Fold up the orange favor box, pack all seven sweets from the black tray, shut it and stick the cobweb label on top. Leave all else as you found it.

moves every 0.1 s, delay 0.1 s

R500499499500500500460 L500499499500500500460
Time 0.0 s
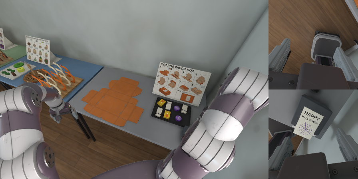C545 R600657332500600499596500527094e567548299 L395664346500600500596500527094e419563297 E485545

R493499499 L503499496
R483500499 L507499491500500499500
R470500500500500501500 L512498486
R459501501500500502500 L515497483501500499500
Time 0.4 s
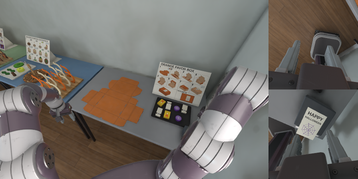C545 R596657333500600499596500527054e565548298 L397663344500600500596500527054e420562297 E485545

R452501501500500502500 L518497480501500498500
R447501501500500502500 L520497478
R445501501500500503500 L522497475500500498500
R445502501 L524497474500500497500
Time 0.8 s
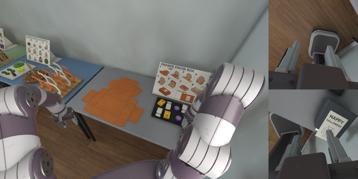C545 R576658334498600499596502527054e556545298 L405663336502600502596498527054e424557292 E485545

R445502501500499503500 L525497473500500497500
R444501501500499503500 L525497473500500497500
R444501501500500504500 L525497473500500497500
R445502501499500504500 L525497474500500497500
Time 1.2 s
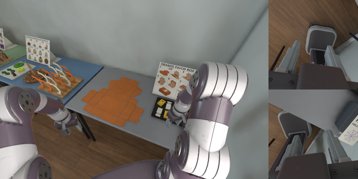C545 R553659335496600498596504527054e546543298 L416662326505600502596494527054e429551285 E485545

R445502501499500504500 L524497475
R445501501 L521497478500500498500
R449501501500500503500 L518497481500500498500
R455500501500500504500 L514497484500500498500
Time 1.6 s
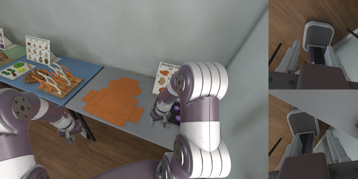C545 R530660335494600497596507527054e537544299 L425661316508600503596492528054e433547279 E485545

R464500501 L512498488500500498500
R475500501 L510499490
R486500500 L506499493
hold
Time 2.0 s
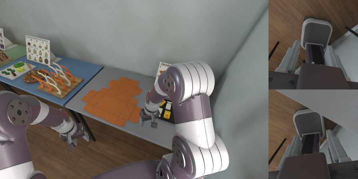C545 R517660336491600497596509527054e531544300 L430661312510599503596490528054e436545275 E485545

R499499499 L501499499
hold
hold
hold
L500499498
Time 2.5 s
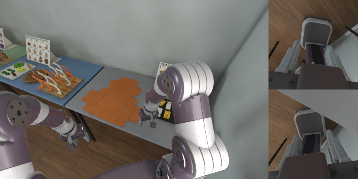C545 R517660336490600497596510527054e531544300 L430660311510599503596490528054e436545275 E485545

hold
R501499498
hold
R500499499
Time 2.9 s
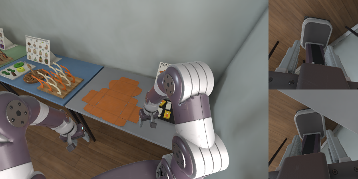C545 R517660336490599497596510527054e531544300 L430660311510599503596490528054e436545275 E485545

hold
hold
B502504496
B507511489
L499499499 B512520481
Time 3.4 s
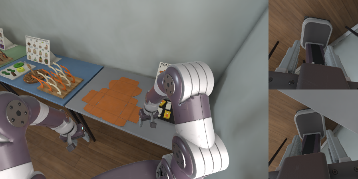C545 R516660336490599497596510527054e530544300 L430660311510599503596490528054e435545275 E485545

B516527474
B520534467
B525540460
B529545454
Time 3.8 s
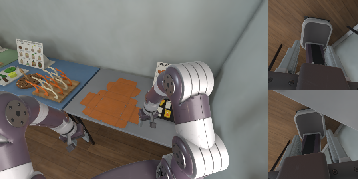C545 R516660336490599497596510527054e530544300 L430660311510599503596490528054e435544275 E485545

B532550449
B534554446
B537558442
B539560439
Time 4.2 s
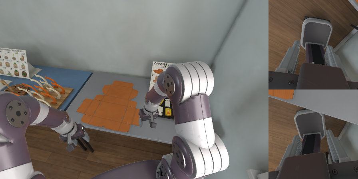C545 R516660336490599497596510527054e530544300 L430660311510599503596490528054e435544275 E485545

B540562438
B540562438
B539561438
B538560439
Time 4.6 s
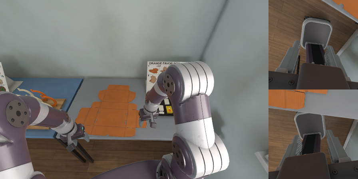C545 R517660336490600497596510527054e531544301 L430660311510599503596490528054e437544275 E485545

B537557442
B535554446
B532550450
B528545455
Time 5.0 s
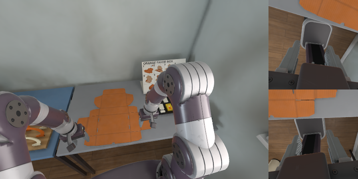C545 R517660336490600497596510527054e531544300 L430660311510599503596490528054e437544275 E485545

B524539461
B520533468
B516526474
B511519481
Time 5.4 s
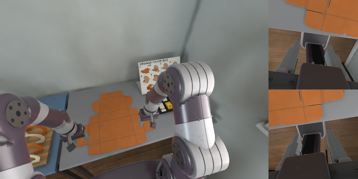C545 R517660336491600497596510527054e532544300 L431660311510599503596490528054e437544274 E485545

B506511489
hold
hold
hold
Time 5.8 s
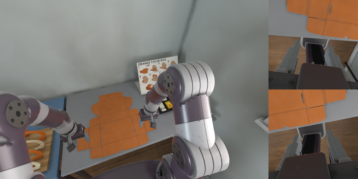C545 R517660336491600497596510527054e532544300 L431660311510599503596490528054e437544274 E485545

hold
hold
hold
R500499499
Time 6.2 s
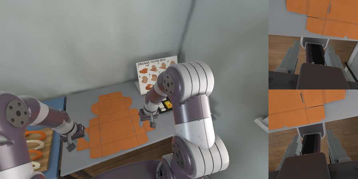C545 R517660336490599497596510527054e530544300 L430660311510599503596490528054e436544275 E485545

hold
hold
hold
hold
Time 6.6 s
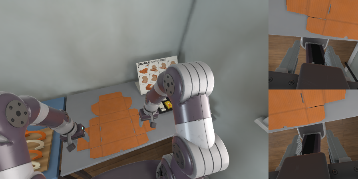C545 R517660336490599497596510527054e531544300 L430660311510599503596490528054e436544275 E485545

R500503499e500504500 L500503499e500504500
R500511499e500512500 L500511499e500512500
R500519499e500519500 L500519499e500519500
R500521499e500522500 L500521499e500522500
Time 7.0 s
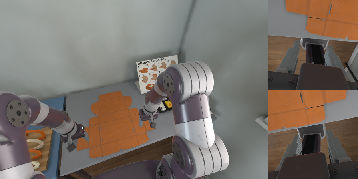C545 R517661336490599497596510527054e531543300 L430661311510599503596490528054e436543275 E485545

R501519499e500521499 L500519499e500521499
R501513499e500515499 L501513499e501515499
hold
R500500499
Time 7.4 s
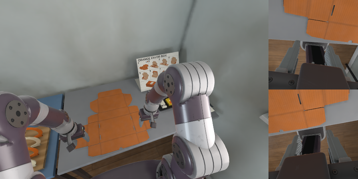C545 R517660336490599497596510527054e531544300 L430660311510599503596490528054e436544274 E485545

hold
L500500499
hold
E505505
E525521
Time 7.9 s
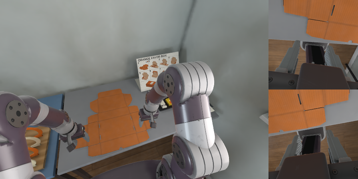C545 R517660336490599497596510527054e531544300 L430660311510599503596490528054e436544274 E485545

E549542
E564555
E557549
hold
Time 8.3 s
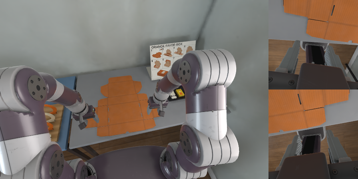C552 R533658334490599499599510512054e541542297 L443657323510599501599490513054e444542286 E493552

hold
hold
hold
hold
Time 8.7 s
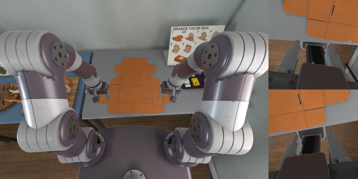C559 R546655331490599500599510500054e549540293 L455655331510599500599490500054e451540294 E500558

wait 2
R500502499 L500502499
R500508499e500509500 L500508499e500509500
R500516499e500517499 L500516499e500517499
R500520499e500521498 L500520499e500522498
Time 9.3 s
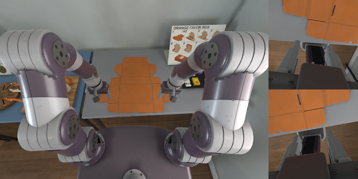C559 R546656331490599500599510500054e549539293 L456656331510599500599490500054e451539295 E500559

R500518499e500519498 L500518499e500520499
R500512499e500513499 L500512499e500513499
R500504499 L500504499
hold
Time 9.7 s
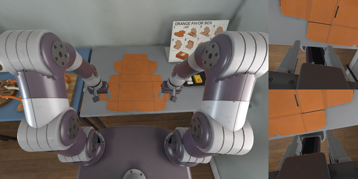C559 R546655331490599500599510500054e549539293 L456655331510599500599490500054e451539294 E500559

hold
hold
R502509499 L500509499
R504519499 L500519498
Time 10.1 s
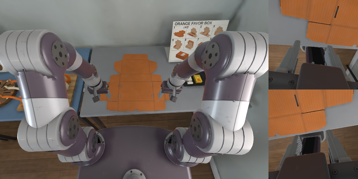C559 R546656331490599500599510500054e549539293 L456656331510599500599490500054e451540294 E500559

R507530499 L500530498
R508536498 L500536498
R508538498 L500537497
R507534498 L500533497
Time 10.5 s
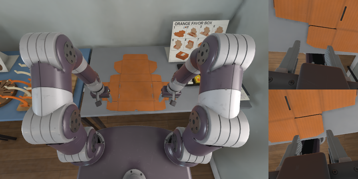C559 R549669330490599499599510499054e551546301 L456669330510599499599490500054e451546302 E500559

R506525498 L500524497
R504517498 L500516497
R502511498 L500510498
R500507499 L501507499
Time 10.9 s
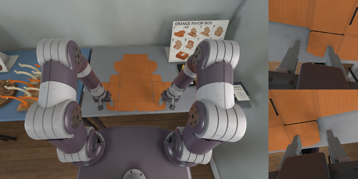C559 R551679330490599499599510500054e554555308 L456679330510599500599490500054e451555309 E500559

R499505500 L501505500
R499505500 L501504500
R499503499500499500500 L500503499
hold
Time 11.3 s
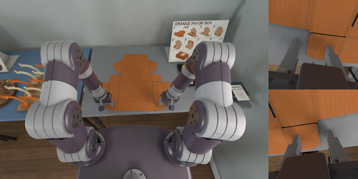C559 R550682330490599500599510500054e554557310 L456681330510599500599490500054e451557310 E500559

R500499499
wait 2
R500500499
L500500499
R500501499 L500501499
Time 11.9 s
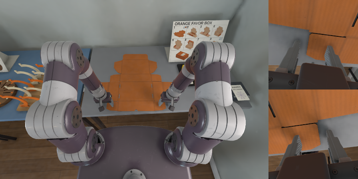C559 R550682330490599500599510500054e554558310 L456681330510599500599490500054e451558310 E500559

hold
hold
L500500499
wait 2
R500500499
R500502499 L500501499
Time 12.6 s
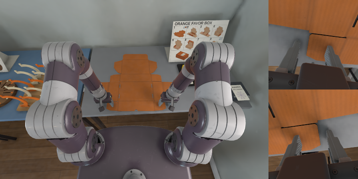C559 R550682330490599500599510500054e554558310 L456682330510599500599490500054e451558310 E500559

R500503499 L500503499
R499503499 L500503499
R499503499 L500503499
hold
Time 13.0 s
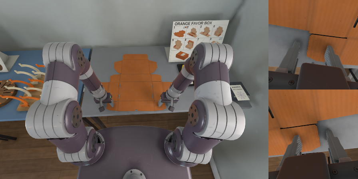C559 R550684330490599500599510500054e553559311 L456683330510600500600490500054e451559311 E500559

L500501499
R500501500
hold
R500500500 L500500499
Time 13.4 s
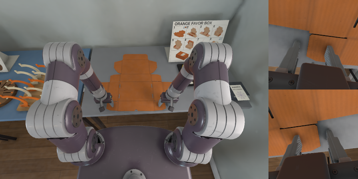C559 R550684330491600500600509500054e553559311 L456683330510600500600490500054e451559311 E500559

hold
hold
R496499500501500501500 L504500501500499499500
R493498500 L507499502
R491499501 L510499502
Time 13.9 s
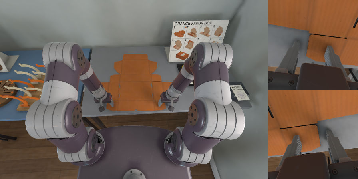C559 R550683330490600500600510500054e553559311 L456682330510599500599490501054e451559311 E500559

R491499500 L510500500
R492499500 L508499499
R493499499 L506499499
L504499500
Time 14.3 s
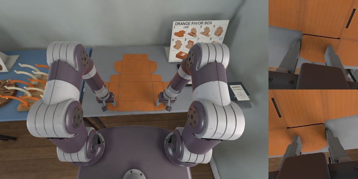C559 R546683330490599500599510500055e551559310 L460682330510599500599490501055e454559311 E500559

hold
hold
R497498499
R496497499 L503497499
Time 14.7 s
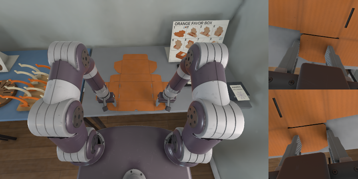C559 R546683330491600501600509501055e550559310 L460682330509600500600491501056e454558311 E500559

R496496498 L503496499
R497496498 L504495500
R497495499 L504495500
R496494499 L504494500
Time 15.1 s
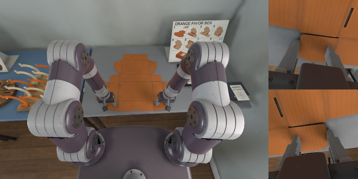C559 R546682330491600501600509501056e550558310 L460682330509600500600491501056e454558311 E500559

R496493499 L504493500
R495493498 L504492500
R495493499 L505492500
R495493499 L505492499
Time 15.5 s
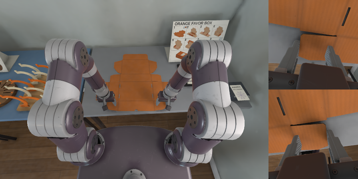C559 R546680330491600501600509501056e550556309 L461679331509600500600491501056e454556310 E500559

R495493499 L505493499
R496494499 L504494499
R501498499 L499499499
R507504499 L493504500
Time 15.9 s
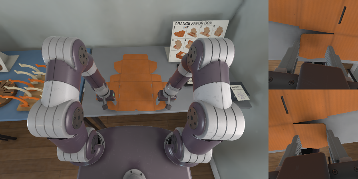C559 R545677330491600500600509501055e549553308 L461677330509600500600491501055e455553309 E500559

R509509499 L491509500
R506512499 L494512500
R502511499 L498511499
R499508499 L500507499
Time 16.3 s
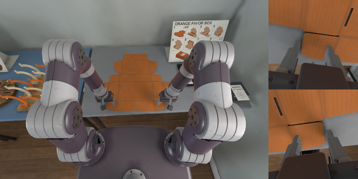C559 R548681330490599500599510501054e552557309 L459680331511599500599489501054e453557310 E500559

R496504499 L504503499
R494501499 L506501498
R494499499 L506500499
R496499500 L504499500
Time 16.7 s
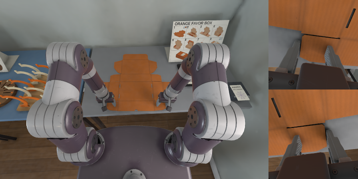C559 R547683330490599500599510501054e551559310 L460682330511599500599489501054e454559311 E500559

R496497500 L504498500
R496495499 L504495499
R496492498 L504492499
R496490498 L504489499
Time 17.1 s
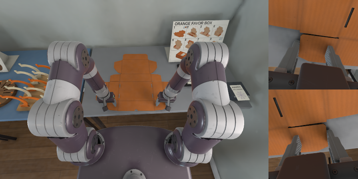C559 R546683330491600500600509501056e550558310 L460682330509600500600491501056e454558311 E500559

R494487498 L506487499
R492485498 L508485499
R490483499 L510483499
R487483499 L513483500
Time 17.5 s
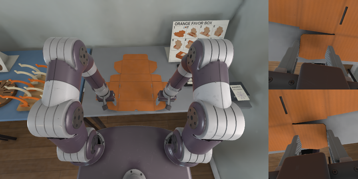C559 R545678330491600501600509500056e549554308 L461677330509600500600491501056e455554309 E500559

R482484499 L518483500
R479486499 L522485500
R477488500500500503500 L523488500500500497500
R476493499500500504500 L524493500500500496500
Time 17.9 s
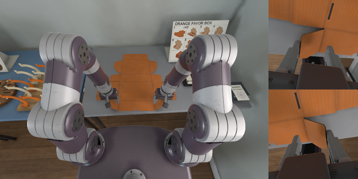C559 R539671330491600500600509501054e546548305 L467670330509600500600491501054e459548305 E500559

R475498499500500505500 L525498500500500495500
R475501499500500506500 L525501500500500495500
R475504500500500508500 L524504500500500493500
R476506500500500510500 L523506500500501490500
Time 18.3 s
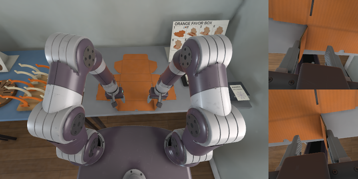C559 R529670330486599500599514500054e541549303 L477669331515599500599485501054e463549304 E500559

R479508500500500511500 L522509500500500488500
R481510500501500512500 L519510499501500488500
R486512499501500511500 L514512499501500489500
R491512499500500509500 L509512499500500491500
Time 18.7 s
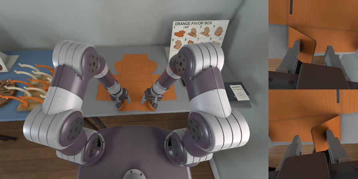C559 R520674330472596500596528500054e541554303 L486673331528596500596472501054e463554304 E500559

R495509499500500506500 L505510499500500494500
R497507500500500504500 L503507499500500496500
L501503499
R500501499
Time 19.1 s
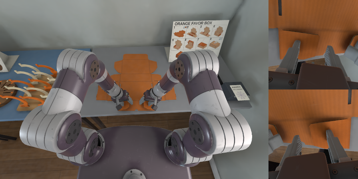C559 R517678330463593500593537500054e542560304 L489677331537593500593463501054e462560304 E500559

hold
hold
R503489499501500498500 L497490500500500502500
R506478499500500496500 L494478500500500504500
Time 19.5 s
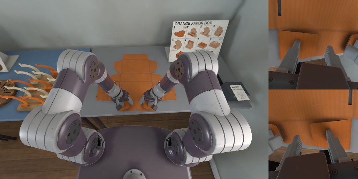C559 R517679331462593500593538500054e542560304 L489678331538593500593462501054e462561304 E500559

R508465499500500494500 L491465500500500506500
R511459502500500492500 L489459503500500508500
R518460511501500491500 L482461512501500509500
R525469522501500491500 L476469522501500509500
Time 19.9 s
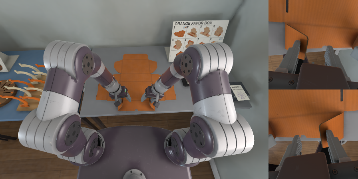C559 R521666331470595501595530500054e542549298 L486665332530595501595470501054e461549300 E500559

R530482534501500492500 L470482533501500508500
R533494541502500492500 L467494541502500507500
R534500545502500493500 L465501544502500507500
R534501545503501494500 L465502545503500507500
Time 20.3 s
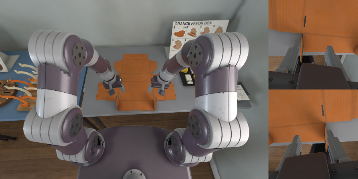C559 R532657344480598503598520501054e545545301 L474657344520598503598480500054e458545302 E500559

R532506545503501494500 L468506544503500506500
R528512544503500494500 L472513543502500505500
R521522543500500496500 L478523543500500504500
R514530542498500498500 L485530541499500502500
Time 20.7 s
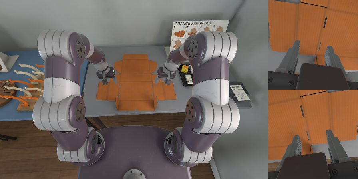C559 R545660362488599506599512501054e550552312 L461660362513599505599487500054e453552313 E500559

R510534539498500499500 L491534538498500501500
R507533534498500499500 L493534533498499501500
R505528527 L495529526499499500500
R503521520500501500500 L497522519500500500500
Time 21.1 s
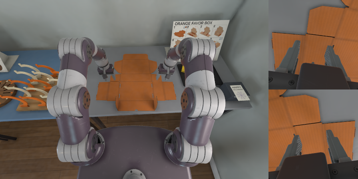C559 R549674378489599501599511501054e552568326 L456673378511599501599489501054e451568327 E500559

R502514512 L498514512500500500500
R501509506 L499508506
R500506502 L500506502
R499505500 L501506500
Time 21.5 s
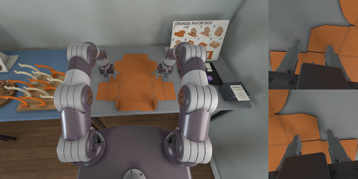C559 R550681384489599500599511500054e553577331 L455680384511599500599489501054e451577332 E500559

R499506499500500500500 L501506499
R499506499 L500506499
hold
R500501500
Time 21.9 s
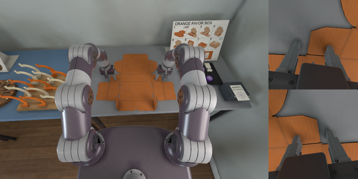C559 R550684384489599500599511500054e552579332 L456682385511599500599489501054e451579333 E500559

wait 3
R500501500
R500502500
hold
hold
R500501500
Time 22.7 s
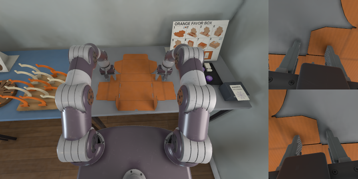C559 R550684385490599500599510500054e552580333 L456682385510599500599490501054e451579334 E500559

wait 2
R496500500500499500500 L504501499
R492500500 L507500499
R489500499 L510499499
R490500498 L510499499
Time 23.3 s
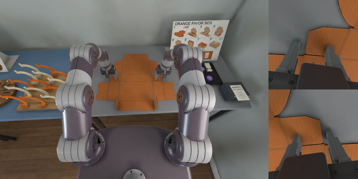C559 R548684385490600500600510500054e552580333 L457682385510599500599490501054e452579333 E500559

R491500499 L509500499
R493500499 L506499499
R495500499
hold
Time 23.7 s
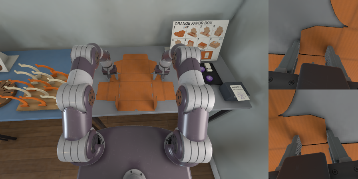C559 R546684384491600500600509500055e550580332 L460682385510599500599490501056e453579333 E500559

hold
hold
R496499499 L504498499
R496498499
R495496499 L504496499
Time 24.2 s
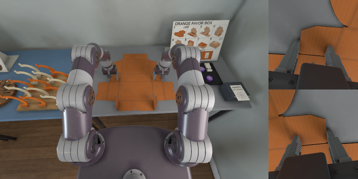C559 R546684384491600500600509501056e549579332 L460682385510600500600490501056e454579332 E500559

R495495499 L504495498
R495494499 L505494498
R495494499 L505495499
R495494499 L505494499
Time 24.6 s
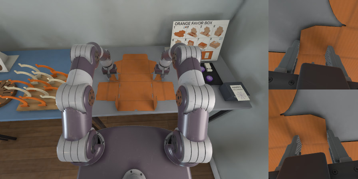C559 R546682384491600500600509501056e549578332 L460680384509600500600491501056e454578332 E500559

R495494499 L506493499
R494493499501499502500 L506493499501500498500
R494493499 L506493499
R494493499502500502500 L506494499502500498500
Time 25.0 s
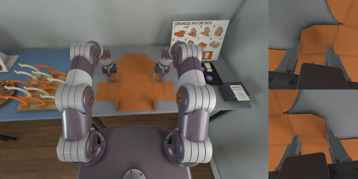C559 R545679384492600501600508501056e549576331 L460678385509600501600491501056e454576331 E500559

R495495499 L505495499
R500499499 L500499499
R506505499499500502500 L494504499499500498500
R508511499498500502500 L492511499498500498500
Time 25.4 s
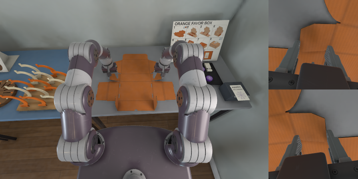C559 R545678384491600502600509501054e549575330 L460677385510600502600490501054e454574331 E500559

R506513500 L494513500498500499500
R502511499 L498512499
R500507499500500500500 L501507499
R496503498 L504503498
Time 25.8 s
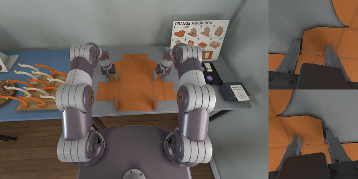C559 R547683384490599500599510501054e551579332 L458682384511599500599489501054e452578332 E500559

R493500499 L507500498
R493500499 L506500499
R495500499 L505499500
R495498499 L504498500
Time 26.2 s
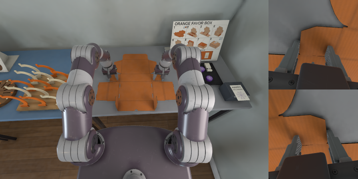C559 R546684384490600500600510501055e550580332 L460682385510600500599490501056e453579333 E500559

R495496499 L504496499
R495492499 L505492499
R495489499 L505489498
R493487499501500502500 L506487499502500498500
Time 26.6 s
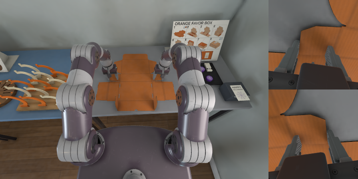C559 R546682384491600500600509501056e549578332 L460680385509600500600491501056e454578332 E500559

R492486498503500502500 L508486499503500498500
R489484498504500502500 L511484499504501499500
R486484498504500502500 L514483499504501499500
R482484498503500502500 L518484499503500498500
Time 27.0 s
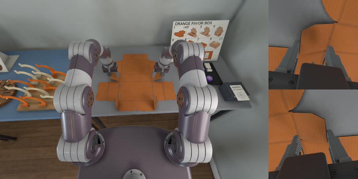C559 R544675385491599504600509501055e548573330 L462674385509600505600491500056e455573330 E500559

R479487498 L521487499
R477489499501500502500 L522489499501500498500
R476493499501499503500 L523493499501500497500
R476498499500499504500 L524497499500501496500
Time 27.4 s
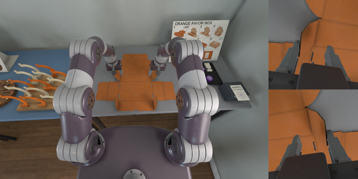C559 R535671384489599507599511501054e544568327 L471669384511599507599489500054e459568327 E500559

R475501498500499505500 L525501499500501495500
R475504499500500507500 L524504500500501493500
R476507499499500509500 L523507500499500491500
R479509500498499511500 L521509499498500489500
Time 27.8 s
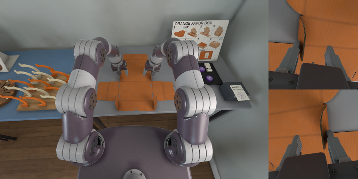C559 R525672384482598507598518502054e541569327 L481670385519598507598481499054e462569327 E500559

R481511499497499512500 L519511499497501488500
R486513499496499511500 L514513499497501489500
R491513499496500509500 L510512500497500491500
R495510499498500506500 L505510500498500494500
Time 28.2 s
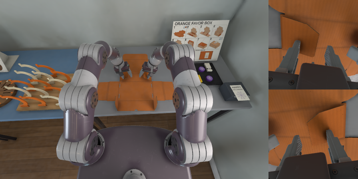C559 R518677384467594501594533502054e541575330 L488675385533594502594467500054e462575330 E500559

R497506499499500504500 L503507499499500496500
R499503499
hold
hold
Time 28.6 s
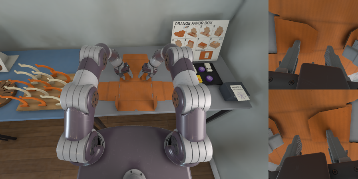C559 R517679384463593499593537501054e542579332 L489678385538593501593462500054e461579332 E500559

hold
R503489499502500498466 L497490499501500502466
R505477499504500496500 L494478499503500504500
R508464498506501493500 L492464498506499506500
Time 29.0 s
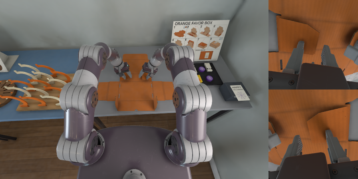C559 R517677384464593501593536501036e542578331 L488675385536593501593464500024e461578331 E500559

R510458497507501492500 L489458497507499508500
R514462496506502492500 L486461496506498508500
R517471495504504493500 L483471495504495507500
R520482494501510496500 L480483494500490505500
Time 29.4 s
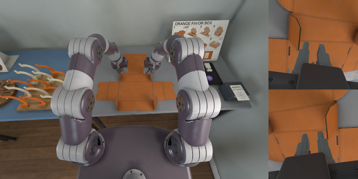C559 R522662384474596511597526502020e542564324 L483660384526596511596473500020e461564324 E500559

R523490492498516497500 L477490492498485503500
R526495490496519498500 L474495490497482502500
R528498489496519498500 L473498489496481502500
R528499489497518498500 L472499488496481502500
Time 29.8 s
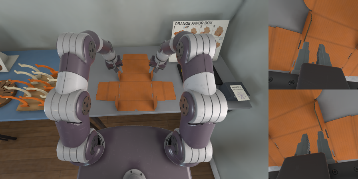C559 R532658380480597513595522480020e545558319 L473656381520597514595478522020e458557319 E500559

R528499489497518498500 L472499489497481502500
R528499489497519499500 L472499489497481502500
R528500489497519499500 L472499488497481502500
R529500489496519498500 L472500488497482502500
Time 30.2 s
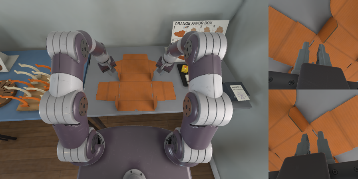C559 R544658376486598514587519454020e549555316 L462656376514598514586481548020e454555316 E500559

R528501488496519498500 L473501488496482502500
R526503488497518498500 L474504488496481502500
R525505489497518498500 L475505489497481502500
R524508488497519498500 L476508488497482502500
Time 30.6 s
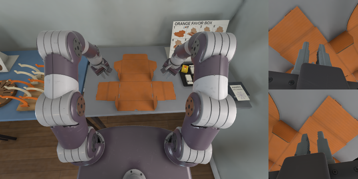C559 R555659372491599512572515432020e554554314 L450658372508599512570486570020e450553315 E500559

R523511488497519498500 L477510488497482502500
R522513489497519498500 L479513488497482502500
R521515489496518498500 L480516487497481502500
R519518488497518498500 L481518487497481502500
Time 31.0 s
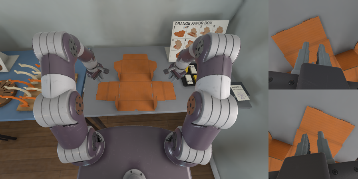C559 R565664368497600509550510414020e557555315 L441662367503600509549490587020e446554315 E500559

R518520488497519498500 L482519487497481502500
R518520487497519498500 L482519488497482502500
R518520488497518498500 L482520488497482502500
R518519488497518498500 L483520487497482502500
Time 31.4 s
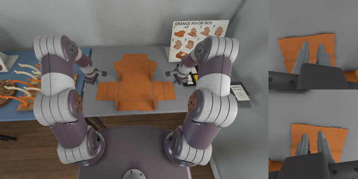C559 R573673363501600505525504403020e561559317 L433671362499600505524496597020e442558317 E500559

R517519488497518498500 L484519488497482502500
R513515491498514499500 L487515490498486501500
R509511494499509499500 L491511493499491501500
R504507497500504499500 L496507496
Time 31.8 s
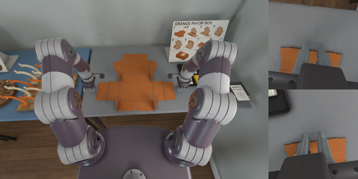C559 R579680359503600500503500400020e565564320 L427678358497600501502500600020e438563320 E500559

R501506498 L499506498500499500500
R500506499 L500506499
R500506499500500500500 L500506500
R499505499 L501506499
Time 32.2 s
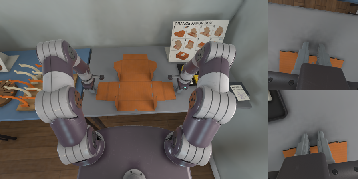C559 R579683358504600500501500400020e566567321 L427682358497600500499500600020e437565321 E500559

R499505499 L501505499
R500503499
hold
hold
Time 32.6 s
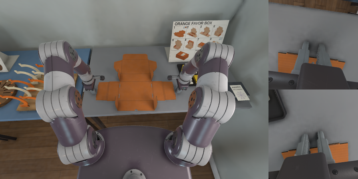C559 R579685358503600500501500400020e566568322 L427683358497600500500500600020e438567323 E500559

L500501499
L500502499
hold
hold
L500501499
hold
L500500499
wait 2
R498501499 L502501500499500501500
R495501499 L505501500
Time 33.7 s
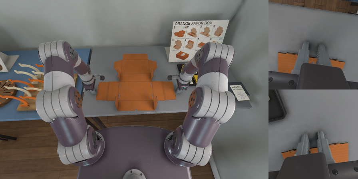C559 R579685359503600500501500400020e566568322 L427683358497600500500500600020e437567322 E500559

R493501499 L507501500500500501500
R493501499 L507501499
R494501499 L506501499
R495501499 L506501499
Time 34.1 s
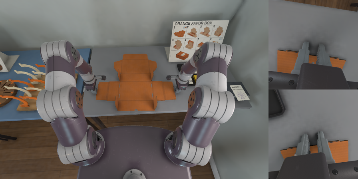C559 R577685359504600500501500400020e565568322 L429683358495600500499500600020e439567323 E500559

hold
hold
L503501499499500499500
hold
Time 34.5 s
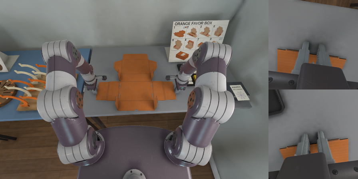C559 R577685359504600500501500400020e564568322 L429683358495600500499500600020e440567323 E500559

hold
R495499499 L505500499
R494497499 L506498499
R493494499 L507495499
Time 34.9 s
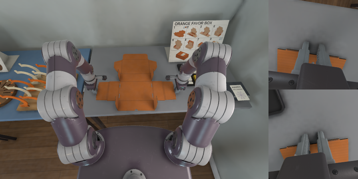C559 R577684359505600500501500400020e564568322 L429683358495600500499500600020e440567323 E500559

R493492498 L507491498
R492489497 L508489498
R491487497 L509488498
R489487497 L510487498
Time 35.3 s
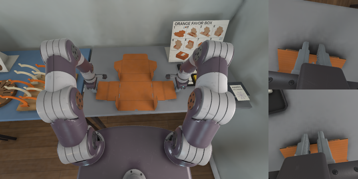C559 R576680359506600500501500400020e563565321 L430679358494600499499500600020e441564321 E500559

R488488498 L511487498
R487489498 L512489498
R488490498 L511490499
R489492498 L510492499
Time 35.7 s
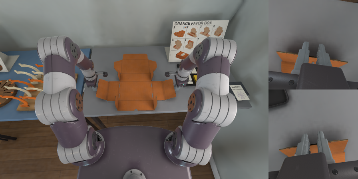C559 R573675359505600500501500400020e561561319 L433674359495600500499500600020e442560319 E500559

R490494499 L508494499
L505497499
L503500499
hold
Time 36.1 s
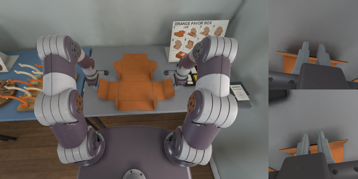C559 R571672359505600500501500400020e559559317 L435671359495600499499500600020e444558318 E500559

R497501498
hold
R502503498 L497502499
R511507498 L489506499
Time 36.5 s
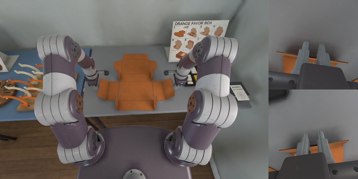C559 R571672359504600500501500400020e559559317 L435671358496600499499501600020e444558318 E500559

R516512499 L483511499
R516518500 L483518499
R513521500 L487522499
R507520499 L493521498
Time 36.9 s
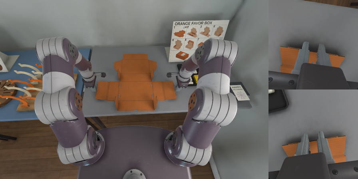C559 R577679358503600500501500400020e563563319 L429677358496600499499501600020e440562320 E500559

R502515499 L499515499
R497508499 L503508499
R494502499 L505501499
R493498499 L506497499
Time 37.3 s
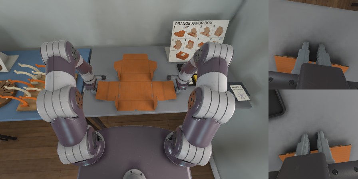C559 R577684358503600500501500400020e565568321 L429683358496600499499501600020e439567322 E500559

R494494499 L506494499
R495490499 L505491499
R494488499 L506488499
R493485498 L507485499
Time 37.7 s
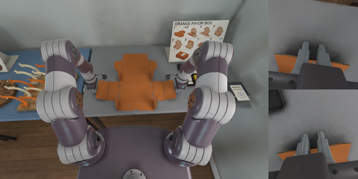C559 R576681358504600500501500400020e563566321 L430680358496600499499501600020e440565322 E500559

R492482498 L508482499
R491481499 L509481499
R490480499500500501500 L510481499500500499500
R489479499500500503500 L511480499500500497500
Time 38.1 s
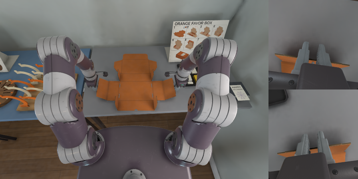C559 R573674358504600500501500400020e561561318 L434673358496600499499501600020e443560319 E500559

R488479499502500505500 L511479500502500495500
R488479498504500507500 L512479500505500493500
R486478498506499508500 L513478499507500492500
R484477499507499509500 L516477499507500491500
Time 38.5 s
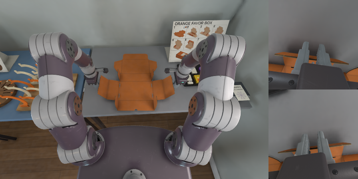C559 R568666358497600504501504400020e560555313 L438665358503600504499496600020e444554314 E500559

R480478499508499510500 L519478499507501491500
R477480499507499510500 L523480500507501490500
R473482499506499510500 L527482500506501490500
R469484499504498510500 L531485500504502490500
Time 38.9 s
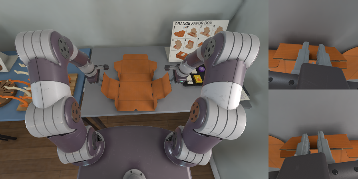C559 R559657358484598514501515401020e558548306 L447656359516598514499486599020e445548307 E500559

R466487499502498511500 L534488500502502490500
R463491499501498511500 L537491500501502489500
R461496499500498510500 L539495500500502490500
R460499499500498509500 L539500499500501491500
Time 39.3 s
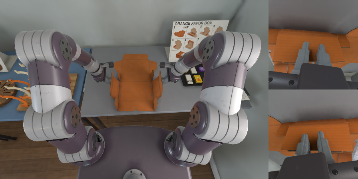C559 R545653358470594517501518402020e555546303 L462652359529594516499483599020e448546304 E500559

R461503499500498508500 L538504499500501492500
R463506499500499508500 L537507499500501492500
R468509499499499507500 L532509499500501493500
R475510499498499505500 L525510499499501495500
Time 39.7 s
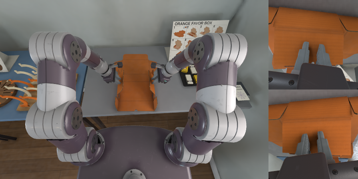C559 R529655358460590516501517402020e550548305 L477654359539591516499483599020e453548306 E500559

R482509499498500503500 L518508499498501497500
R489505499499500502500 L511506499
R496499499 L504500499
R502492499502500499500 L498492499502500501500
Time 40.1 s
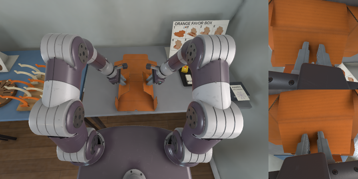C559 R523658358456589513501515401020e548551307 L484657359543589513499485599020e456551308 E500559

R507484499503500497500 L493483499503499502500
R511477498502501496500 L489477499502499504500
R514474498500501495500 L486473499500499505500
R515473499500501494500 L484473499500499506500
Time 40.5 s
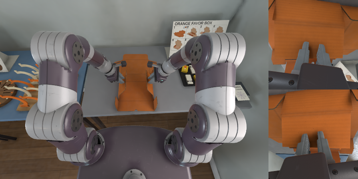C559 R526651358460590516501518402020e548547303 L481650359539591516499483598020e455547304 E500559

R515475499500501493500 L485475499500499507500
R514478499500502492500 L487478500500499508500
R511483499499502493500 L490483500499499507500
R506488500500501494500 L493488499499499506500
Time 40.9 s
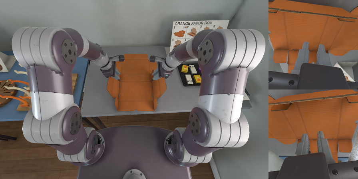C559 R532641358469594517501518402020e548541297 L475640359530594517499482598020e455541298 E500559

R503494497500497495500 L500496499499499504500
R501500489499490496500 L510504498497500502500
R501505482499484497500 L521511498495500501500
R501507480499482498500 L530517497493500501500
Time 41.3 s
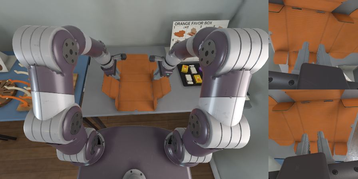C559 R533640356474596514510517402020e548539295 L477640359525596514499486599020e456540298 E500559

R501506481499482498500 L535520497492500500500
R501506481498482498500 L534519497492500499500
R500506480498482498500 L528515497494500499500
R500506480499482498500 L520510497496500499500
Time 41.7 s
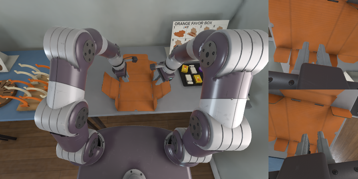C559 R533643348474596505536515408020e548539294 L490648358525597503499497600020e463545305 E500559

R500506480499482497500 L512506498498500499500
R500506480499482497500
R501506481499482498500 L501500499
R501506481498482498500 L500499499500500500500
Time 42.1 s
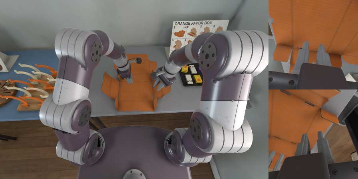C559 R533645340477597498559512420020e547539293 L495650358525597500499500600020e466548308 E500559

R501506481498482498500
R501506481499481498500
R501506481499481497500
R501506480499482497500
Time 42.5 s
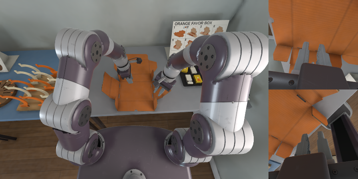C559 R534648332481598490579509439020e546539292 L495650358525597500499501600020e466548308 E500559

R501506481499483498500
R501506481498482498500
R501506481498482498500
R502505482499482497500
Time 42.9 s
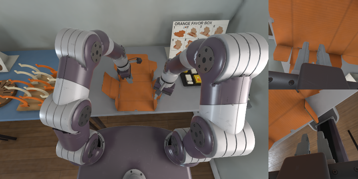C559 R534651325488598484592505462020e545539291 L495650358525597500499500600020e466548309 E500559

R502505482499482497500
R501506481499482498500
R501506482499483498500
R502505484499484498500
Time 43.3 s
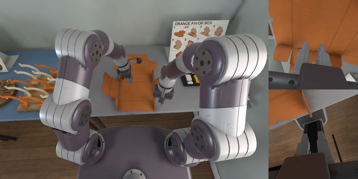C559 R535654317496598481599502487020e543539290 L495650358525597500499500600020e466548309 E500559

R501503488499488498500
R500501494499494499500
hold
hold
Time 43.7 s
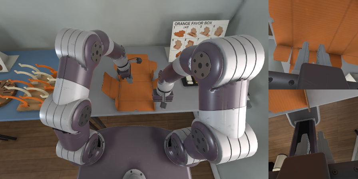C559 R536655314501598479600500501020e542539289 L495650358525597500499500600020e466548309 E500559

R500507499500501500480 L500509499500500500540
R499516498 L500521499500500500540
R499525499 L500533500500500500540
R499529500 L500540499500500500535
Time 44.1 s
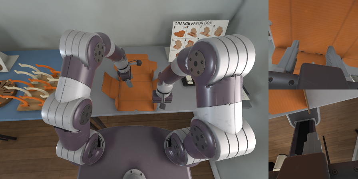C559 R535660314500598479600500500000e541541292 L495656358525597499499501600069e467550311 E500559

R499529501 L500544498
R499525501 L500543498
R500518501 L500535498
R500512501 L500526499501500499500
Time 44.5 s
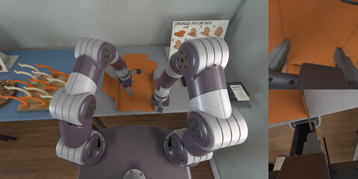C559 R535671314500598478600500500000e539549301 L495674357525597499499502600094e469561318 E500559

R500506501 L500517499
L500511499501500500500
L500508499
L500508499
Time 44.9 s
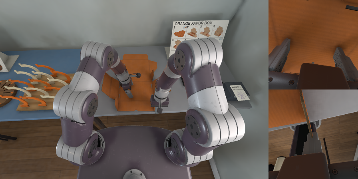C559 R535674314500598479600500500000e539551304 L495681358525597499500501600094e470567322 E500559

L500508499
L500511498
hold
hold
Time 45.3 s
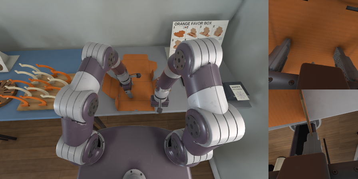C559 R535674315500598479600500500000e539551305 L495682359525597500500500600093e470568324 E500559

hold
L500511498
R499499502
R499499503
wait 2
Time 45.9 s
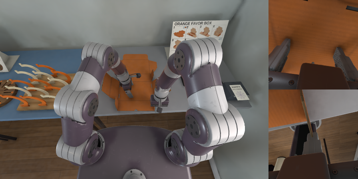C559 R535674316500598479600500500000e539551305 L495682359525597500500500600093e470568324 E500559

hold
R499501505
R499501510
R500498511501501500500
R500493509
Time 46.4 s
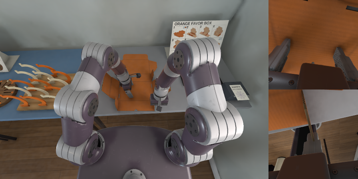C559 R535674318500598479600500500000e539552306 L495682359525597500500500600093e470568323 E500559

R499490512502500500500
R499489513503499500500
R499487516504500500500
R499486520504500500500 L500511498
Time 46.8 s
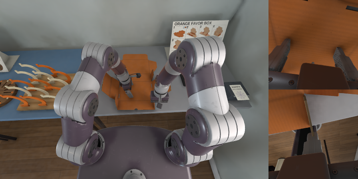C559 R535670321500598481600500500000e539550305 L495682359525597501499500600094e470568324 E500559

R500486525504500500500
R500488528505500500500
R500492531506500500500
R499495532506500500500
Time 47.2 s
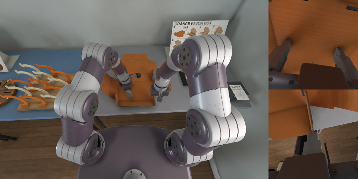C558 R535664330500599486600500500000e540547303 L495682359525597501499500600094e470568324 E500559

R499499533505500500500
R500503531505500500500
R500507527504500500500
R500509524504500500500
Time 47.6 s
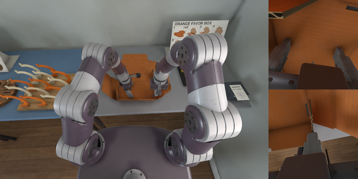C559 R535664342500600493600500500000e541549306 L495682359525597501499500600094e470568324 E500559

R500509518503500500500
R500506512503500500500
R500496507503500500500
R499486505503500500500
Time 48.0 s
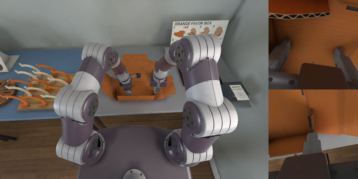C559 R535666348500600496600500500000e540552310 L495682359525597501499500600094e470568324 E500559

R497477506503500500500
R493474509504500500500
R484479521506500500500
R477488532508500500500
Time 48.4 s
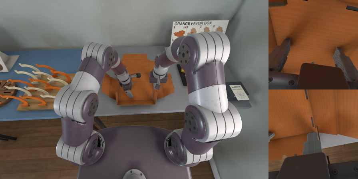C559 R533657351500600502600500500000e540547305 L495682359525597501499500600094e470568323 E500559

R477494534508500500500
R480496529507500500500
R485498521505500500500
R490499514503500500500
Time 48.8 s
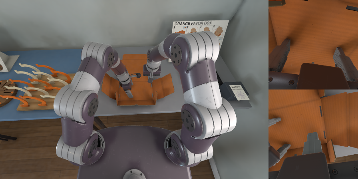C559 R524654363500599512600500500000e536549307 L495682359525597501499500600094e470568323 E500559

R495499508
hold
hold
hold
hold
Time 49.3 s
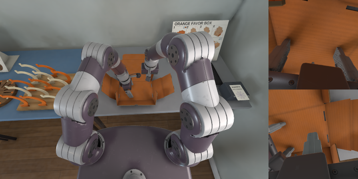C559 R522654366500599514600500500000e535550309 L495682359525597501499500600094e470568323 E500559

hold
R500501500
hold
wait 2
R503501511501500500500
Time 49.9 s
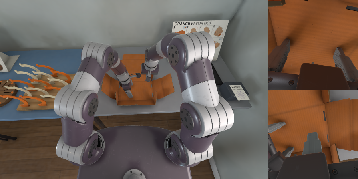C559 R523654366500599514600500500000e535550309 L495682359525597501499500600094e470568323 E500559

R507502523502500500500
R512503536503500500500
R515504544504500500500
R517504550505500500500
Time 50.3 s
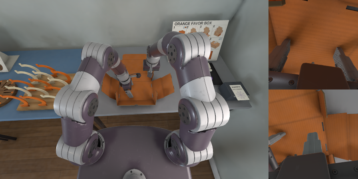C559 R526655377500599517600500500000e536553313 L495682359525597501499500600094e470568323 E500559

R517506552505500500500
R516510552504500500500
R514517548
R509528535500500500500
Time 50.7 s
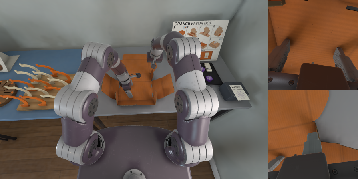C559 R533659397500598521600500500000e539564325 L495682359525597501499500600094e470568323 E500559

R503536521498500500500
R500532507498500500500
R499524499499500500500
R500514492
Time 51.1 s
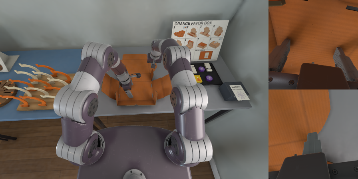C559 R535671404499598518600501500000e540580334 L495682359525597501499500600094e470568323 E500559

R500506490
R500498490
R499494491
R499491490
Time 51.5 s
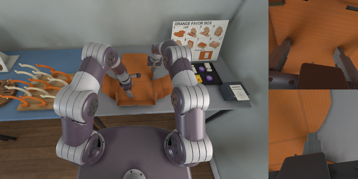C559 R535673401499598519600501500000e540579333 L495682359525597501499500600094e470568323 E500559

R500489488500500499500
R500487485501500499500
R500488481
R500489477500500500500
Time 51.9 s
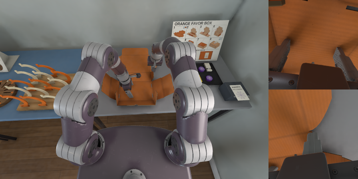C559 R535668397500598521600500500000e540572329 L495682359525597500499500600094e470568323 E500559

R500490473500500500500
R500493469500500500500
R500496468500500500500
R500501468
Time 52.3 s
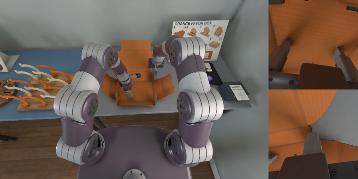C559 R535663387500597524600500500000e540562322 L495682359525597500499500600094e470568323 E500559

R499505470500500500500
R499509473
R500511477500500500500
R500512483
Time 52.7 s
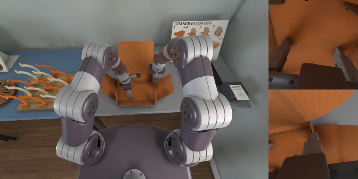C559 R534664376500597526600500500000e540556315 L495682359525597500499500600094e470568324 E500559

R500510489
R500509496
R500508501
R500507503500500500500
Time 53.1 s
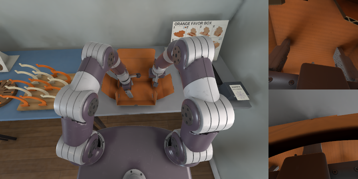C558 R535666371500597526600500500000e540556314 L495682359525597501499500600094e470568324 E500559

hold
hold
L501501498499500500460
L501489498499500500460
L501472499500500499462
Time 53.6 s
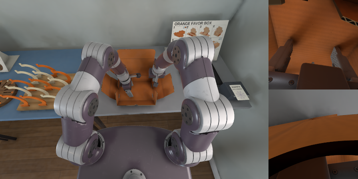C559 R534666372500597526600500500000e540556314 L495681358525597500499501600067e470568323 E500559

L498458499500501500500
L488456492500500504500
L476460485500500508500
L465468478499500511500
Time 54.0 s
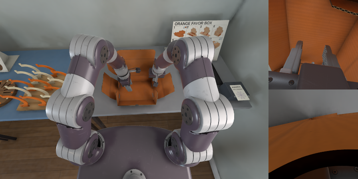C559 R534666372500597526600500500000e540556313 L492665356522598501499500600044e468557316 E500559

L459474474499500514500
L459482470499500514500
L465489469499500513500
L478502469499500509500
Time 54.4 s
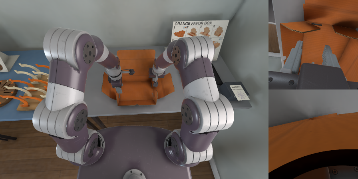C559 R535666372500597526600500500000e540556314 L476656345505600500499500600044e464545305 E500559

L490513472
L497516485
L500513500
L500507510
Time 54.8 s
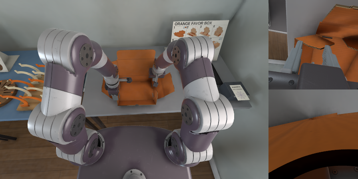C559 R534666372500597526600500500000e540556314 L472660337500600500499500600044e463544301 E500559

L500501514
L500498517
L500499519
L500501521
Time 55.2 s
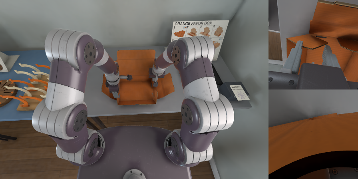C559 R534666372500597526600500500000e540556313 L472661343500600499500501600044e464546305 E500559

L500503521
L500505522
L500507521
L500508519
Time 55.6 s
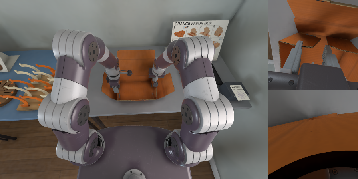C559 R534666372500597526600500500000e540556313 L472662352499600499500501600044e464550310 E500559

L500509517
L500510514
L501510511
L501509506
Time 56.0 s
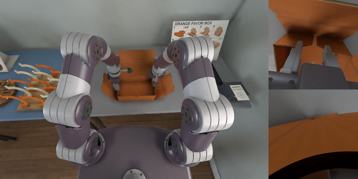C559 R534666372500597526600500500000e540556313 L472665358499600499500501600045e464554316 E500559

L500509503
hold
hold
hold
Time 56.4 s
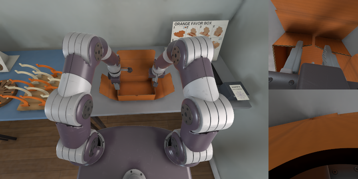C558 R534666372500596527600501500000e540556314 L472666360500600499500501600044e464556318 E500559

R501505502 L499508503 B499500500
R500505504 L499508505 B497500500
R500505507 L499508508 B494499500
R500505509 L499508510 B492499500
R500505511 L499508512 B490499500
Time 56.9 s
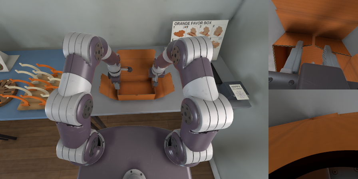C558 R534666373500596526600501500000e540557315 L472666361500600499499501600044e464556318 E500559

R500505513 L499508514 B489499500
R500505515 L498508516 B487499500
R500505516 L498508517 B485499500
R499505517 L498508517 B484498500
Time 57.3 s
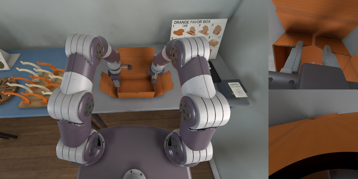C558 R534666378500597526600501500000e540559318 L472666366500600499500501600044e463558321 E500559

R499504517 L498508517 B484498500
R499504517 L498508517 B484498501
R500504517 L499508517 B484499500
R499504517 L498508517 B485499500
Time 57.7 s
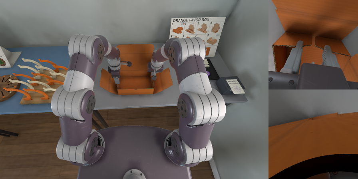C559 R533667385500597526600500500000e540562321 L471666372499600499500501600043e463562324 E500559

R499504516 L498508516 B486499500
R499504514 L498508514 B487498500
R499504513 L498508513 B488499500
R500504511 L499508511 B490499500
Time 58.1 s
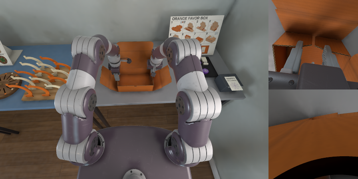C559 R533667391500597526600500500000e539565324 L470666378500600499500501600043e463565327 E500559

R500504509 L499508508 B492499500
R500504506 L499508506 B494499500
R501504504
L500508501
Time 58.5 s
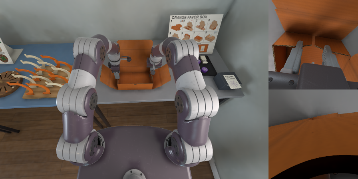C559 R533667394500596526600500500000e539567326 L470666382500600499500501600043e463567328 E500559

hold
hold
R501489500499499500540 L500502501500500500500
R502477499499499500540 L500503501
R505465499499498500540
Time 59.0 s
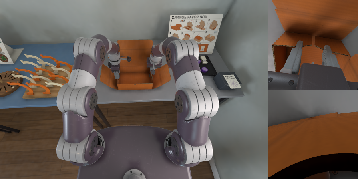C559 R533665394499597525600501500013e539566325 L470666382499600499500501600044e463567328 E500559

R512462495498498499514
R528472492
R545486491
R554496490498500500500
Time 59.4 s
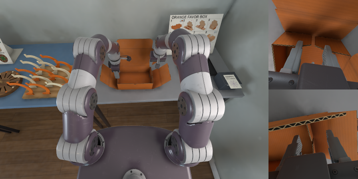C559 R539652392500597524600500502054e543558319 L470666382500600499500501600044e463567328 E500559

R557499490
R557499489498500500500
R555501489
R547512491499500499500
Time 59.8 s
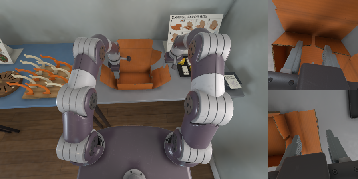C559 R561651388499598522600501502054e554556317 L470666382499600499500501600044e462567327 E500559

R536525493
R518535496
R502538498
R488526499
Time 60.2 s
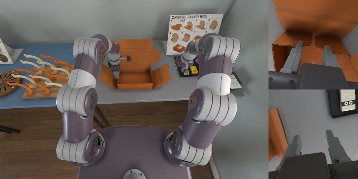C559 R576660385499598521600501503054e562561319 L470666382499600500500500600044e462567327 E500559

R477510499
R468493499503500500500
R463483499503500500500
R461476499502500502500
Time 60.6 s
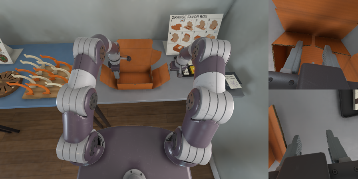C559 R568666384499598522600500502054e559562320 L470666382499600499500501600044e462567327 E500559

R460473498500499504500
R457477498499498508500
R455484499499497511500
R455496501500496514500
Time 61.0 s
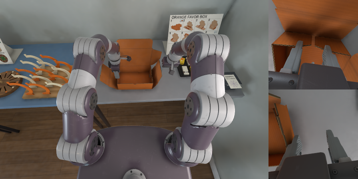C559 R552656384494597523600505503054e551556316 L470666382499600500500500600044e462567328 E500559

R458505502500496516500
R465515503500496517500
R474521504500496514500
R481523505501498507500
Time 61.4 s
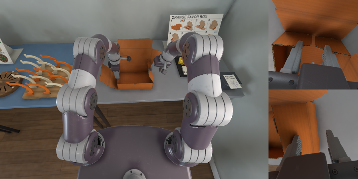C559 R535657385474594522596525508054e549558318 L470666382500600500500500600044e462567328 E500559

R485523505500501498500
R489519506500503489500
R490516507501504484500
R493514507503505483500
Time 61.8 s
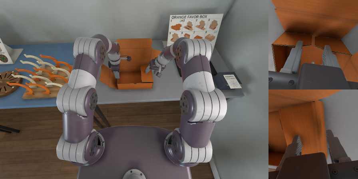C559 R529666387474594522597525508054e545564323 L470666382499600500500500600044e462567328 E500559

R496514507504505484500
R500512508506503488500
R502510507507502493500
R503508506507501497500
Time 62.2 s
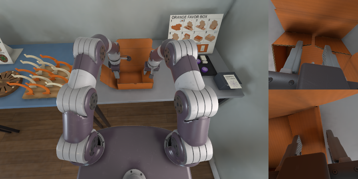C559 R528672390496596527600504503054e538567324 L470666382500600500500500600044e463567327 E500559

R504507505507501499500
R505507506508501499500
R506507505508500499500
R506507505507500499500
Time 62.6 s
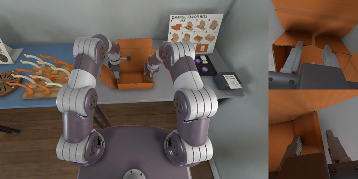C559 R529675392498593537600501502054e537569325 L470666382500600500500500600044e463567327 E500559

R505506505507500499500
R505506506507500500500
R505505505507500500500
hold
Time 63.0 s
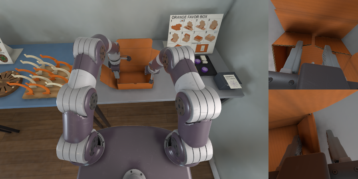C559 R531678394498589546600500502054e538573323 L470666382500600500500500600044e463567328 E500559

R501501501
R500500500
hold
R501500500500500500460
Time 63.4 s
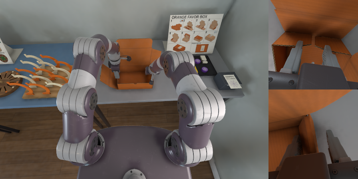C559 R531679395498587549600500502054e539575321 L470666382500600500500500600044e463567327 E500559

R502500499501500500460
R503501499501500500460
R504500499500500499490
R502501501499500497492
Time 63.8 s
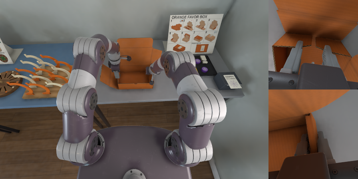C559 R532678395497586551600502503015e539575321 L470665382500600499500501600044e462567328 E500559

R501500501499501498492
R500498500500501499493
R500498500500501499493
R499499500500500500494 L500506498
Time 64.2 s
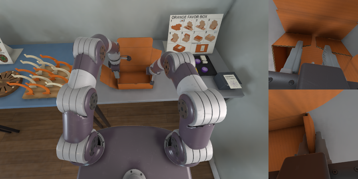C559 R532679395499587550600500503013e539576320 L470665382500600499500501600044e462567328 E500559

hold
hold
R499499500
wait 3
R499501500500501500507
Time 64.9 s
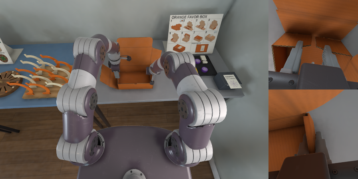C559 R532678395499587550600500503013e539576321 L470665382499600499500501600044e462567328 E500559

R498503500
R498504500
R498507500
R499509500
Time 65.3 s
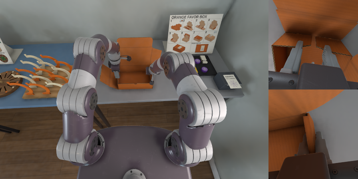C559 R532679395499587550600500502013e539576321 L470665383499600500500500600044e462567328 E500559

R499512500
R499514500
R499516500
R499515500
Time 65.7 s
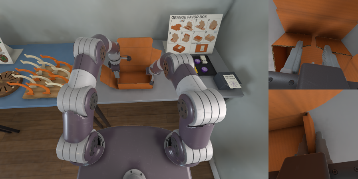C559 R532680396499586550600500503014e539578321 L470665383499600500500500600044e462567329 E500559

R499515500 L499506498
hold
hold
hold
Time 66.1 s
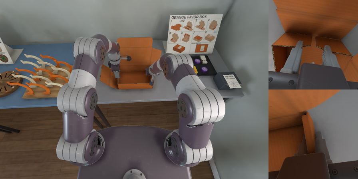C559 R532681396499586550600500502014e539578322 L470665383499600500500500600044e462567329 E500559

R499511500500500500500 L499496498499500500510
R499508500 L499486498499501500500
R499506500 L500477500501507501500
R499504500 L500475499501514501500
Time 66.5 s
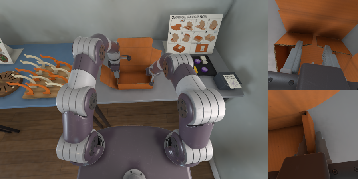C559 R532681395499587550600500503013e539578321 L470663382499600499500501600044e462566327 E500559

R499503500 L499477499502518502500
L497479500502519502500
L493483499502520502500
L488488499501520502500
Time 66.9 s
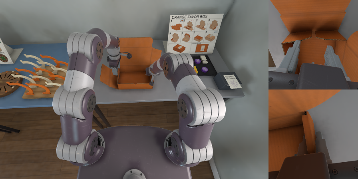C559 R532681395499587550600500503013e539578321 L470653382497600503523498597054e462559322 E500559

L483493499501519502500
L479496499502518502500
L476499498502519502500
L476499498502519502500
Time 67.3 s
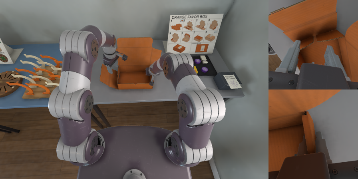C559 R532681395499587549600500503013e539578321 L463650381496600506550497587054e459556320 E500559

L476499498502519502500
L476499499502519502500
L476499499502519502500
L477499498502519502500
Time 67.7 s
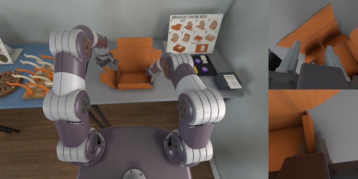C559 R532681395499587549600500503013e539578321 L453650381495599510572496570054e454554318 E500559

L477499498502519502500
L477499498502519502500
L477499499502518502500
L477499499502518502500
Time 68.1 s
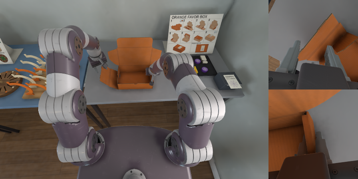C559 R532681395499587549600500503013e539578321 L444650381496599515588496547054e449552316 E500559

L477500499502519502500
L478500498502519502500
L481503498502519502500
L484507498502518502500
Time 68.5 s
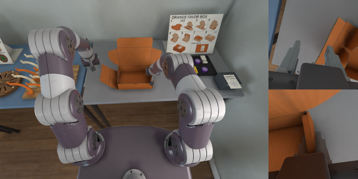C559 R532681395499587549600500503013e539578321 L434650380498598518598498521054e444552315 E500559

L488515499501512502500
L492523499
L498531499
L504533499
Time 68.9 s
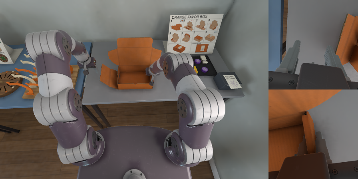C559 R532681395499587549600500503013e539578321 L429656380500598520600500503054e441555317 E500559

L513519499501500500500
L522502499
L531487500502500500500
L538480501503500500500
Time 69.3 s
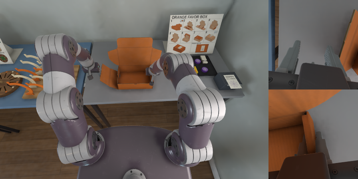C559 R532681395499587549600500503013e539578321 L433664380500598521600500504053e443559320 E500559

L542479501502501497500
L543480501500502494500
L544484502500502491500
L545490502501503488500
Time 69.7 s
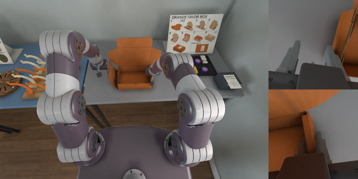C559 R532681395499587549600500503013e539577321 L450656381503597523600496503054e450554316 E500559

L542501503502504485500
L537511504501504483500
L529519504501503485500
L522521505501503489500
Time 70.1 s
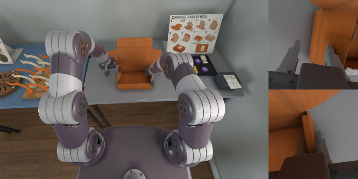C559 R532681395499587549600500503013e539577321 L467656382522595524597478498053e453555317 E500559

L516521505501501497500
L513520506500499505500
L510517506499497512500
L508514507500495516500
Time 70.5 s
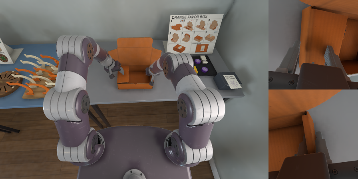C559 R532681395499587549600500502013e539578321 L474665384528593523596473496054e456562322 E500559

L504513507502495517500
L501512507504496516500
L499510507506497511500
L498508507507498506500
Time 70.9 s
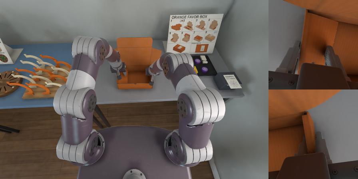C559 R532681395499587549600500502013e539578321 L476670387505597525600494502054e464565325 E500559

L496508506507499502500
L495508506507500501500
L494507505508500501500
L495506505508500501500
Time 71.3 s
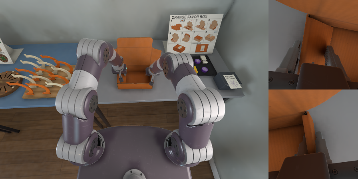C559 R532681395499587549600500502013e539578321 L475674390500594535600499503054e466567326 E500559

L495506505507500501500
L495506505507500501500
L494506505507500501500
L495505504506500500500
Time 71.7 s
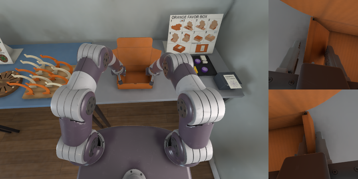C559 R532681395499587549600500502013e539578321 L473677392499590544600500503054e465571323 E500559

L497503502504499500500
hold
hold
hold
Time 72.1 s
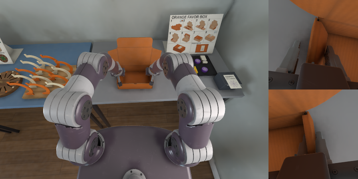C559 R532681395499587549600500502013e539578321 L472678393498587549600500504054e464576320 E500559

L498500500500501500460
L497500500500501501460
L497499500500500501460
L496500499500499501490
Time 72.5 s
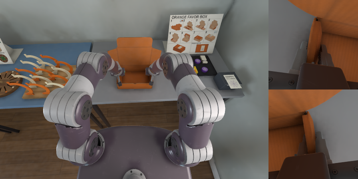C559 R532681395499587549600500502013e539578321 L471678393500587550600499503021e464576320 E500559

L500500500500500502493
L500498500500500501483
L501498500
hold
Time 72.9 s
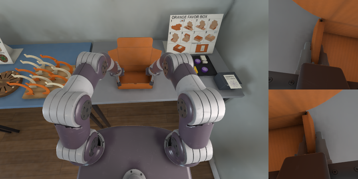C559 R532681395499587549600500502013e539578321 L471678393499587550600500503013e463575320 E500559

L502499500
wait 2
L501500500500499500507
L500502500
L500504500
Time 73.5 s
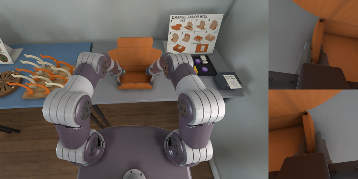C559 R532681395499587549600500502013e539578321 L471678393498587550600500503013e464576319 E500559

L500506500
L500509500
L500512500
L500514500
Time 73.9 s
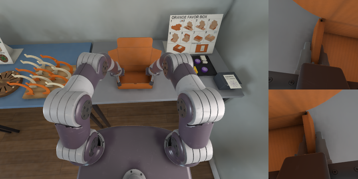C559 R532681395499587549600500502013e539578322 L470679394498587550600500503014e463576320 E500559

L500515499
L500516499
L500516499
hold
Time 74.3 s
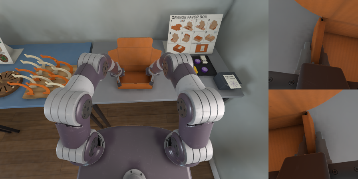C559 R532681396499587549600500502013e539578322 L471680394499587549600500503014e464577321 E500559

hold
L500515500
hold
hold
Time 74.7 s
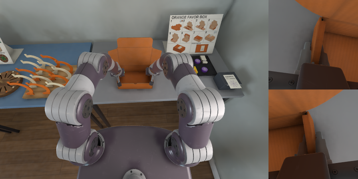C559 R532681396499587549600500502013e539578322 L471680394499587549600500503014e464577322 E500559

hold
R500503501501500500540 L500515500502500500526
hold
hold
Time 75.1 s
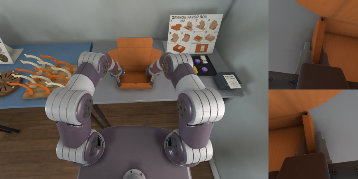C559 R532681396499587549600500502025e539578322 L471680394499587549600500503016e464577322 E500559

hold
R500501501500500500500 L499500503501500501500
hold
L494497511508498503500
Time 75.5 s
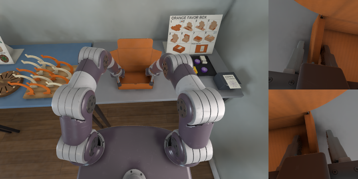C558 R532681396499587549600500502053e539578323 L472682392503590542600496501038e464574329 E500559

hold
L494497515
L498502503500500500500
L499502503500500500500
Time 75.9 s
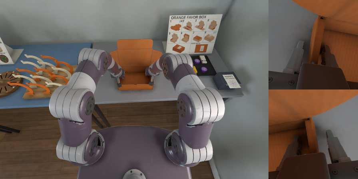C558 R532681396499587549600500502053e538578322 L471682390501590543600498503040e463575325 E500559

R499501501
L500502505502500499500
hold
hold
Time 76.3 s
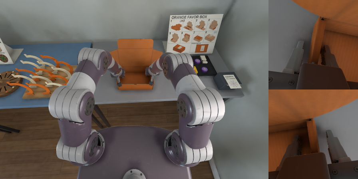C559 R532681395499587549600500502053e538578321 L472681391500590543600498503040e464574324 E500559

hold
R500496500e500498501 L498498501e498501498
R500489500e500489501 L498491501e498493498
R500480500e500481501 L499481501e499484499
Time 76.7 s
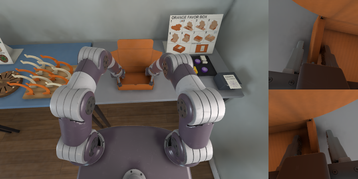C559 R532681395499587549600500502053e538578321 L472682390500591542600498503040e464574324 E500559

R500473499e500476501 L500472500e499476499
R500469498e500472501 L500469499e499472500
R500472498e500474501 L500473499e500475501
R500476499e500478502 L500476499e500478501
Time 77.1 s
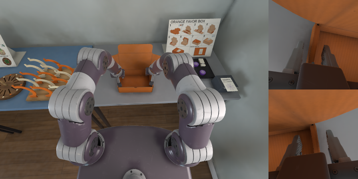C559 R532680395499587549600500502053e539577320 L472681390501590543600498503040e464574323 E500559

R500479500e500481502 L500479499e500480501
R500480500e500482502 L500480499e500481501
R500485499e500486502 L500485499e501485502
R500492498e499492502 L500491499e501492503
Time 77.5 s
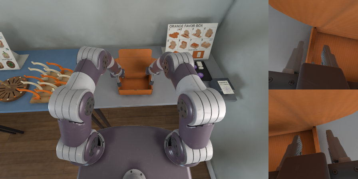C559 R532680395499587549600500502053e539576320 L472680390501590543600498503040e464573323 E500559

Re500499501 Le500499501
Re499501501 Le500501501
hold
hold
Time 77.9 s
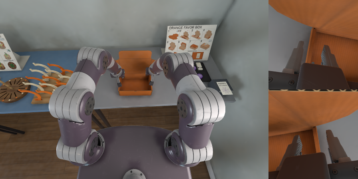C559 R532681395499587549600500502053e539577320 L472681390501590543600498503040e464574323 E500559

R505496491494502501500 L496498488498501500500
R511492482489505502500 L491494477496501500500
R515490474485507502500 L485490466494500500500
R516490471484507502500 L481488458492500501500
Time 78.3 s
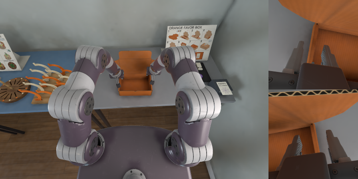C559 R534679392499590543600501499053e539571324 L470680386501591541600498502040e463571322 E500559

R516492469484507502500 L479487451491501501500
R519493470486506502500 L478487447490501500500
R525496467489505502500 L477486447490501500500
R531500464492505501500e511495495 L477487447489500501500e486472495
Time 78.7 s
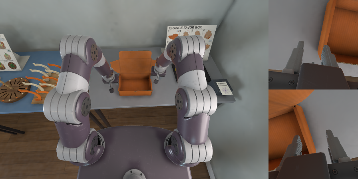C559 R541676380500597523599503489053e543563325 L461675367501595530600498502040e458557319 E500559

R536503461493505500500 L477487447489500501500e485476489
R538504459494504500500 L478486447489501500500e485480482
R539505458494504500500 L478486447489501500500
R539504459494505500500 L478485448490501500500
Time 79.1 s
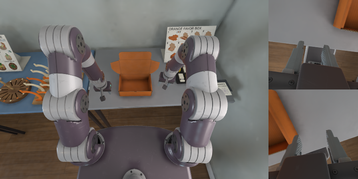C559 R555678365500599513598502482053e552561321 L452671346500599516600500501040e452548314 E500559

R538504459494505500500 L478487452491501501500
R537505460494505500500 L481489458491501500500e489489477
R534504464494504500500 L486492470493500500500
R529503468495503500500 L491494479
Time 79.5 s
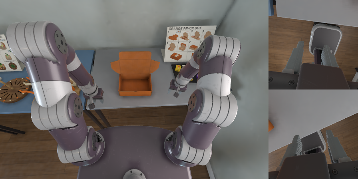C559 R570679349500600506597502475053e563558317 L444665327500600504600500499040e446541304 E500559

R522501476496502499500 L495496489498500501500
R514501484497502499500
R507500492
hold
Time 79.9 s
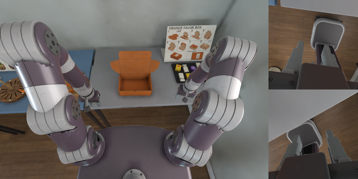C559 R580680339500600500596501472053e569558314 L441662322500600501600500500040e445539301 E500559

hold
hold
hold
hold
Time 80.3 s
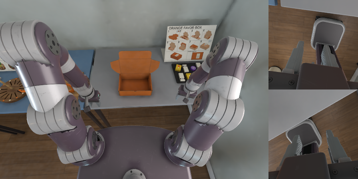C559 R580680338500600500596500472053e570558313 L441663322500600500600500500040e445539300 E500559

R500499498
R500499497
hold
hold
R500499499
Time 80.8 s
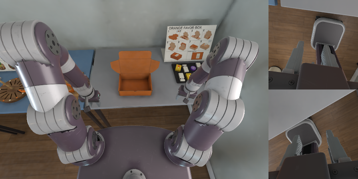C559 R580680338500600500596500472053e570557313 L441663322500600500600500500040e445539300 E500559

hold
B501498501
B505491506
B511480515
B517470524
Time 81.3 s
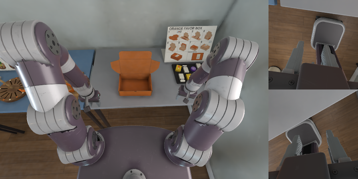C559 R581679338500600500596500472053e571557313 L442663322500600500600500500040e446539301 E500559

B523461530
B528453536
B532447541
B534443544
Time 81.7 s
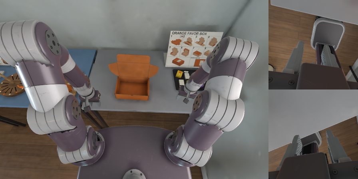C559 R581680338500600500596500472053e568557311 L441662322500600500600500499040e444539300 E500559

B535442545
B534444544
B533447542
B529452538
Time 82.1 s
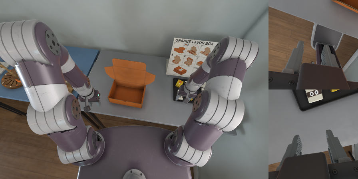C559 R580680338500600500596500472053e567557311 L441662322500600500600500500040e442539300 E500559

B524459532
B518468525
B512479516
B506490508
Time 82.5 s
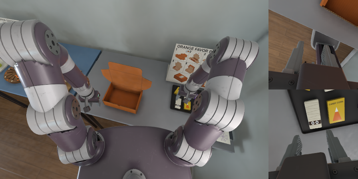C559 R579680337500600500596500472053e567557311 L440662321500600500600500500040e443539299 E500559

hold
hold
hold
hold
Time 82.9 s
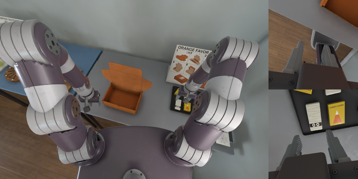C559 R580679338500600500596500472053e570557313 L441663322500600500600500500040e446539301 E500559

hold
hold
hold
hold
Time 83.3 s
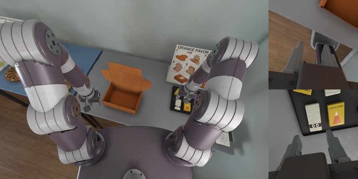C559 R580680338500600500596500472053e569557313 L441663322500600500600500500040e445539300 E500559

R500507498 L490498504500502500500
R501517498 L480496510500505500500
R501527497500501500500 L469495516500508500500
R501532497 L462494520500511500500
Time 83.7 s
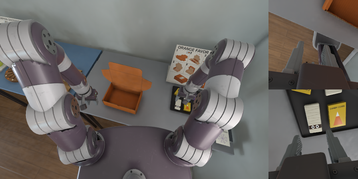C559 R581685338500600500596500472053e570560315 L436662325500600500600500495040e443539301 E500559

R501532496501501500500 L456493523500512500500
R501529496 L454493524501512501500
R501524497 L457494522500511501500
R500520498 L463494519500510501500
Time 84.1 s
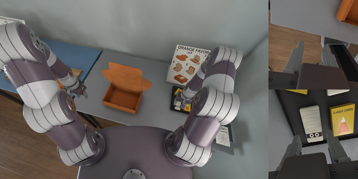C559 R581698336499600500595500470053e574571320 L418659334501600500598499478040e434542302 E500559

R500516499 L473495513500508501500
R500512500 L482496509501505501500
R501506499 L491498504
hold
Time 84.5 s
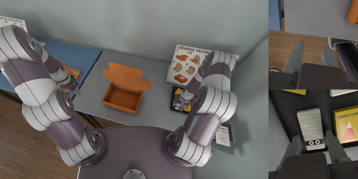C559 R581704336500600500595500470053e575578323 L408657340500600500595500469040e429544303 E500559

hold
hold
hold
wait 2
R499499500 L500499499
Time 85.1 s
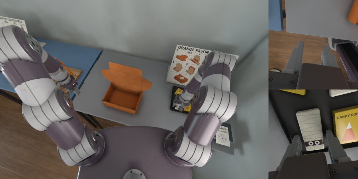C559 R581705336500600500595500470053e576578323 L408658340500600500595500469040e428545304 E500559

hold
hold
hold
R500500499500500500497
hold
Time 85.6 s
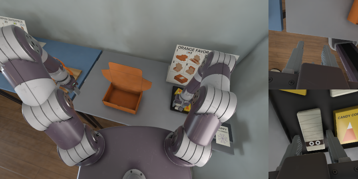C559 R581704336500600500595500470053e575578323 L408657340500600500595500469040e428545304 E500559

R500499499500500500497
hold
R500499499500500500497
hold
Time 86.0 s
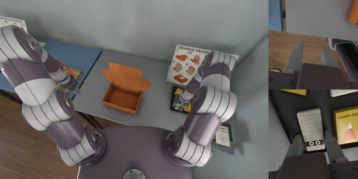C559 R581704336500600500595500470045e575578323 L408657340500600500595500469040e428545304 E500559

R500499499500500500497
hold
R500499499500500500497
hold
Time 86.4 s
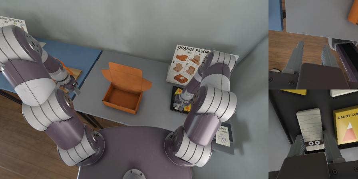C559 R581704336500600500595500470040e575578323 L408657340500600500595500469040e428545304 E500559

R500500499500500500497
hold
hold
hold
R500489499
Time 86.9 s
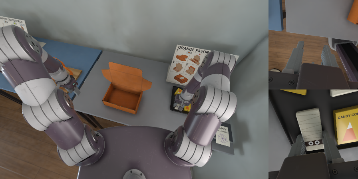C559 R581704336500600500595500470039e575578323 L408658340500600500595500469040e429545304 E500559

R497479499
R484474496
R470475493
R458477490
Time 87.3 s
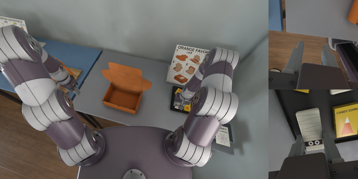C559 R578698336500600500595500470039e572572321 L408657340500600500595500469040e428545304 E500559

R451479489500501500500
R448480489
R447481489
R447482492
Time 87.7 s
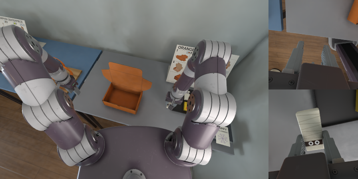C559 R560689332501600500595500469039e557562319 L408658340500600500595500469040e429545304 E500559

R446484496
R445488502
R445491507
R445494513
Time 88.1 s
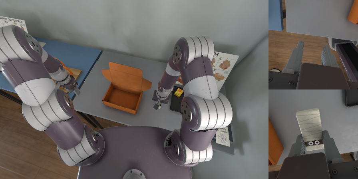C559 R538682331501600500595499469039e540557314 L408658340500600500595500469040e429545304 E500559

R446497518500500502500
R447498521
R449499522
R449499522
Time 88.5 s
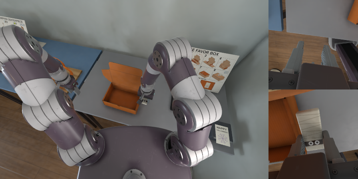C559 R516681338501600500595499469039e526558313 L408658340500600500595500469040e429545304 E500559

R448499523
R448499523
R449499523
R449499523
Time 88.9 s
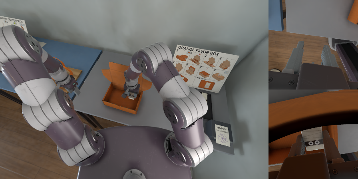C559 R495681348501600500595499469039e514564315 L408658340500600500595500469040e429545304 E500559

R450500522
R453508520
R459518518
R474532512
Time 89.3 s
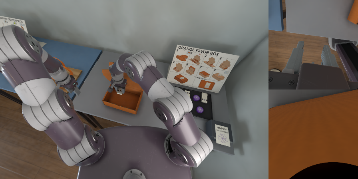C559 R474682357501600500595499469039e504576317 L408658340500600500595500469040e429544304 E500559

R489542506
R498542501
R500533500
R501524499
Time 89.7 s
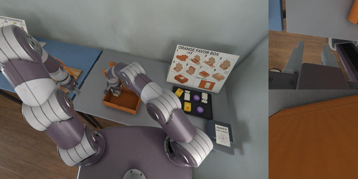C559 R467697360501600500595499469039e499592320 L408658340500600500595500469040e429544303 E500559

R501517499
hold
R501502499
hold
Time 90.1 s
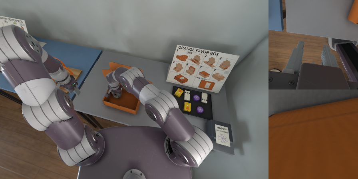C559 R467705360501600500595500469039e499599321 L408658340500600500595500469040e429544303 E500559

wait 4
R502500499
hold
hold
hold
R501500499500500500515
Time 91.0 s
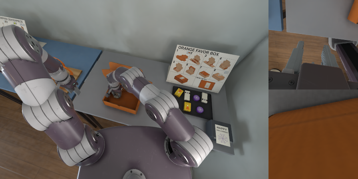C559 R467705360500600500595500469039e499598321 L408658340500600500595500469040e429544304 E500559

hold
hold
hold
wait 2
R501493499
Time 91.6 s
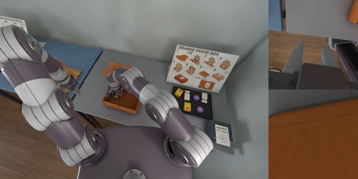C559 R467705360500600500595500469054e499599321 L408658340500600500595500469040e429544304 E500559

R501482499
R501469499
R501457499
R507453496
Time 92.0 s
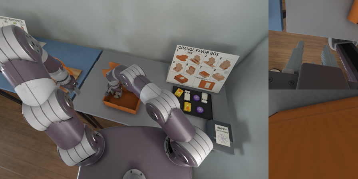C559 R467699360500600500595500469054e499593320 L408658340500600500595500469040e429545303 E500559

R517457491
R531470485
R544485480
R551496477
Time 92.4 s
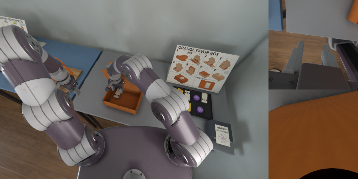C559 R474682358500600501595501469054e505576317 L408658340500600500595500469040e429545304 E500559

R553500476
R553500475
R554500475
R554500475
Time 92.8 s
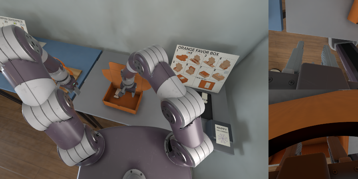C559 R494681348499600501595501469054e515565315 L408658340500600500595500469040e429545304 E500559

R554500475
R553500475
R554500476
R555500479e531491503 Le501500500
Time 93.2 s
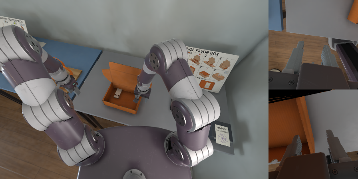C559 R516681338499600500595501469054e526559313 L408658340500600500595500469040e429545304 E500559

R556501483
R557503491
R558505499
R557506507500499499500
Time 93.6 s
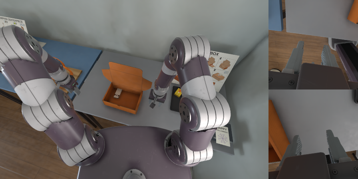C559 R538682332499600500595501469054e541556315 L408658340500600500595500469040e429545304 E500559

R556506515
R555507520
R554508521500500498500
R553507522
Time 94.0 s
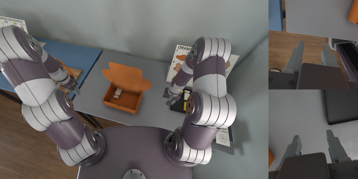C559 R560684338498600500595501470054e557560317 L408657340500600500595500469040e429545304 E500559

R553507523
R553507523
R553507522
R551506521
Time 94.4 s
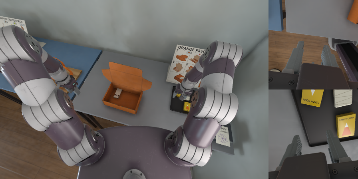C559 R581688347499600500595501470054e571566320 L408657340500600500595500469040e429545304 E500559

R546506519
R536505515
R525503510
R516501506
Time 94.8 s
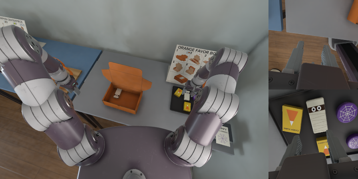C559 R599691355499600500595501470054e581574321 L408657340500600500595500469040e428545303 E500559

hold
hold
hold
hold
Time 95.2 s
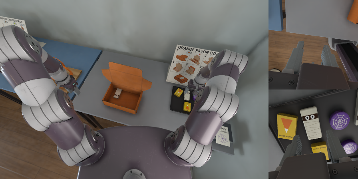C559 R603691357500600500595500470054e583576322 L408657340500600500595500469040e428545303 E500559

hold
hold
R499499499
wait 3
R499510497500498500497
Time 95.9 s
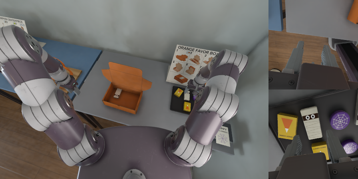C559 R603691357500600500595500470054e583576322 L408657340500600500595500469040e428545303 E500559

R498520495500497500500
R499524495
R499523497500499500500
R499520498
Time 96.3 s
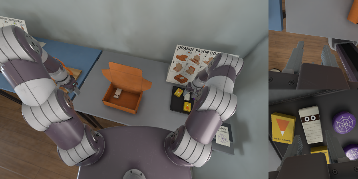C559 R603699355500600500596500473051e584581323 L408657340500600500595500469040e428545303 E500559

R500515499
R500508499
hold
hold
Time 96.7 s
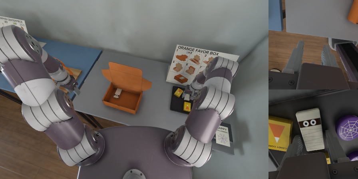C559 R602705355500600499596500473051e585587325 L408657340500600500595500469040e428545303 E500559

hold
R500499499500500500497
hold
R500499500500500500497
R500499500501500500497
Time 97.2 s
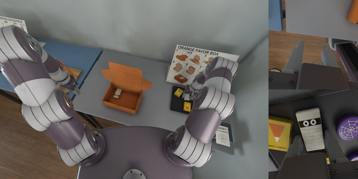C559 R603705355500600499596500473048e585587325 L408657340500600500595500469040e428545303 E500559

R500499499501500500497
R500499498500500500497
R500499499500500500497
R500499499500500500497
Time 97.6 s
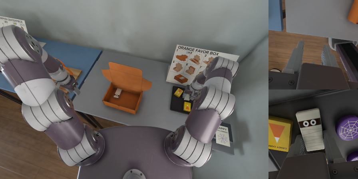C559 R603705355500600500596500473042e585587325 L408657340500600500595500469040e428545303 E500559

R500499499500500500497
R500499499500500500497
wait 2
R499488499500500500497
R496478498
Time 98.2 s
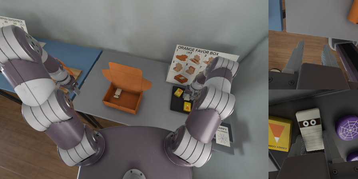C559 R603705355500600500596500473039e585587325 L408657340500600500595500469040e428545303 E500559

R485476493
R471479486
R460482482
R453485479
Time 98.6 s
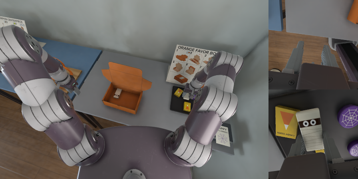C559 R597696353500600500596500473039e580577323 L408657340500600500595500469040e428545303 E500559

R450487477
R450488477500501501500
R450488477
R450487477
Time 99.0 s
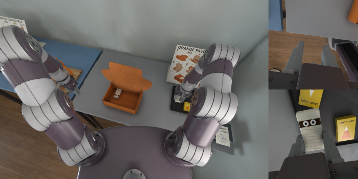C559 R577691344501600501596500473039e569567320 L408657340500600500595500469040e429545304 E500559

R450487478
R450487478
R448488480499501501500
R447489484
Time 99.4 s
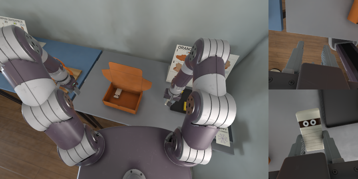C559 R557685336501600501596500472039e554560317 L408657340500600500595500469040e429545304 E500559

R446491491
R446492499
R446495508
R447497515500501501500
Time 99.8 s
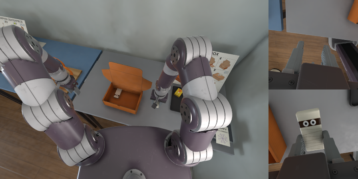C559 R535681332501600500596499471039e538556314 L408657340500600500595500469040e429545304 E500559

R448498520
R449499522
R449499523
R449499524500500502500
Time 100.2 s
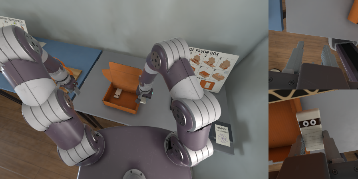C559 R514681340501600500595499470039e524559314 L408658340500600500595500469040e429545304 E500559

R450499524
R451500523500501501500
R455508521
R462519518
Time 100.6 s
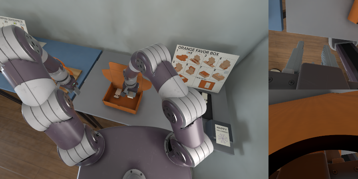C559 R493681350501600500595499469039e514566315 L408658340500600500595500469040e429545304 E500559

R477533511
R490542505
R498541501
R500533499
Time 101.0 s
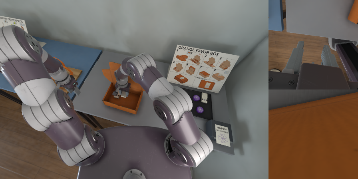C559 R483693355501600499595499469039e507580320 L408658340500600500595500469040e429545303 E500559

R501523499
R501516499
R500508500
hold
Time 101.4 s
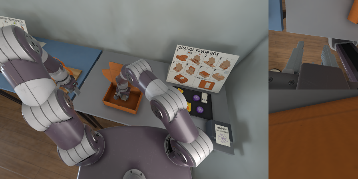C559 R482704355501600500595499469039e505589322 L408658340500600500595500469040e429545303 E500559

R501499499
hold
R501499499500500501515
hold
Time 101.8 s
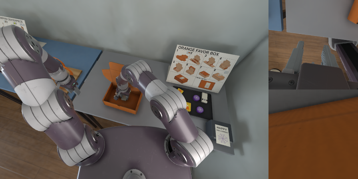C559 R482705355500600500595499469039e505590322 L408658340500600500595500469040e429545303 E500559

hold
hold
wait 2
R501497499
R501488499
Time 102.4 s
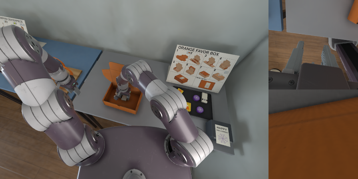C559 R482705355500600500595500469054e505590322 L408658340500600500595500469040e429545303 E500559

R501476499
R501462498
R502454497
R512455493
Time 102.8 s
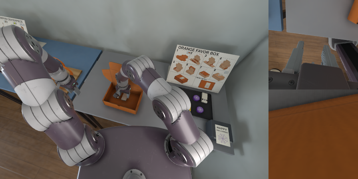C559 R482694355499600500595501469054e506582320 L408658340500600500595500469040e429545303 E500559

R524463488
R538478482
R548492477
R553499474500501499500
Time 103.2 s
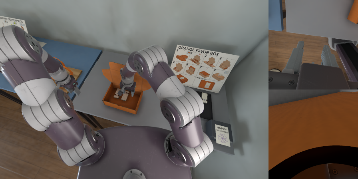C559 R493681350499600500595501469054e513567316 L408658340500600500595500469040e429545304 E500559

R553500474
R553500474
R553501474e527487501 Le501500500
R554501475
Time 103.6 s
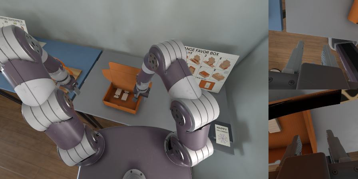C559 R514681340499600501595501469054e524560314 L408658340500600500595500469040e429545304 E500559

R555501477
R556501481
R558502487
R558503495
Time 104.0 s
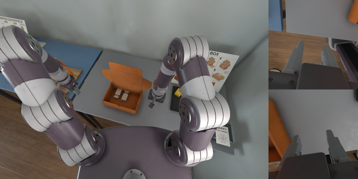C559 R536681332499600501595501469054e538556314 L408658340500600500595500469040e429545304 E500559

R558505500
R559505506500501499500
R558506509
R558506511
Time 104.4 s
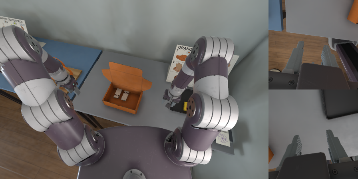C559 R560683333498600500595502468054e555557315 L408658340500600500595500469040e429545304 E500559

R558505512
R558505512
R557505512500501498500
R557505512
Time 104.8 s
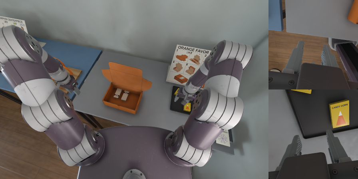C559 R583686338498600500595502468054e571562315 L408657340500600500595500469040e429545304 E500559

R557505512
R557505512
R557505513
R557505513
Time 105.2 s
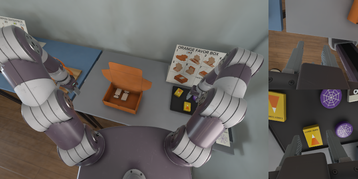C559 R606688343499600500594501467054e584569315 L408657340500600500595500469040e428545303 E500559

R556505512
R552505511
R544504509
R533503507
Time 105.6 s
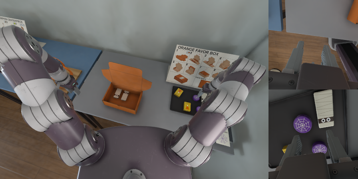C559 R627690349499600500594501467054e595579315 L408657340500600500595500469040e428545303 E500559

R522501504
R511500502
hold
hold
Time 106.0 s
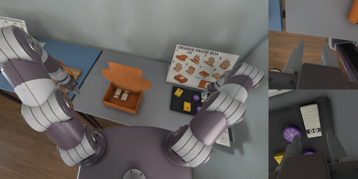C559 R635691350499600500594501467054e600585314 L408657340500600500595500469040e428545303 E500559

hold
R499510499500500500497
R499520499
R500524499500500500497
R500522500
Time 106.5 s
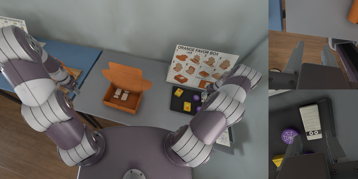C559 R635696350499600500594500467051e601589315 L408657340500600500595500469040e428545304 E500559

R499519499
R499515499
R500508499
hold
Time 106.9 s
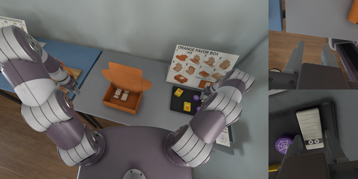C559 R635704350499600500594500467050e601596316 L408657340500600500595500469040e428545303 E500559

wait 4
R499499499
hold
hold
R499498499500500500497
hold
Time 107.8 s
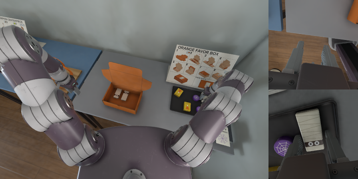C559 R635705350500600500594500467050e601596316 L408657340500600500595500469040e428545303 E500559

hold
hold
hold
hold
R499499499500500499497
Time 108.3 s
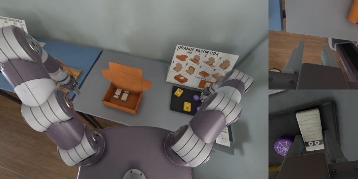C559 R635705350500600500594500467047e601596316 L408657340500600500595500469040e428545303 E500559

hold
R500499499500500500497
hold
R500499499501500500497
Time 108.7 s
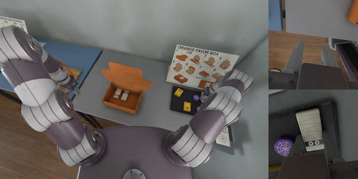C559 R635705350500600500594500467041e601596316 L408657340500600500595500469040e428545303 E500559

R499499499
R499499499500500500497
hold
hold
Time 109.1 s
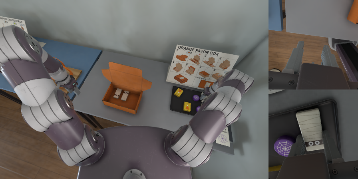C559 R635705350500600500594500467039e601596316 L408657340500600500595500469040e428545304 E500559

hold
R499488499
R496479498
R483476495
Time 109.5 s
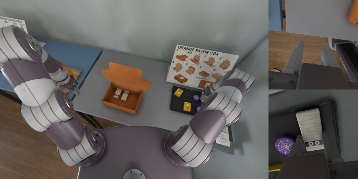C559 R635702350500600500594500467039e601595316 L408657340500600500595500469040e428545303 E500559

R468480492
R455485489
R448488487
R445490486
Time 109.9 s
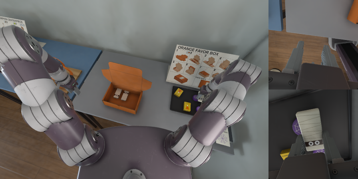C559 R621695347501600500594500467039e595582316 L408657340500600500595500469040e428545303 E500559

R445490486
R445491486
R445491487
R445491486
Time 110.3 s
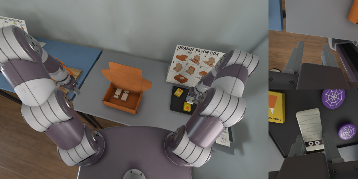C559 R599691342501600500594499467039e584571316 L408657340500600500595500469040e428545304 E500559

R445490486500499501500
R445490486
R445491486
R445491486e465487503 Le501500500
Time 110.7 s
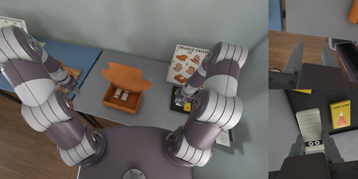C559 R576687337501600501595499468039e570563316 L408657340500600500595500469040e429545304 E500559

R445491486
R446491488
R445492489
R444492493
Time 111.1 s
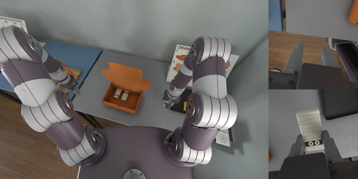C559 R554683332501600501595499468039e554558316 L408657340500600500595500469040e429545303 E500559

R443493499
R444495507
R446497514
R447498520500499502500
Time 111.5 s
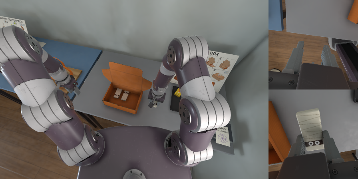C559 R532681333502600500595499468039e537556314 L408657340500600500595500469040e429545304 E500559

R449499523
R450499525
R450500526
R454507524
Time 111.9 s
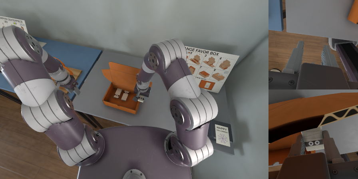C559 R511681343501600500595499469039e524560314 L408658340500600500595500469040e429545303 E500559

R461517521
R475532513
R489542506
R498541501
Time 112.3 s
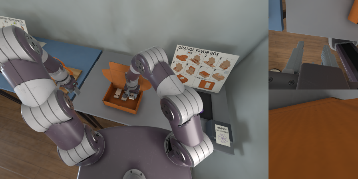C559 R497691350501600500595499468039e515570319 L408658340500600500595500469040e429545303 E500559

R500533500
R500524500
R501517499
R501508499
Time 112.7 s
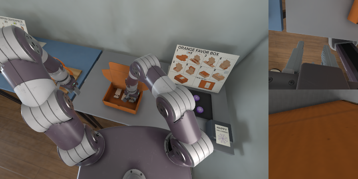C559 R497704351501600500595500469039e512582323 L408657340500600500595500469040e429545303 E500559

hold
hold
R501501499500500500515
hold
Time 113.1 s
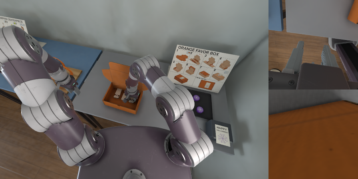C559 R497705351500600500595500469042e512584324 L408658340500600500595500469040e429545303 E500559

hold
hold
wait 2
R501493500
R500483500
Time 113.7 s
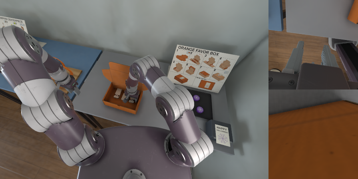C559 R497705350501600500595500469054e512584324 L408658340500600500595500469040e429545303 E500559

R500471499
R501460498
R506455496
R514457491499501500500
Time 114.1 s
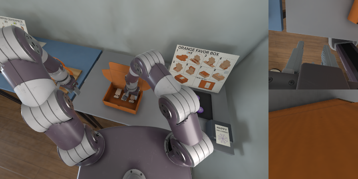C559 R497692350500600501595500469054e513575320 L408658340500600500595500469040e429545303 E500559

R526469485499503500500
R539484479499504500500
R548495474500505500500
R550500472500505499500
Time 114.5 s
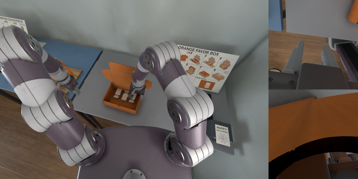C559 R509681344499600500594501465054e521562315 L408658340500600500595500469040e429545303 E500559

R550501473499506499500
R551501476499506499500
R553501483500506499500
R555503491500506499500
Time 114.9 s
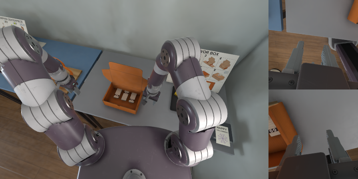C559 R529682334500600500591500457054e533557314 L408658340500600500595500469040e429545304 E500559

R555505503499506499500
R553506515499506499500
R550507524500506499500
R547508529500506499500
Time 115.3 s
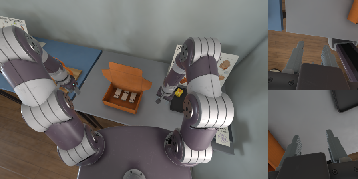C559 R550684338499600500587500450054e548558317 L408657340500600500595500469040e429545304 E500559

R546508531500506499500
R545508532501505499500
R545507532501505499500
R545507532501505499500
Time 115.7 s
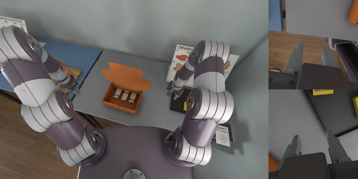C559 R568687351499600500583501444054e561565321 L408657340500600500595500469040e429545303 E500559

R542507530500505499500
R537507527500505499500
R530505522501504499500
R521503515
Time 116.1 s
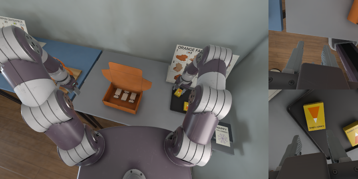C559 R584690363499600499578500438054e570574325 L408657340500600500595500469040e429545303 E500559

R513502508501501499500
hold
hold
hold
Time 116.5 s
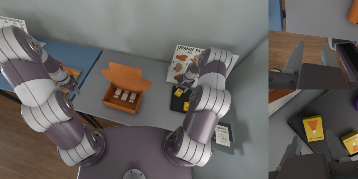C559 R589691366500600500578500437054e573578327 L408657340500600500595500469040e429545303 E500559

R500509499500501500505
R500519498
R500525497
R500523498
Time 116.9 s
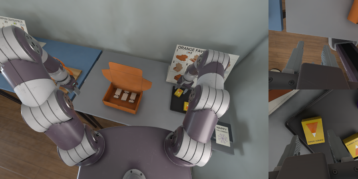C559 R589697366500600500577500436059e574581328 L408657340500600500595500469040e429545303 E500559

R500519499
R500515499
R500508499
R500502499
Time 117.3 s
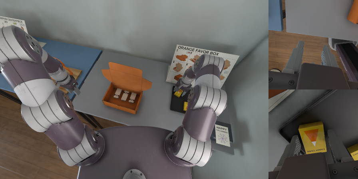C559 R589705365500600500577500436059e575588330 L408657340500600500595500469040e429545303 E500559

hold
hold
R500499499500500500497
hold
R500499499500500500497
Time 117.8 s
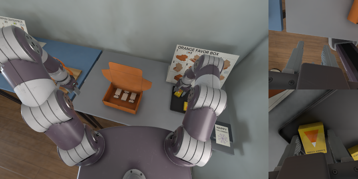C559 R589705365500600500577500436056e575588330 L408657340500600500595500469040e429545303 E500559

hold
R500499499501500500497
hold
R500499499500500500497
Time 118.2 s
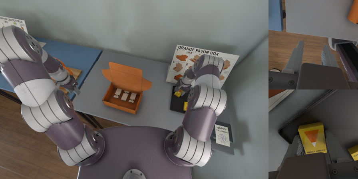C559 R589705365500600500577500436050e575588330 L408657340500600500595500469040e429545303 E500559

hold
R499499500500500500497
hold
R500499499500500500497
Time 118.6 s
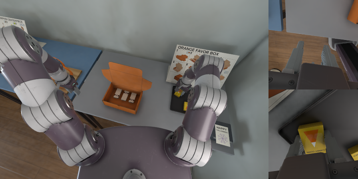C559 R589705365500600500577500436045e575588330 L408657340500600500595500469040e429545303 E500559

hold
hold
R500499499500500500497
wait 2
R500489499
R497478497
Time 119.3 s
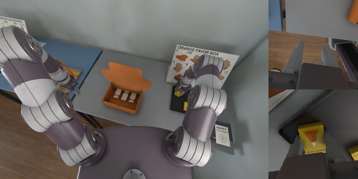C559 R589705365500600500577500436044e575588330 L408657340500600500595500469040e429545303 E500559

R486475488500499500500
R473478479500497500500
R463481472500496500500
R458484468500496500500
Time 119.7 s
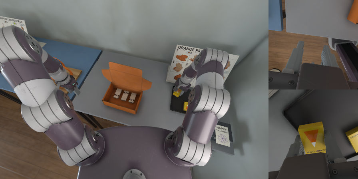C559 R581695360500600501579500438044e571578327 L408657340500600500595500469040e428545303 E500559

R456486466500496501500
R456486465499496501500
R456485465499496501500
R455485466499495501500
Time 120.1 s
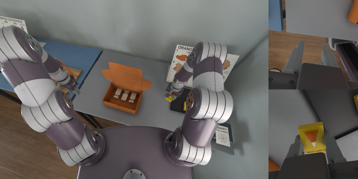C559 R564689347501600501582500443044e560567322 L408657340500600500595500469040e429545303 E500559

R454486467499495501500
R453487470499495500500
R450488479500495500500
R446490489500495501500
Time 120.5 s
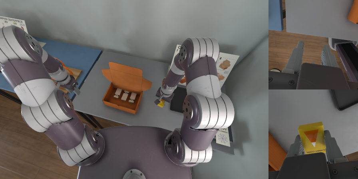C559 R545683334501600501586499449044e547559316 L408657340500600500595500469040e429545304 E500559

R445493501499495501500
R445496511499496501500
R446498519499496502500
R447499523500495502500
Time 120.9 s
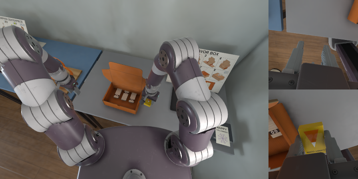C559 R522681336501600500589499454044e531557313 L408658340500600500595500469040e429545304 E500559

R448499524500495501500
R449499524500496501500
R449499524500496502500
R448499524500496502500
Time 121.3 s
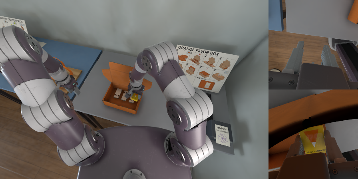C559 R501681346501600500591499460044e519562314 L408658340500600500595500469040e429545303 E500559

R448499525501495501500
R449500525501495501500
R450503524501495501500
R455508521500496501500
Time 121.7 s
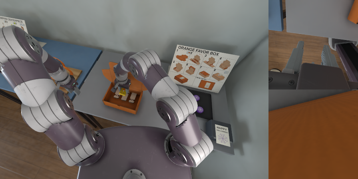C559 R480681357501600500594499466044e509571317 L408658340500600500595500469040e429545303 E500559

R468522515
R482535509501499501500
R493538503
R498533501
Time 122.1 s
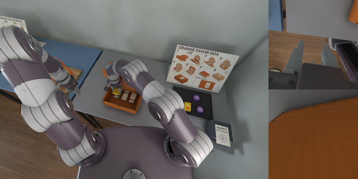C559 R469692362501600499595499469044e501587320 L408658340500600500595500469040e430545303 E500559

R500525500
R501517499
R501508499
hold
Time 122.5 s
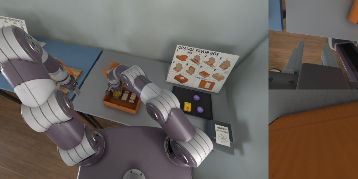C559 R468701363501600500595499469044e500596321 L408658340500600500595500469040e429545303 E500559

hold
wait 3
R502499500
hold
R502499499
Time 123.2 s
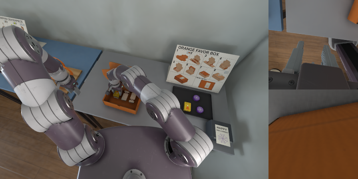C559 R468702363500600500595500469044e500597321 L408658340500600500595500469040e429545303 E500559

hold
hold
R501499499500500500515
hold
hold
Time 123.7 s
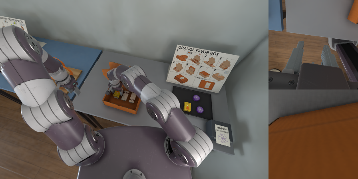C559 R468702363500600500595500469059e500597322 L408658340500600500595500469040e429545303 E500559

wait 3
R501497499
R501488499
R501477499
R502464498
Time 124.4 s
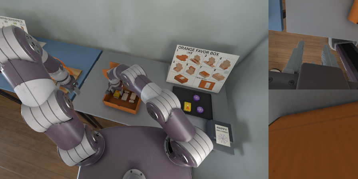C559 R468699363500600500595500469059e500595321 L408658340500600500595500469040e429545303 E500559

R506456497
R518461491
R533473483499499500500
R544486477
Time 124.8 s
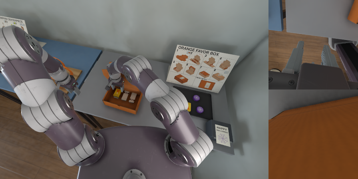C559 R473683361500600501595500469059e504581319 L408658340500600500595500469040e430545303 E500559

R550495475
R552499474
R553500473
R552500473500499499500e523479498 Le500500500
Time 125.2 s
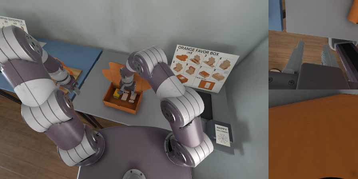C559 R493681351499600500595501470059e513568316 L408658340500600500595500469040e429545303 E500559

R553500473
R553500474
R553500474
R553500474
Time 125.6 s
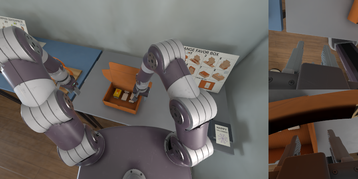C559 R514681341499600501596501471059e524560314 L408658340500600500595500469040e429545303 E500559

R553501475499499499500
R554502479
R556503483
R557505489500500499500
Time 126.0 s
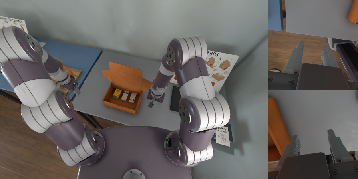C559 R535682332499600500596501471059e537557314 L408658340500600500595500469040e429545304 E500559

R558507494
R558508500500499499500
R558508503
R558509505
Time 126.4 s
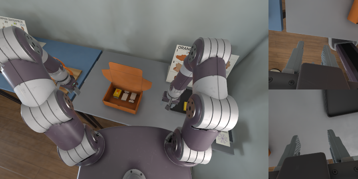C559 R558685331499600500596501472059e554558315 L408658340500600500595500469040e429545304 E500559

R558509506
R558509505
R556508505500499498500
R552508505
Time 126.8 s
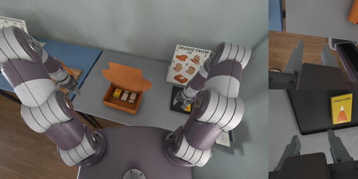C559 R581689333499600500596501473059e571563315 L408658340500600500595500469040e429545303 E500559

R545507504
R533505503
R522503502
R511501501
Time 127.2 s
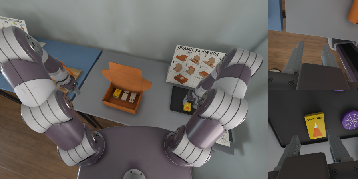C559 R597691335499600500596501473059e582568314 L408658340500600500595500469040e428545303 E500559

hold
hold
R500499499
hold
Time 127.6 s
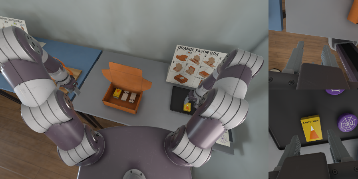C559 R599692336500600500596500473059e584569314 L408658340500600500595500469040e429545303 E500559

hold
hold
R499499499
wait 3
R499510499
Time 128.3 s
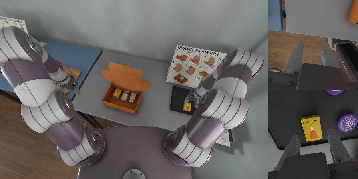C559 R599692335500600500596500473059e584569314 L408658340500600500595500469040e429545303 E500559

R498520499
R498524499
R499522500
R500519500501500500500
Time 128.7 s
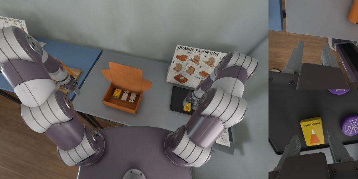C559 R598698335500600499596500473059e585574316 L408658340500600500595500469040e429545303 E500559

R500515499
R500508498
hold
hold
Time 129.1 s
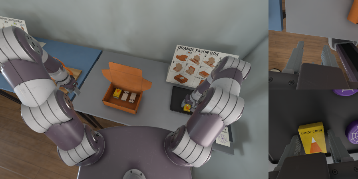C559 R598705335500600500596500473059e586580318 L408658340500600500595500469040e428545303 E500559

R500499500
R500499500500500500497
hold
R500499499500500500497
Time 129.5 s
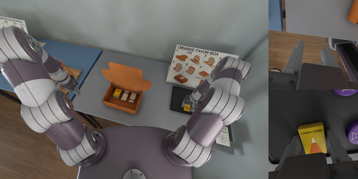C559 R598705335500600500596500473056e587580318 L408658340500600500595500469040e429545303 E500559

hold
R500499499500500500497
hold
R500500499500500500497
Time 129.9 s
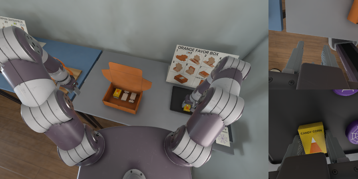C559 R598705335500600500596500473050e587580318 L408658340500600500595500469040e429545303 E500559

hold
R500499499500500500497
hold
R499499499500500500497
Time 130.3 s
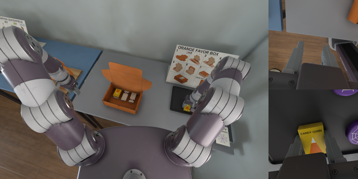C559 R598705335500600500596500473045e587580318 L408658340500600500595500469040e429545303 E500559

hold
hold
R500499499501500500497
hold
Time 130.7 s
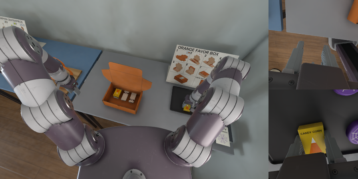C559 R598705335500600500596500473044e586580318 L408658340500600500595500469040e429545303 E500559

R500499499500500500500
hold
hold
R500489499
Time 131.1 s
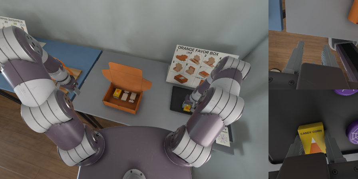C559 R598705335500600500596500473044e586580318 L408658340500600500595500469040e429545303 E500559

R497478499
R484475497
R469478495
R456481493
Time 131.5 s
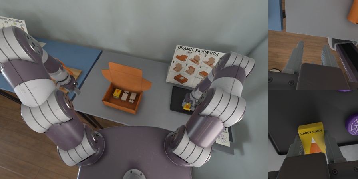C559 R594697335500600500596500473044e583574317 L408658340500600500595500469040e428545303 E500559

R449483493500501500500
R446485492
R446485492
R446486492
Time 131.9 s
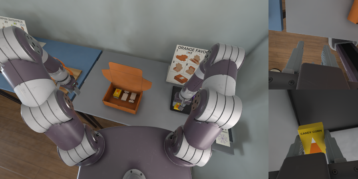C559 R574691332501600500596499472044e570565317 L408658340500600500595500469040e429545303 E500559

R446486492
R446486494500501501500
R445486496
R445489500
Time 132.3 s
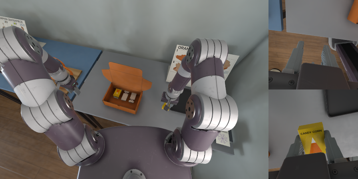C559 R552685330501600500596499471044e553559315 L408658340500600500595500469040e429545303 E500559

R445491505
R446493512499501502500
R447495517
R448498521
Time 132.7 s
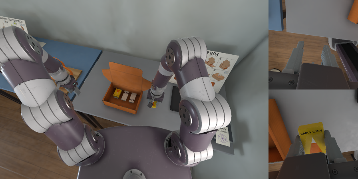C559 R530681334501600500596499471044e536557313 L408658340500600500595500469040e429545304 E500559

R449499524
R450499525
R451499526501501501500
R451499526
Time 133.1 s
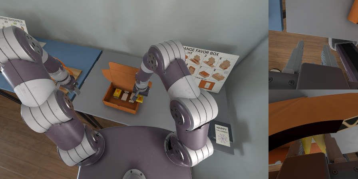C559 R509681344501600500596499470044e524560314 L408658340500600500595500469040e429545303 E500559

R451500525
R453504524
R457510523
R470523516500501501500
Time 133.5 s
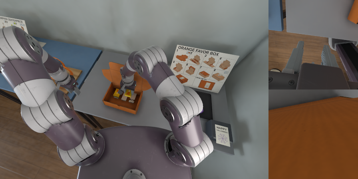C559 R489682354501600500595499470044e513568317 L408658340500600500595500469040e429545303 E500559

R484535508
R494537503
R499532501
R501523500
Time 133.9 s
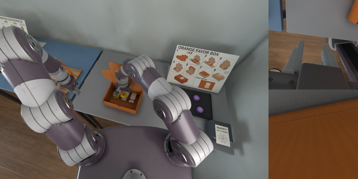C559 R483696358501600499595499469044e507582321 L408658340500600500595500469040e429545303 E500559

R501516499
R500508499
hold
hold
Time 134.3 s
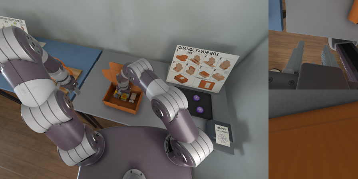C559 R483702358501600500595499469044e506588322 L408658340500600500595500469040e429545303 E500559

hold
hold
hold
R502499499
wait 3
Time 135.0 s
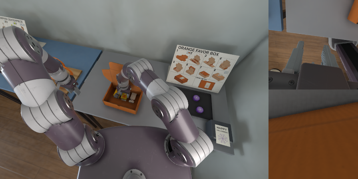C559 R483702358500600500595500469044e506588322 L408658340500600500595500469040e429545303 E500559

R501499499500500501515
hold
R501499499500500500500
hold
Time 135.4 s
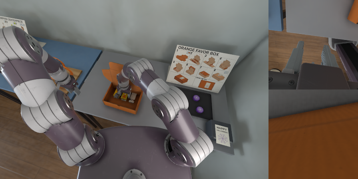C559 R483702358500600500595500469059e507588323 L408658340500600500595500469040e429545303 E500559

hold
hold
R501493499
R501483499
R501470499
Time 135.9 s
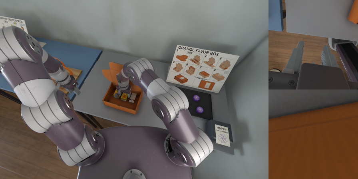C559 R483700358500600500595500469059e507587322 L408658340500600500595500469040e429545303 E500559

R502459498
R510458494
R524467487500501500500
R537480480500502500500
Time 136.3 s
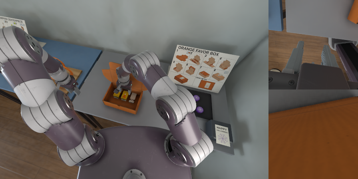C559 R486685357500600501595500469059e510575319 L408658340500600500595500469040e429545303 E500559

R546491475499503500500
R550498473499503499500
R551500473499503499500
R551500472
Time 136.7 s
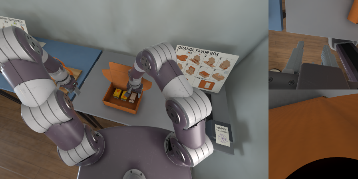C559 R504681347499600500594501465059e519564315 L408658340500600500595500469040e429545303 E500559

R551500472500503499500e526486499 Le500500499
R552501473500503499500
R553501475500503499500
R554502479500503499500
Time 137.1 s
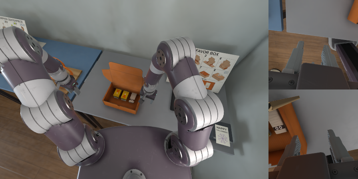C559 R524681336499600501592501462059e530558314 L408658340500600500595500469040e429545303 E500559

R555502485499503499500
R556503493499503499500
R557504501500503499500
R557505508500503499500
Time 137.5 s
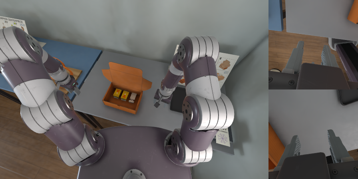C559 R546682332499600500591501458059e545556315 L408658340500600500595500469040e429545303 E500559

R556506513500503499500
R555506515500503499500
R555506516500503499500
R555506515500503499500
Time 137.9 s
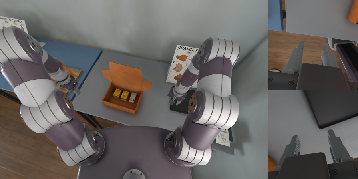C559 R568685337499600500589501454059e561560317 L408658340500600500595500469040e429545303 E500559

R555506515500503499500
R555506516500503498500
R555506516500503498500
R554506516501503499500
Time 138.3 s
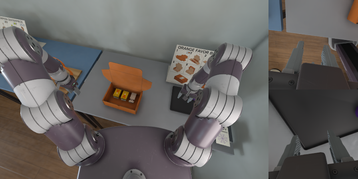C559 R590688344499600499587501450059e575566317 L408658340500600500595500469040e429545303 E500559

R554506516501503499500
R551505515
R546504513500502499500
R537503510500502499500
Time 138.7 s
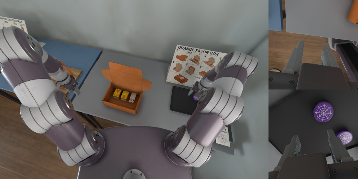C559 R611690351499600500585501447059e587574318 L408658340500600500595500469040e428545303 E500559

R526502506
R515501503
R506500501501501499500
R501500500
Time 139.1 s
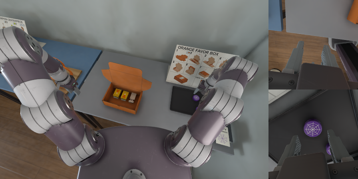C559 R621691353499600500584500446059e592580318 L408658340500600500595500469040e428545303 E500559

hold
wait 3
R498499499
hold
hold
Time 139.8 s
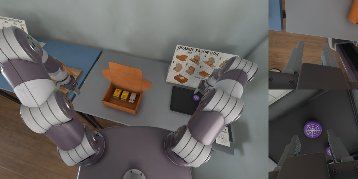C559 R621692354500600500584500445059e592581318 L408658340500600500595500469040e428545303 E500559

hold
R499509499500500500503
R498520498
R498524499
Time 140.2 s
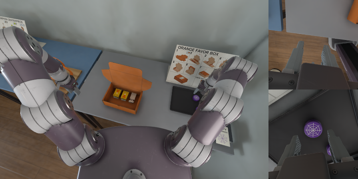C559 R621693354500600500584500445062e593582318 L408658340500600500595500469040e429545303 E500559

R498522499
R499519499
R499515499
R500508500
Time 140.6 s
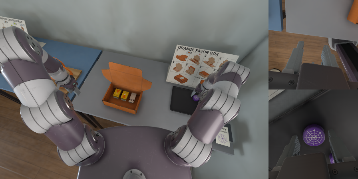C559 R620703353499600500584500445062e594589320 L408658340500600500595500469040e428545303 E500559

hold
R500499499
hold
R500499499500500500497
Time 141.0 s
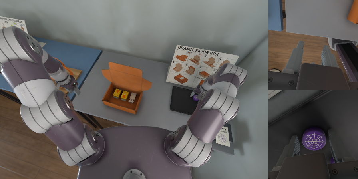C559 R620705354500600500584500445062e594591320 L408658340500600500595500469040e429545303 E500559

hold
R499499499500500500497
hold
R499499499500500500497
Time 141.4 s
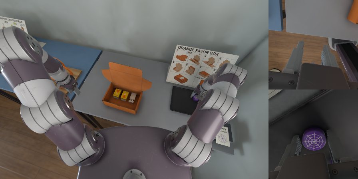C559 R620705354500600500584500445056e594591320 L408658340500600500595500469040e428545303 E500559

R500499499
R500499499500500500497
hold
R500499499500500500497
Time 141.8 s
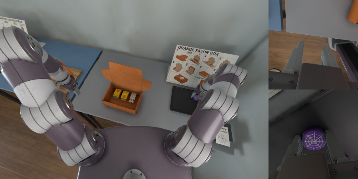C559 R620705354500600500584500445050e594591320 L408658340500600500595500469040e429545303 E500559

hold
R500498499500500500497
hold
R499499499500500500497
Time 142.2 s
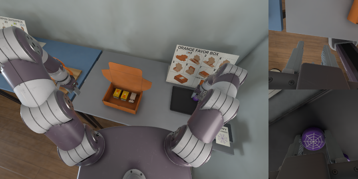C559 R620705353499600500584500445046e594591320 L408658340500600500595500469040e429545303 E500559

hold
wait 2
R500488499
R497479498
R485476495501499499500
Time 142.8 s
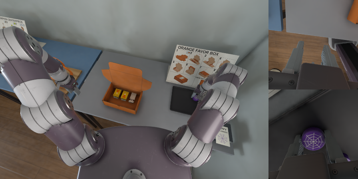C559 R620704353499600500584500445046e594590320 L408658340500600500595500469040e428545303 E500559

R470480490500498500500
R458484486500497500500
R452488484500497500500
R449489483500497500500
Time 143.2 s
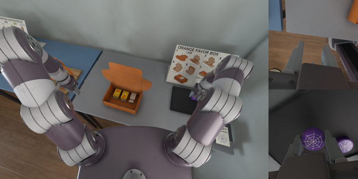C559 R609695350500600500585500447046e588579319 L408658340500600500595500469040e428545303 E500559

R448489482499497501500
R448489482499497501500
R448490482499497501500
R448490482500497501500
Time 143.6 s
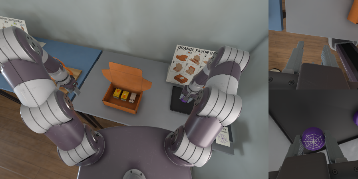C559 R589691344501600500587499451046e576569319 L408658340500600500595500469040e429545303 E500559

R448490482500497501500
R448490482500497501500
R448490483499497501500
R448489484499497501500
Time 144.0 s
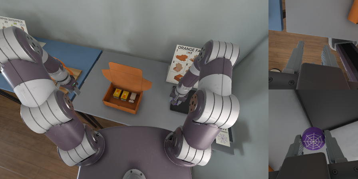C559 R567687337501600501589499455046e562562317 L408658340500600500595500469040e429545303 E500559

R447490485500497501500
R447491490500496501500
R446492496499496501500
R447494505499497501500
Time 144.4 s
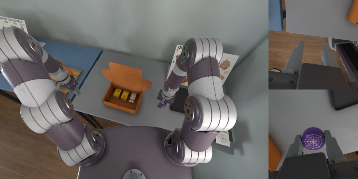C559 R546683332501600501591499459046e546557314 L408658340500600500595500469040e429545303 E500559

R447496513500497502500
R449498520500497502500
R451499525500497501500
R453499527500497501500
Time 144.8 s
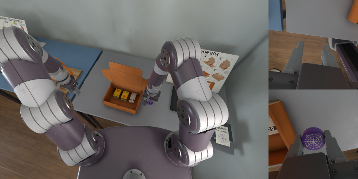C559 R524681337501600500593499463046e531558313 L408658340500600500595500469040e429545303 E500559

R454500528500497502500
R456504527500497502500
R460511524500497501500
R473525516
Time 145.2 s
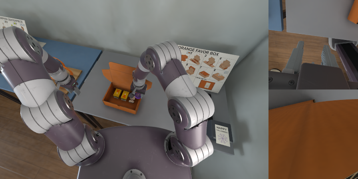C559 R506682348501600500595499467046e521564316 L408658340500600500595500469040e429545303 E500559

R486536508501499501500
R495536503
R499530501
R501522499
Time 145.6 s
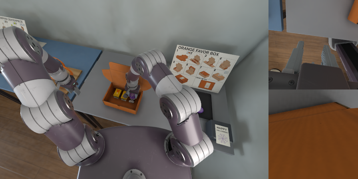C559 R498694352501600500595499469046e515576321 L408658340500600500595500469040e429545303 E500559

R501516499
R501508500
hold
hold
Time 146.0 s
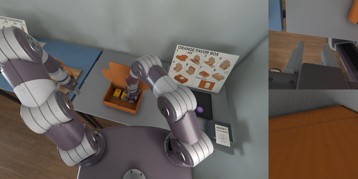C559 R498702353500600500595500469046e513582323 L408658340500600500595500469040e429545303 E500559

hold
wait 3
R502500499
hold
hold
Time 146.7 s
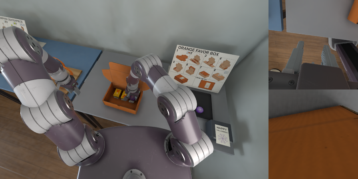C559 R498702353500600500595500469046e514582323 L408658340500600500595500469040e429545303 E500559

hold
R501499499500500500516
hold
hold
hold
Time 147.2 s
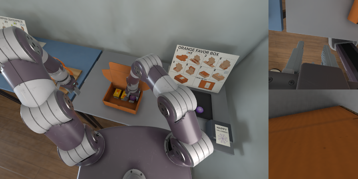C559 R498702353500600500595500469062e514582323 L408658340500600500595500469040e429545303 E500559

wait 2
R501497499
R501488499
R501476498
R501463498
R505456496
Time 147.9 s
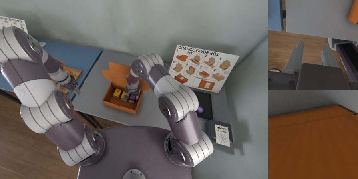C559 R498697352500600500595500469062e514578322 L408658340500600500595500469040e429545303 E500559

R518462489499501500500
R532474480499502500500
R543488474499503500500
R548496471500503500500
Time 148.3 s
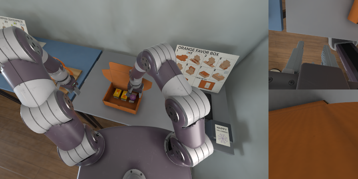C559 R505682349500600500595500468062e521564316 L408658340500600500595500469040e429545303 E500559

R550499469500504499500
R551500470500504499500
R552501472499503499500
R554502475499503499500e533494502 Le500500499
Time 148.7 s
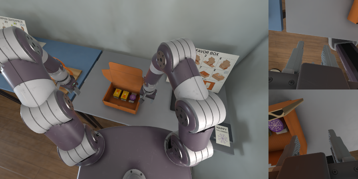C559 R524681337499600501593501463062e532558313 L408658340500600500595500469040e429545303 E500559

R555503481499504499500
R557504486500504499500
R558505492500504499500
R559506495500503499500
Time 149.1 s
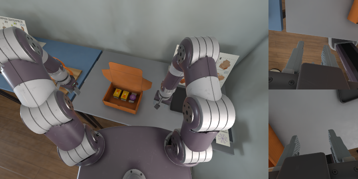C559 R546682329500600500591501459062e547556314 L408658340500600500595500469040e429545303 E500559

R559506499500503499500
R559506501500503499500
R559506501500504499500
R559506500500504499500
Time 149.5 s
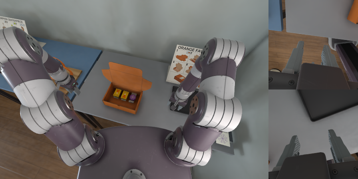C559 R569685328500600500589500455062e565559314 L408658340500600500595500469040e429545303 E500559

R559506500500503499500
R559506500500503499500
R559506500500504499500
R558506500500504499500
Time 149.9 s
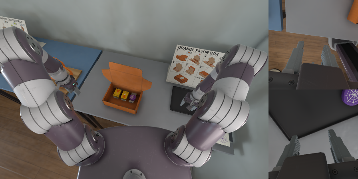C559 R593688329499600500587501451062e582564311 L408658340500600500595500469040e429545303 E500559

R553505500500503498500
R546504500500502498500
R534503500500502499500
R522502499
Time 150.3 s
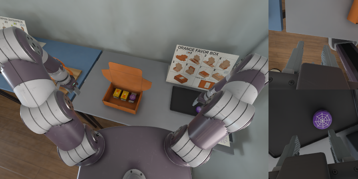C559 R614690329499600500585501447062e593569308 L408658340500600500595500469040e428545303 E500559

R511501499
R504500499
hold
hold
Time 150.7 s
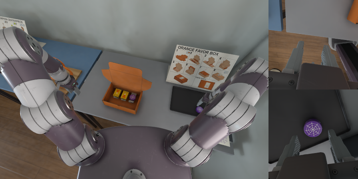C559 R620691329499600500584501446062e596572307 L408658340500600500595500469040e428545303 E500559

hold
R500499499
R499499499
hold
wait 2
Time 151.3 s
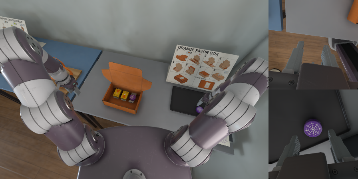C559 R620691329500600500584500446062e596572307 L408658340500600500595500469040e429545303 E500559

R499509499
R498519499
R498524499
R500522500
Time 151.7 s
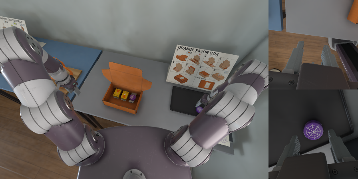C559 R620697329500600500584500446062e597575308 L408658340500600500595500469040e429545303 E500559

R500519499
R500515499
R499508499
hold
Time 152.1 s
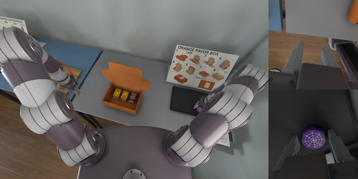C559 R620705329499600500584500446062e599582310 L408658340500600500595500469040e429545303 E500559

hold
hold
R500499499500501499497
hold
R499499499500500500497
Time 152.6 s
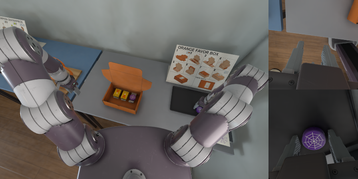C559 R620705329500600500584500446059e599583310 L408658340500600500595500469040e429545303 E500559

hold
R500499499500500500497
hold
R500500499500500500497
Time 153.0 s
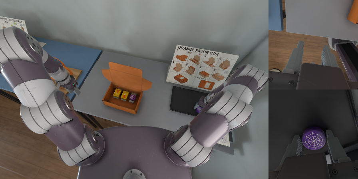C559 R620705329500600500584500446053e599583310 L408658340500600500595500469040e429545303 E500559

hold
R499499499500500500497
hold
R500499499501500500497
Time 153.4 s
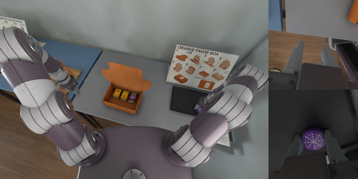C559 R620705329500600500584500445047e599583310 L408658340500600500595500469040e429545303 E500559

R500499499
R500499499500500500497
hold
hold
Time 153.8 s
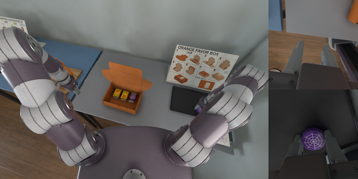C559 R620705329500600500584500445046e599583310 L408658340500600500595500469040e429545303 E500559

R499488499
R496478499
R482476499500499500500
R466480498500498500500
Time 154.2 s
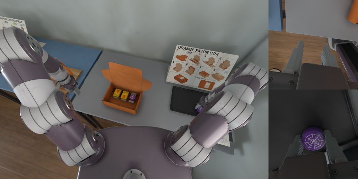C559 R619701329500600500584500446046e598579309 L408658340500600500595500469040e428545303 E500559

R454484499500497500500
R447487499500497500500
R444488498500497501500
R444489498500497501500
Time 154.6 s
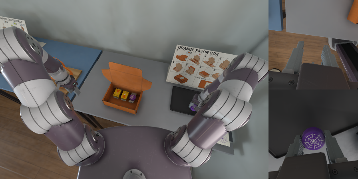C559 R602694329501600500586499449046e588570311 L408658340500600500595500469040e429545303 E500559

R444489498500497501500
R444489498500497501500
R444489498500496501500
R443489498500496501500
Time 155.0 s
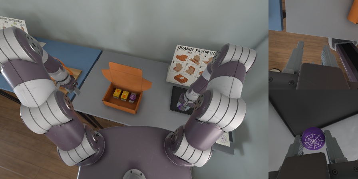C559 R580689329501600500588499452046e572563314 L408658340500600500595500469040e429545303 E500559

R443489498500497501500
R444489499500497501500
R444489501500497501500
R444490504500496501500
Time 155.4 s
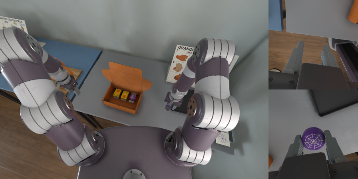C559 R557685328501600500590500456046e555558315 L408658340500600500595500469040e429545303 E500559

R444492510500496501500
R445494516500496501500
R447496520499497501500
R449497524500497501500
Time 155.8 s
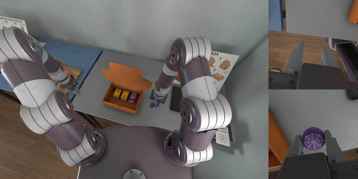C559 R534682332501600500592499461046e537556314 L408658340500600500595500469040e429545303 E500559

R450498527500497501500
R451499528500496502500
R452499529500496502500
R454502528501497501500
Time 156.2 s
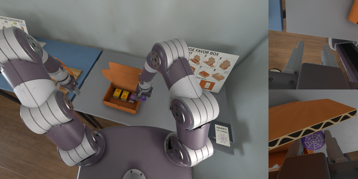C559 R514681343501600500594499465046e525560315 L408658340500600500595500469040e429545303 E500559

R464514522501498501500
R476526514
R489531507500499501500
R497529502
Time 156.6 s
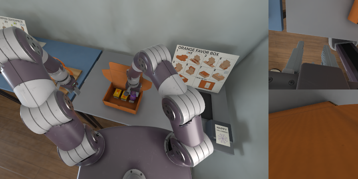C559 R499687352501600500595499468046e516570319 L408658340500600500595500469040e430545303 E500559

R500523500
R500517499
R500509499
hold
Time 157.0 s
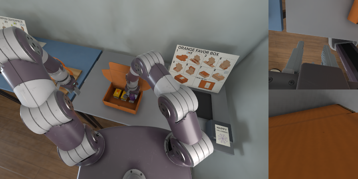C559 R498697353501600499595499469046e514578323 L408658340500600500595500469040e429545303 E500559

hold
R501500500501500501516 L505500497500499500504
L510500495500498500500
L512500493500498500500
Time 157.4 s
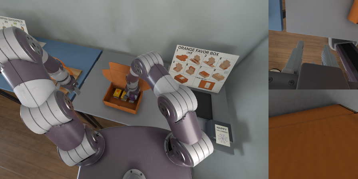C559 R498698353500600500595500469049e514579323 L409658340500600500595500469044e430545303 E500559

R501497499500500500500 L512500493500497500500
R501487499 L515501491500496500500
R501476499 L518501490500496500500
R504464497 L520501489500496500500
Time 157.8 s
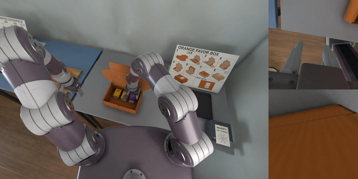C559 R498696353500600500595500469062e514577322 L414658337500600500596500474044e432544302 E500559

R509458494500499500500 L521501489500495500500
R523463488500497500500 L521502488500495500500
R538473481499495500500 L522502488500495500500
R548481476499493500500 L523502487500494500500
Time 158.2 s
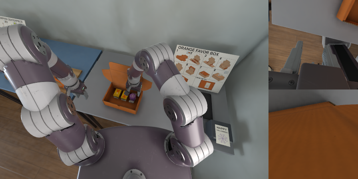C559 R502681351500600501596500471062e519564317 L422660333500600500598501480044e436542301 E500559

R551485475500493499500 L523502487500494500500
R552487475500493499500 L522502488500495499500
R552487474499493499500 L521502489500495499500
R552488474499493499500 L519502489500495500500
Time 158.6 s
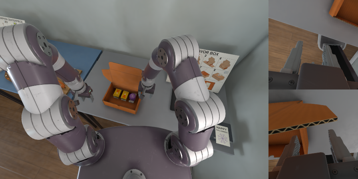C559 R521674342499600501598501480062e531554311 L431661328499600500599501488044e440541300 E500559

R552488474499493499500 L517501490500496500500
R552487474500493499500 L516501491500497499500
R551487474500493498500 L515501491500497499500
R547489476499494498500 L512501493500497500500
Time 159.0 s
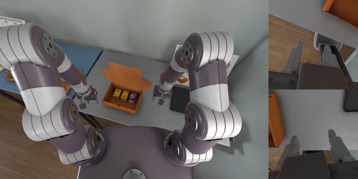C559 R542669332499600501600502490062e545546304 L438662325500600500600500494044e444540299 E500559

R541491479499495498500 L509501494500498500500
R530493484499496499500 L507500496500498500500
R520494489499497499500 L506500497
R511497494
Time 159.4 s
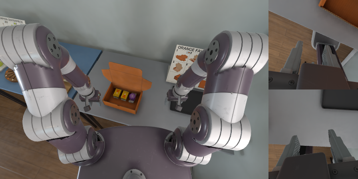C559 R558665324499600501600501498062e554542297 L442662323499600500600501498044e446540299 E500559

L501500498
R501500499500500499500
hold
R500499499
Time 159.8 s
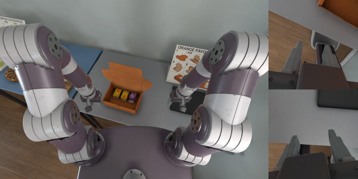C559 R561664322500600500600500499062e555542296 L443663322500600500600500499044e447540299 E500559

hold
B497506495
B493517488
B487529478
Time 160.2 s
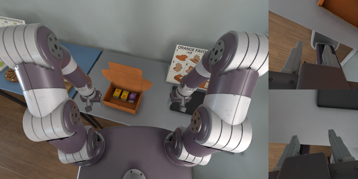C559 R561664322500600500600500499062e554542296 L443663322499600500600501499044e446540298 E500559

B483540470
L495500497500499499500 B479549464
B477556459
B475560456
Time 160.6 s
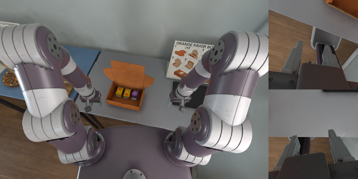C559 R560664322500600500600500499062e554542296 L442663322500600500600500499044e446540299 E500559

B475561455
B476559456
B477555459
B480548465
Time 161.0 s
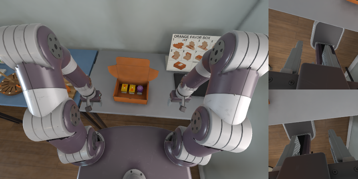C559 R561664323500600500600500499062e556542297 L443663322500600500600500499044e447540299 E500559

L501499500 B484538472
B488527479
B493515488
hold
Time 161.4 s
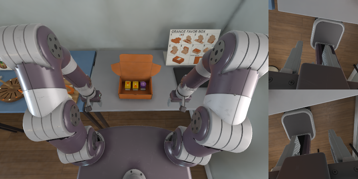C559 R562664323500600500600500499062e557542297 L444663322500600500600500499044e449540300 E500559

hold
hold
hold
hold
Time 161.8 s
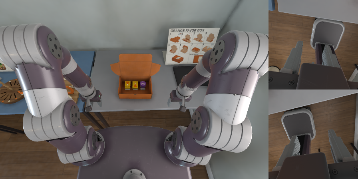C559 R561664322500600500600500499062e555542296 L443662322500600500600500499044e446540298 E500559

hold
hold
hold
hold
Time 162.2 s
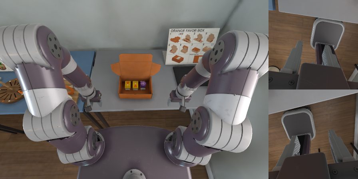C559 R561664323500600500600500499062e556542296 L443663322500600500600500499044e447540299 E500559

L499499503501501501500
L495499514504502502500
L491499529509504503500
L488497546514506504500
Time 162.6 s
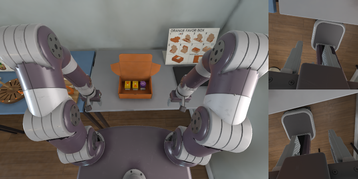C559 R561664322500600500600500499062e555542296 L442662325499600502600501498044e447540299 E500559

L488493562519509505500
L489488577523512505500
L494481588527514504500
L501473595530517503500e497510517
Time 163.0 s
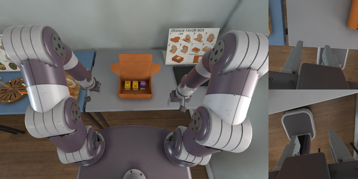C559 R561664322500600500600500499062e555542296 L437660349494596527599510487044e446543304 E500559

Re500501499 L511465598532521500500e496513515
L523458593531525497500e495515516
L535454583529529495500
L545455566526532493500
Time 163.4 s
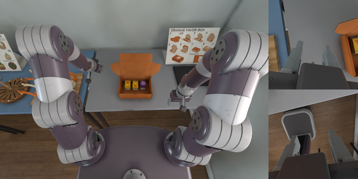C559 R561663322500600500600500499062e555541295 L442647389507577564592520466044e445547311 E500559

L550460548521535493500
L550469528514537494500
L545480510507537496500
L535492495500536499500
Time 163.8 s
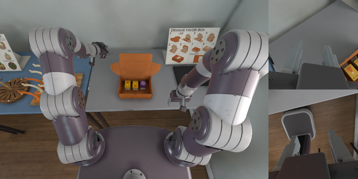C559 R561663322500600500600500499062e555541295 L461631410546555570569528433044e443553319 E500559

L523503484495533503500
L510511477490529507500
L499516474488525510500
L490517474487520511500
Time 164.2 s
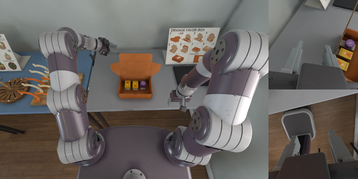C559 R561663322500600500600500499062e555541295 L472632406569561538530524408044e441561325 E500559

L484517476487516512500
L481514480488512512500
L482511485490508511500
L486507489492505509500
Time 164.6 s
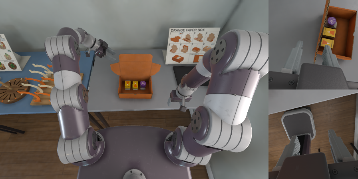C559 R561663322500600500600500499062e555541295 L466638397564576510504510401044e440567329 E500559

L492504493495503505500
L497502496498501502500
hold
L500499498
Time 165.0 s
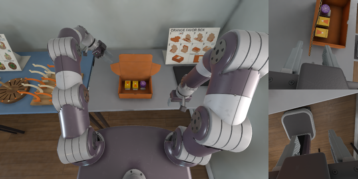C559 R561663322500600500600500499062e555541295 L462641394558582501499502400044e440569330 E500559

hold
hold
R502499504501499499500
R506499515505498498500
R512498531510496496500
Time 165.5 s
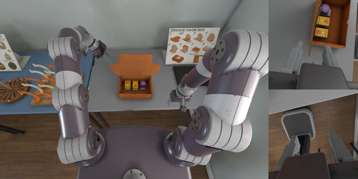C559 R562663323501600500600499500062e555541295 L462641394558582501499502400044e440569330 E500559

R517495549515494494500
R519491567520491492500
R518484583525489492500
R512476595529486494500
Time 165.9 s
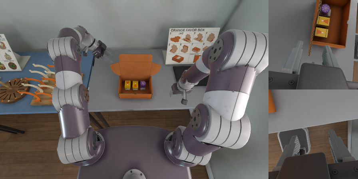C559 R568662342507598520599491507062e556543299 L462641394558582502499502400044e440569330 E500559

R504466603533482495500e506510523
R493458604535478498500e507515520 L500499499e500502500
R479452598534474502500e507518519 Le500501501
R465449583531469504500e507518521
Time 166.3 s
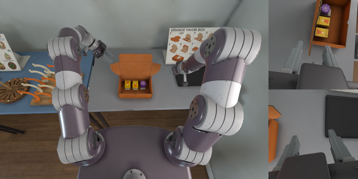C559 R569650384503579561594478525062e558547307 L462640394558582502499502400044e440568329 E500559

R454452566527465506500e508520523
R448460545521462507500e508523523
R448472523513461506500e508525522
R454486502505461503500e507526520 Le500503501
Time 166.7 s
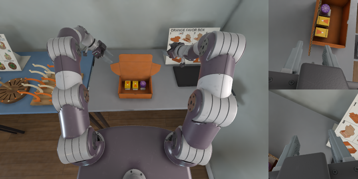C559 R552632413464552577577470556062e561556316 L462641394558582502499502400044e440568330 E500559

R464498486498462500500e507525520
R477509476492466497500e508525518
R491517470488470494500e507525517
R502521469485475491500e506525514 Le500503501
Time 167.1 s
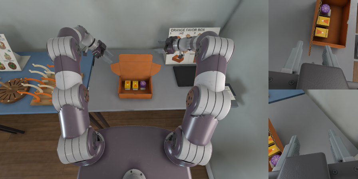C559 R537630410429552548539472588062e563564323 L462640394558582502499502400044e440568329 E500559

R510520470485481490500e504521513
R514518473486485490500e503519510
R514515478488489490500e502517508 Le500503501
R512511484490493492500
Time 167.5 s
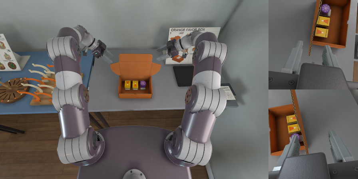C559 R540638398428568514509489599062e565571328 L462640394558582502499502400044e440568329 E500559

R508506489494496495500
hold
hold
hold
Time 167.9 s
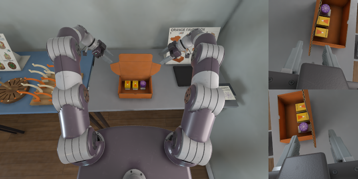C559 R543641394433574503501497600062e566574329 L462640394558582501499502400044e440568329 E500559

hold
R500509498500500500468 L501506498500500500486
R500519497 L502514498
R501529496 L503520499
R501534496 L503521499
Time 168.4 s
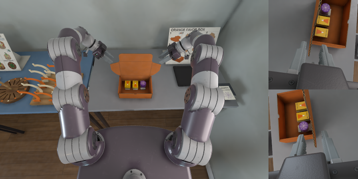C559 R543645394433574503501498600030e566576330 L462643394558582501499502400030e440569330 E500559

R501535495500500499500 L502521498500500501500
R501532495 L502520498
R501524496 L502516498
R500516497 L501512498
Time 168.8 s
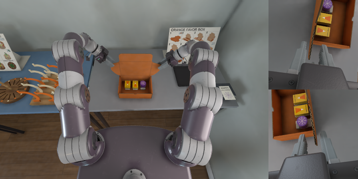C559 R544659392433574502501498600030e567583331 L463652393557582501499502400030e440573332 E500559

R500508498 L500505498501500500500
hold
hold
L500499499
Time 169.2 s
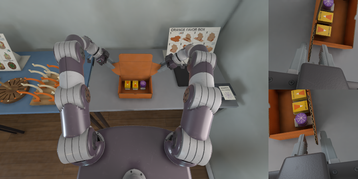C559 R544664392433574502501498600030e567586332 L464655393557582501499502400030e440575332 E500559

R500499499500500500470 L500499499500500500470
hold
hold
hold
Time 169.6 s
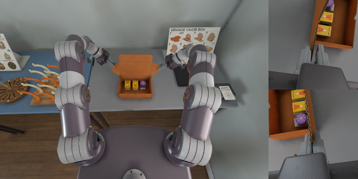C559 R544664392433574502501498600006e567586332 L464655393557582501499503400003e440575333 E500559

hold
hold
R499499496501503500500 L500499497500497500500
R499499494501506501500 L500500496501494500500
R499499493501508501500 L500500494501491500500
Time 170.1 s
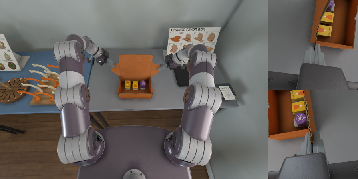C559 R544664391433574504503497600006e567584331 L464655393557582503500503400002e440574332 E500559

R499499492502510501500 L501500492502489499500
R499499491503514501500 L501500491502487499500
R498499490503517501500 L502500490502484499500
R497500489503518501500 L502500489503482498500
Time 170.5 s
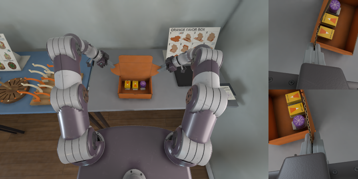C559 R544664389434573516518494598006e567577327 L464655391556581514516506401002e440567328 E500559

R497500488504517501500 L503500489503482498500
R496501488504517502500 L503500488504483498500
R495501488505517502500 L504501488504483498500
R495502488505517502500 L504501488504483497500
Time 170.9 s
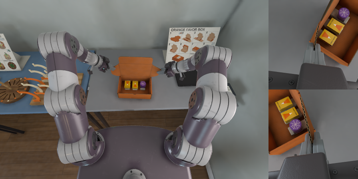C559 R543664385439570537543490590006e566570320 L464656387552578534541511410002e442559322 E500559

R494502488505517502500e489498482 L505501488504483497500e504496496
R494502490505518503500 L505501489504483497500
R494502491504518503500 L506501491504484497500
R493502493503517504500 L507502493503483497500
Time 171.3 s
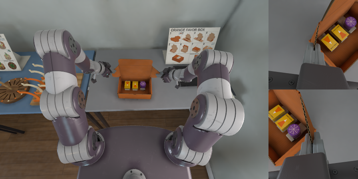C559 R541666381449565556565486575006e562568313 L466657383544574551564514424002e444555319 E500559

R493502494503517504500 L507502494503483496500
R492502495503518504500 L507502494503483496500
R492502495503518504500 L507501495502484496500
R492501497503517504500 L508501497502484496500
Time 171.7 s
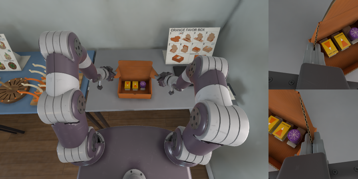C559 R539667378462560570582487555006e556569308 L467658380533569565582513444002e449555317 E500559

R491501498502517504500 L508500499501483496500
R491500500501518505500 L508500500501483496500
R491501500501518505500 L508500501501484496500
R491500501502518505500 L509500501502484496500
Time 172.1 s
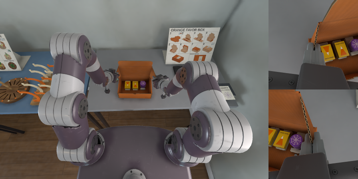C559 R536668377478557579594492532006e548571305 L470659379519566573594508468002e457555316 E500559

R490500501502518505500 L509501502502483496500
R490500503502517505500 L509500502501483496500
R491500503502516505500 L508501502502484495500
R492503501506513504500 L507503499506488496500
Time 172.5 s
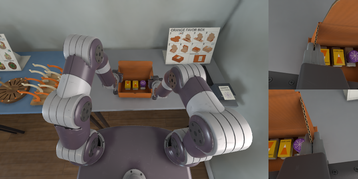C559 R533668377496554584600498506006e539572304 L472659380505564577600502492002e465557316 E500559

R494506500511509503500 L505506497510493498500
R497509498515504501500 L503510494515497499500
R499511496517501500500 L501512492517499500500
R499512495519499500500 L500514491518501501500
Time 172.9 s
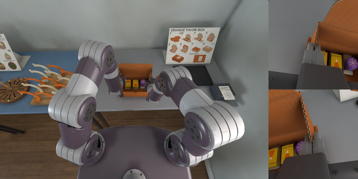C559 R531671377506543590600502493006e533580305 L474662378497553585600497505002e472564318 E500559

R499512495519498499500 L500514491517502501500
R499511496517498499500 L500513492515501501500
R499509497514498499500 L501511494513501501500
R499506497511499499500 L501509496509501501500
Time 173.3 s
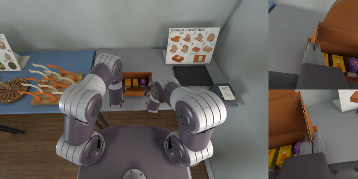C559 R531677375505519598600503495006e531598308 L474668374498530596600497503002e477583323 E500559

R499504498508499500500 L501506497506501501500
Re496510512 L501503497503500501500
R499499499 Le498503492
L500500499500500500500e498499492
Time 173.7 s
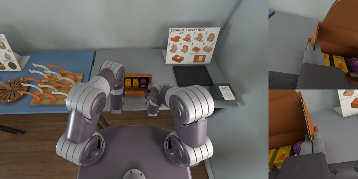C559 R531680375503508600600503496006e531606310 L474671373499519598600498501002e478593325 E500559

Le498500495
hold
hold
hold
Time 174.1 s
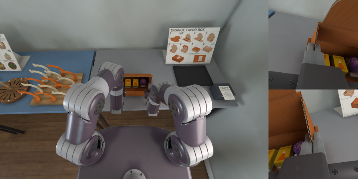C559 R531679375503508600600503497006e530606311 L474671373499519598600498501002e477592323 E500559

L501500500
hold
R499498500
hold
hold
R499499499
L500499499
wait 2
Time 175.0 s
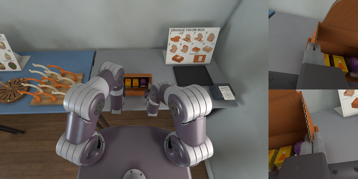C559 R531679375503508600600503497006e530606311 L474671373499519598600498501002e477592323 E500559

hold
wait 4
L500499499500500500540
L500499499500500500540
L499499499500500500540
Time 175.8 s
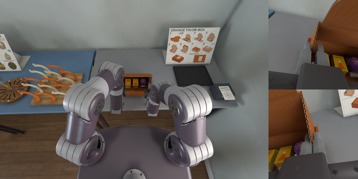C559 R531679375503508600600503497006e530606311 L474671373499519598600498501029e477592323 E500559

L499499499500500500540
L500499499501500500531
hold
L500499496500500500500
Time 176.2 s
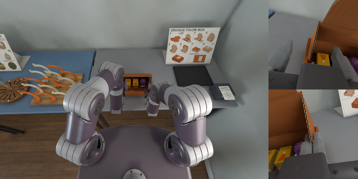C559 R531679375503508600600503497006e530606311 L474671373499519598600498501084e477592323 E500559

L500497487
L499495479
L494493478498503502500
L487491484496508504500
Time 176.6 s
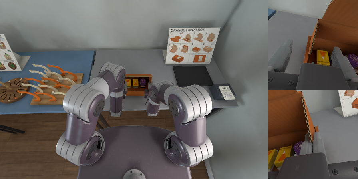C559 R530679375503508600600503497006e530606311 L473670367500520598600498501084e478591321 E500559

L479491494494512505500
L474490502493515506500
L474487505492516507500
L477484505492517508500
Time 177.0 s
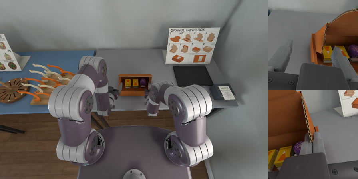C559 R531679375503507600600503497006e530606311 L465666366515529594598505483084e461584324 E500559

L483480504492517508500
L489476504492517508500
L495472504492518508500
L499469505491518508500
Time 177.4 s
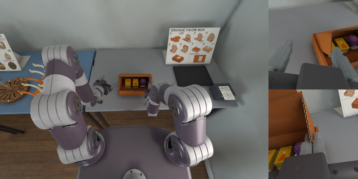C559 R531679375503507600600503497006e531606311 L459658368532542585591513460084e442567318 E500559

L500468504491517508500
L502469504491517508500
L506472504492517509500
L510477504492517509500
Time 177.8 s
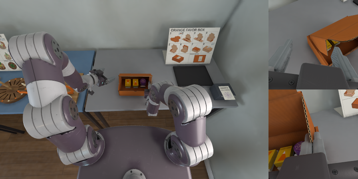C559 R531679375503507600600503497006e530606311 L460645370546556569576516437084e440550307 E500559

L516482504492517508500
L520487505491516508500
L526493505492516509500
L530497504492516508500
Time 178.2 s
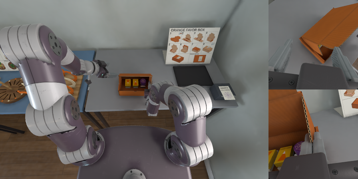C559 R531679375503507600600503497006e530606311 L467639372552569550557515419084e444543303 E500559

L533499503492517507500
L533500503492517508500
L533501503492516508500
L534501503492516507500
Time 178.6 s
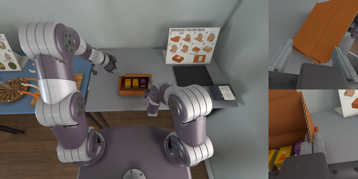C559 R531679375503507600600503497006e530606311 L480639373552580528535510407084e450543308 E500559

L533500503492516507500
L532500503492517508500
L531502503491516508500
L532505502492515507500
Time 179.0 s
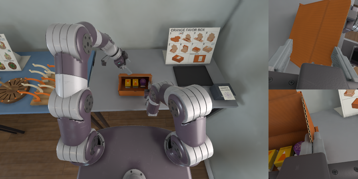C559 R531679375503507600600503497006e530606311 L494640375547588506511501401084e459548315 E500559

L534510501495510504500
L534515500
L527518496500501500500
L518519493
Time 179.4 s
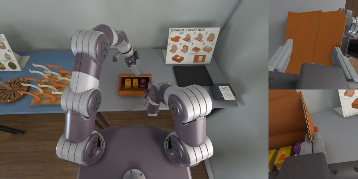C559 R530679374503507600600503497006e530606311 L508645376542591494499494400084e468557321 E500559

L509518490
L502518488
L500520488
L500521491
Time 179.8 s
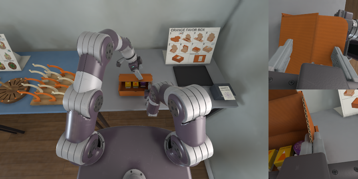C559 R531680374503507600600503497006e530606311 L511652372542591494499494400084e471559322 E500559

L500522495
L499523499
L499523503499499500500
L499521507497499500500
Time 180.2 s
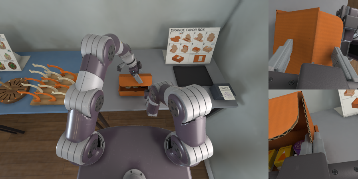C559 R530679374503507600600503497006e530606311 L511660372542591494499494400084e472562324 E500559

L500519511496500500500
L500516514496500500500
L499513513495499499500
L499511510495499499500
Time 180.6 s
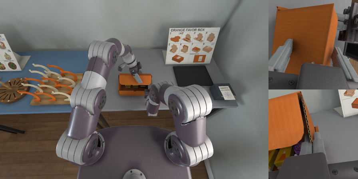C559 R531679375503507600600503497006e530606311 L511667377541590487498486401084e472572330 E500559

L499507506497499500500
hold
hold
hold
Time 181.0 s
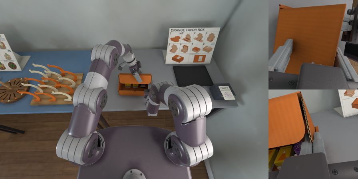C559 R531679375503507600600503497006e530606311 L511669379541590484499482402084e472578333 E500559

R500499499500500499514 L500502500500500499500
R500499499500500499512 L500501500499500499500
R500499499500500500500
R500499497
R500499488 L500501499500500500500
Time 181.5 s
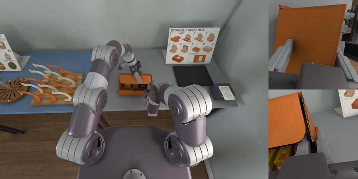C559 R531679375503507600600502497018e530606311 L511669379542589483499482402084e472579334 E500559

R499498478e492499499 Le499502501
R499498468e487499498 Le499502501
R500497463e485501496 L500502499501500500500e500502501
R503496469501501504500e490502495 L500506496506500500500e499492496
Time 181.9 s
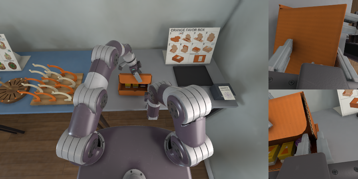C559 R530679367503508600600502497018e527605310 L511669379542589483499481402084e472579334 E500559

R508496480502502508500 L500510493512500499500e501483491
R513496489503503513500e504502502 L500512492515500499500e500481490
R517496494502504517500e509501507 L500513491514500500500e502486491
R519495496502504519500e512499507 L500512491514500500500e502489492
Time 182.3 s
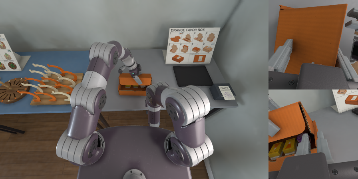C559 R533677357505506600599513495018e526605309 L511672378543590496498497400085e473574331 E500559

R519495497502504519500 L499513490513500500500e504493493
R519495497502504518500 L498513488508500501500e503497496
R519495497502504518500 L498513486
R518495498502504518500 L499511485494500500500
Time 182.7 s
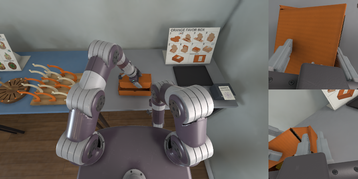C559 R541676356508506599591540490018e531605311 L511677375542589514499516401085e474570327 E500559

R517495499502504518500 L499509486488500500500
R517494500502504519500 L499508490484499500500
R517494501502504519500 L499511491481499500500
R517493503502504518500 L499513493480500500500
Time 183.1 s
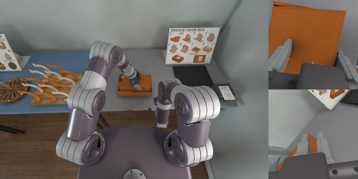C559 R548674356512506599577563486018e538603312 L511679372542590506499507400088e474572329 E500559

R517493505502504518500 L499514494480500501500
R517493507502503519500 L500513495484499501500
R516493508502503518500
R515491506502504518500
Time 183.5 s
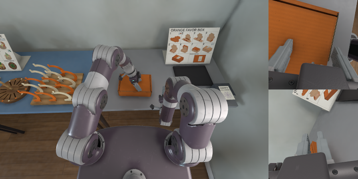C559 R555671358516508598556582485018e545599312 L511682370541590488499487401083e474579333 E500559

R515491504502504518500 L500502496497500499500
R515491505502504519500
R515491507502504519500
R516492506502504518500
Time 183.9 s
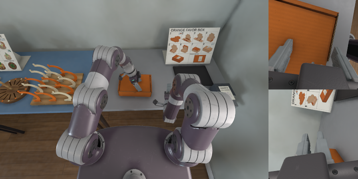C559 R562668361519510598531594485018e551594312 L511682370542590487499486401084e473580333 E500559

R516492506502504518500
R514492505501503517500
R511493504501503514500
R507495502501502508500
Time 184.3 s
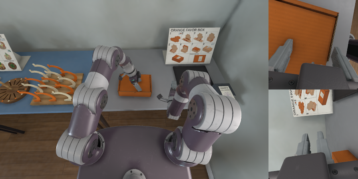C559 R568665363521513597505599486018e556588311 L511682370542590487499486401084e473579333 E500559

hold
hold
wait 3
R499500499
hold
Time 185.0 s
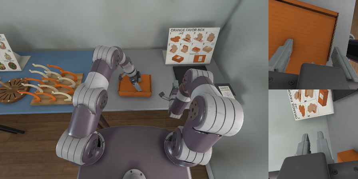C559 R570664364522514597497599486018e558587310 L511682370542590487499486401084e473579333 E500559

R500500499
hold
hold
R509500496500500500522 L499492497
R520502492 L496481499498500500500
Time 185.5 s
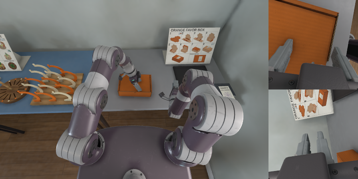C559 R570664364522514597497599486018e558587311 L511682370542590487499486401084e473579333 E500559

R532503488 L485475506501500500500
R540503485500499500500 L471476513504500500500
R545504483 L458479519506500501500
R547505482 L452482522507500501500
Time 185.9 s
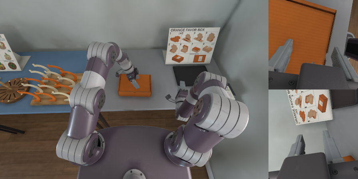C559 R582665360521514597497599486040e570588306 L505674372542590488499488401084e469573331 E500559

R549505482 L454484521507500501500
R549505482 L460486519506501501500
R549505482 L471489514505501501500
R550505482500499500500 L481493509503500500500
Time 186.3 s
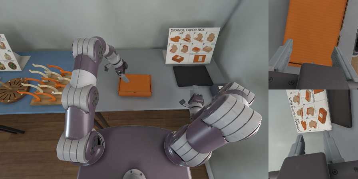C559 R602668353520514597497599487040e589591295 L487668381541591497499497400084e458569331 E500559

R550505482 L490497504
R550505482
R548504482
R548504482
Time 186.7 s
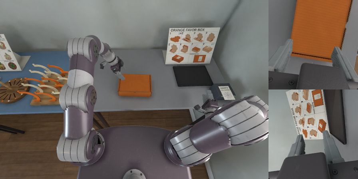C559 R623671346519513597497599487040e601595284 L481666384541591499499499400084e455569331 E500559

R548504482499500499500
R549504482
R549504482
R547504483
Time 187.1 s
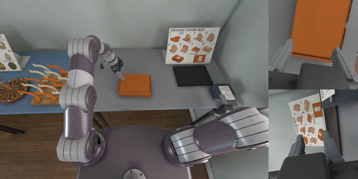C559 R643673339518513597498599487040e610600276 L481666384541591499499499400084e455569331 E500559

R542503485 L499499499501500500500
R535502487500500500500
R526501490
R517501494
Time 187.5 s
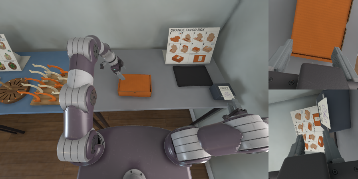C559 R661675333518514597498599487040e616608270 L481666384541591500499500400084e455569331 E500559

R508499497
hold
hold
hold
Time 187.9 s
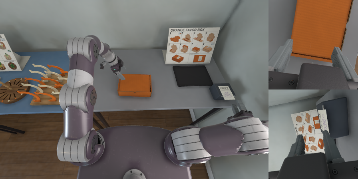C559 R666676331518514597498599486040e617610269 L481666384541591500499500400084e455569331 E500559

hold
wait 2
R498498500
hold
hold
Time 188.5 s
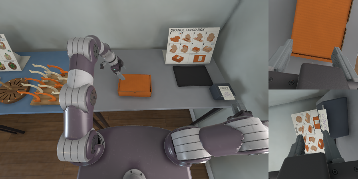C559 R666676331518514597498599487040e617610269 L481666384541591500499500400084e455569331 E500559

hold
R500506504
R501515511
R502521517
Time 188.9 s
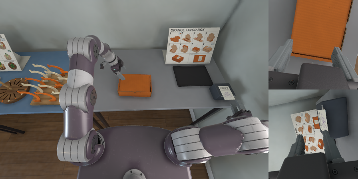C559 R666678333518514597498599487040e617611270 L481666384541591500499500400084e455569331 E500559

R503521520
R502516520
R502509519
R502503516
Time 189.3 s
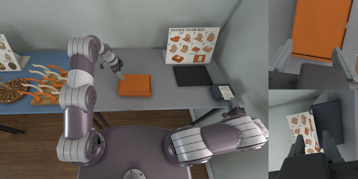C559 R667686341517514598498599487040e617621275 L481666384541591500499500400084e455569331 E500559

R501501513
R501499507
hold
hold
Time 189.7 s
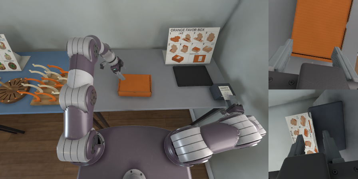C559 R668686346518514597498599486040e616624278 L481666384541591500499500400084e455569331 E500559

hold
hold
R499499500500500500460
hold
hold
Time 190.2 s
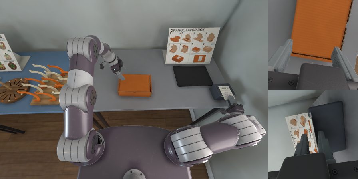C559 R668687346518514597498599486006e616624278 L481666384541591500499500400084e455569331 E500559

hold
hold
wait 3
R499499498
hold
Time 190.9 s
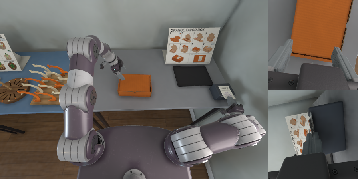C559 R668686346518514597498599486000e616624278 L481666384541591500499500400084e455569331 E500559

hold
R499491494
R498483490
R496474484500500501500
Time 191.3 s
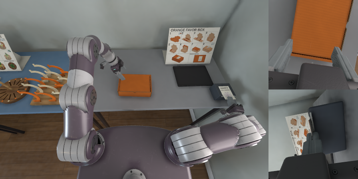C559 R668686345518514597498599486000e617623278 L481666384541591500499500400084e455569331 E500559

R495470479e499470488 Le499501500
R495467476
R495468477
R496474482
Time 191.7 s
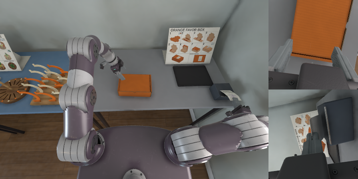C559 R667675338519514597497599486000e616610273 L481666384541591500499500400084e455569331 E500559

R497482488
R497491494
R498496497
hold
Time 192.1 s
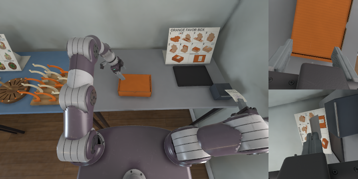C559 R666667333518514597497599486000e616602270 L481666384541591500499500400084e455569331 E500559

hold
R489499501 L499499498500500500460
R477499503 L499499499500500500460
R464499506499500500500 L499499499500500500460
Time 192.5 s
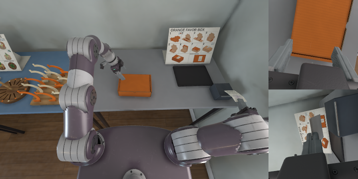C559 R664667333518514597497599486000e615601270 L481666384541591500499500400075e455569331 E500559

R455499509 L498499499500500500460
R448499510 L498499499500500500465
R445499510500500500500 L499499499
R445500510
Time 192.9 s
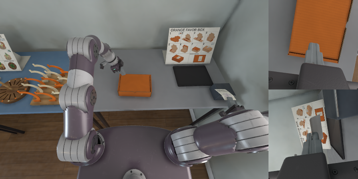C559 R648667336519515597497599485000e610595274 L481666384540591500499500400000e455569331 E500559

R445500510499500500500e477491514
R444500510
R444500510
R444500510500500501500
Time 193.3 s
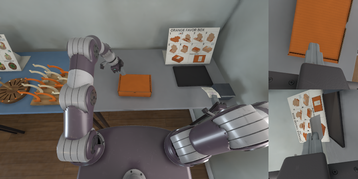C559 R625668340520517597497599484000e601590279 L481666384540591500499500400000e455569331 E500559

R445499510
R445499510
R445499510500500500500
R445500510
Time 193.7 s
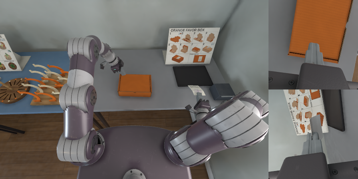C559 R603668345521517596496598483000e591589288 L481666384540592500499500400000e455569331 E500559

R445500510500500500500e462503538 Le500501499
R445500510e452504539
R445499510500500501500e441503535
R445499510500500501500e431501529
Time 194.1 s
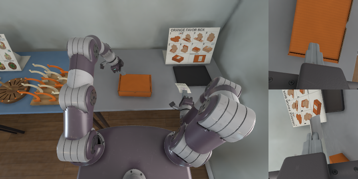C559 R581668349521519596496598482000e574589303 L481666384540592500499500400000e455569331 E500559

R444499510499500500500
R444500510
R444499509500501500500
R445499509500501501500
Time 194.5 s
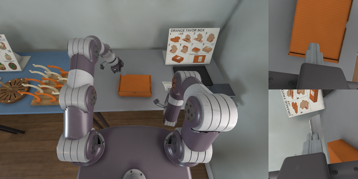C559 R558669354521520596496598481000e545590311 L481667383540591500499500400000e456569331 E500559

R445499509
R445500509499500501500
R445500509
R446500509498500501500
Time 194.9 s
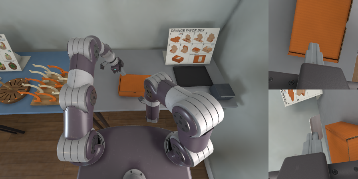C559 R536669358523520595495598481000e520589306 L482667384540591500499500400000e456569331 E500559

R446499509 L502500499
R447499509499500500500 L509504501
R449502510499500500500 L517508503
R462511511 L527513506500501500500
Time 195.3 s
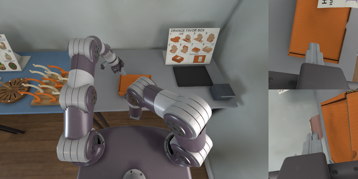C559 R513669362523521595495598479000e506588300 L483667384541591499499500400000e457570331 E500559

R477520511499500501500 L535516508
R491524510 L539519509500501500500
R499522508 L538518509501501500500
R503519504 L530516506501501500500
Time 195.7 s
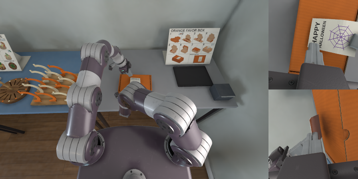C559 R502676367524522594494598479000e500596300 L496674387540591498497499400000e464579334 E500559

R502514500 L521513503
R501507498 L511513501
L504513500
L502512500
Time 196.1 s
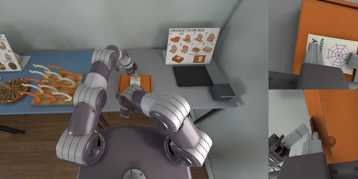C559 R502683368524522595494597478000e499602302 L505681389540592498496499400000e470587336 E500559

L501511499
hold
L500505499
hold
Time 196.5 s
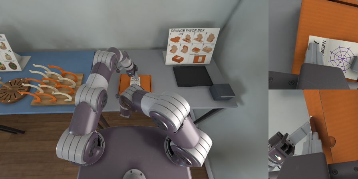C559 R502683369523522595494597478000e500602302 L505684390541591499496500400000e470589337 E500559

hold
R500498499500500500516
R500496498
R498494491
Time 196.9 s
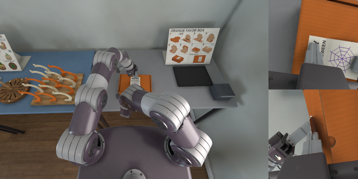C559 R502683369524522595495597478002e500602303 L505684390541591499496500400000e470590338 E500559

R498492484
R506491484
R517489489
R534487496
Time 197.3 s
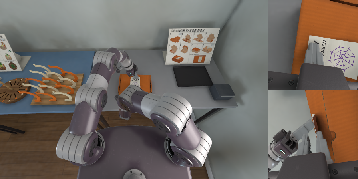C559 R502680364523523595495597478016e499599300 L505684390541591499496500400000e470590338 E500559

R543486500
R532491501
R513496501
hold
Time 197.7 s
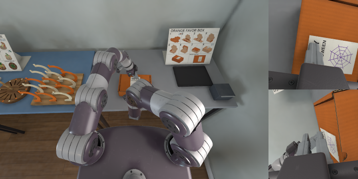C559 R515675363523523595494597478016e506593303 L505684390540591499496500400000e469590338 E500559

hold
R500499499
hold
R513496501 L500502498
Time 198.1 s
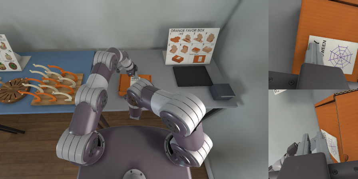C559 R516675363523523595494597478016e507593303 L505684390541591499496500400000e470590338 E500559

R534490503 L500499498
R550485504 L500496497
R555483503 L501493495
R552483502 L500492490
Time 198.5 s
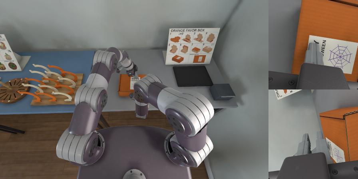C559 R527672364523523595494597478016e515589305 L505684389540591498497500400000e470589337 E500559

R546485501501501499500 L499493482
R537487500 L499497479
R526491501 L499503479
R515494501 L499507485
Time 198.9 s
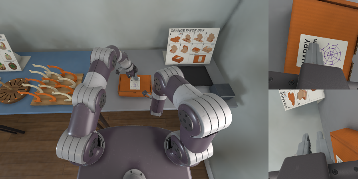C559 R546666365523523594494597478016e532583310 L505682384540591499497500400000e470582335 E500559

R506497500 L499510492
L499509498
hold
hold
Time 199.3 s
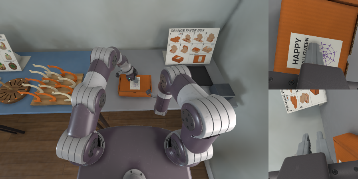C559 R550664365524522595494597478016e536582311 L505685380540591499496500400000e470582335 E500559

hold
hold
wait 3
R500500500
R500500501
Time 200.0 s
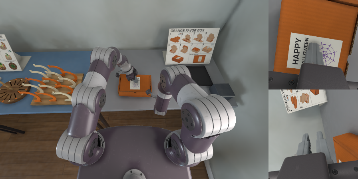C559 R550664366524522594494597478016e536582311 L505685381541591499496500400000e470582335 E500559

hold
hold
hold
R500499500500500500540 L499498498
R500499500500500500540 L499492496
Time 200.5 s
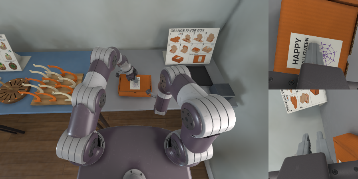C559 R550664366524522594494597478016e536583311 L505685381541591499496500400000e470582335 E500559

R499499499500500500538 L499490487
L499492478
L499498476
L499504481
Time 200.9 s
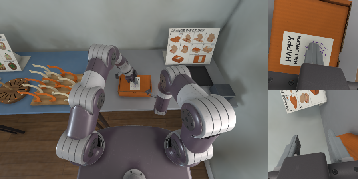C559 R550664365524523594494597478060e536582310 L505682374540591499497500400000e470577332 E500559

L500510489
L500512496
L500508499
hold
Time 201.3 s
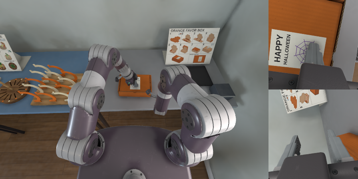C559 R550664366524523594494597478060e536582311 L505685371541591499496500400000e471577332 E500559

hold
hold
L499494498
L498483499
L489470500
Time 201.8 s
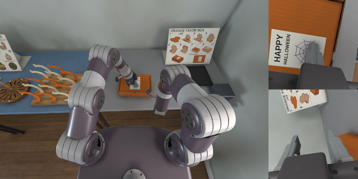C559 R550665366524523594494597478060e536582311 L504685371540591498496500400000e470576332 E500559

L480467499
L483478498
hold
L499499500
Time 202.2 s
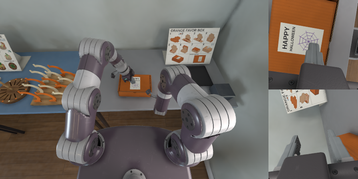C559 R550664366524522594494597478060e536582311 L499674371541591499497500400000e466568328 E500559

hold
L497497499500500500540
L480488499500500500540
L461479500500500500540
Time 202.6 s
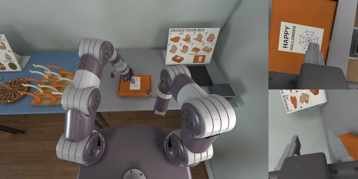C559 R550665366524523594494597478060e536582310 L498673371540592498496500400013e466567328 E500559

L451474501500500500530
L450474501
L455476500
L461478500
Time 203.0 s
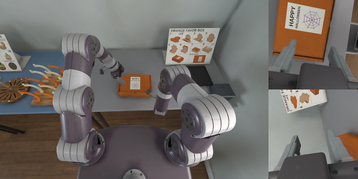C559 R550664366524523594495597478060e536582311 L481664371541591499497500400070e455561325 E500559

L472484500
L481490500
L491494500
L497497499
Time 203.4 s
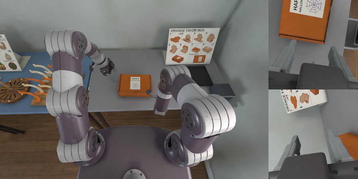C559 R550664366524523594494597478060e536582311 L468657372540591499496500400070e448557322 E500559

hold
hold
hold
hold
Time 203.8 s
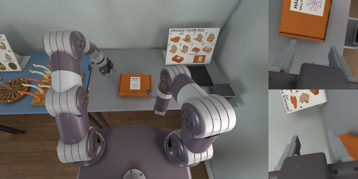C559 R550665366524523594494597478060e536582311 L467657372540592498496500400070e448557322 E500559

hold
hold
hold
hold
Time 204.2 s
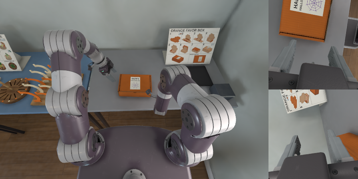C559 R550664366524523594494597478060e536582311 L467657372540592498496500400070e448557322 E500559

done
